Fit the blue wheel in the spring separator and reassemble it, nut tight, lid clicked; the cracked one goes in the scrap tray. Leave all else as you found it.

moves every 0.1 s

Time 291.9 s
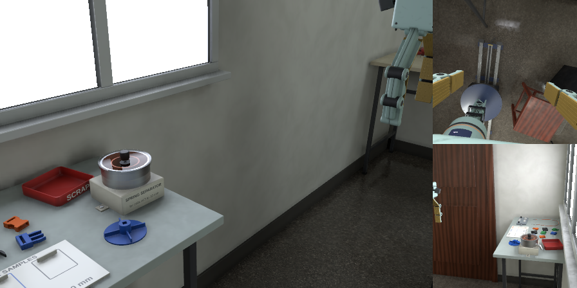C523 R596565449500600500566500576176e631387386

hold
B503500500
B512500500
B525500500
B538500500
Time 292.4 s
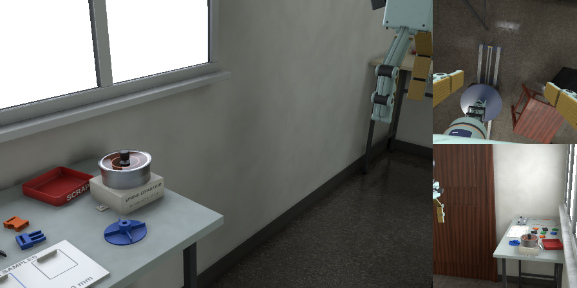C523 R592565453500600500566500575176e628387388

B548500500
B555500500
B561500500
B564500500
B564500499
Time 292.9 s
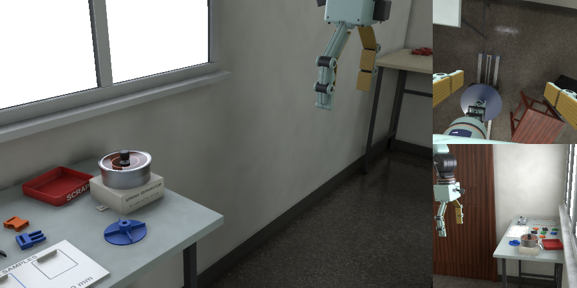C523 R569565473500600500566500575176e606387407

B560500499
B555500500
B547500500
B537500500
B525500500
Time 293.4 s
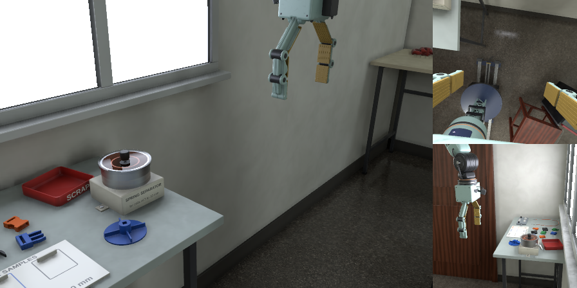C523 R550565490500600500566500575176e586387425

B512500500
hold
hold
hold
hold
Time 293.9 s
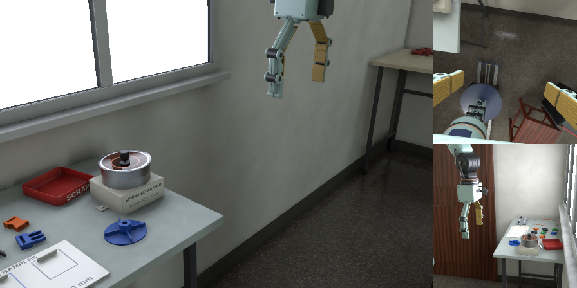C523 R549565490500600500566500575176e584387427

hold
R492501499500500500460
R483503497500500500460
R469506494500500500460
R460507492500500500460
R451508491500500500460
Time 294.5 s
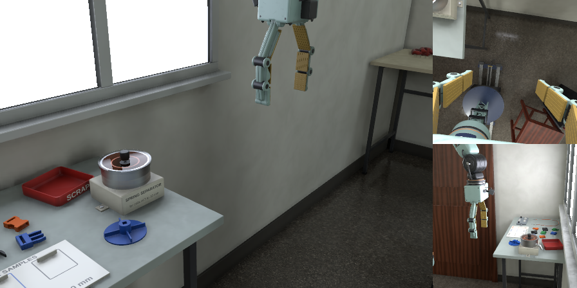C523 R538567488501600500566500575139e577389428

R447509490500500501460
R444510489500499501460
R443510489500499502460
R443510489500500502460
R444510490500500502469
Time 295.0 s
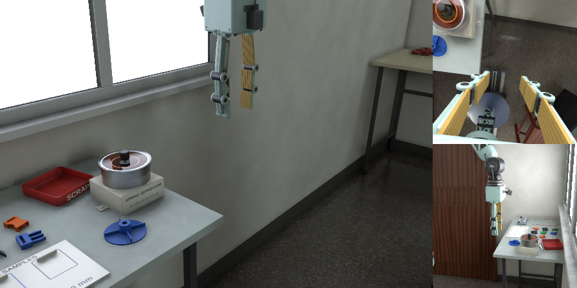C523 R510572483502600501566498575067e559395428

R443510489
R443509489
R443509489
R443510489
R443510490
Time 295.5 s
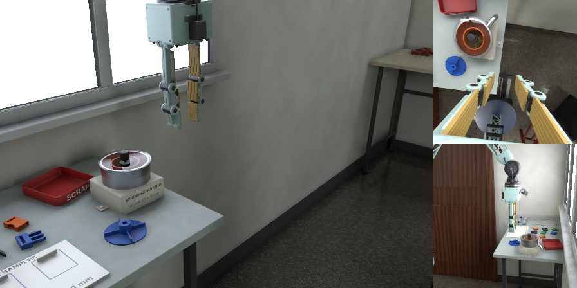C523 R481576477502600501566498576050e540404427

R444510490
R446509490
R451509491
R460507493
R469505495
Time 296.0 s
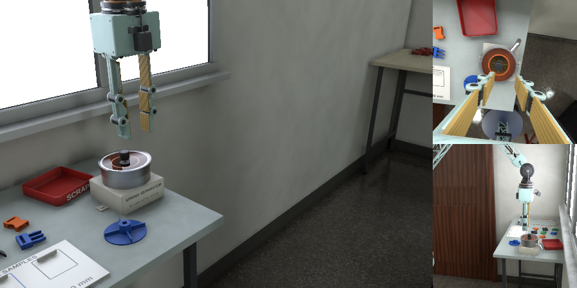C523 R455581472502600500566498576050e524414425

R480503496
R488502498
hold
hold
hold
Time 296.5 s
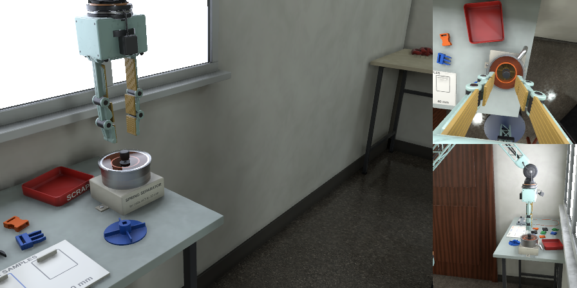C523 R450582471501600500566499576050e521416424

R500500500
R500501501500500501496
R500504503
R500508505
R499515504
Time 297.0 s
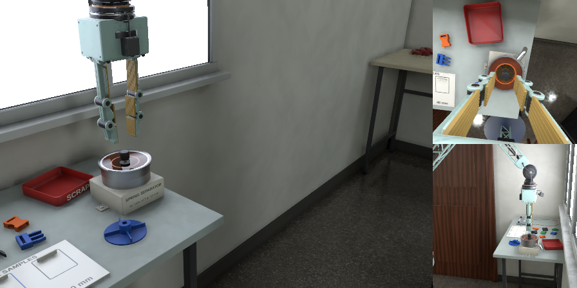C523 R450584472500600500565500576046e521417426

R500519501
R500522500500500500500
R500521500
R500520500
R500515500
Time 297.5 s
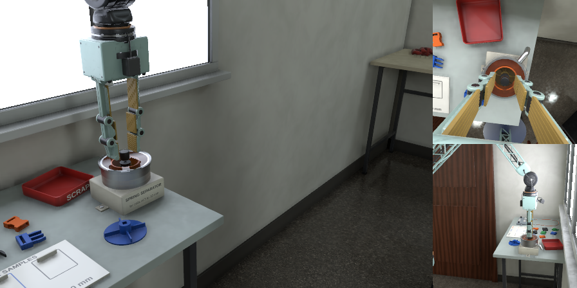C523 R449594472500600500565500576046e517423429

R501509500
R500505500
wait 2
R500501500
R500499500500500500490
R500499500500500500490
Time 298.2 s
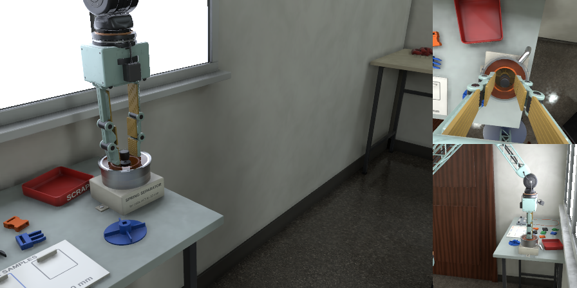C523 R449596472500600500565500576046e516424429

R500499500500500500490
R500500500500500500460
R500500500500500500464
hold
hold
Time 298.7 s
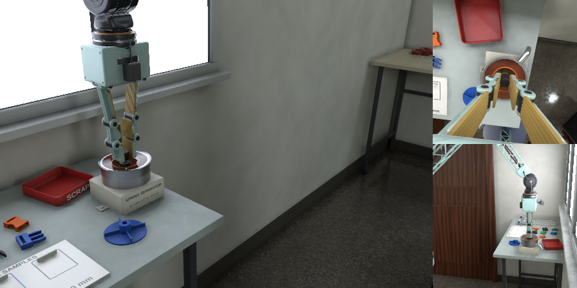C523 R449596472500600500565500576020e516424429

hold
R500499500
R500497500
R500494500
R500490500
R500486500
R501483500
R501491500
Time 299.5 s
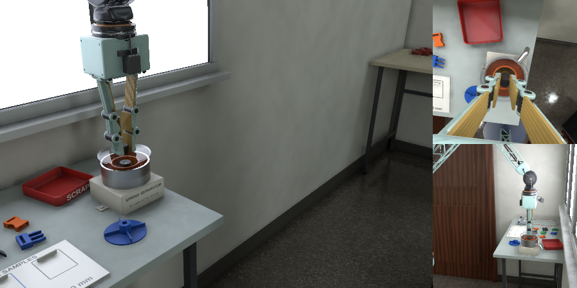C523 R449591472500600500565500576020e518421428

R500496499
R500498500
R500500500
hold
hold
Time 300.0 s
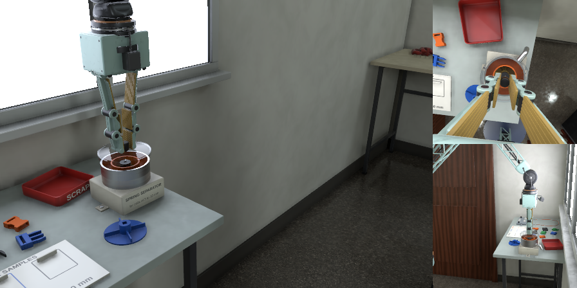C523 R450590472500600500565500576020e519420428

hold
R506499496
R512498491
R521495485
R529493481
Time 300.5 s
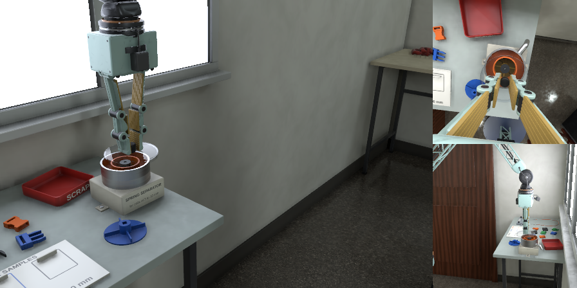C523 R456589468499600501565500576020e521417426

R536491476
R540491473
R539496474
R535505477
R525522483
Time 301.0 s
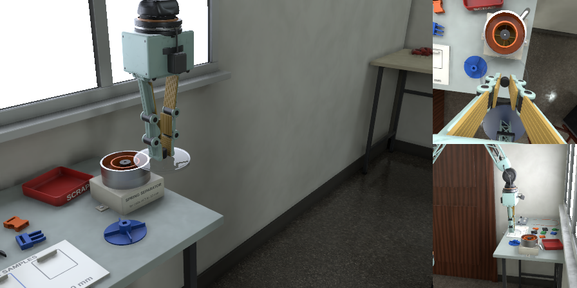C523 R475588455498600501565500576020e532406419

R517537488
R511547493
R507548496
R504543498
R502536499
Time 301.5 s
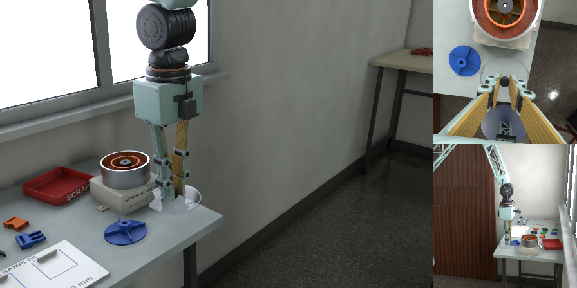C523 R479611453501600500565500576020e521418426

R501526499
R500518500
R500510500
R499505500
hold
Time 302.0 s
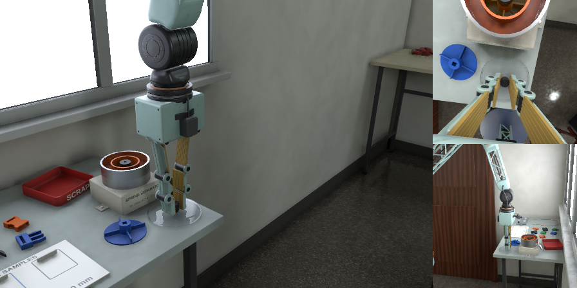C523 R479618452500600500565500576020e516424429

hold
hold
R500500500500500500522
hold
hold
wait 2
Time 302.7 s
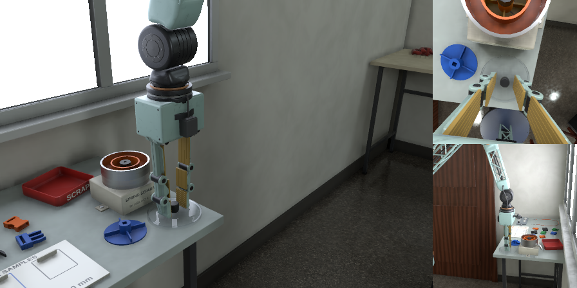C523 R479618452500600500565500576043e516424429

hold
R500499500
R500493500
R500485500
R499473501
R498463502500500500530
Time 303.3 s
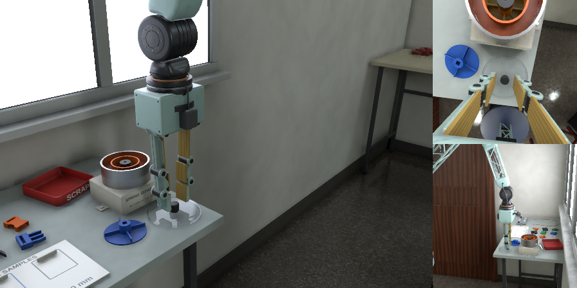C523 R479614452500600500565500576042e519419427

R494455504
R489452507
R483459511
R477469515
R468487522
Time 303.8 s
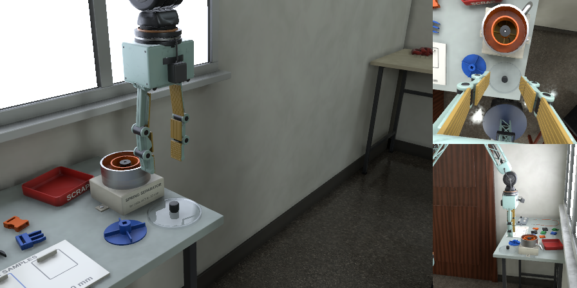C523 R472591457500600500565500576072e529409421

R461500526
R459508527
R463509525
R470507521
R477507516
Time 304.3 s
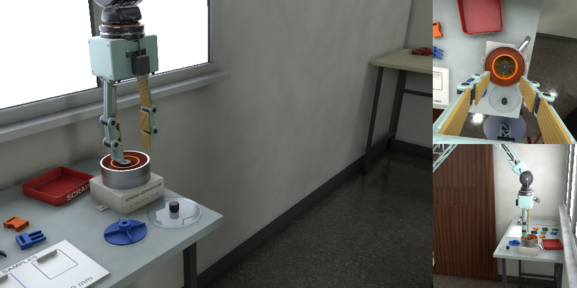C523 R454592469501600499565500576072e519420427

R485505510
R492504505
R496502502
hold
hold
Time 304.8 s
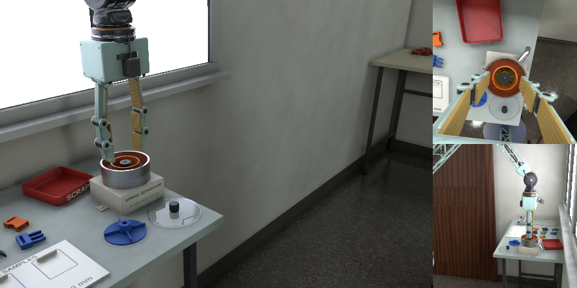C523 R449594472500600500565500576072e517422429

hold
hold
R500505500
R500510500
R500514501
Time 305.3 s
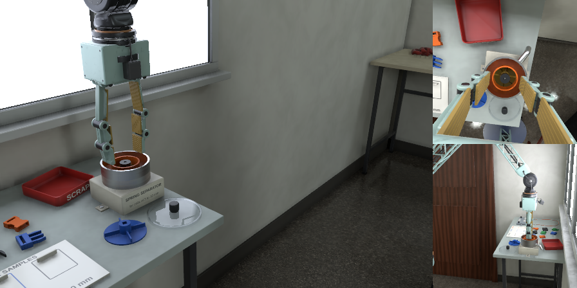C523 R450596472500600500565500576072e516423429

R500514501
R500510500
R500506499
R500502500
hold
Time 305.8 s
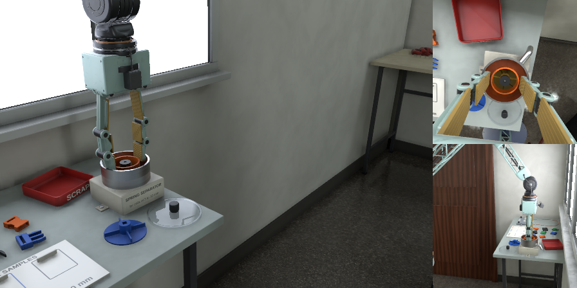C523 R450600472500600500565500576072e514426430

R500500500
R500500500500500500483
hold
hold
hold
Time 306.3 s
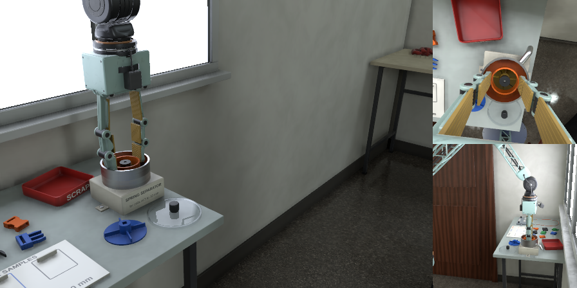C523 R450600472500600500565500576065e514426430

hold
hold
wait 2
R500493500
R500484500
R500472499
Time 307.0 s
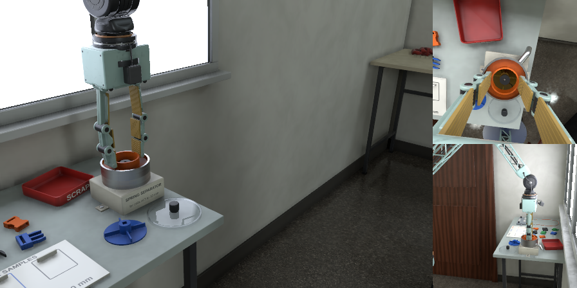C523 R450596472500600500565500576064e516424429

R497466497500501500500
R490468489500506500500
R481476479499512499500
R472490470499516499500
R466499464500519499500
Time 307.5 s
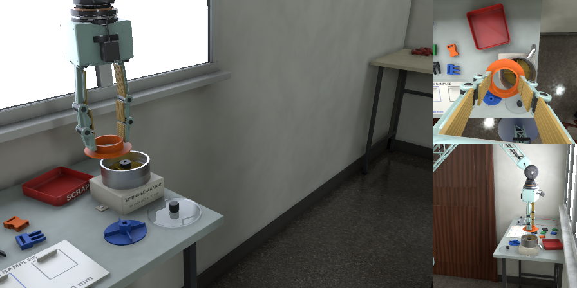C523 R441584463501600500578500563064e517418422

R465507463500520500500
R468513465500520501500
R476527474499520502500
R482540481499520502500
R486549487499520502500
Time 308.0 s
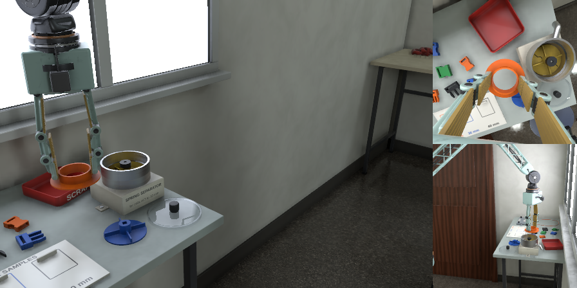C523 R428597448501600500595499530064e505427414

R489549489499520501500
R492544491500521501500
R495538493500520502500
R498528497501518502500
R500520500500515501500
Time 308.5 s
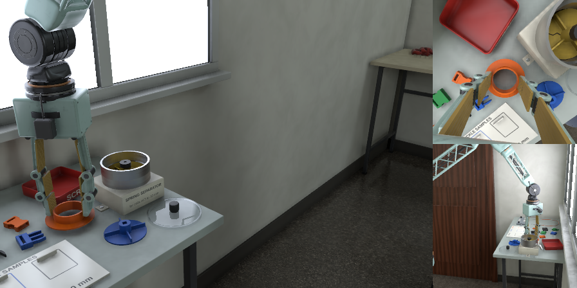C523 R424616444500600500600500496064e494440415

R500511500500509501500
R500506500
R501502500500500500500
hold
hold
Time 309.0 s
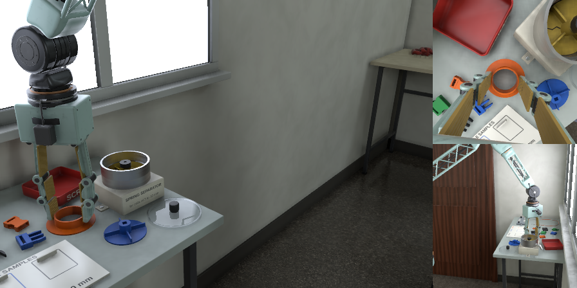C523 R425618444500600500600500491064e493442416

hold
R500501500500500500514
hold
hold
hold
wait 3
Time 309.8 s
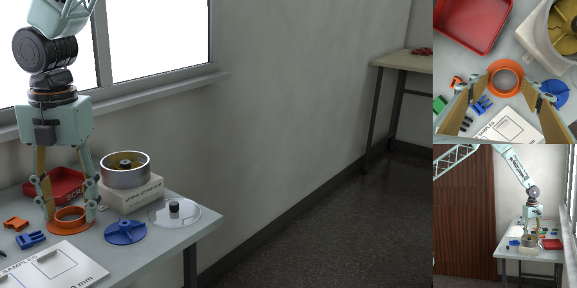C523 R425619444500600500600500491079e493442416

hold
R500495500
R500488500
R501478501500503500471
R502469502500508500500
R505459506500514500500
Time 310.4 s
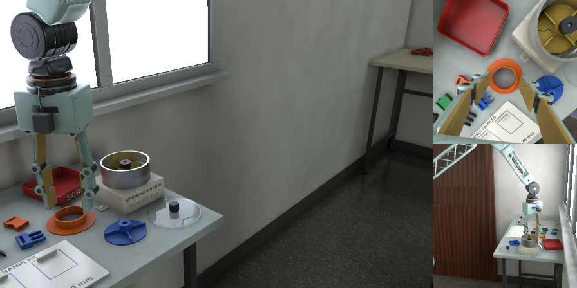C523 R425611445500600500599500486064e497436415

R508451509500518500500
R513454514500520499500
R517463518499521499500
R523479525499521499500
R530494533499521499500
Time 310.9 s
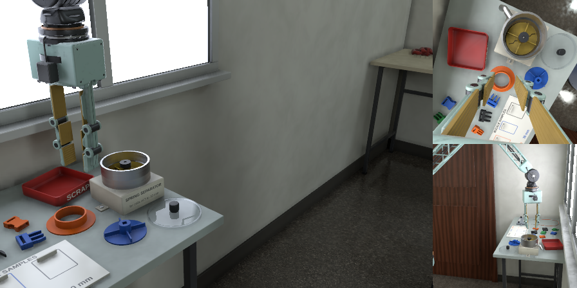C523 R432590453499600500588501452050e509423416

R533505535500520499500
R532508535500520499500
R529506530500520499500
R522505524501520499500
R515504516501519499500
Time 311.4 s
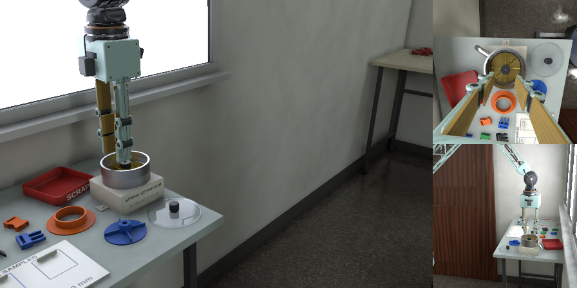C523 R447593469499600499565500424050e516422427

R509503509501517499500
R505502505501512499500
hold
R500500500
hold
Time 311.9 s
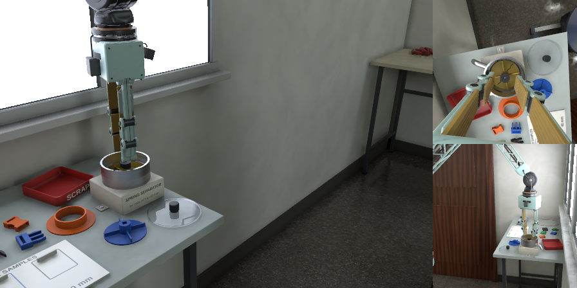C523 R450594472500600500550500414050e517422429

hold
hold
R500505500500500500490
R500511500
R500516500
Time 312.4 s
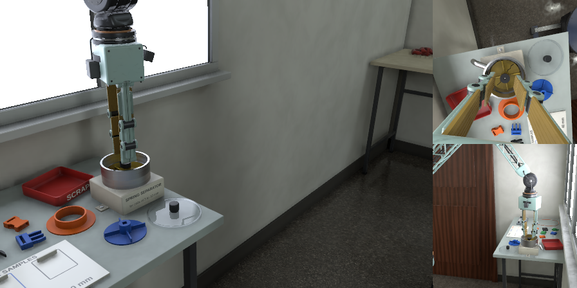C523 R450596472500600500550500414040e516423429

R500516500
R500512500
R500507500
hold
hold
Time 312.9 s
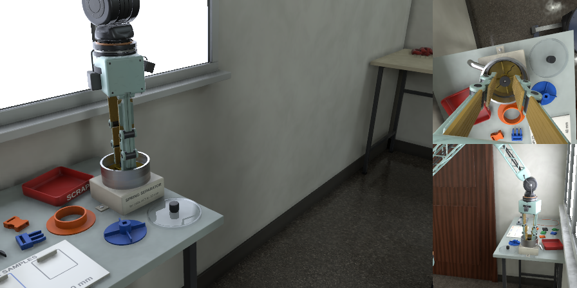C523 R450601472500600500550500414040e514426430

hold
R500500500500500500460
hold
hold
hold
hold
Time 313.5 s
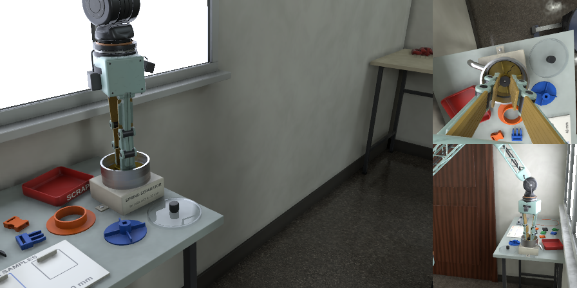C523 R450601472500600500550500414023e514426430

hold
hold
hold
R500500500500483500500
R500500500500466500500
R500500500500457500500
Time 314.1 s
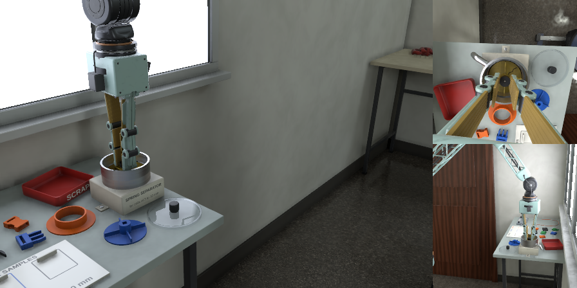C523 R450601472500600500574500432023e514426430

R500500500500457500500
R500500501500456500500
R500500501500457500500
R500500500500458500500
R500500500500458500500
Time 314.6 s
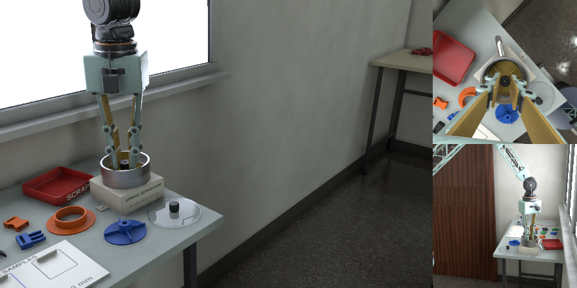C523 R450601472500600500600500503023e514426431

R500500500500457500500
R500500500500457500500
R500500500500458500500
R500500500500458500500
R500500500500458500500
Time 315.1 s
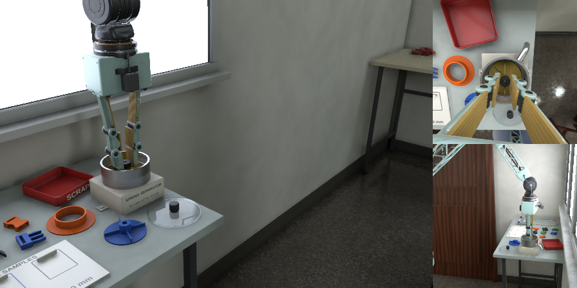C523 R450601472500600500575500566023e514426431

R500500500500457500500
R500500500500457500500
R500500500500458500500
R500500500500458500500
R500500500500457500500
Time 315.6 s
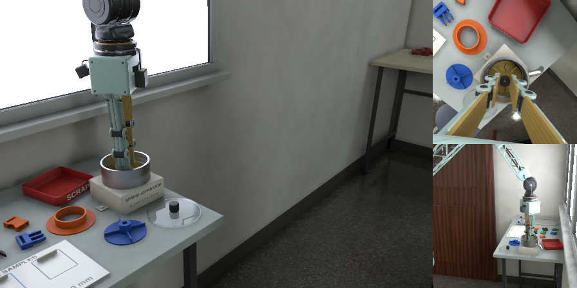C523 R450601472500600500500500600023e514426431

R500500500500457500500
R500500500500458500500
R500500500500458500500
R500500500500457500500
R500500500500457500500
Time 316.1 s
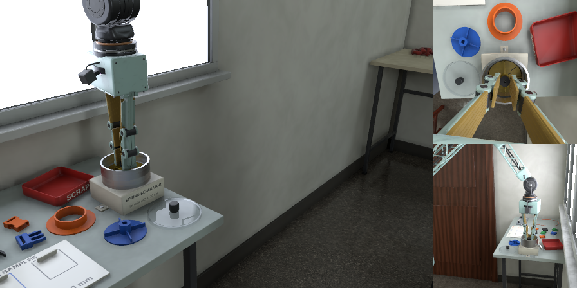C523 R450601472500600500430500572023e514426431

R500500500500458500500
R500500500500458500500
R500500500500457500500
R500500500500457500500
R500500500500458500500
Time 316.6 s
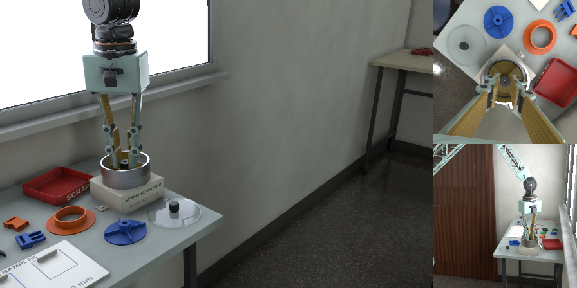C523 R450601472500600500400500503023e514426431

R500500500500458500500
R500500500500458500500
R500500500500457500500
R500500500500458500500
R500500500500468500500
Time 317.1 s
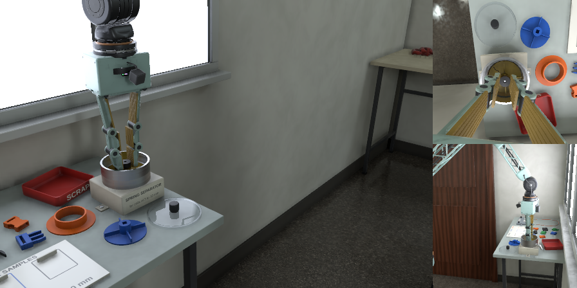C523 R450601472500600500425500434023e514426430

R500500500500484500500
hold
hold
R500500500500501500512
hold
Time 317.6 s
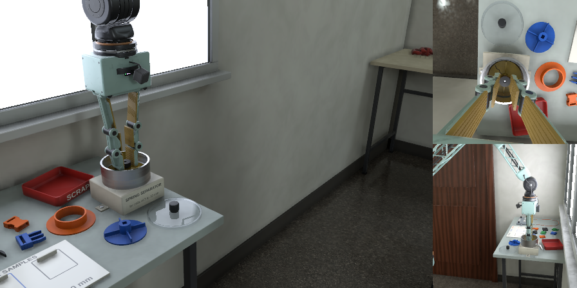C523 R450601472500600500430500429030e514426430

hold
hold
R500500500500504500500
R500500500500518500500
R500500500500534500500
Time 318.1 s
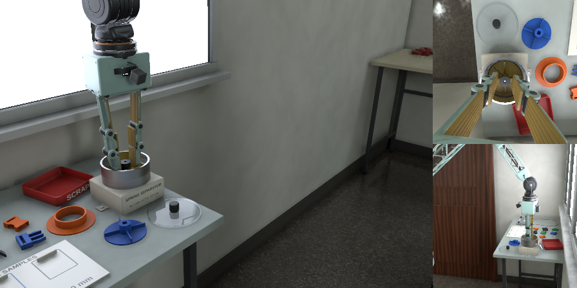C523 R450601472500600500419500442035e514426430

R500500500500542500500
R500500500500543500500
R500500500500543500500
R500500500500543500500
R500500500500542500500
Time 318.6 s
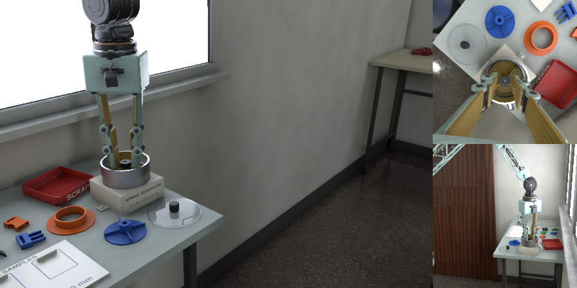C523 R450601472500600500401500515035e514426431

R500500500500543500500
R500500500500543500500
R500500500500543500500
R500500500500543500500
R500500500500543500500
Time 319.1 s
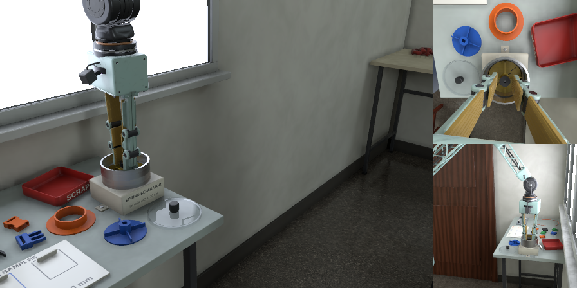C523 R450601472500600500440500580035e514426431

R500500500500542500500
R500500500500542500500
R500500500500543500500
R500500500500543500500
R500499500500543500500
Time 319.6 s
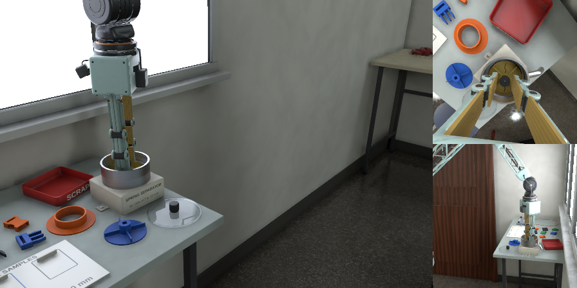C523 R450601472500600500513500599035e514426431

R499499500500543500500
R499500500500543500500
R500501500500542500500
R500500500500542500500
R500500500500543500500
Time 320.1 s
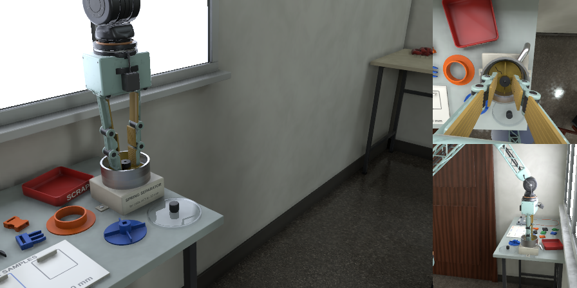C523 R450601472500600500579500562035e514426430

R500500500500543500500
R500500500500543500500
R500499500500543500500
R500500500500543500500
R500500500500543500500
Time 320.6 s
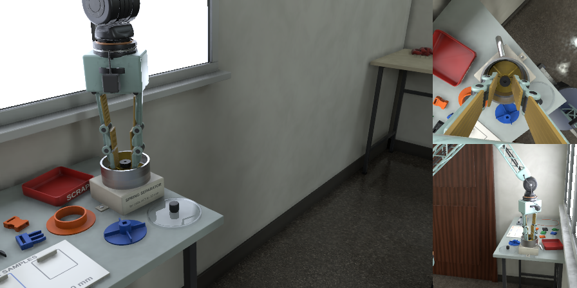C523 R450601472500600500599500489035e514426430

R500500500500543500500
R500500500500542500500
R500500500500543500500
R500500500500543500500
R500500500500543500500
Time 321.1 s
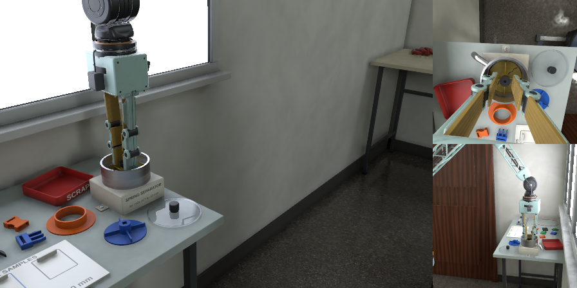C523 R450601472500600500563500422035e514426430

R500500500500543500500
R500500500500542500500
R500500500500542500500
R500500500500543500500
R500500500500543500500
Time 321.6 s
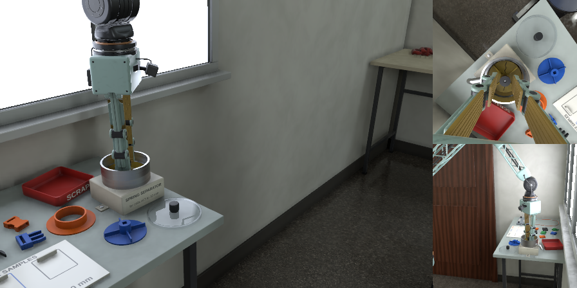C523 R450601472500600500491500400035e514426431

R500500500500537500500
R500500500500521500500
hold
hold
R500500500500499500465
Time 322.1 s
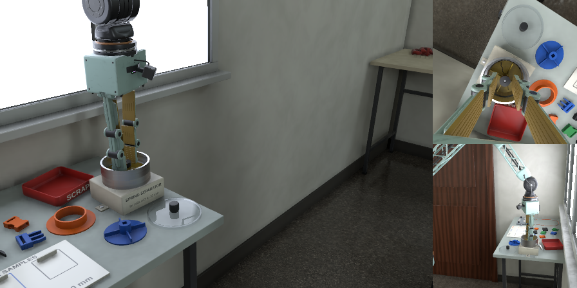C523 R450601472500600500465500406035e514426431

hold
hold
hold
hold
hold
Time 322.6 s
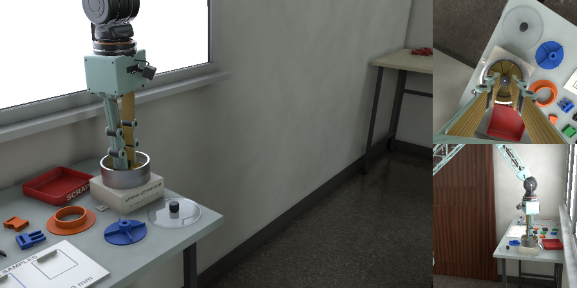C523 R450601472500600500466500406024e514426431

R500500500500494500500
R500500500500478500500
R500500500500464500500
R500500500500458500500
R500500500500457500500
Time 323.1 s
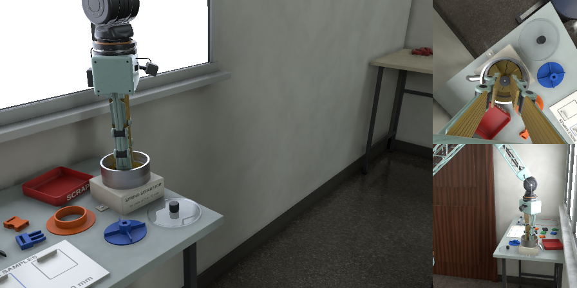C523 R450601472500600500508500400024e514426430

R500500500500457500500
R500500500500457500500
R500500501500457500500
R500500501500457500500
R500500501500457500500
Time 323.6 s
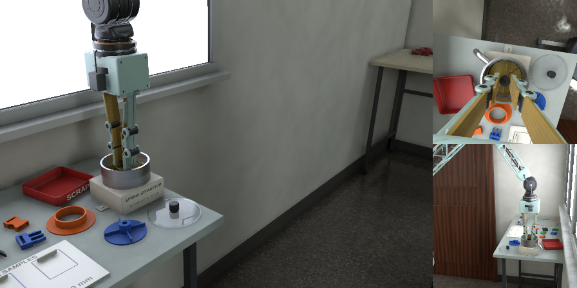C523 R450601472500600500576500435024e514426430

R500500501500457500500
R500500501500457500500
R500500501500457500500
R500500501500457500500
R500500501500457500500
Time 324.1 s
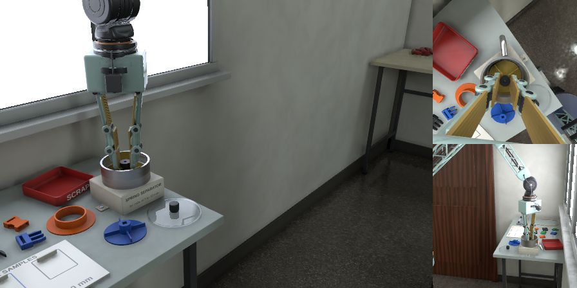C523 R450601472500600500599500514024e514426430

R500500501500457500500
R500500501500457500500
R499500501500457500500
R499500501500457500500
R499500501500457500500
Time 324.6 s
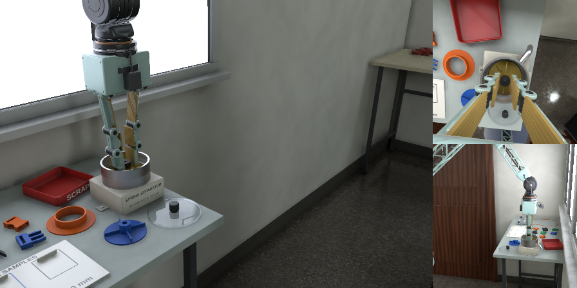C523 R450601472500600500561500580024e514426430

R499500501500457501500
R499500501500457501500
R499500501500457500500
R499500501500457500500
R499500500500457501500
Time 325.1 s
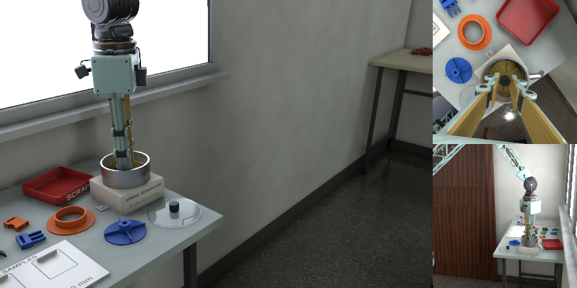C523 R450601472501600500487500599024e514426430

R499500500500458501500
R499500500500458500500
R499500500500457500500
R499500500500457501500
R499500500500457501500
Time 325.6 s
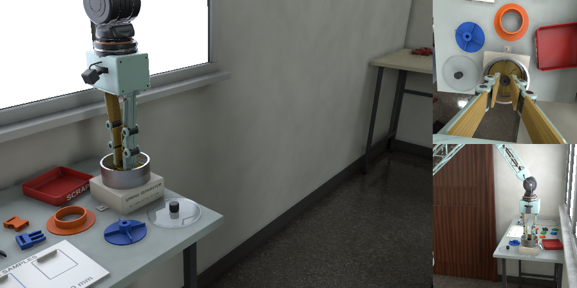C523 R450601472500600500422500563024e514426431

R499500500500457500500
R499500500500457500500
R499500500500457500500
R500500500500457500500
R500500500500457500500
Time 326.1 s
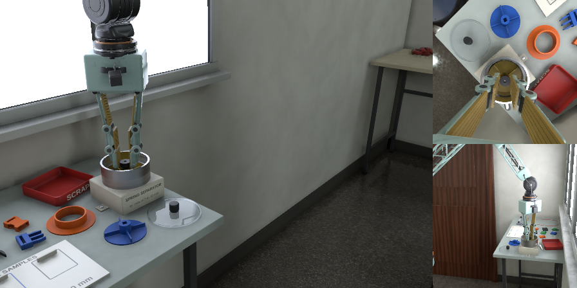C523 R450601472500600500401500490024e514426431

R500500500500457500500
R500500500500457500500
R500500500500458500500
R500500500500467500500
R500500500500483500500
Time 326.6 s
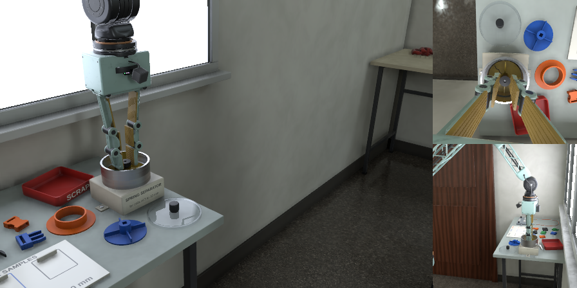C523 R450600472500600500429500429024e514426431

hold
hold
R500500500500500500510
hold
hold
hold
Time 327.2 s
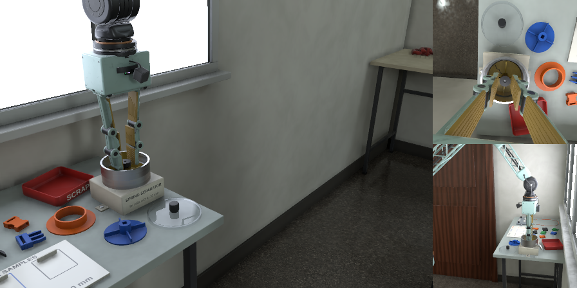C523 R450600472500600500430500429035e514426431

hold
hold
R500500500500503500500
R500500500500517500500
R500500500500533500500
R500500500500542500500
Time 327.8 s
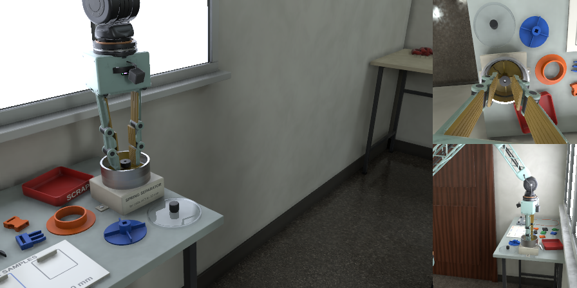C523 R450601472500600500415500447035e514426431

R500500500500543500500
R500500500500543500500
R500500500500543500500
R500500500500542500500
R500500500500543500500
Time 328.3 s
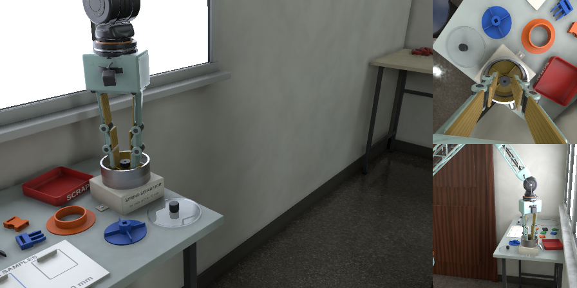C523 R450601472500600500402500521035e514426431

R500500500500543500500
R500500500500543500500
R500500500500543500500
R500500500500543500500
R500500500500543500500
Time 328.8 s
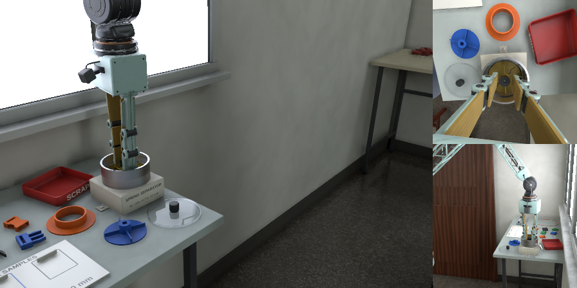C523 R450601472500600500446500584035e514426431

R500500500500542500500
R500500500500543500500
R500500500500543500500
R500500500500543500500
R500500500500543500500
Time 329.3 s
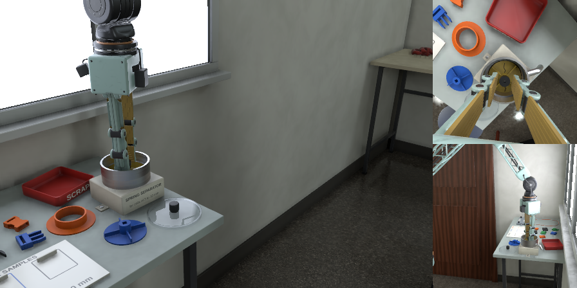C523 R450601472500600500512500599035e514426430

R499500500500543500500
R499500500500542500500
R500500500500542500500
R500500500500543500500
R500500500499543500500
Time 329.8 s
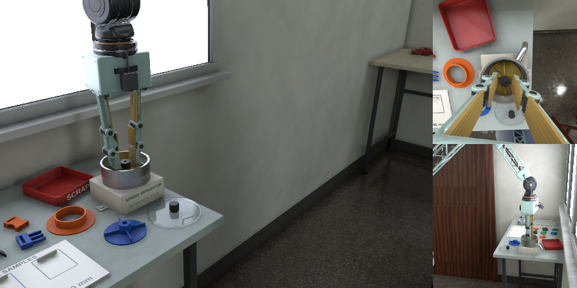C523 R450601472500600500582500557035e514426430

R500500500499543500500
R500500500500543500500
R500500500500543500500
R500500500500543500500
R501500500500542500500
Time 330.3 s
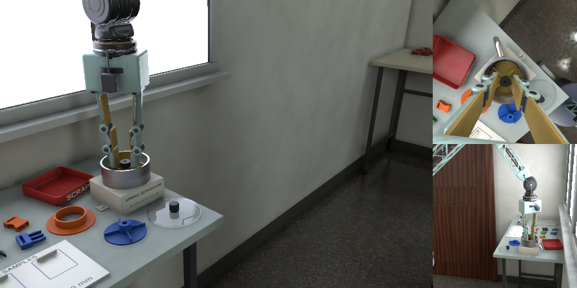C523 R450601472500600500598500482035e514426431

R500500499500542500500
R500500500500543500500
R500500500500543500500
R500500500500543500500
R500500500500543500500
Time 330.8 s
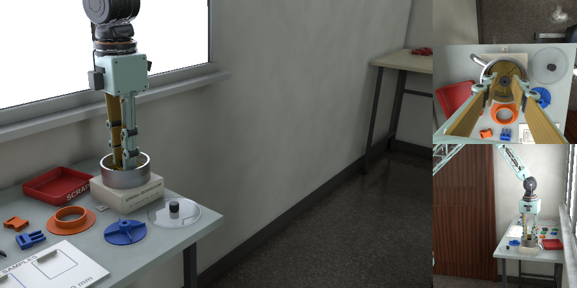C523 R450601472500600500565500424035e514426430

R500500500500543500500
R500500500500543500500
R500500500500543500500
R500500500500542500500
R500500500500537500500
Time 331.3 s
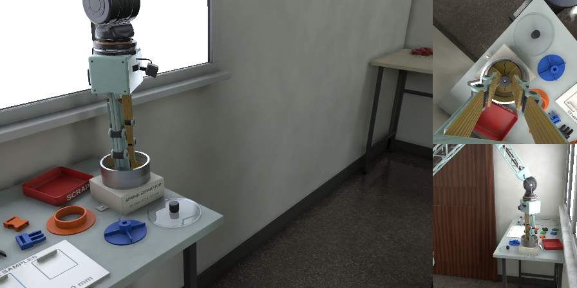C523 R450601472500600500485500401035e514426431

R500500500500522500500
R500500500500508500500
hold
R500500500500499500465
hold
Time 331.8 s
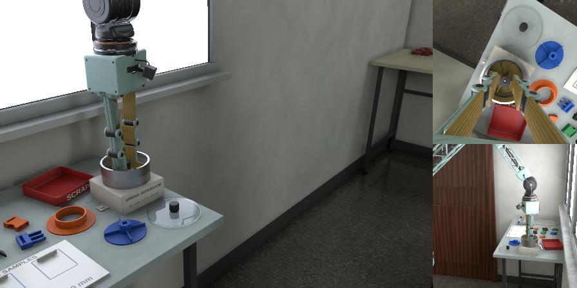C523 R450601472500600500465500406035e514426430

hold
hold
hold
hold
R500500500500495500500
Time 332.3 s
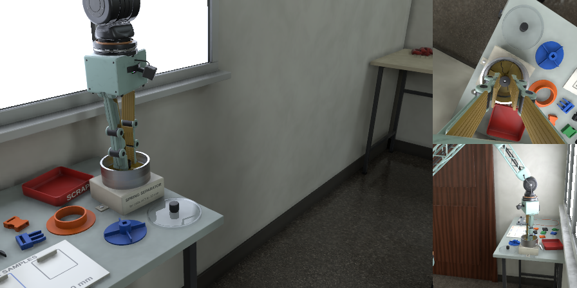C523 R450601472500600500466500406023e514426431

R500500500500480500500
R500500500500465500500
R500500500500458500500
R500500500500457500500
R500500500500457500500
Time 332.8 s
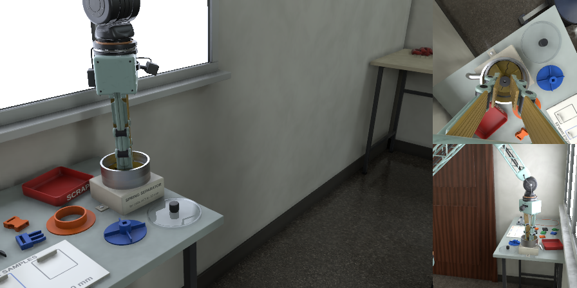C523 R450601472500600500522500403023e514426430

R500500500500457500500
R500500500500457500500
R500500500500457500500
R500500500500457500500
R500500501500457500500
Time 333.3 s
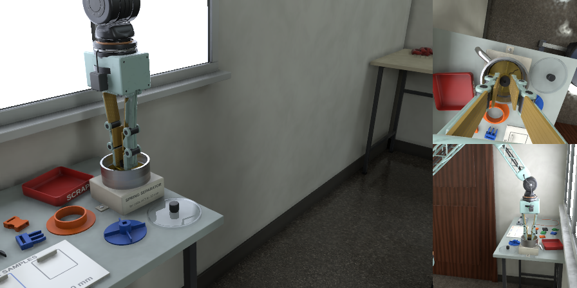C523 R450601472500600500584500446023e514426430

R500500501500458500500
R500500500500457500500
R500500500501457500500
R500500500501457500500
R500500500500457500500
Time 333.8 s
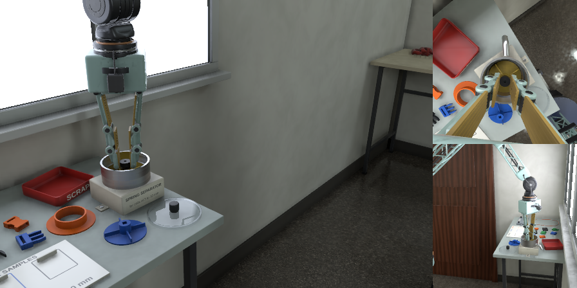C523 R450601472500600501598500521023e514426430

R500500501500457500500
R500500501500457500500
R500499500501457500500
R499499500500457500500
R499500500500457500500
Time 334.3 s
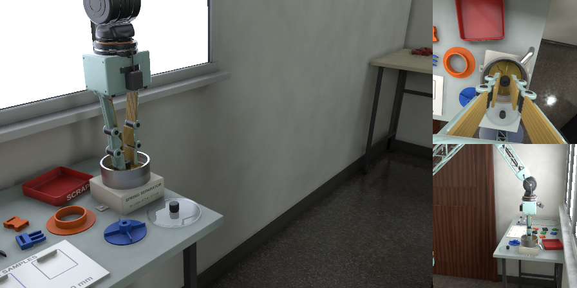C523 R450601472500600500556500583023e514426431

R500500501500457500500
R500500500501457500500
R500500500500457500500
R499500500500458500500
R500500500500458500500
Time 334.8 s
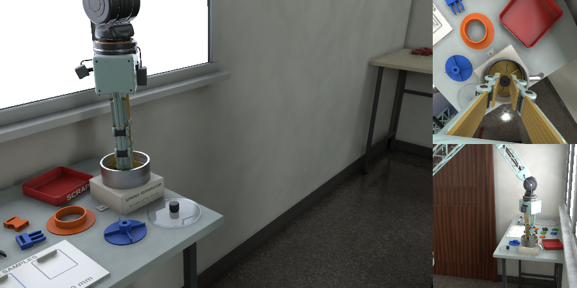C523 R450601472500600500482501598023e514426431

R500499500501457500500
R500499500500457501500
R500500500500457500500
R500500500500457500500
R500500500501457500500
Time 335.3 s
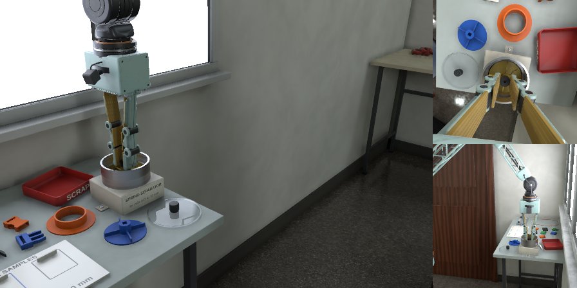C523 R450600472500600500418500558023e514426431

R500500500500457500500
R500500500500457500500
R500500500500457500500
R500499500500457500500
R500499500500457500500
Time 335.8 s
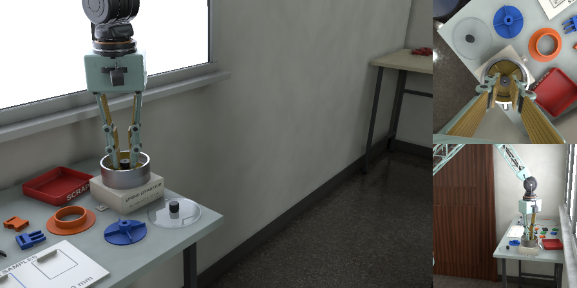C523 R450600472500600500401500484023e514426430

R500500500500457500500
R500500500500457500500
R500500500500465500500
R500500500500481500500
hold
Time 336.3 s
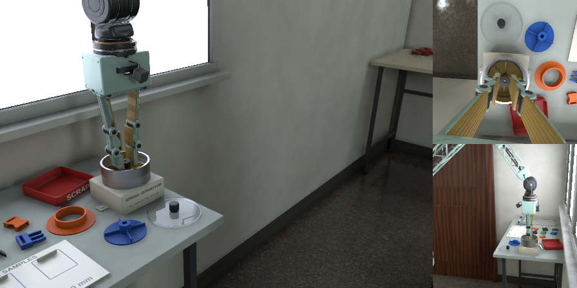C523 R450600472500600500430500429023e514426430

hold
R500500500500501500512
hold
hold
hold
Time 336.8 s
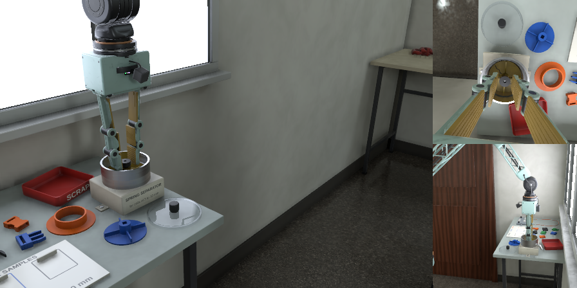C523 R450600472500600500430500429035e514426430

R500500500500502500500
R500500500500515500500
R500500500500531500500
R500500500500541500500
R500500500500543500500
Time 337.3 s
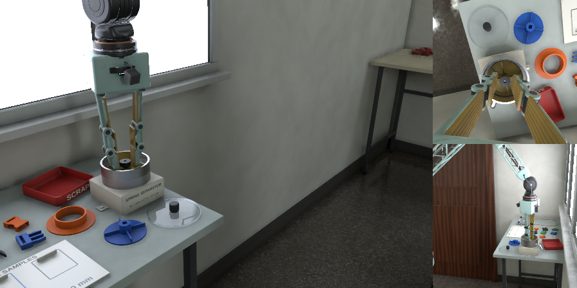C523 R450600472500600500409500459035e514426430

R500500500500543500500
R500500500500543500500
R500500500500543500500
R500499500500543500500
R500499500500543500500
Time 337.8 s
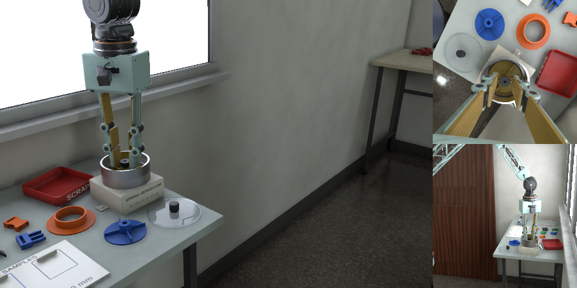C523 R450600472500600500404500527035e514426430

R500500500500543500500
R500501500500543500500
R500500500500542500500
R500500500500542500500
R500500500500543500500
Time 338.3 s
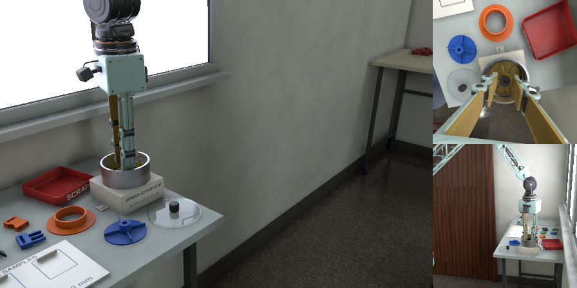C523 R450600472500600500457500590035e514426430

R500500500500543500500
R499500500500543500500
R499500500500543500500
R500500500500543500500
R500500500500543500500
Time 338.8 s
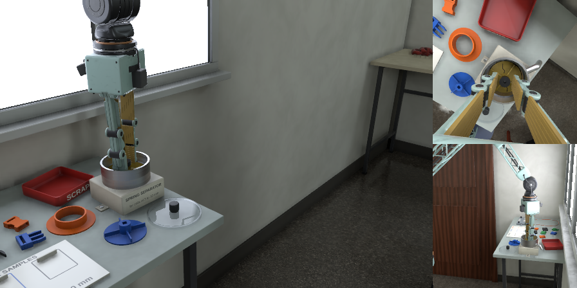C523 R450600472500600500533500594035e514426430

R500500500500543500500
R500500500500542500500
R500499500500542500500
R500500500500543500500
R500501500500543500500
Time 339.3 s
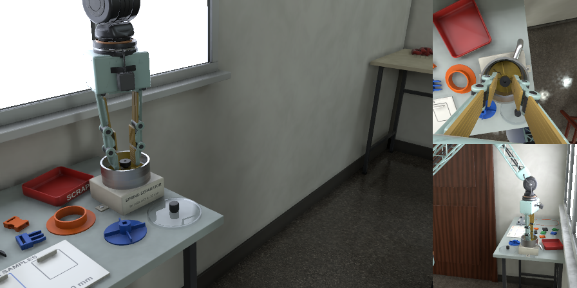C523 R450600472500600500590500544035e514426430

R500500500500543500500
R500499500500542500500
R500500500500542500500
R500500500500543500500
R500500500500543500500
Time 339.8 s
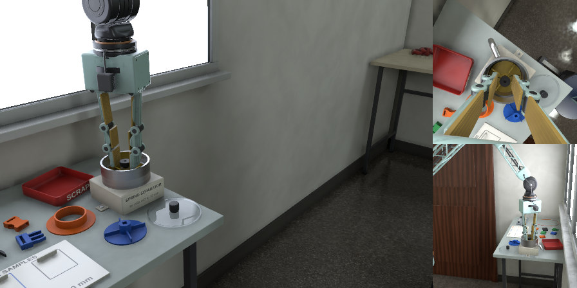C523 R450600472500600500597500477035e514426430

R500500500500543500500
R500500500500543500500
R500500500500542500500
R500500500500543501500
R500500500500543501500
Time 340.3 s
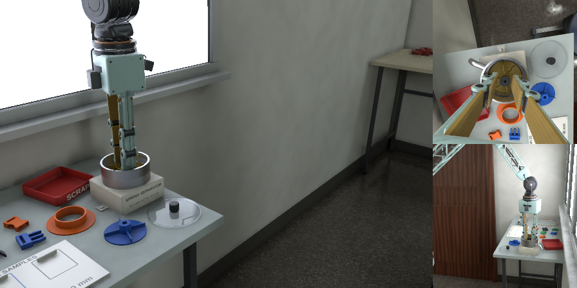C523 R450600472500600500546500411035e514426430

R500500500500543500500
R500500500500542500500
R500500500500542500500
R500500500500539500500
R500500500500524500500
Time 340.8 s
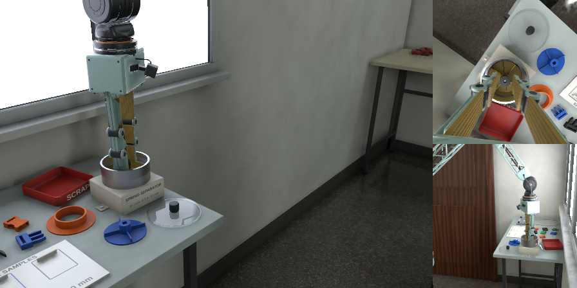C523 R450600472500600500479500402035e514426430

hold
hold
R499500500500500500465
hold
R500500500
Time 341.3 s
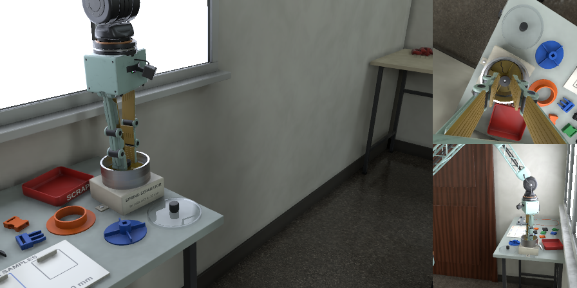C523 R450600472500600500465500406025e514426430

hold
hold
hold
R500500500500496500500
R500500500500481500500
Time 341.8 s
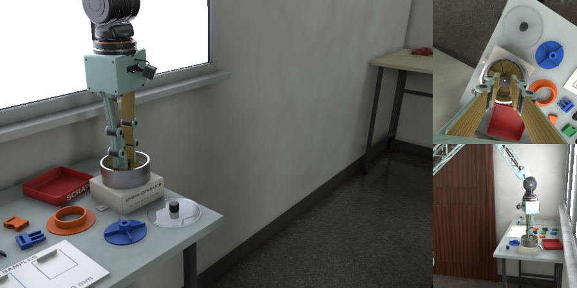C523 R450600472500600500467500406024e514426430

R500500500500466500500
R500500500500458500500
R500500500500457500500
R500500500500457500500
R500500500500457500500
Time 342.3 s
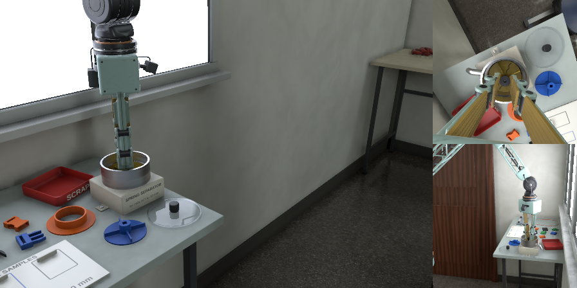C523 R450600472500600500536500407024e514426430

R500500501500457500500
R500500501500457500500
R500500501500457500500
R500500501500457500500
R500500501500457500500
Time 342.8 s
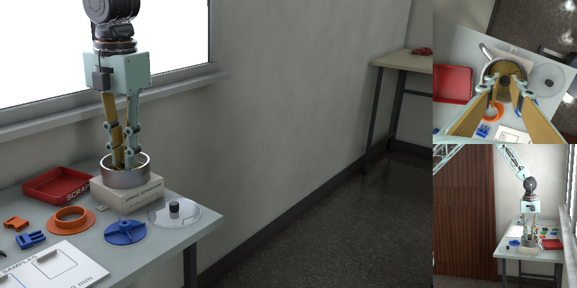C523 R450600472500600500591500458024e514426430

R500500501500457500500
R500500501501457500500
R500500501501457500500
R500500501500458500500
R499500501500457500500
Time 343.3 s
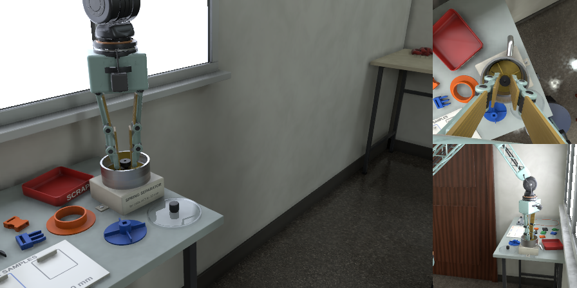C523 R450600472500600500594500534024e514426430

R499500501501457500500
R499500501501457500500
R499500501500457500500
R499500501500457500500
R499500501501458501500
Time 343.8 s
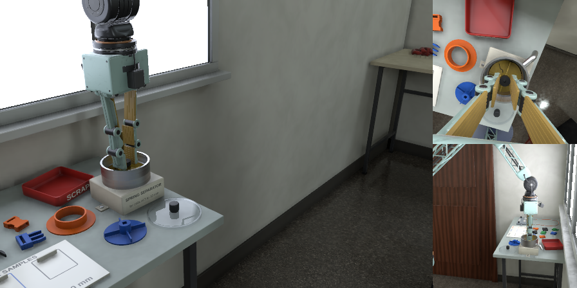C523 R450600472501600499543500590024e514426431

R499500501501457501500
R499500501500457501500
R499500501500457500500
R499500500500457500500
R499500500500457500500
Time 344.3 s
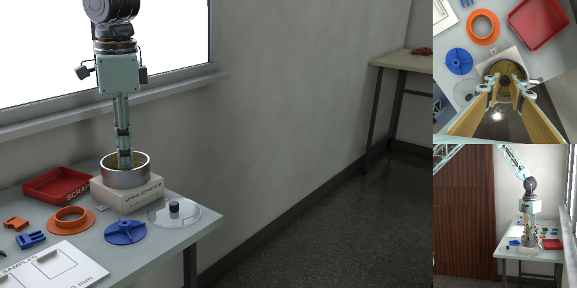C523 R450600472500600500468500595024e514426430

R499500500500457501500
R499500500500457500500
R499500500500457500500
R499500500500457500500
R499500500500458501500
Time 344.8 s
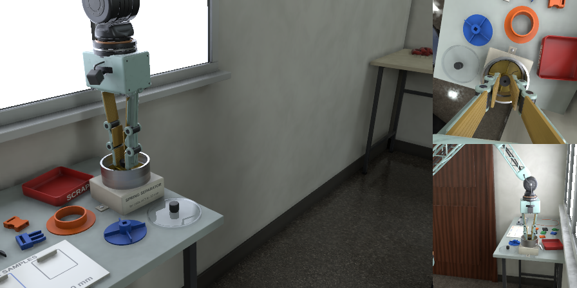C523 R450600472500600500411500545024e514426430

R499500500500457500500
R500500500500457500500
R500500500500457501500
R500500500500457501500
R500500500500458500500
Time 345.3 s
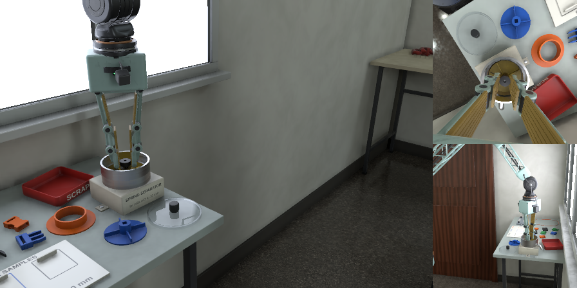C523 R450600472500600500405500470024e514426430

R500500499500457500500
R500500500500464500500
R500500500500479500500
hold
hold
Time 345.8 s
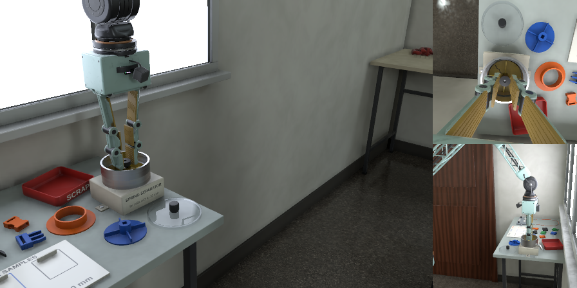C523 R450600472500600500430500428024e514426430

R500500500500500500510
hold
hold
hold
R500500500500502500500
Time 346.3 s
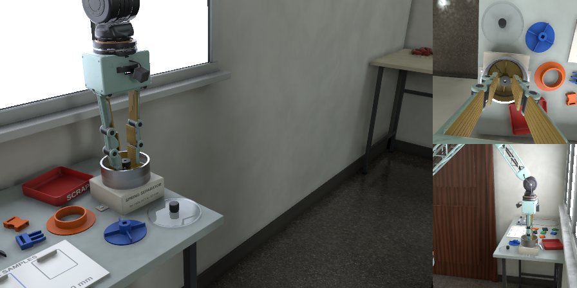C523 R450600472500600500430500428035e514426430

R500500500500514500500
R500500500500530500500
R500500500500540500500
R500500500500543500500
R500500500500544500500
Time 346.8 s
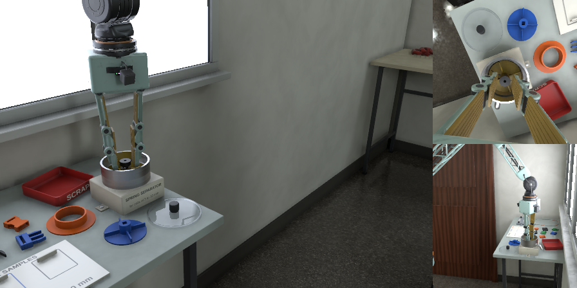C523 R450600472500600500404500472035e514426430

R500500500500543500500
R500500500500543500500
R500500500500543500500
R500500500500543500500
R500500500500543500500
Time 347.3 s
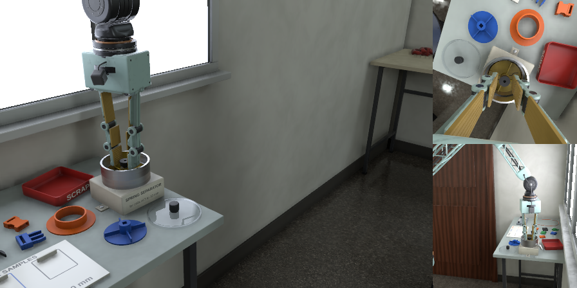C523 R450600472500600500412500548035e514426430

R500500500500543500500
R500500500500543500500
R500500500500543500500
R500500500500542500500
R500500500500542500500
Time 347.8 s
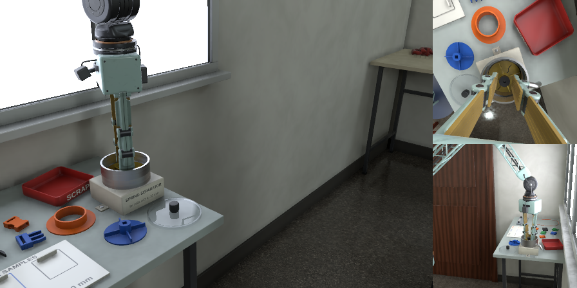C523 R450600472500600500471500596035e514426430

R500500500500543500500
R500500500500543500500
R500500500500543500500
R500500500500543500500
R500500500500543500500
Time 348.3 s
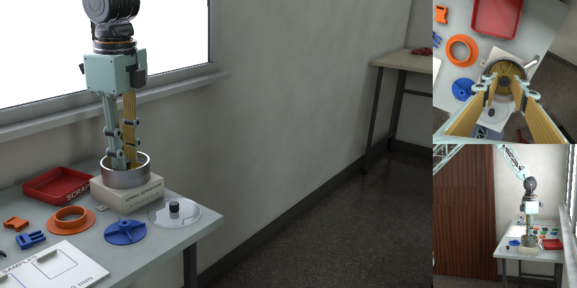C523 R450600472500600500539500592035e514426430

R500500500500543500500
R500500500500543500500
R500500500500543500500
R500500500500543500500
R500500500500543500500
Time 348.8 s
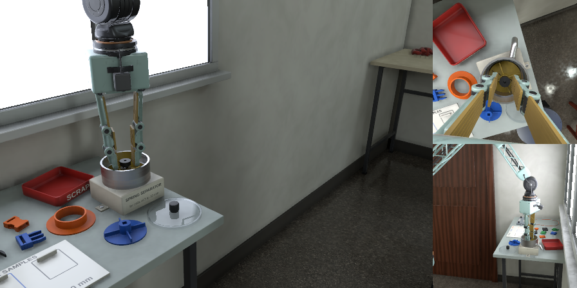C523 R450600472500600500595500531035e514426430

R500500500500542500500
R500500500500542500500
R500500500500543500500
R500500500500538500500
R500500500500522500500
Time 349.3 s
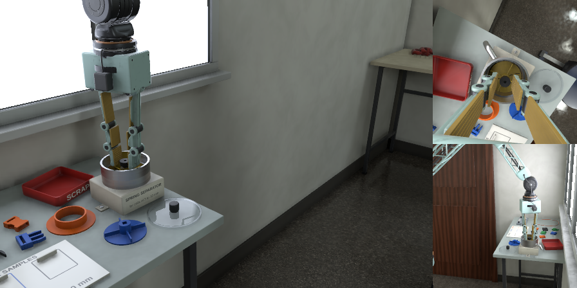C523 R450600472500600500590500457035e514426430

R500500500500507500500
hold
R500500500500500500465
hold
hold
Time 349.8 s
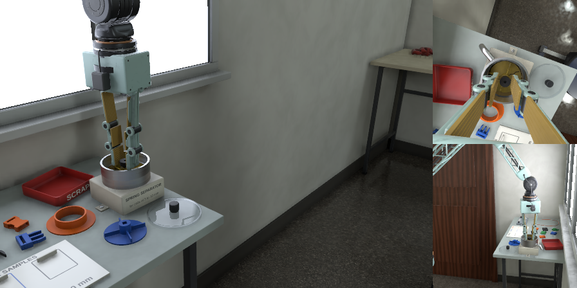C523 R450600472500600500587500451025e514426430

hold
hold
hold
R499499500500494500500
R499499500500479500500
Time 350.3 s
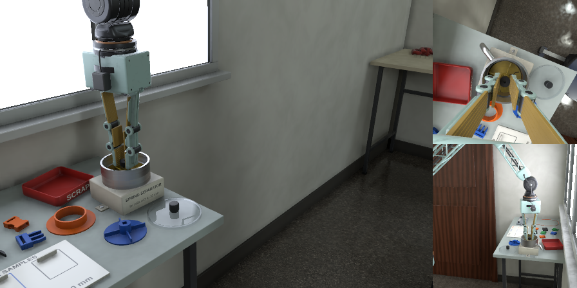C523 R450600472500600500590500457023e514426430

R499498500500465500500
R500498500500458500500
R500497500500457500500
R500497500500457500500
R500496500500457500500
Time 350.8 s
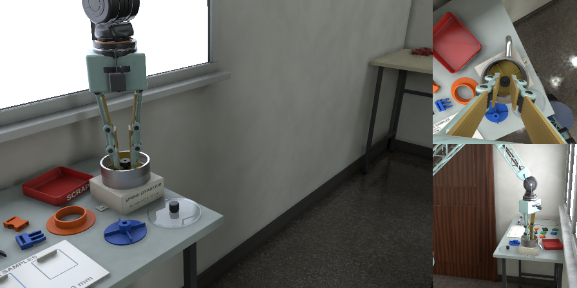C523 R450600472500600500595500530023e514426430

R500496500500457500500
R500496500500457500500
R500496500500457500500
R500496500500457500500
R500496500500457500500
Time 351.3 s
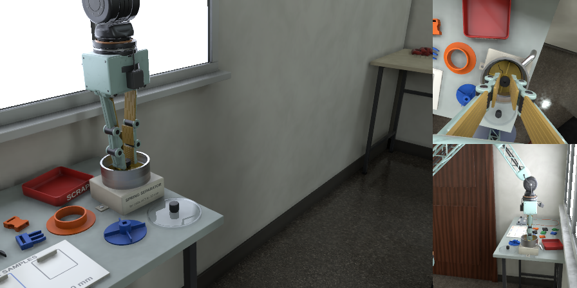C523 R450600472500600500547500588023e514426430

R500496500500457500500
R500496500500457500500
R500496500500457500500
R500496500500457500500
R500496500500457500500
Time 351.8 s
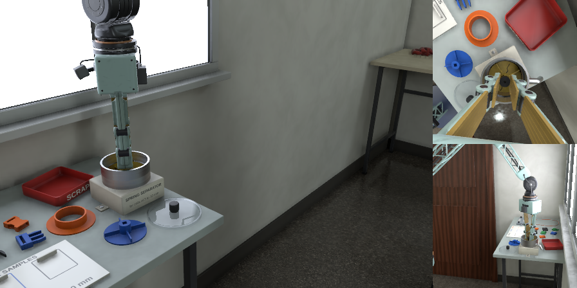C523 R450600472500600500472500596023e514426430

R500496500500457500500
R500496501500457500500
R501496500500457500500
R500500500500462500500
R500501500500477500500
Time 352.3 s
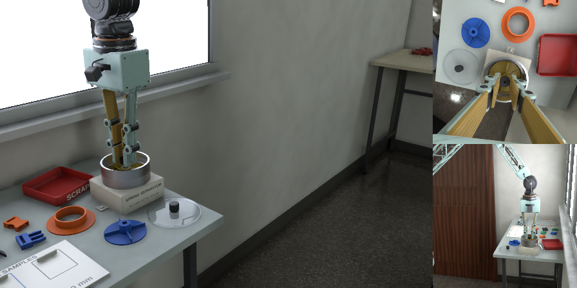C523 R450599472500600500415500553023e515425430

hold
hold
R501494498
R501486495500502500500
R503479485500506500500
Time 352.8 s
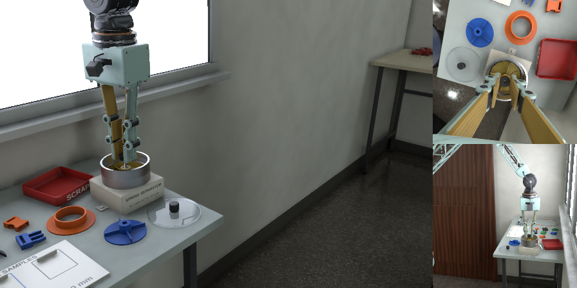C523 R450596471500600500414500552023e516423429

R505478474500512500500
R507483460500517500500
R509491451500519499500
R509503447499520499500
R509510447498520499500
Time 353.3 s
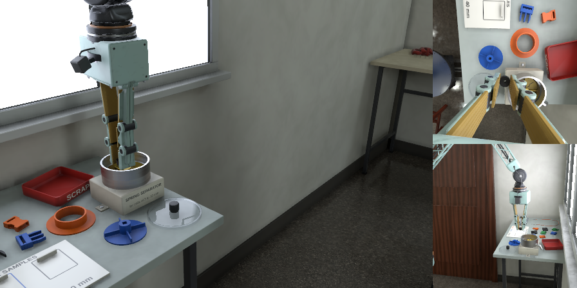C523 R454590448499600502435498576023e520413415

R509518449498520499500
R508523451498521499500
R508525451498521500500
R508525452498520500500
R508527455499520500500
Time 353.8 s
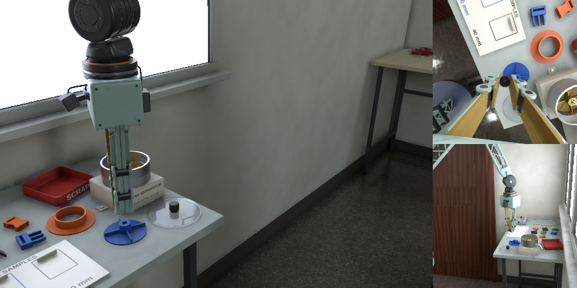C523 R458602423500600501467499595023e514414403

R507532461499520500500
R504535475498520500500
R502535488498520500500
R501529497498518500500
R500520499499515501500
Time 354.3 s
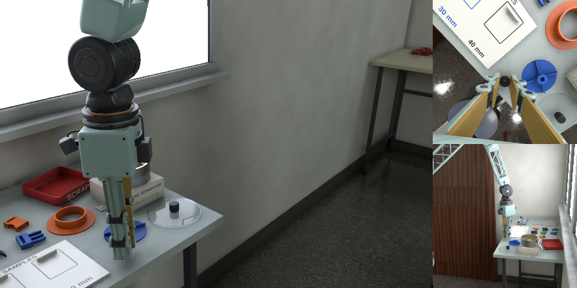C523 R460618414501600500501500600023e502424400

R500511501500509501500
R500506500
hold
R500500500
hold
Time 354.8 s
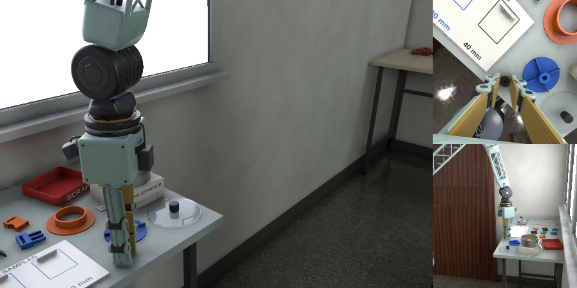C523 R460621414500600500507500600023e501426401

hold
R500500500500500500519
hold
hold
hold
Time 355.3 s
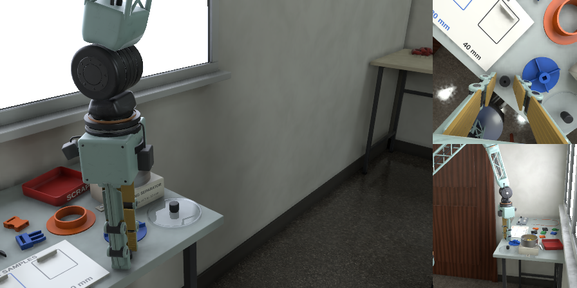C523 R460621414500600500507500600042e501426401

R500499500
R500492500
R500484501500500500504
R500472504500503500500
R498466510500507500500
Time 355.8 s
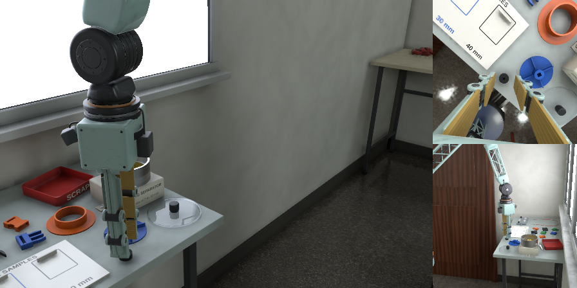C523 R460613415499600500510500600046e505421400

R496464524500510500500
R494468537500511499500
R492472546499512499500
R491474548500512500500
R491476550500512500500
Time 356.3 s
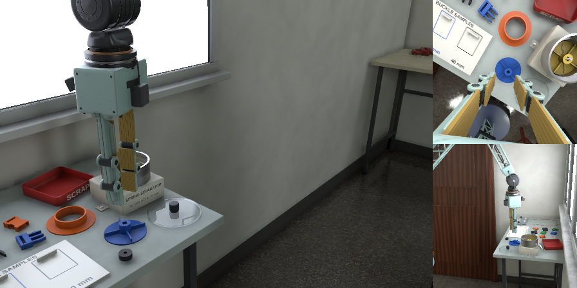C523 R456597435500600499530501595046e515414408

R492478551501512500500
R491486553501512499500
R491494553501513500500
R491501551501513500500
R493503547502512500500
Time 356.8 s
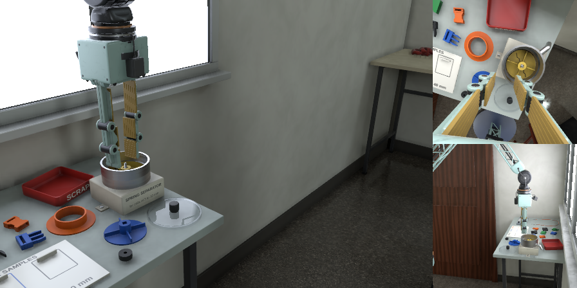C523 R452591458500600498548501588046e518417421

R494505537502512500500
R495507529502512500500
R497506518502511501500
R498505510502509501500
R500502504
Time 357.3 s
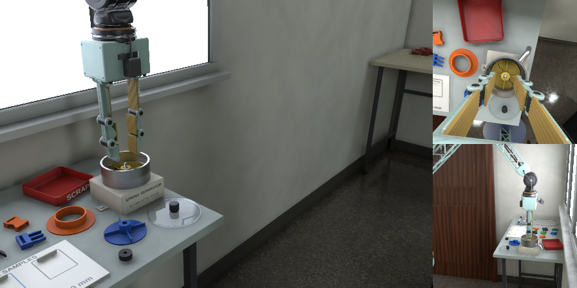C523 R450594472500600499565501576046e517422429

hold
hold
hold
R499504500500500500494
R499509500
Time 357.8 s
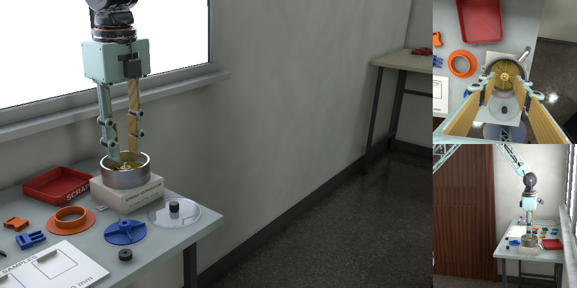C523 R450595472500600500565500576041e517422429

R500515500
R500519500
R500519500
R500516500
R500509500
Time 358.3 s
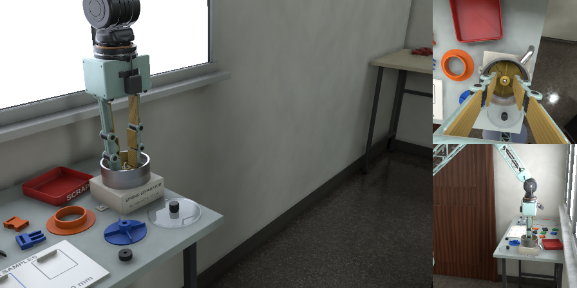C523 R450603472500600500565500576040e513427431

R500505500
hold
hold
R500500500500500500460
hold
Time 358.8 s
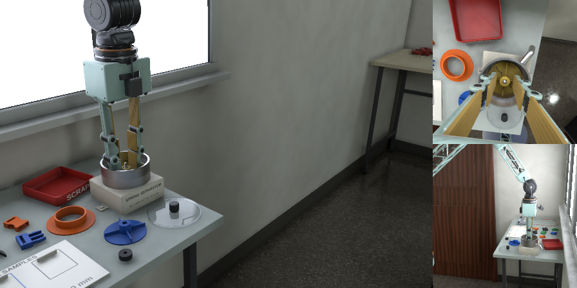C523 R450604472500600500565500576040e513428431

hold
hold
hold
hold
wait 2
R500493500
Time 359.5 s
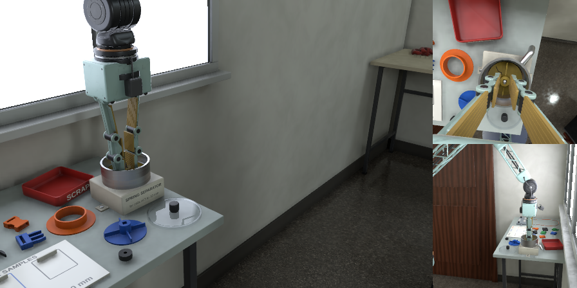C523 R450604472500600500565500576022e513428431

R500484500
R500471500
R498462500
R493457501
R484460503
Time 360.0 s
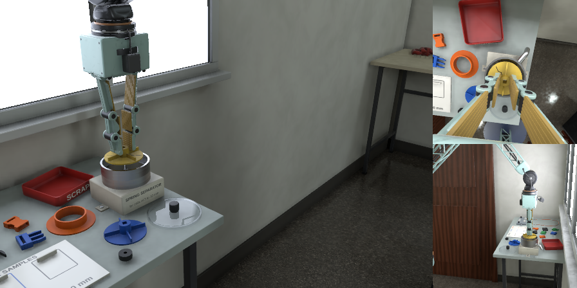C523 R449589472499600500565500576022e519420427

R469473505
R455486508
R447498509
R445503510
R446507510
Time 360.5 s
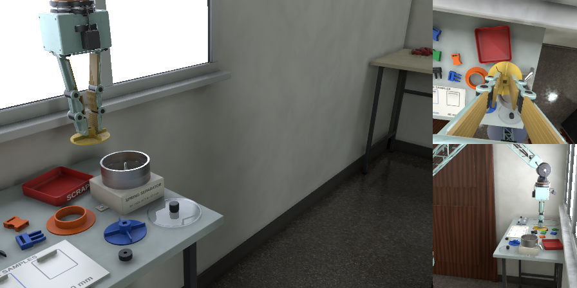C523 R427581476502600499565499576022e509429427

R447512509
R456523507
R467533506
R482542503
R493543501
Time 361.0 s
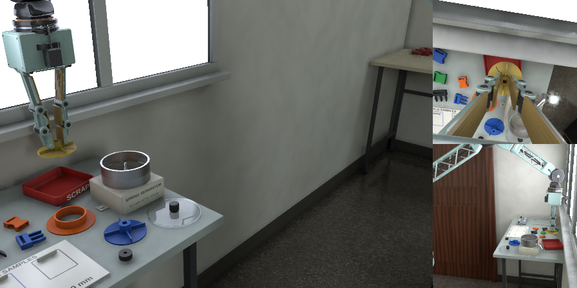C523 R408593479502600499565499576022e496448431

R499539500
R500530500
R500519500
R500511500
hold
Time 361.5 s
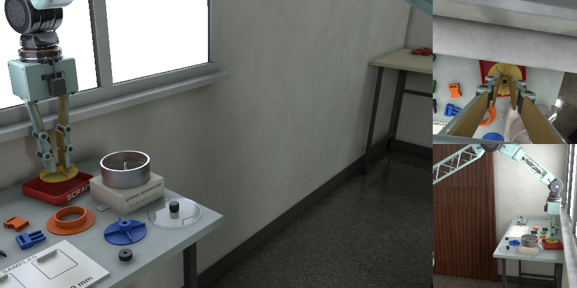C523 R407607479500600500565500576022e492454433

R500502500
hold
hold
R500504500
R500508500
R500515500
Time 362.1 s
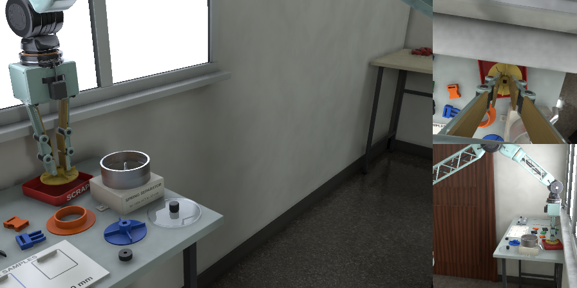C523 R407609479500600500565500576022e492456433

R500517500
R500517500
R500514499
R500509500
R500505500
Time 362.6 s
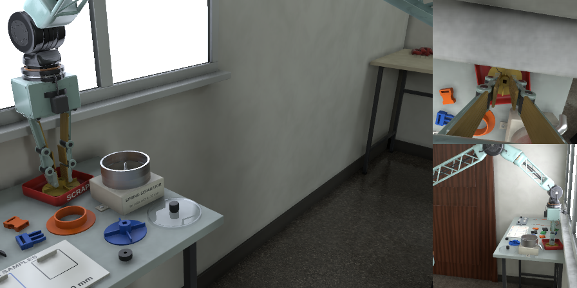C523 R407616479500600500565500576022e490460434

hold
hold
R500501500500500500520
hold
hold
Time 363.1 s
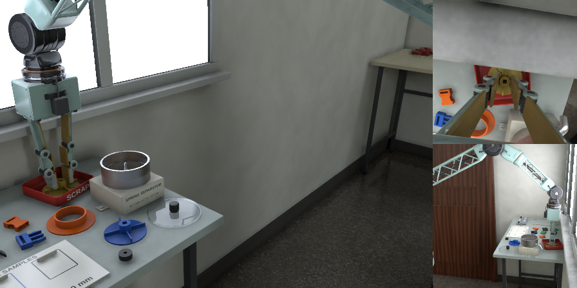C523 R407617479500600500565500576035e490460434

hold
R500498500
R500492500
R500483500500500500503
R500471500500502500500
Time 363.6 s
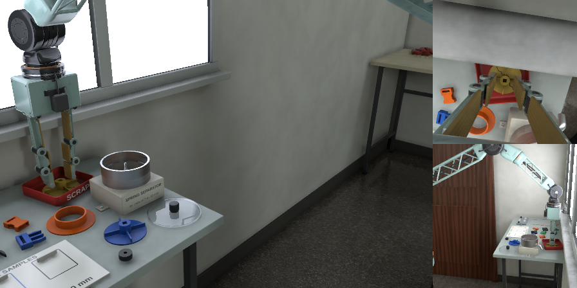C523 R407614479500600500565500576042e491458433

R500462499500503500500
R503455497500504500500
R508454493500505499500
R518465483500506499500
R528478473499506499500
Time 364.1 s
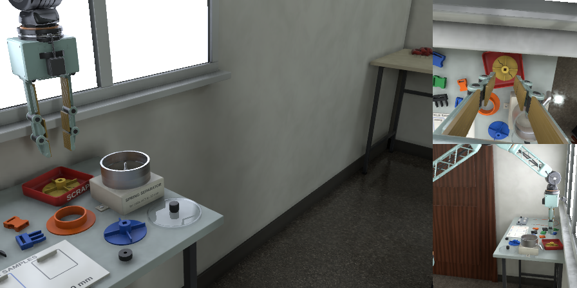C523 R411593476499600501571500570046e498443428

R537488466499505499500
R540492464499505499500
R541497462499505499500
R541501462499505498500
R541504462499505498500
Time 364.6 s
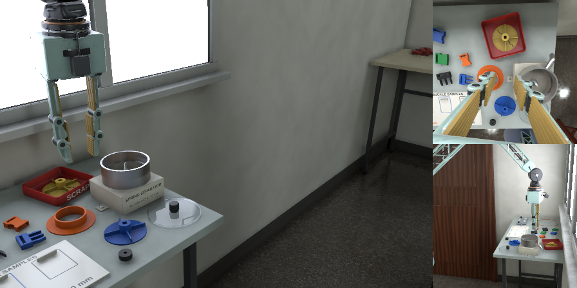C523 R431590457498600501578501563046e509424418

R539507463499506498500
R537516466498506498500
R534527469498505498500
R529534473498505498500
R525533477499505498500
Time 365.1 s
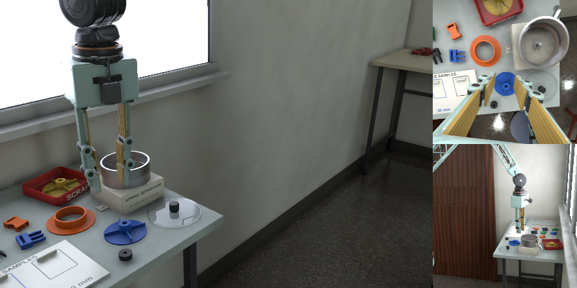C523 R449599441499600501583501555046e512418412

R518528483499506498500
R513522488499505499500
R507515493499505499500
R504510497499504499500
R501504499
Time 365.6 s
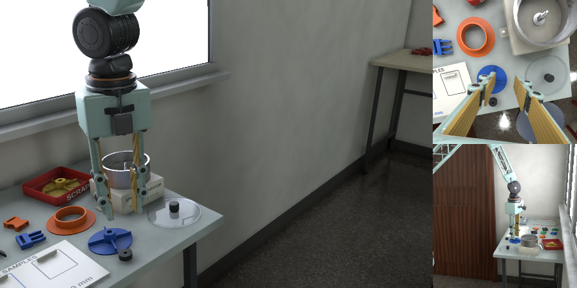C523 R455610435500600500588500547046e508422412

hold
hold
R500500500
R500500499
R497501496
R493502491
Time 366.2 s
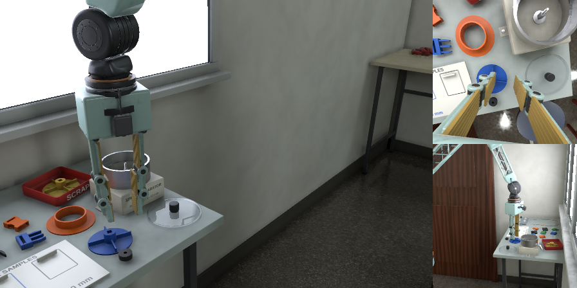C523 R455610434500600500588500547046e508422412

R489503485
R487503482
R489503485
R493502490
R497501496500500501500
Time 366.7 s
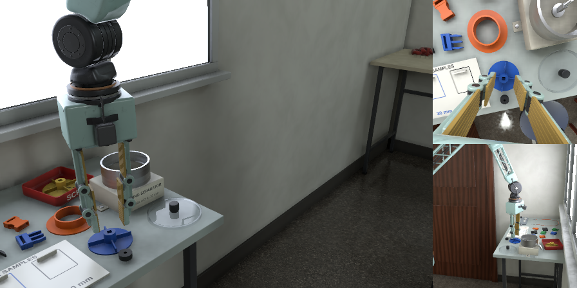C523 R450611427501600500588499547046e504424406

hold
hold
R500500500
R500501500
R500504500
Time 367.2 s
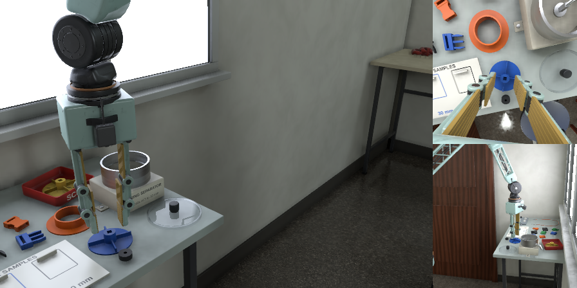C523 R450612427500600500588500547046e504424406

R500509500500499500500
R500512500
R500513500
R500509500
R500506500
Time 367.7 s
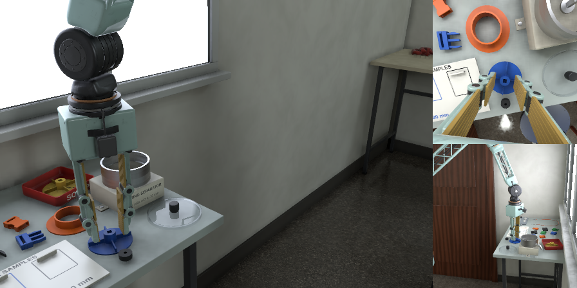C523 R450617427500600500588500548046e501428408

hold
hold
hold
R500500500500500500460
R500500500500500500460
R500500500500500500460
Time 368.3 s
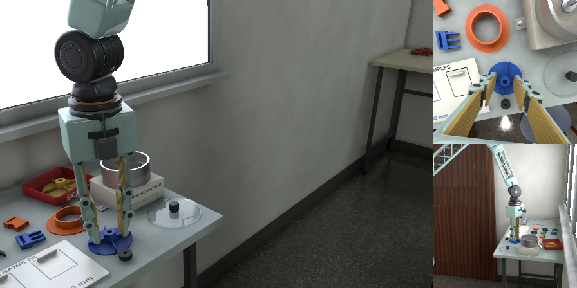C523 R450618427500600500588500548037e501428408

R500500500500500500463
hold
hold
hold
hold
R500493501
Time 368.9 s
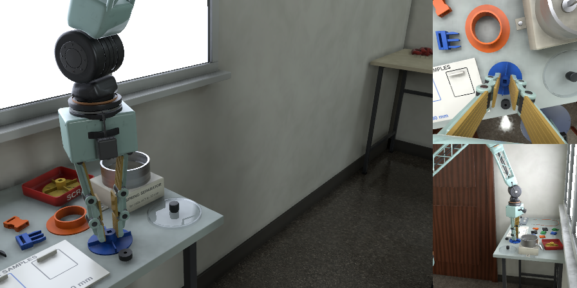C523 R450617427500600500588500548022e501428408

R500485504
R501475509500498500500
R500468515500496500500
R500462522499494499500
R500459528500493499500
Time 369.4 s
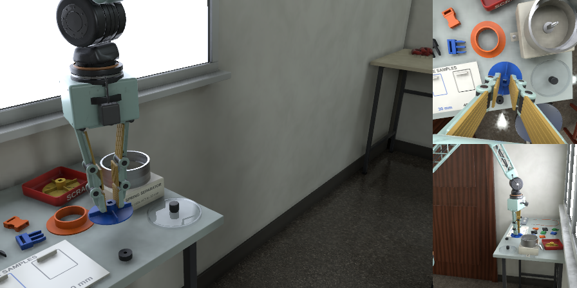C523 R450602434500600500585500553022e509420409

R500458531500492499500
R501459532500492500500
R500469538500492500500
R500481545501492499500
R500492551501492499500
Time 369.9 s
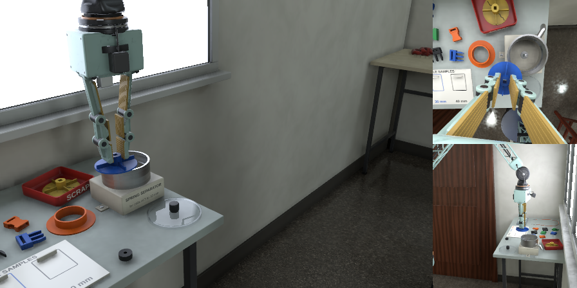C523 R450586454500600499576501565022e519414415

R500499551501493500500
R500507544501493501500
R500513534502493500500
R500518521502493500500
R500517510502494500500
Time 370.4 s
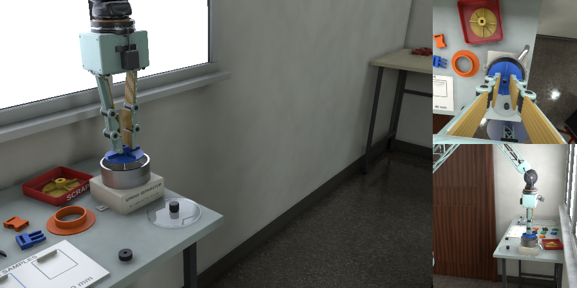C523 R450590471501600498568501573022e518421428

R500513502
R500507500
R500503499
hold
hold
R500500500
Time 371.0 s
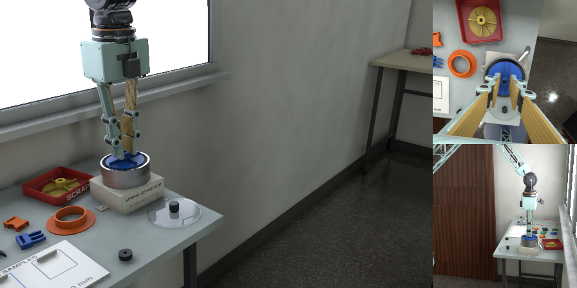C523 R450594472500600500566500575022e517422429

hold
R500501500500499500500
R500501501
R499503501
R500506500
R500509500
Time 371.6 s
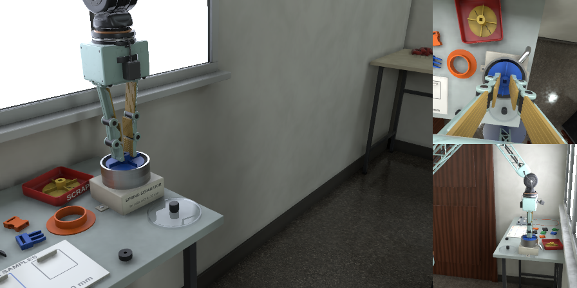C523 R450596472501600500565500576022e516423429

R500511500
R500513500
R500513500
R500512500
R500511500
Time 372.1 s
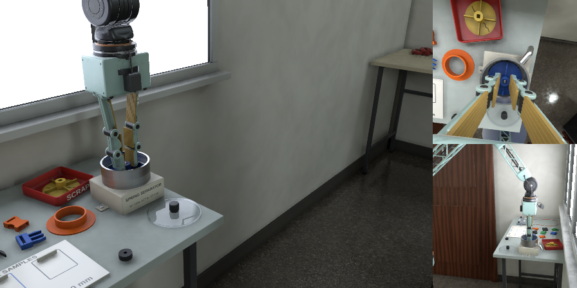C523 R450602472500600500565500576022e514427431

R500509500
R500506500
hold
hold
R500501500500500500517
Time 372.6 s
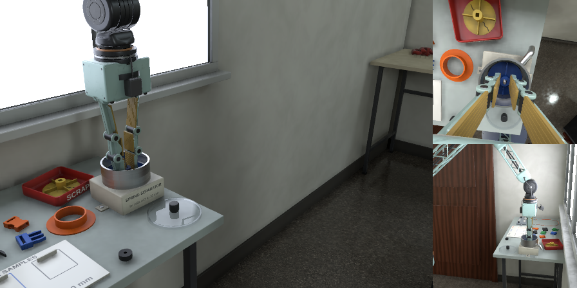C523 R450604472500600500565500576022e513428431

hold
hold
hold
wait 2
R500495500
R500488500
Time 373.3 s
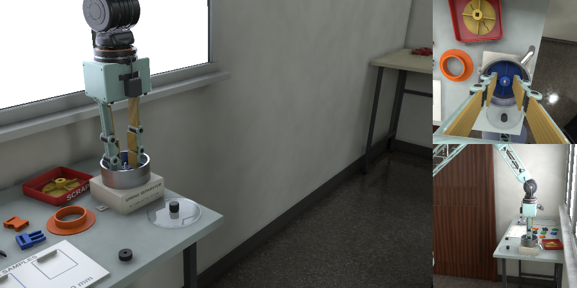C523 R450604472500600500565500576039e513428431

R500476498
R500467495
R502467484500496500506
R506478469500491500500
R508491455500486500500
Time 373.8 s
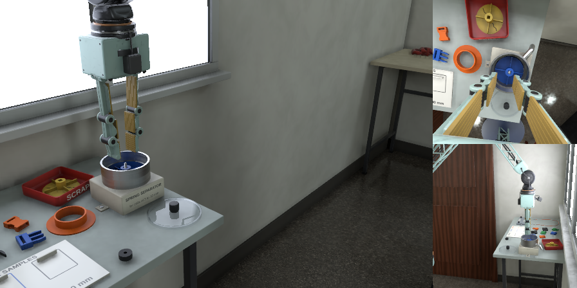C523 R450591468499600500562500578039e519418424

R509500447500482499500
R509510444499480499500
R509519445499479499500
R509525449499479499500
R509529451499479499500
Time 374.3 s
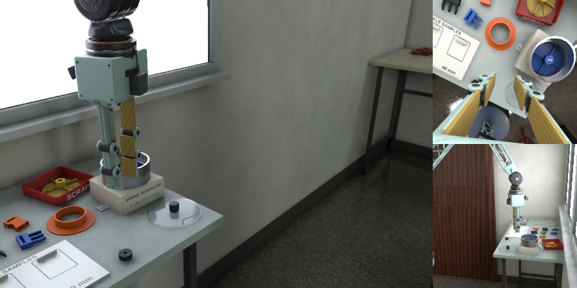C523 R455595441499600501533499594045e516414410

R508531453498480499500
R508530455498480500500
R506525461498480500500
R506520470499480500500
R504514479499481500500
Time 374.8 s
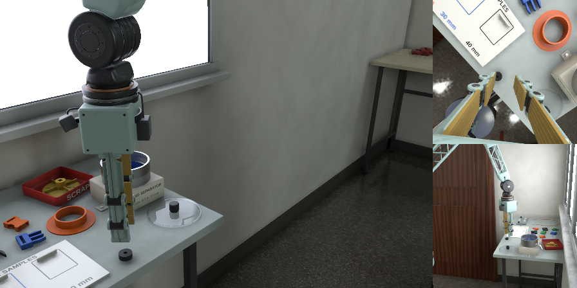C523 R459610417500600501493499600045e507419400

R502508487499483500500
R501504493498488500500
hold
R501500500499499500500
R500500500
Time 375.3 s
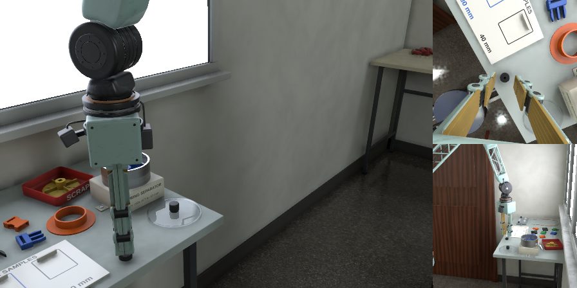C523 R460613414500600500476500597045e506420399

hold
R500503500
R501508500
R501514501
R500518501
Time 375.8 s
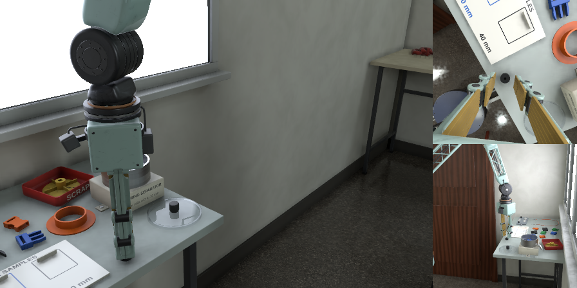C523 R460615413500600500476500597046e504422400

R499516500
R500510499
R501505500
R500501500
hold
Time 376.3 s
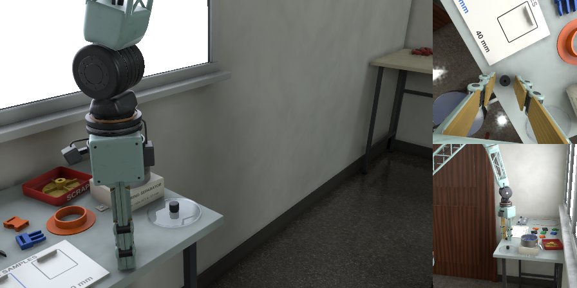C523 R460621414500600500476500597045e501426401

hold
R500500500500500500460
R500500500500500500460
R500500500500500500460
R500500500500500500463
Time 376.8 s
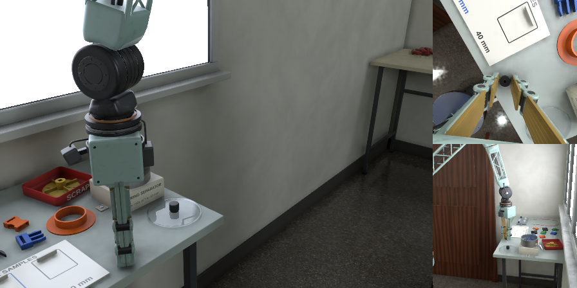C523 R460621414500600500476500597025e501426401

hold
hold
hold
hold
R500492503
R499484507500499500500
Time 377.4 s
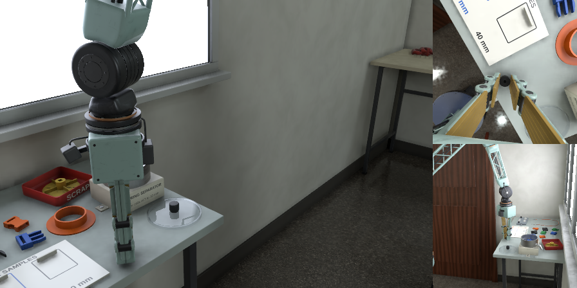C523 R460619414499600500476500597024e501425401

R497475517500494500500
R495472528500489499500
R494467538500484499500
R493466543500481500500
R493466545501480500500
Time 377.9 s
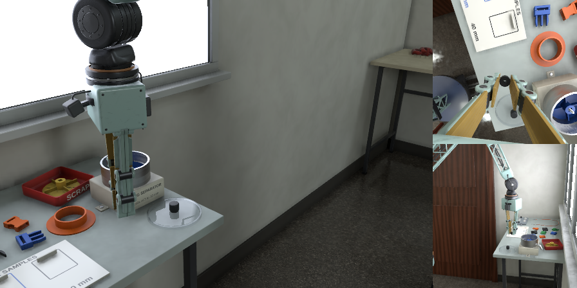C523 R457603431500600499452501588024e512417407

R492466546501480500500
R491468547501479500500
R491471550501479500500
R491481553502480500500
R491492554502480500500
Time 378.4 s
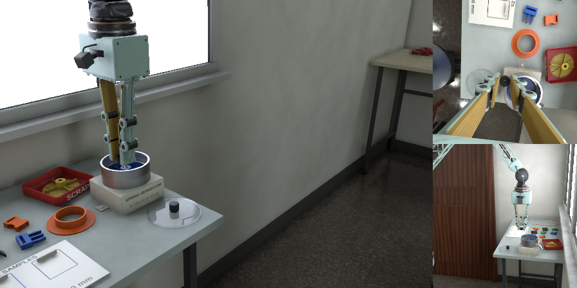C523 R452589456500600499424501565024e520414418

R491504550502480500500
R493512543502480500500
R495518528502482501500
R498520514502485501500
R500517503502491501500
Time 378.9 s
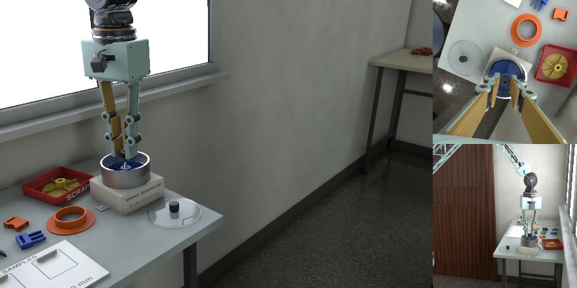C523 R450595472500600499407501538024e517423429

R500511500
hold
hold
hold
R500503499
R500506499
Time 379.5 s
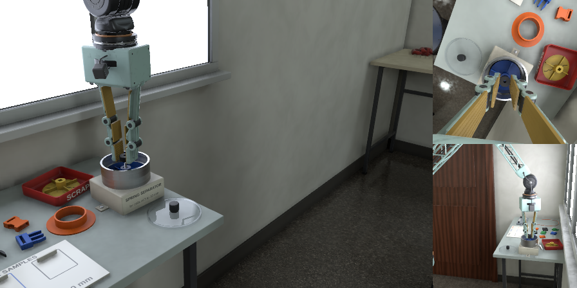C523 R450597472500600500407500537024e516424430

R499507500
R500506500
R500505500
R500504500
R500502500
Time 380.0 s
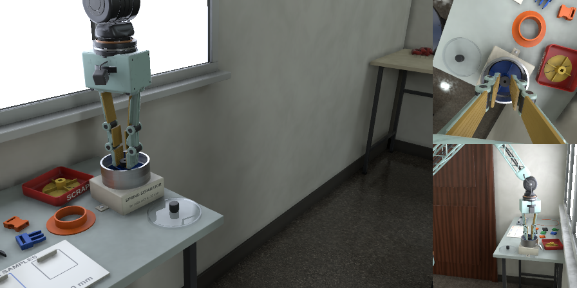C523 R450600472500600500407500537024e514426430

hold
hold
R500502500500517500500
R500502500500535500500
R500502500500543500500
R500502500500544501500
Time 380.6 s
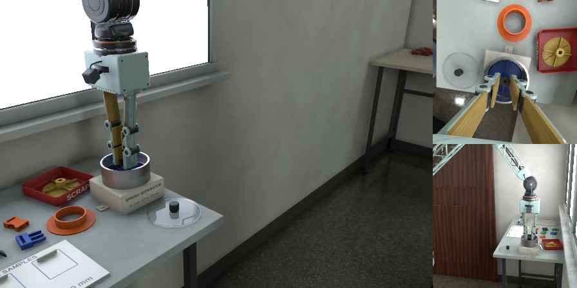C523 R450600472500600500428500569024e514426430

R500502500500544501500
R500502500500544500500
R500502500500544500500
R500502500500544500500
R500502500500544500500
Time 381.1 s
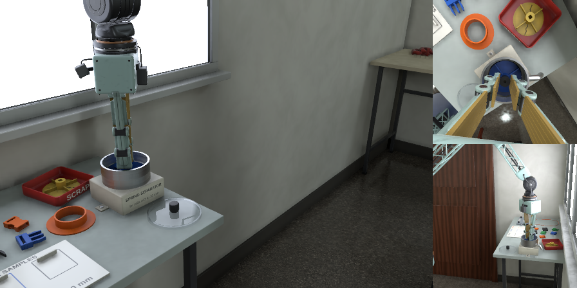C523 R450600472500600500498500600024e515426430

R500502500500544500500
R500502500500544500500
R500502500500544500500
R500502500500544500500
R500502500500544500500
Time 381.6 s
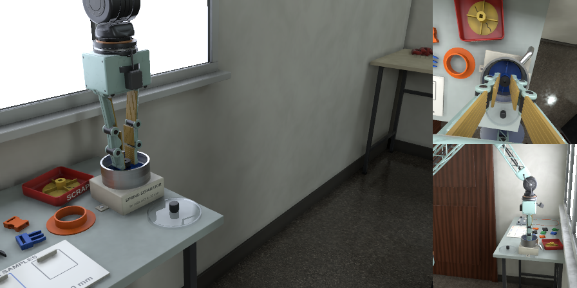C523 R450600472500600500569500573024e514426430

R500502500500544500500
R500502500500544500500
R500502500500544500500
R500502500500543500500
R500502500500544500500
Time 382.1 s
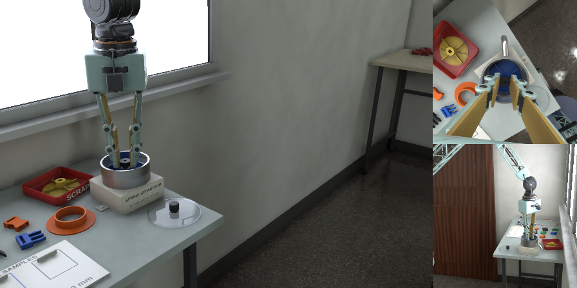C523 R450600472500600500600500503024e514426430

R500502500500544500500
R500502500500544500500
R500502500500544500500
R500502500499544500500
R500502500500544500500
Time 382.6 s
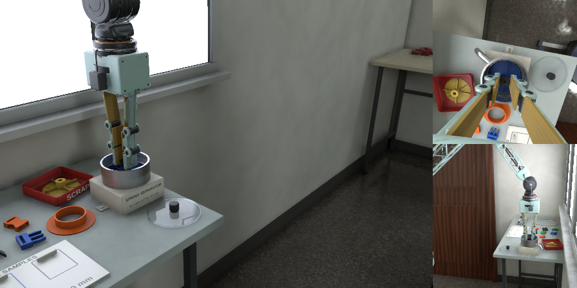C523 R450600472500600500578500437024e514426430

R500502500500544500500
R500502500500544500500
R500502500499544501500
R500502500500544500500
R500502500500544500500
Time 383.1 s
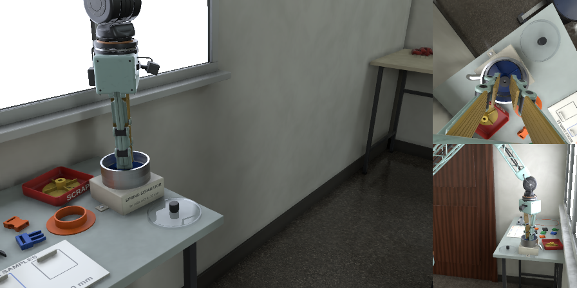C523 R450600472499600500511500401024e514426430

R500502500500541500500
R500502500500526500500
R500502500500510500500
R500502500500502500500
hold
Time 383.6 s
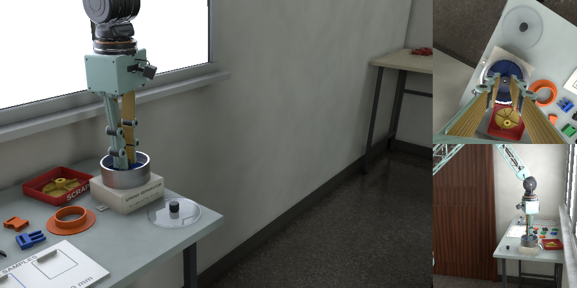C523 R450600472500600500465500406024e514426430

hold
R500502500500500500510
hold
hold
hold
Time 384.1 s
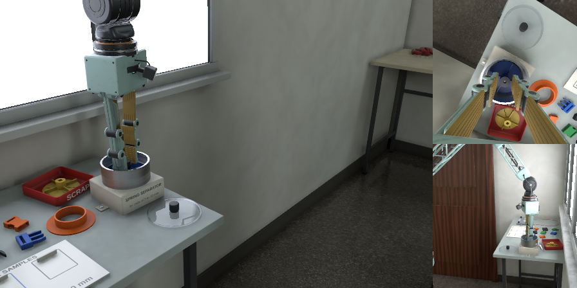C523 R450601472500600500465500406035e514426430

R499499500500497500500
R499499500500483500500
R500500500500467500500
R500500500500458500500
R500500500500457500500
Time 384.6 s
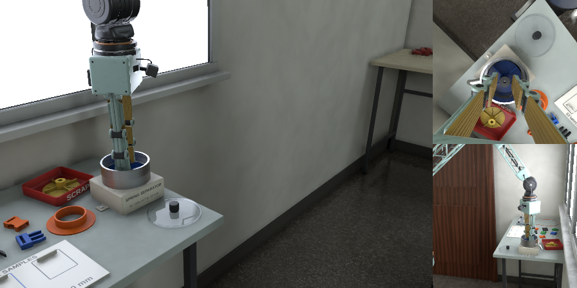C523 R450601472500600500503500400035e514426430

R500500500500457500500
R500500500500457500500
R500500500500457500500
R500499500500457500500
R500500500500457500500
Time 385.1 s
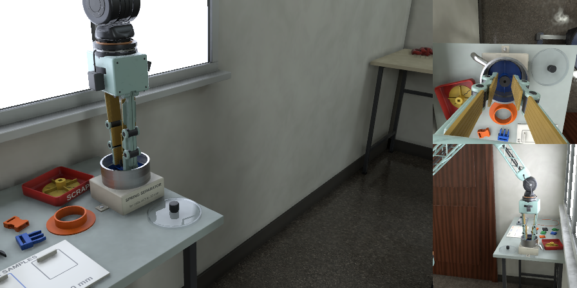C523 R450601472500600500573500431035e514426430

R500500500500458500500
R500500500500458500500
R500500500500457500500
R500500500500457500500
R500500501500457500500
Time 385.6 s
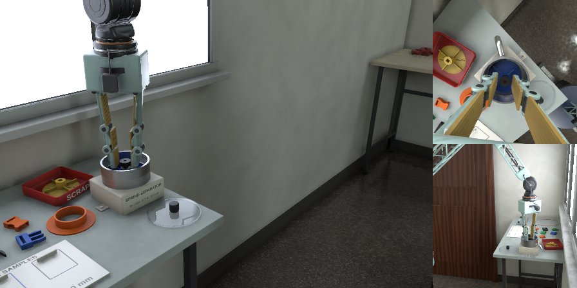C523 R450601472500600500600500501035e514426430

R500499500500457500500
R500500500500458500500
R500500500500458500500
R500500500500457500500
R500499500500457500500
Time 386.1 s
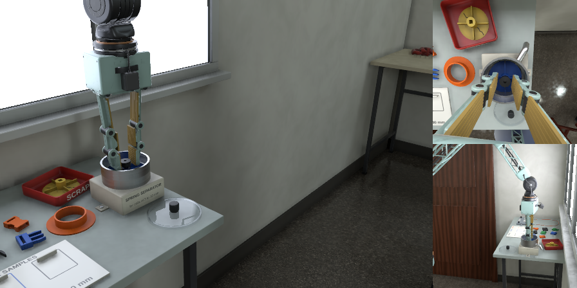C523 R450600472500600500571501571035e514426431

R500500500501457500500
R500500501501457500500
R500500500500457500500
R500500500500457500500
R500500500500457500500
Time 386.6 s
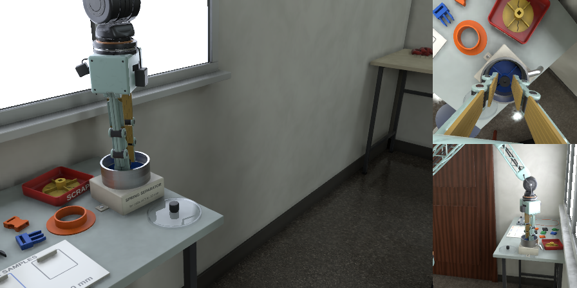C523 R450600472500600500500500600035e514426430

R500500500500458500500
R500500500500458500500
R500500500500457500500
R500500500500457500500
R500500500500457500500
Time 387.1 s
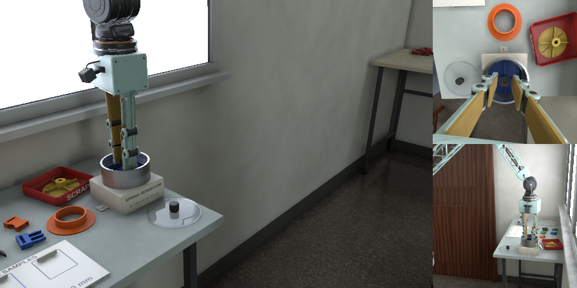C523 R450600472500600500431500572035e514426430

R500500500500457500500
R500500500500458500500
R500500500500457500500
R500500500500457500500
R500499500500457500500
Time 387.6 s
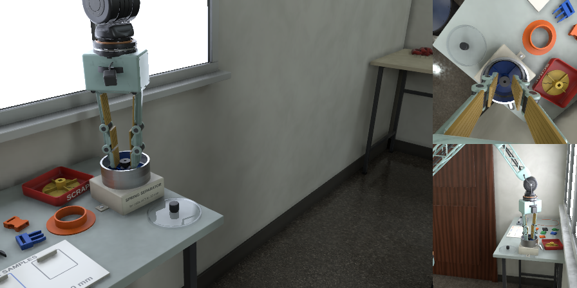C523 R450600472500600500400500503035e514426431

R500500500500458500500
R500500500500457500500
R500500500500457500500
R500500500500462500500
R500500500500478500500
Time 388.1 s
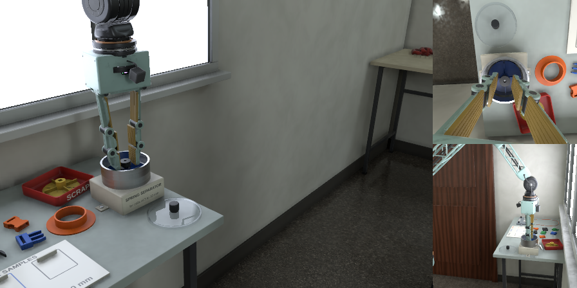C523 R450600472500600500425500434035e514426430

hold
hold
R500500500500501500465
hold
hold
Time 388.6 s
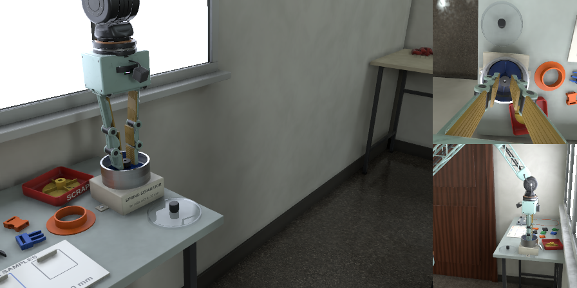C523 R450600472500600500429500429027e514426430

hold
hold
hold
R500500500500505500500
R500500500500520501500
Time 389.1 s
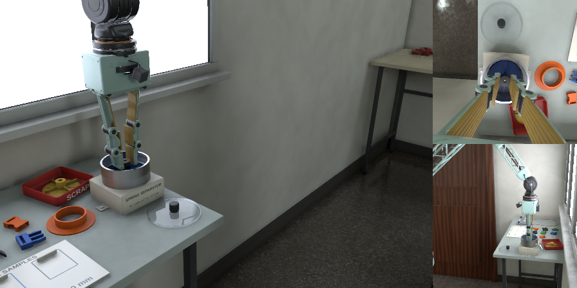C523 R450600472500600500428500431024e514426430

R500500500500535501500
R500500500500542500500
R500500500500543500500
R500500500500543500500
R500500500500543500500
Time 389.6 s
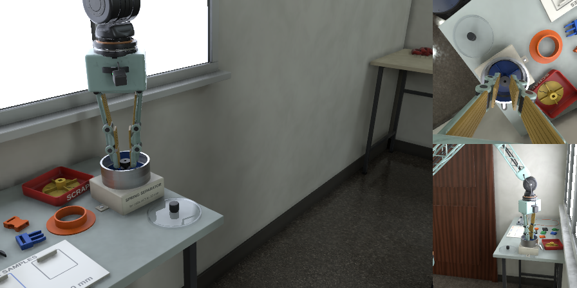C523 R450600472500600500401500487024e514426430

R500500500500543500500
R500500500500543500500
R500500500500543500500
R500500500500543500500
R500500500500543500500
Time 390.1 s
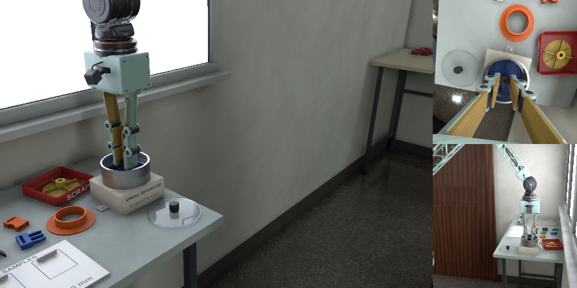C523 R450600472500600500425500566023e514426430

R500500500500543500500
R500500500500543501500
R499500500500543501500
R499500500500543500500
R499500500500543500500
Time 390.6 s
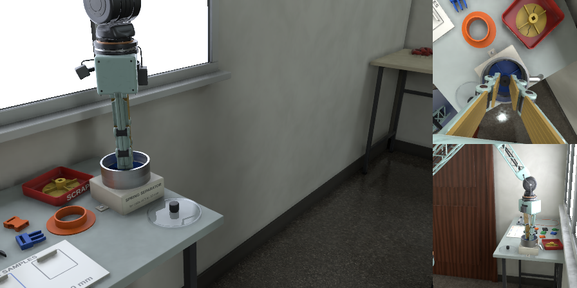C523 R450600472500600500492500600023e514426430

R499500500500543500500
R500500500500543501500
R500500500500543500500
R500500500500543500500
R500500500500542500500
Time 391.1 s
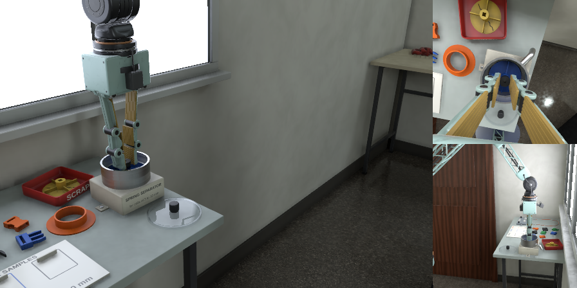C523 R450600472500600500565500576023e514426430

R500500500500542500500
R500500500500543500500
R500500500500543501500
R500500500500543500500
R500500500500543500500
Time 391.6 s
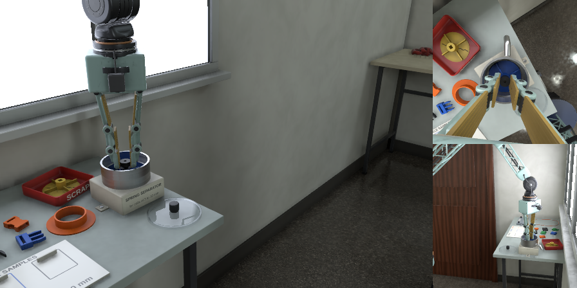C523 R450600472501600500599499510023e514426430

R500500500500543501500
R500500500500543501500
R500500500500543500500
R500500500500543500500
R500500500500543500500
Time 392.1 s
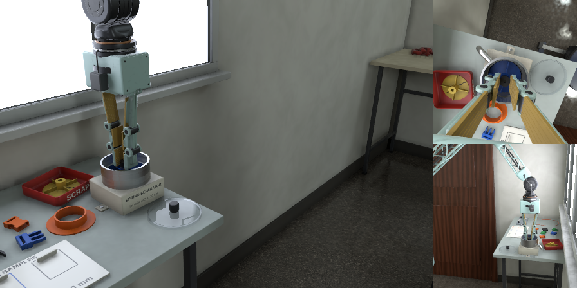C523 R450600472501600500578500437023e514426430

R500500500500542501500
R500500500500543500500
R500500500500543500500
R500500500500543500500
R500500500500543500500
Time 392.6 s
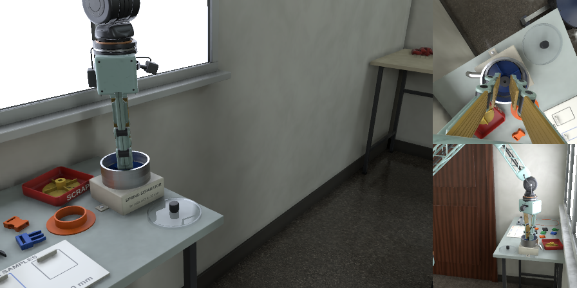C523 R450600472500600500512500401023e514426430

R500500500500543500500
R500500500500535500500
R500500500500519500500
hold
hold
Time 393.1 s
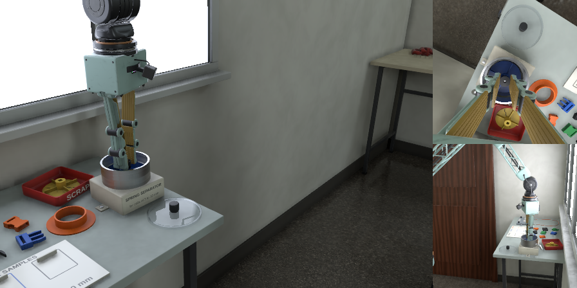C523 R450601472500600500465500406023e514426430

R500500500500500500512
hold
hold
hold
R500500500500498500500
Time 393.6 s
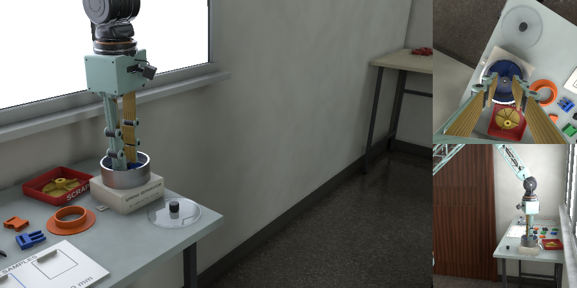C523 R450601472500600500465500406035e514426430

R500500500500484500500
R500500500500468500500
R500500500500459500500
R500500500500457500500
R500500500500457500500
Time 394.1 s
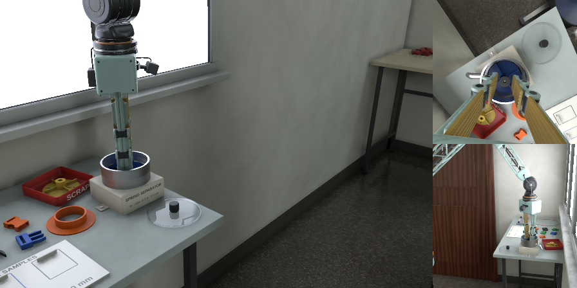C523 R450601472500600500525500403035e514426430

R500500500500457500500
R500500500500457500500
R500500500500457500500
R500500500500457500500
R500499500500457500500
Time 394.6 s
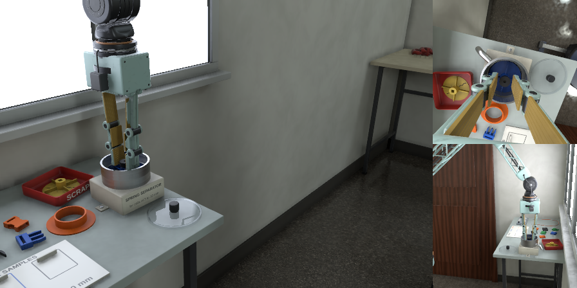C523 R450601472500600500585500448035e514426430

R500499500500457500500
R500500500500457500500
R500501500500458500500
R500500500500458500500
R500500500500457500500
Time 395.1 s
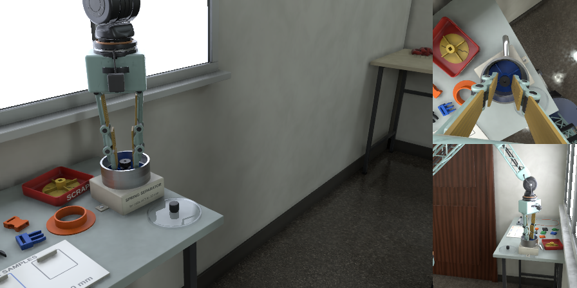C523 R450600472500600500597500522035e514426430

R500500500500457500500
R500500500500457500500
R500500500500457500500
R500500500500457500500
R500500500500458500500
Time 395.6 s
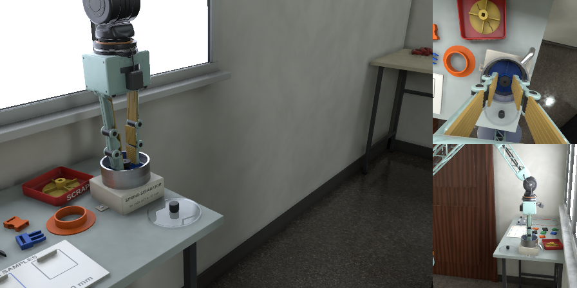C523 R450601472500600500554500584035e514426430

R500500500500457500500
R500500500500457500500
R500500500500457500500
R500500500500458500500
R500500500500457500500
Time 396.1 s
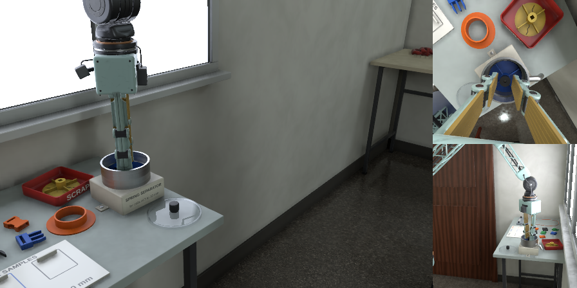C523 R450600472500600500479500598035e514426430

R500500500500457500500
R500500500500457500500
R500500500500457500500
R500500500500458500500
R500500500500458500500
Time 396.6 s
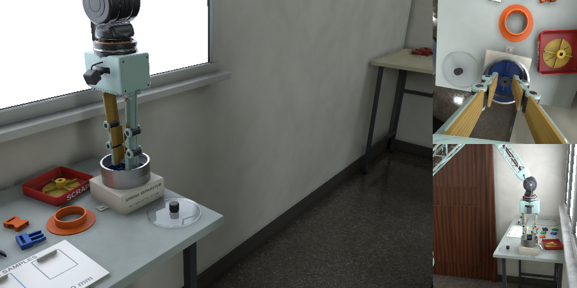C523 R450601472500600500421500562035e514426430

R500500500500457500500
R500500500500457500500
R500500500500457500500
R500500500500457500500
R500500500500457500500
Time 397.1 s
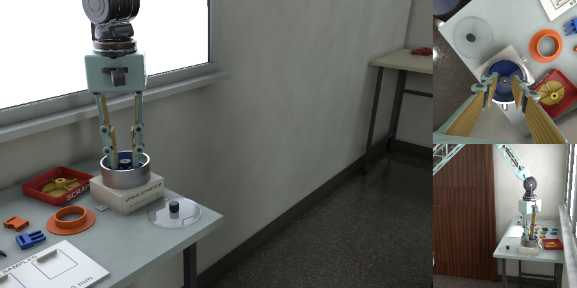C523 R450601472500600500401500489035e514426430

R500500500500457500500
R500500500500457501500
R500500500500462500500
R500499500500477500500
R499500500500491500500
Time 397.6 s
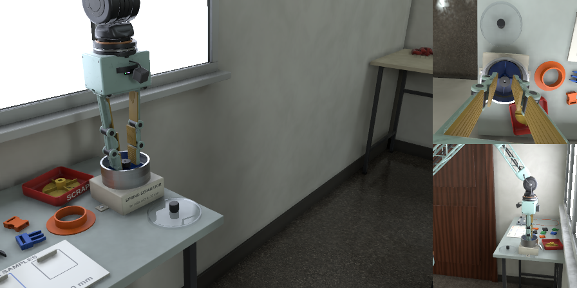C523 R450600472500600500430500429035e514426430

hold
R500500500500501500465
hold
hold
hold
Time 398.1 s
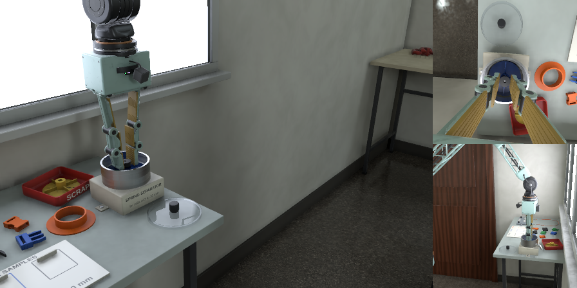C523 R450600472500600500429500429025e514426430

hold
hold
R500500500500504500500
R500500500500518500500
R500500500500534500500
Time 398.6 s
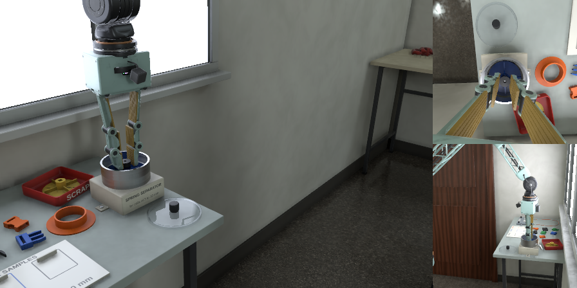C523 R450600472500600500418500442024e514426430

R500500500500542500500
R500500500500543500500
R500500500500543500500
R500500500500542500500
R500500500500542500500
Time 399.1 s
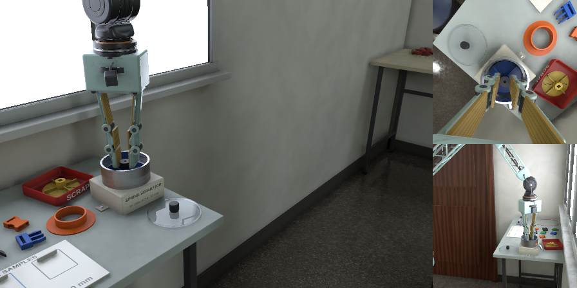C523 R450600472500600500400500508024e514426430

R500500500500543500500
R500500500500543500500
R500500500500543500500
R500500500500543500500
R500500500500543500500
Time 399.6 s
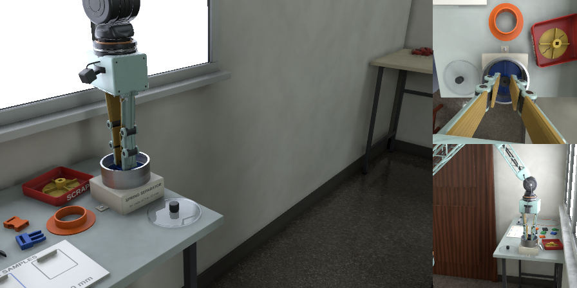C523 R450600472500600500441500580024e514426430

R500500500500543500500
R500500500500543500500
R500500500500543500500
R500500500500543500500
R500500500500543500500
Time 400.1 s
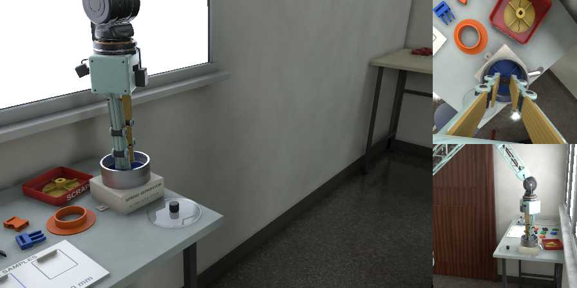C523 R450600472500600500514500599024e514426430

R500500500500543500500
R500500500500543500500
R500500500500543500500
R500500500500543500500
R500500500500543500500
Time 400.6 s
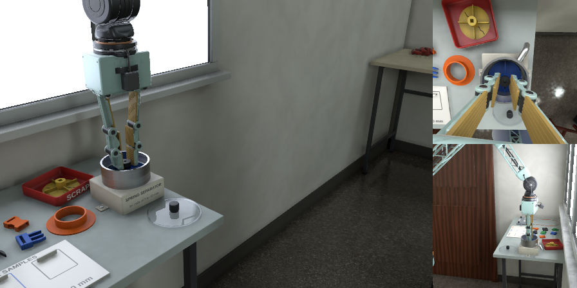C523 R450601472500600500579500561024e514426430

R500500500500543500500
R500500500500543500500
R500500500500542500500
R500500500500543500500
R500500500500543500500
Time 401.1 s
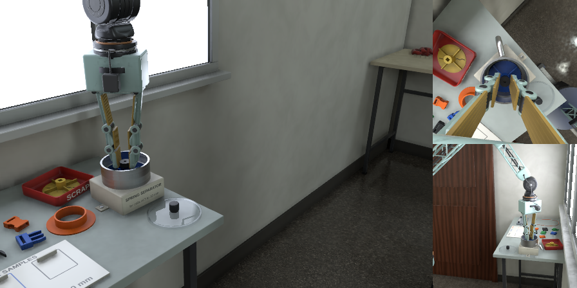C523 R450601472500600500599500488024e514426430

R500500500500543500500
R500500500500543500500
R500500500500543500500
R500500500500543500500
R500500500500543500500
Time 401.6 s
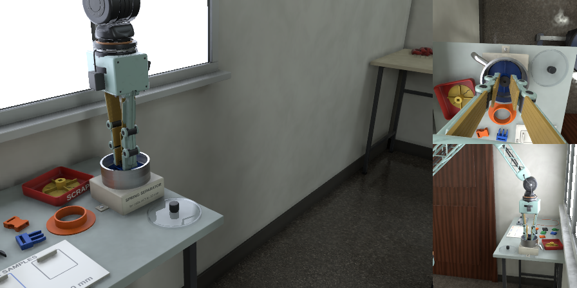C523 R450601472500600500568500427024e514426430

R500500500500543500500
R500500500500542500500
R500500500500543500500
R500500500500543500500
R500500500500543500500
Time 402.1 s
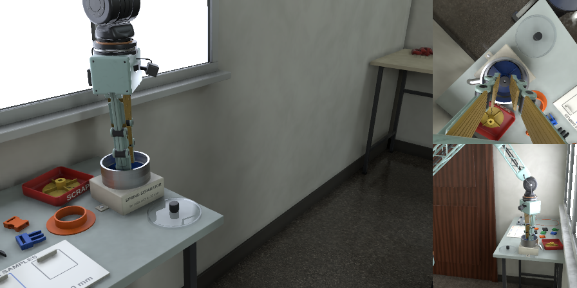C523 R450601472500600500490500400024e514426430

R500500500500536500500
R500500500500521500500
hold
hold
R500500500500500500510
hold
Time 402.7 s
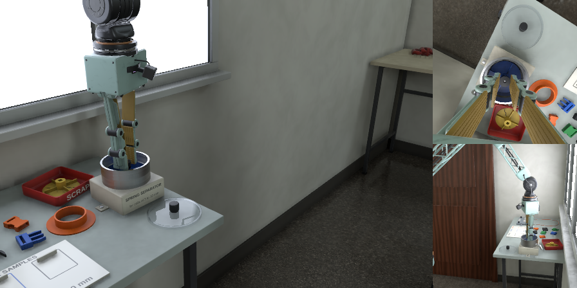C523 R450601472500600500465500406024e514426430

hold
hold
R500500500500498500500
R500500500500486500500
R500500500500470500500
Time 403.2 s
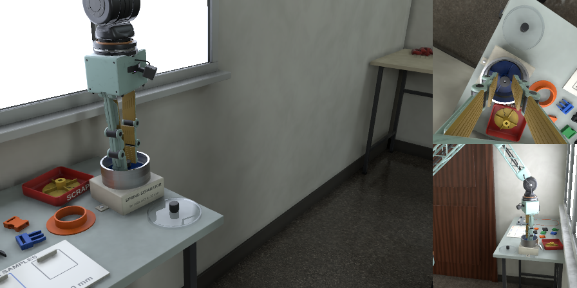C523 R450601472500600500467500406035e514426430

R500500500500459500500
R500500500500456500500
R500500500500457500500
R500500500500457500500
R500500500500457500500
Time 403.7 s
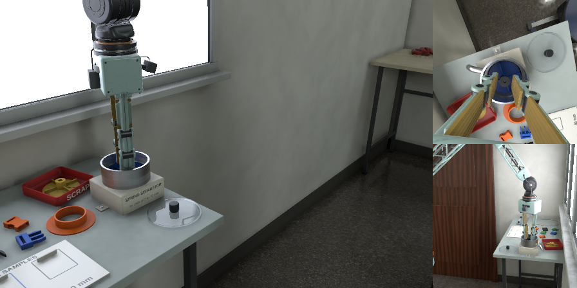C523 R450601472500600500545500411035e514426430

R500500500500457500500
R500500500500457500500
R500500500500458500500
R500500500500457500500
R500500500500457500500
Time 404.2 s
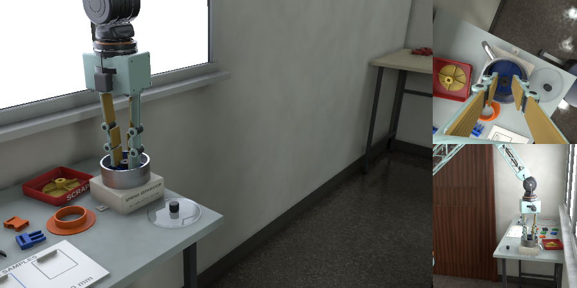C523 R450601472500600500592500460035e514426430

R500500500500457500500
R500500500500458500500
R500500500500457500500
R500500500500457500500
R500500500500457500500
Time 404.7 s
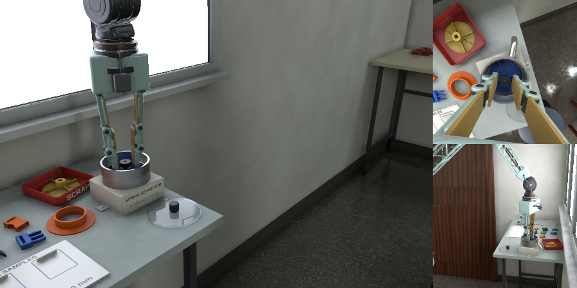C523 R450601472500600500590500543035e514426430

R500500500500458500500
R500500500500457500500
R500500500500457500500
R500500501500457500500
R500500501500458500500
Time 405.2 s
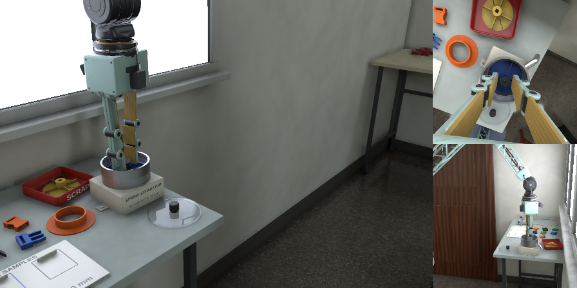C523 R450601472500600500534500594035e514426431

R500500500500457500500
R500500499500457500500
R500500500501457500500
R500500500501458500500
R500500500500458500500
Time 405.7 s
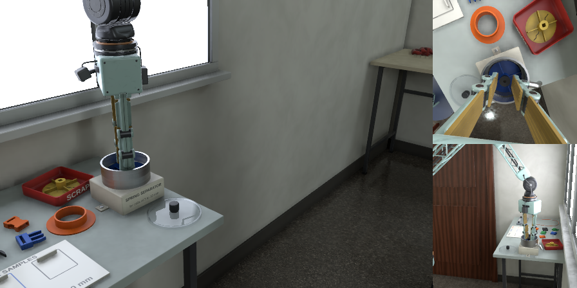C523 R450601472500600500465500594035e514426430

R499500500500457500500
R500500500500457500500
R500500500500457500500
R500500500500457500500
R500500500500458500500
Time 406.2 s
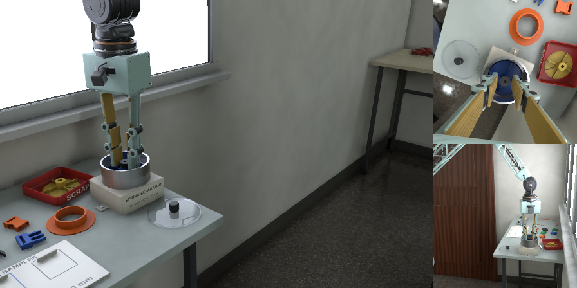C523 R450601472500600500410500543035e514426430

R500500500500458500500
R500500500500457500500
R500500500500457500500
R500500500500457500500
R500500500500457500500
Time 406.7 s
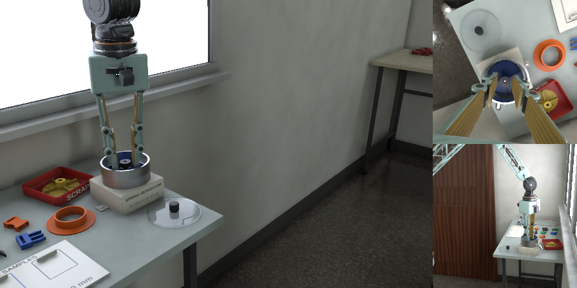C523 R450601472500600500405500468035e514426430

R500500500500460500500
R500500500500475500500
R500500500500490500500
hold
R500500500500501500465
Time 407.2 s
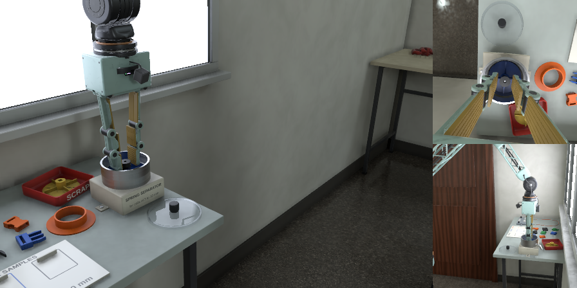C523 R450601472500600500430500429035e514426430

hold
hold
hold
hold
hold
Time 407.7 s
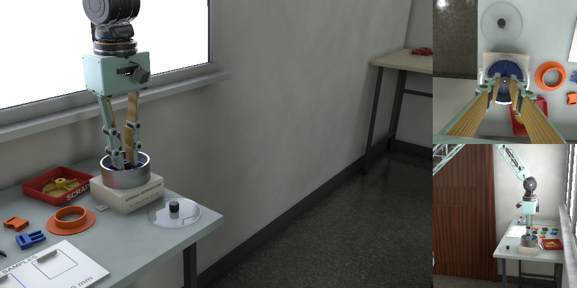C523 R450601472500600500429500429023e514426430

R500499500500502500500
R500499500500517500500
R500500500500533500500
R500500500500541500500
R500500500500543500500
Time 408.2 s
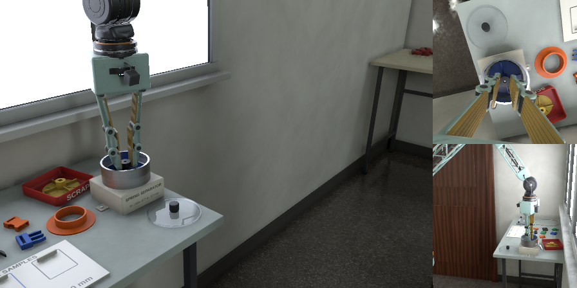C523 R450601472500600500408500461023e514426430

R500500500500543500500
R500499500500543500500
R500500500500543500500
R500500500500543500500
R500500500500543500500
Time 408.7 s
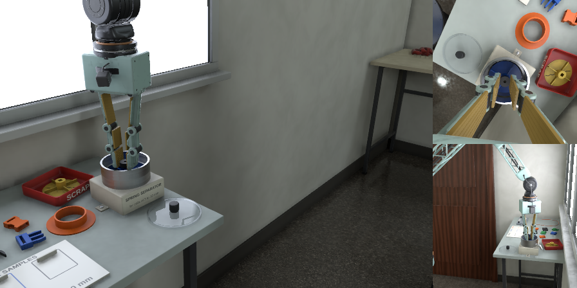C523 R450601472500600500404500530023e514426430

R500500500500543500500
R500500500500542500500
R500500500500543500500
R500500500500543500500
R500499500500543500500
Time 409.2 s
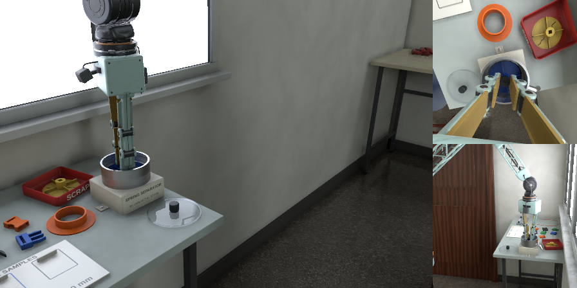C523 R450601472500600500459500591023e514426430

R500500500500543500500
R500500500500543500500
R500500500500543500500
R500500500500543500500
R500500500500543500500
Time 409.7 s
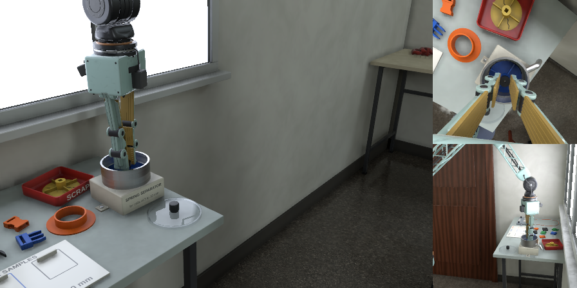C523 R450601472500600500535500594023e514426430

R500500500500543500500
R500499500500543500500
R500499500500542500500
R500500500500543500500
R500500500500543500500
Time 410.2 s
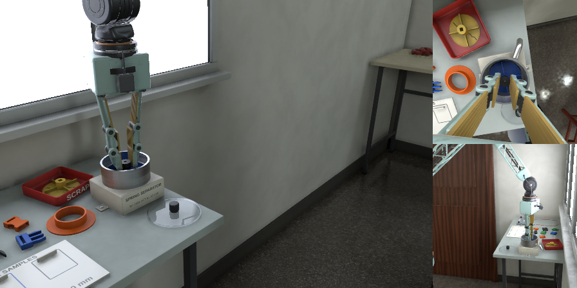C523 R450601472500600500591500542023e514426430

R500500500500543500500
R500500500500543500500
R500500500500543500500
R500500500500542500500
R500499500500542500500
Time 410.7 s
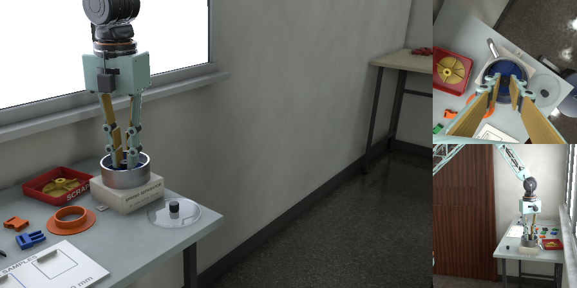C523 R450601472500600500594500467023e514426430

R500499500500543500500
R500500500500543500500
R500500500500543500500
R500500500500543500500
R500500500500543500500
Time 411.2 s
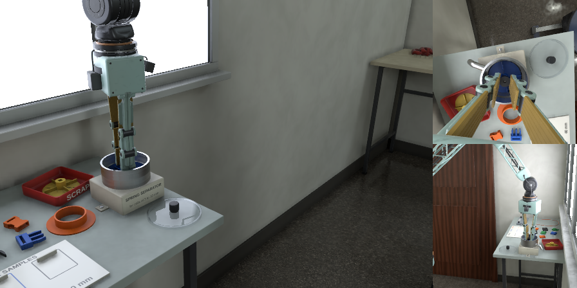C523 R450601472500600500545500410023e514426430

R500500500500543500500
R500500500500543500500
R500499500500543500500
R500499500500538500500
R500499500500522500500
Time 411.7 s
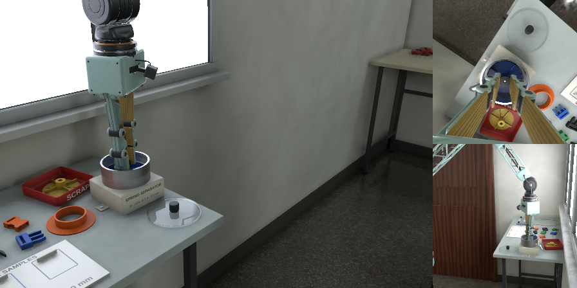C523 R450601472500600500471500404023e514426430

hold
hold
hold
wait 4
R500498500500500500512
hold
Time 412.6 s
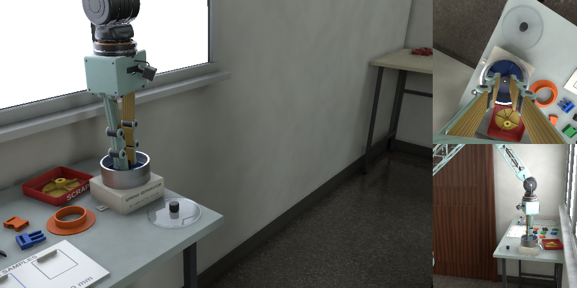C523 R450601472500600500465500406023e514426430

hold
hold
R500501500500495500500
R501501500500480500500
R501500500500466500500
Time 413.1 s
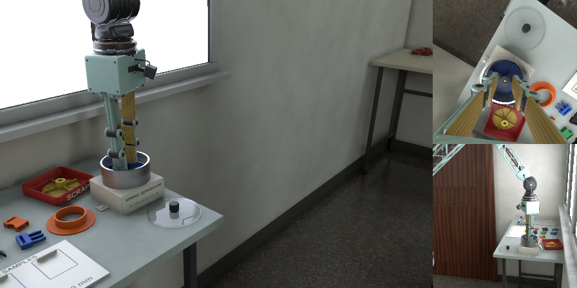C523 R450601472500600500476500403035e514426430

R500500500500459500500
R499500500500458500500
R500500500500458500500
R500500500500458500500
R500500500500458500500
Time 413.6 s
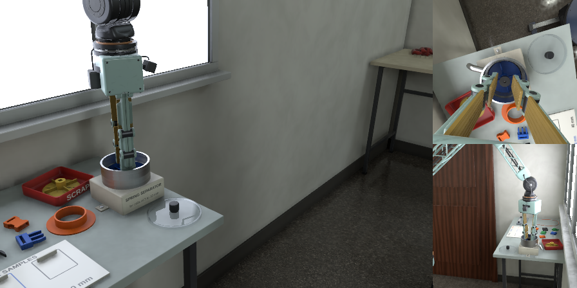C523 R450601472500600500549500413035e514426430

R500500500500458500500
R500500500500458500500
R500499500500458500500
R500500500500458500500
R500500500500458500500
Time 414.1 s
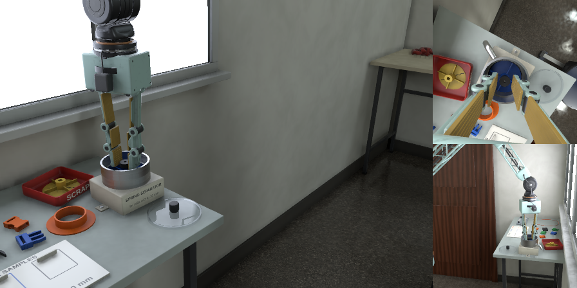C523 R450601472500600500596500470035e514426430

R500500500500458500500
R500500500500458500500
R500500500500458500500
R500500500500458500500
R500500500500458500500
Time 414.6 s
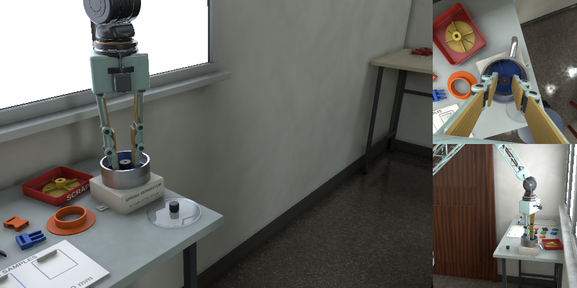C523 R450601472500600500590500544035e514426430

R500500500500458500500
R500500500500459500500
R500500500500458500500
R500500500500458500500
R500500500500458500500
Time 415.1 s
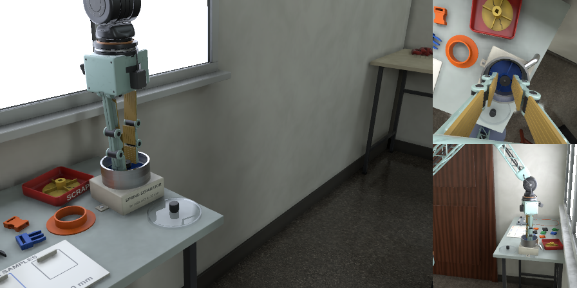C523 R450601472500600500535500594035e514426430

R500500500500458500500
R500500500500458500500
R500500500501458500500
R500500500501458500500
R500500500500458500500
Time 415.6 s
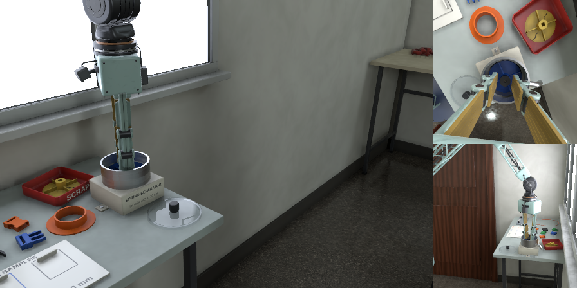C523 R450601472500600500460500592035e514426430

R500500500500459500500
R500500500500459500500
R500500500500458500500
R500500500500458500500
R500500500500458500500
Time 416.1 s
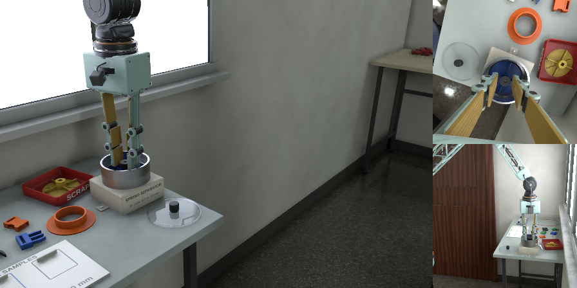C523 R450601472500600500408500540035e514426430

R500500500500458500500
R500500500500466500500
R500500500500481500500
hold
hold
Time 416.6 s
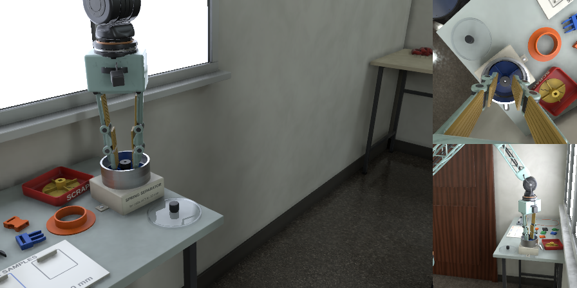C523 R450600472500600500400500493035e514426430

R500501500500501500465
hold
hold
hold
hold
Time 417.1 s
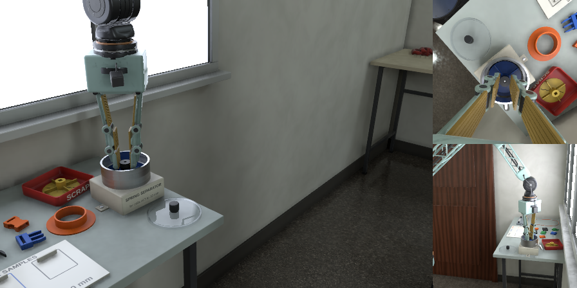C523 R450601472500600500400500494025e514426430

hold
R500500500500508500500
R500500500500524500500
R500499500500536500500
R500500500500541500500
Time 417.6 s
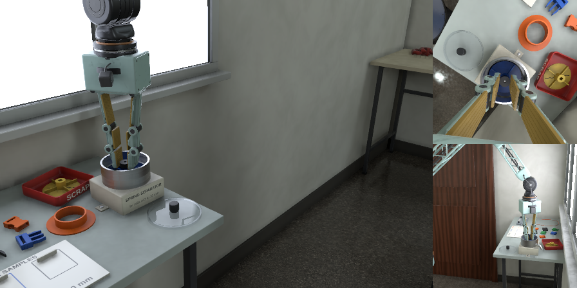C523 R450601472500600500403500523024e514426430

R500500500500542500500
R500500500500542500500
R500500500500542500500
R501499500500542500500
R501499500500542500500
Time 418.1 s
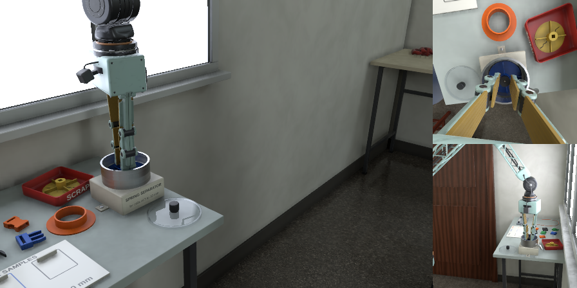C523 R450601472500600500445500584024e514426430

R501499500500542500500
R500500500500542500500
R501499500500542500500
R501499500500542500500
R501499500500541500500
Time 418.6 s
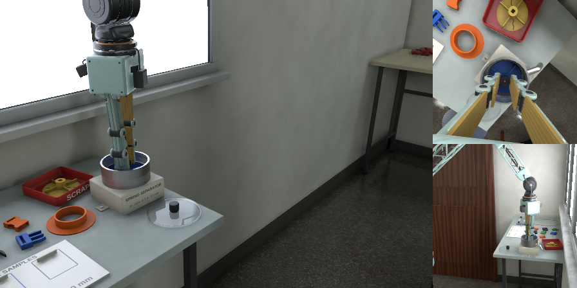C523 R450601472500600500525500597024e514426430

R501499500500541500500
R501499500500542500500
R501499500500542500500
R501499500500542500500
R501499500500542500500
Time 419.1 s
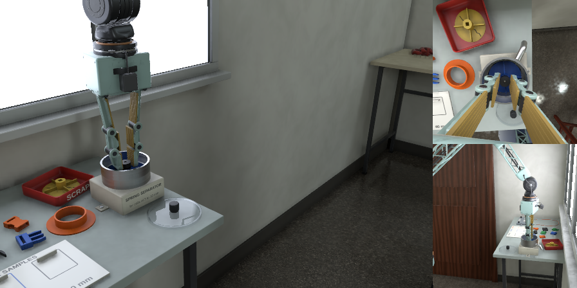C523 R450601472500600500584500554024e514426430

R500499500500543500500
R500499500500543500500
R500500500500543500500
R501500500500542500500
R501500500500543500500
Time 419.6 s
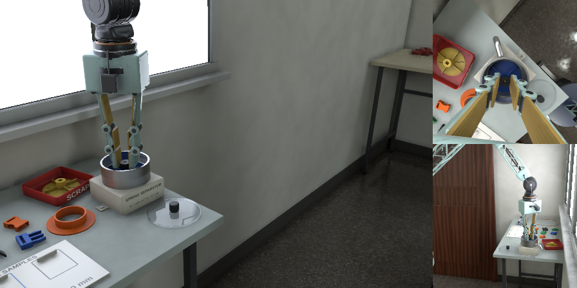C523 R450601472500600500598500483025e514426430

R500500500500544500500
R500500500500544500500
R500500500500543500500
R500500500500535500500
R500500500500519500500
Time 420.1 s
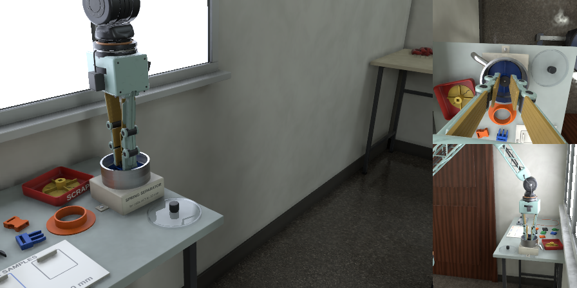C523 R450601472500600500566500425024e514426430

hold
R500500500500503500500
hold
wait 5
R500501500500502500516
hold
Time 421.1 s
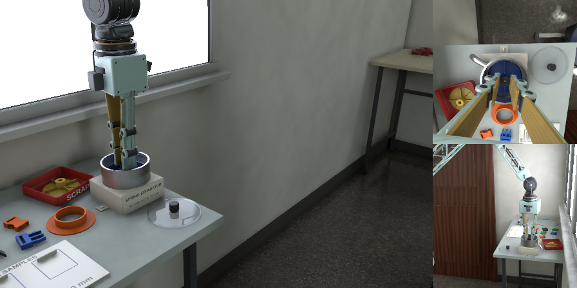C523 R450601472500600500564500423024e514426431

hold
hold
hold
hold
R500496500
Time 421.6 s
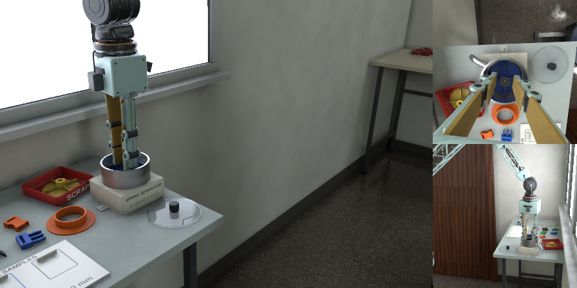C523 R450601472500600500563500422040e514426431

R500489500
R498480497
R494473493
R486474484500497500540
R474483473500492500540
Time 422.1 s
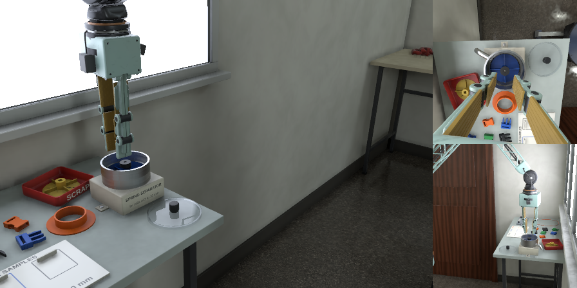C523 R446590467499600500565500424044e517421426

R466493463500486499540
R462499459500482499534
R465505462500480500500
R470516468499480501500
R477529475499480501500
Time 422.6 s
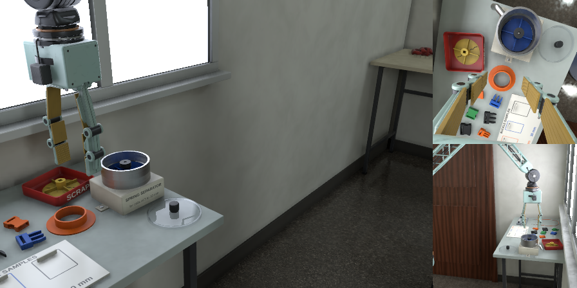C523 R429593449501600500586499449084e507425414

R484538483499479501500
R489539490499479501500
R494535495499480501500
R498525497500481502500
R500514499500483502500
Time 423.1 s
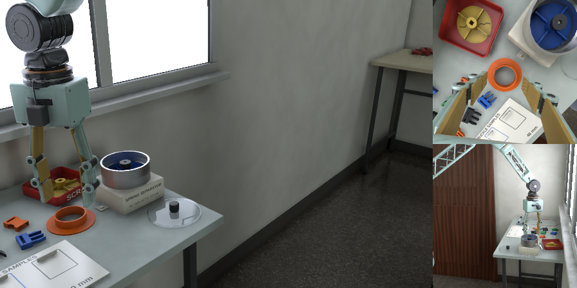C523 R425609444501600500599499483084e497436414

R500508499500488501500
hold
R500501500
R501499501500500501500
hold
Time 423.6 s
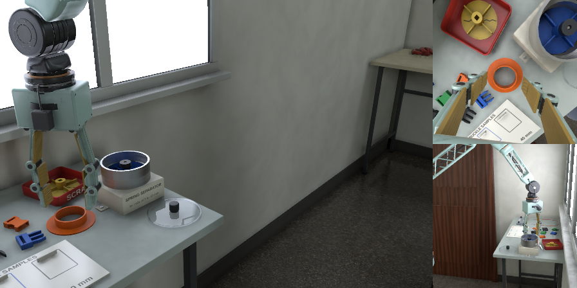C523 R425611444500600500600500491084e496437414

R500500500
R499502500500500500496
R500508500
R500513500
R500516500
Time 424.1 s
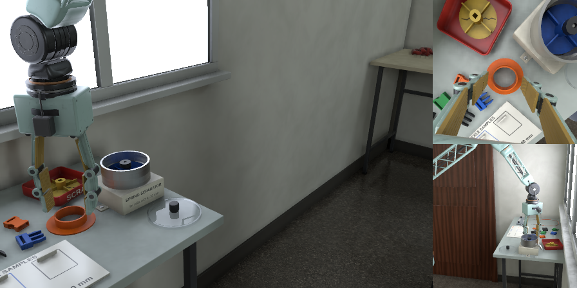C523 R425614444500600500600500491080e495439415

R500514500
R500510500
R500506500
R500502500500500500500
hold
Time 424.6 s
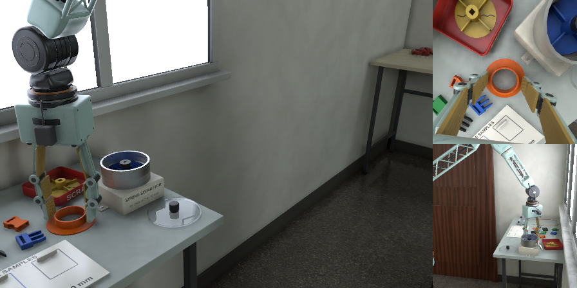C523 R425618444500600500600500491080e493442416

R500499500500500500475
hold
hold
hold
hold
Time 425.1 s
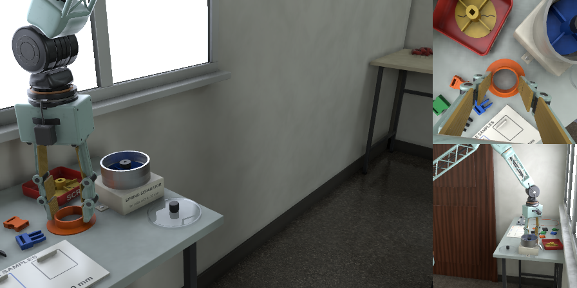C523 R425618444500600500600500491065e493441416

hold
hold
hold
R500492500
R501483501500499500500
R503469503500494500500
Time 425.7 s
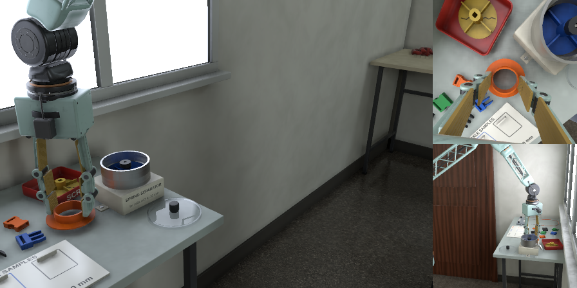C523 R425614445500600500600500492064e495439415

R506461506500489500500
R509452510499484499500
R512449513499481499500
R516454517499480499500
R521463521500479499500
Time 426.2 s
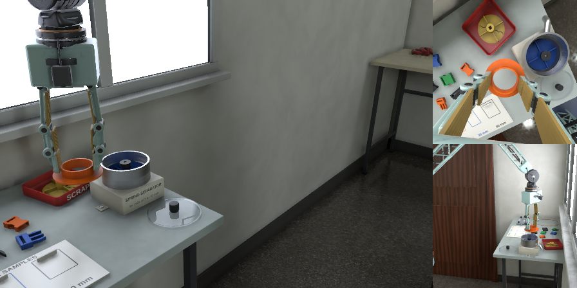C523 R430592450499600500598501519064e507424415

R528482530500479499500
R533498536500480499500
R534507538500480499500
R531508533501480499500
R523510524501480499500
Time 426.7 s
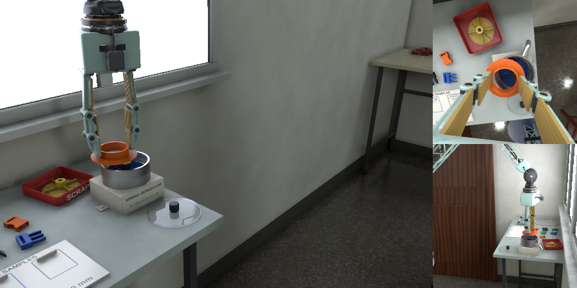C523 R445589467499600499584502554064e517420425

R515512516502480499500
R508510509501482499500
R504506504501485499500
R502502502501491499500
hold
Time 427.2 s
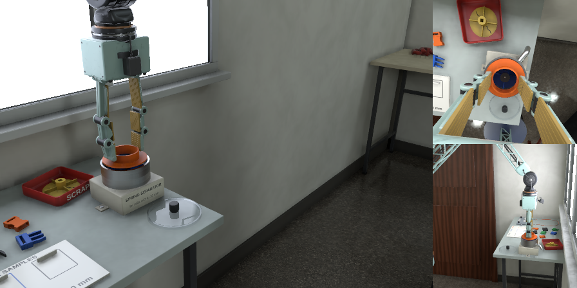C523 R450593472500600500565500576064e518422428

hold
hold
R500503500
R500505500
R500509500
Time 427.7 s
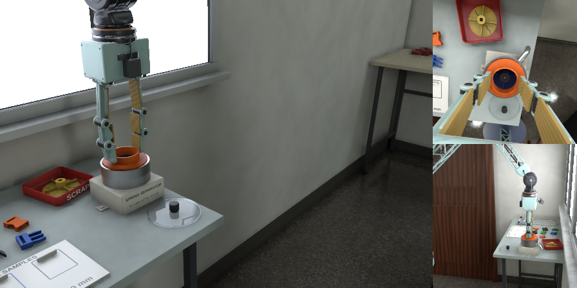C523 R450594472500600500565500576064e517422429

R500511500
R500513500
R500513500
R500509500
R500505500
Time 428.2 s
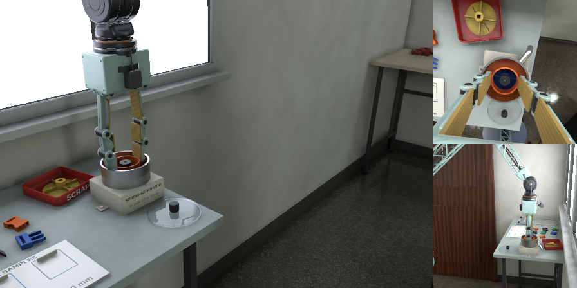C523 R450600472500600500565500576064e514426430

hold
R500501500
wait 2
R499501500500500500510
R499501500500500500507
hold
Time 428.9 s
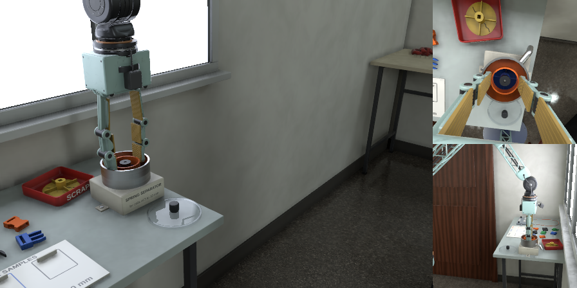C523 R450600472500600500566500576071e514426430

hold
hold
hold
R500496500
R500489500
R502479499500500500474
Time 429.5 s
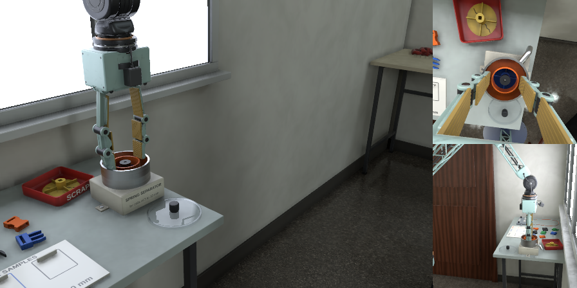C523 R450598472500600500565500576072e515425430

R505470497
R514471491
R525480483
R537493475
R542500471
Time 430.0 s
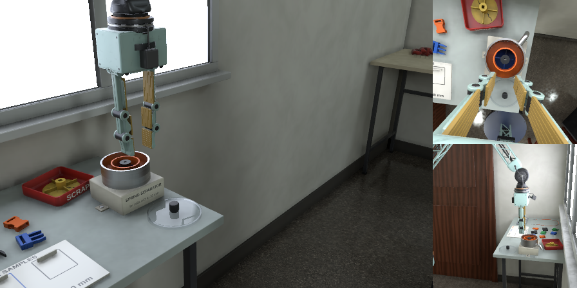C523 R461588464499600500566500576046e525413424

R542507472500500499500
R538516474
R531527479
R521536486
R512538492
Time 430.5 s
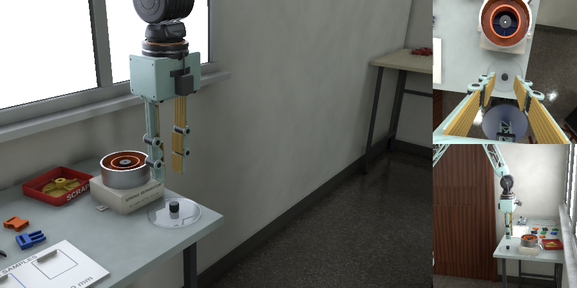C523 R477597454499600501566500576046e527410422

R507533496
R505522497
R503513498
R500506499
R500502500
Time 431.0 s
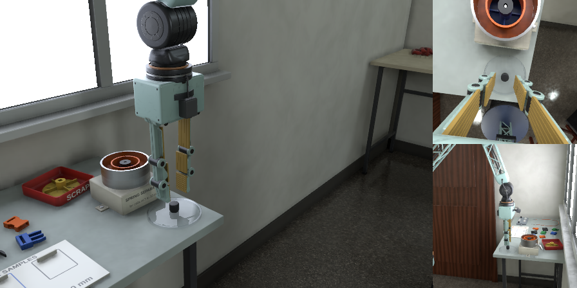C523 R479608452500600500566500576046e521417425

hold
hold
R501504500
R501509499
R501514499
R500517500
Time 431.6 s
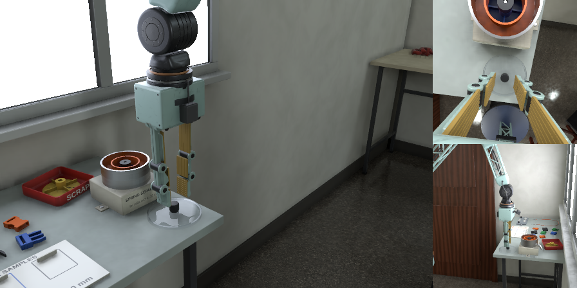C523 R480612452500600500566500576046e520419427

R500516500
R500514500
R500509500
hold
R500502500
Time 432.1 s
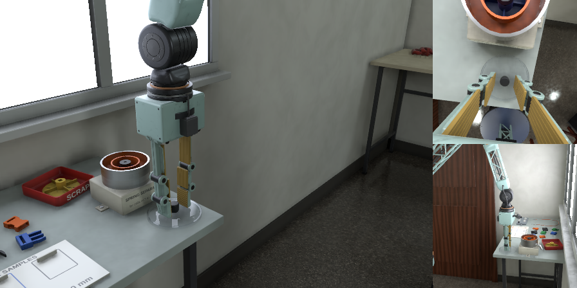C523 R479618452500600500566500576046e516423429

R500500500500500500460
R500501500500500500460
R500500500500500500460
R500500500500500500460
hold
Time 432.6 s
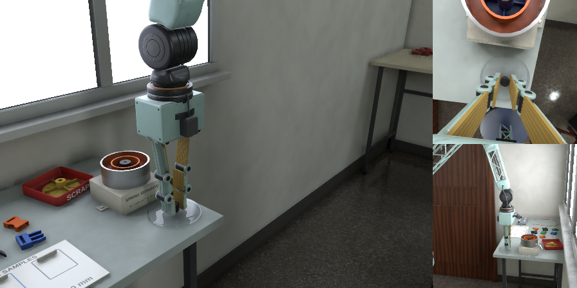C523 R479618452500600500566500576021e516423429

hold
hold
hold
R500493500
R500485500
R500473500
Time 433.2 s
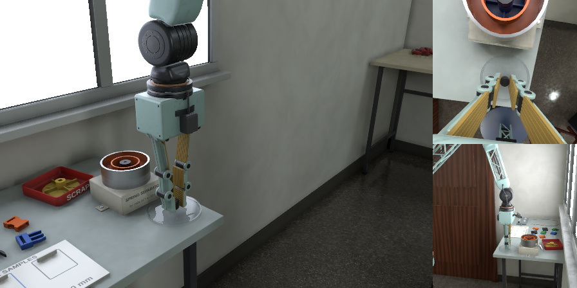C523 R480615452500600500566500576020e518421428

R499465500
R497457502
R493452504
R489452507
R486458510
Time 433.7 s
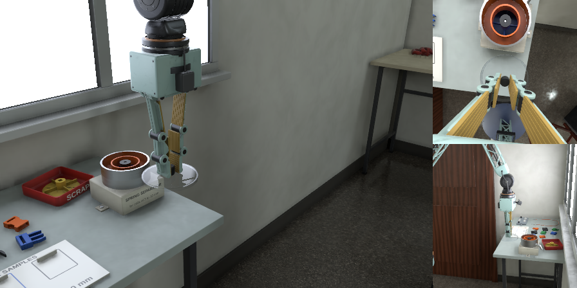C523 R477593454500600500565500576020e529408420

R477473516
R469489521
R461502526
R459507527
R463509525
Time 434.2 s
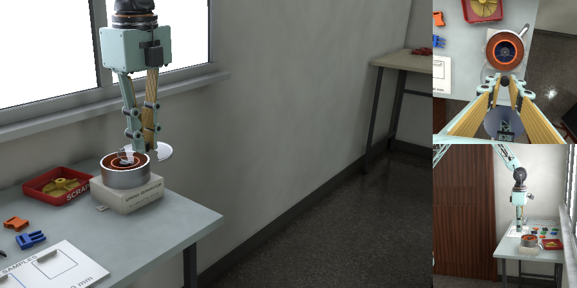C523 R461587464502600499565500576020e525413423

R469510521
R477510516
R485511510
R492508505
R496505503
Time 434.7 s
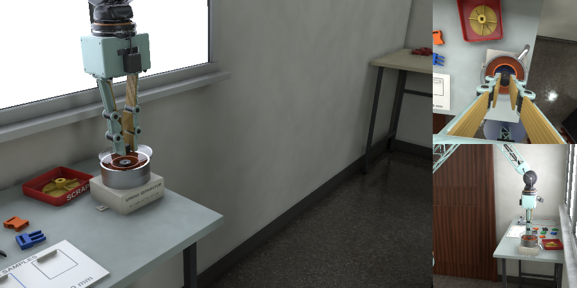C523 R450592471501600500565500576020e518421428

R498502501
hold
hold
hold
R500503500
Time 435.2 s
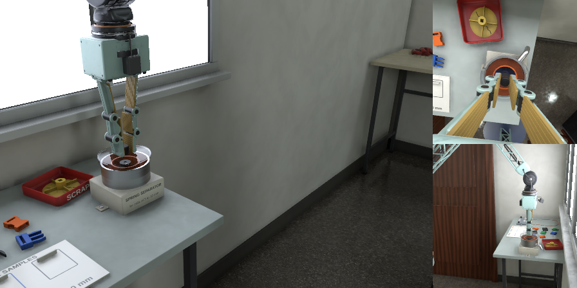C523 R450592472500600500565500576020e518421428

R500505500
R500507500
R500508500
R500509500
R500511500
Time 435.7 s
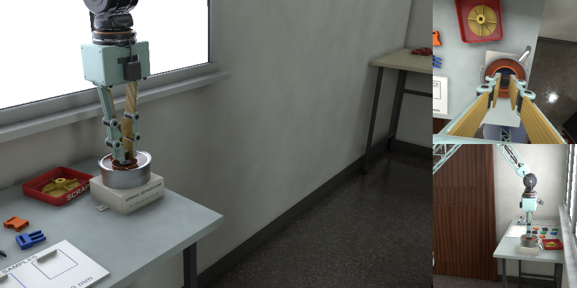C523 R450596472500600500565500576020e516423429

R500512500
R500515500
R500516500
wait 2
R500511500
R500506500
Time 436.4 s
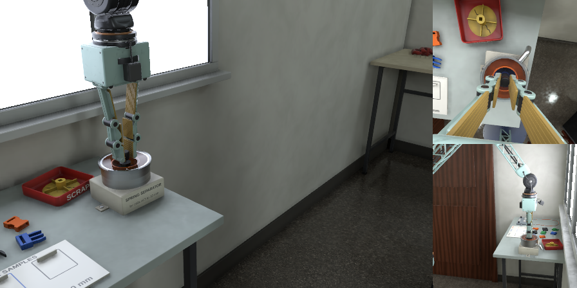C523 R450596472500600500565500576020e516423429

R500502500
R500499500
R500498500
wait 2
R500498500500500500526
hold
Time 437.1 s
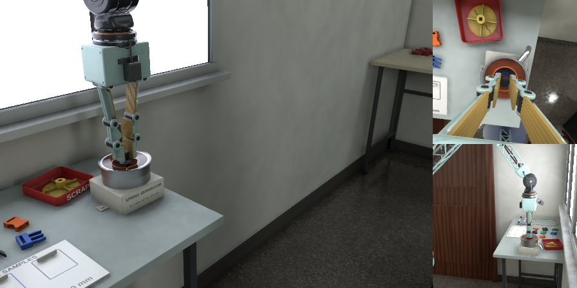C523 R450596472500600500565500576020e516423429

hold
hold
hold
hold
R500497500
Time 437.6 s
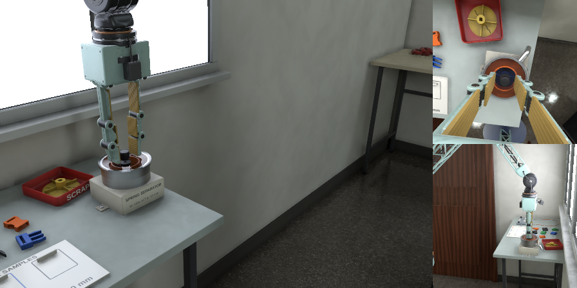C523 R450595472500600500565500576046e516423429

R500492500
R500483500500500500540
R500474500500500500540
R500466500500500500540
R500462500500500500539
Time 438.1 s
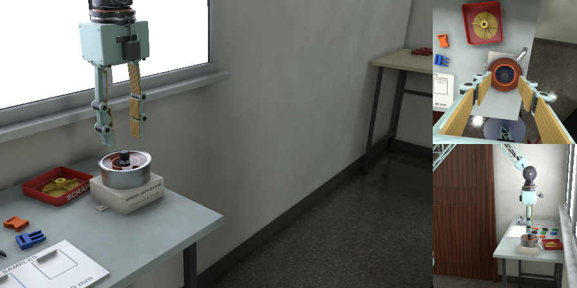C523 R450583472499600501565500576072e521417426

R500462500
R500465500
R500472500499500499500
R500481500
R500490500
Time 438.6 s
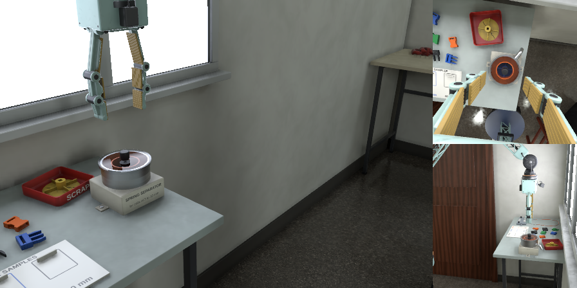C523 R450568472500600500565500576090e528410422

hold
hold
hold
R500500500
hold
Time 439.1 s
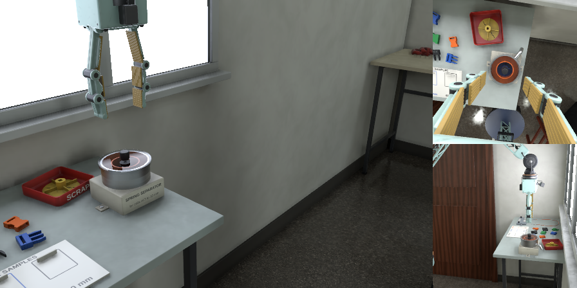C523 R450568472500600500565500576090e528410422

hold
hold
hold
hold
hold
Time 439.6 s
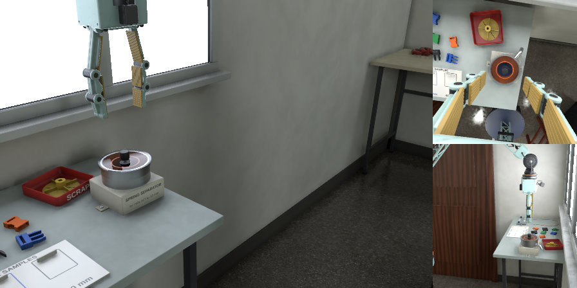C523 R450568472500600500565500576090e528410422

done
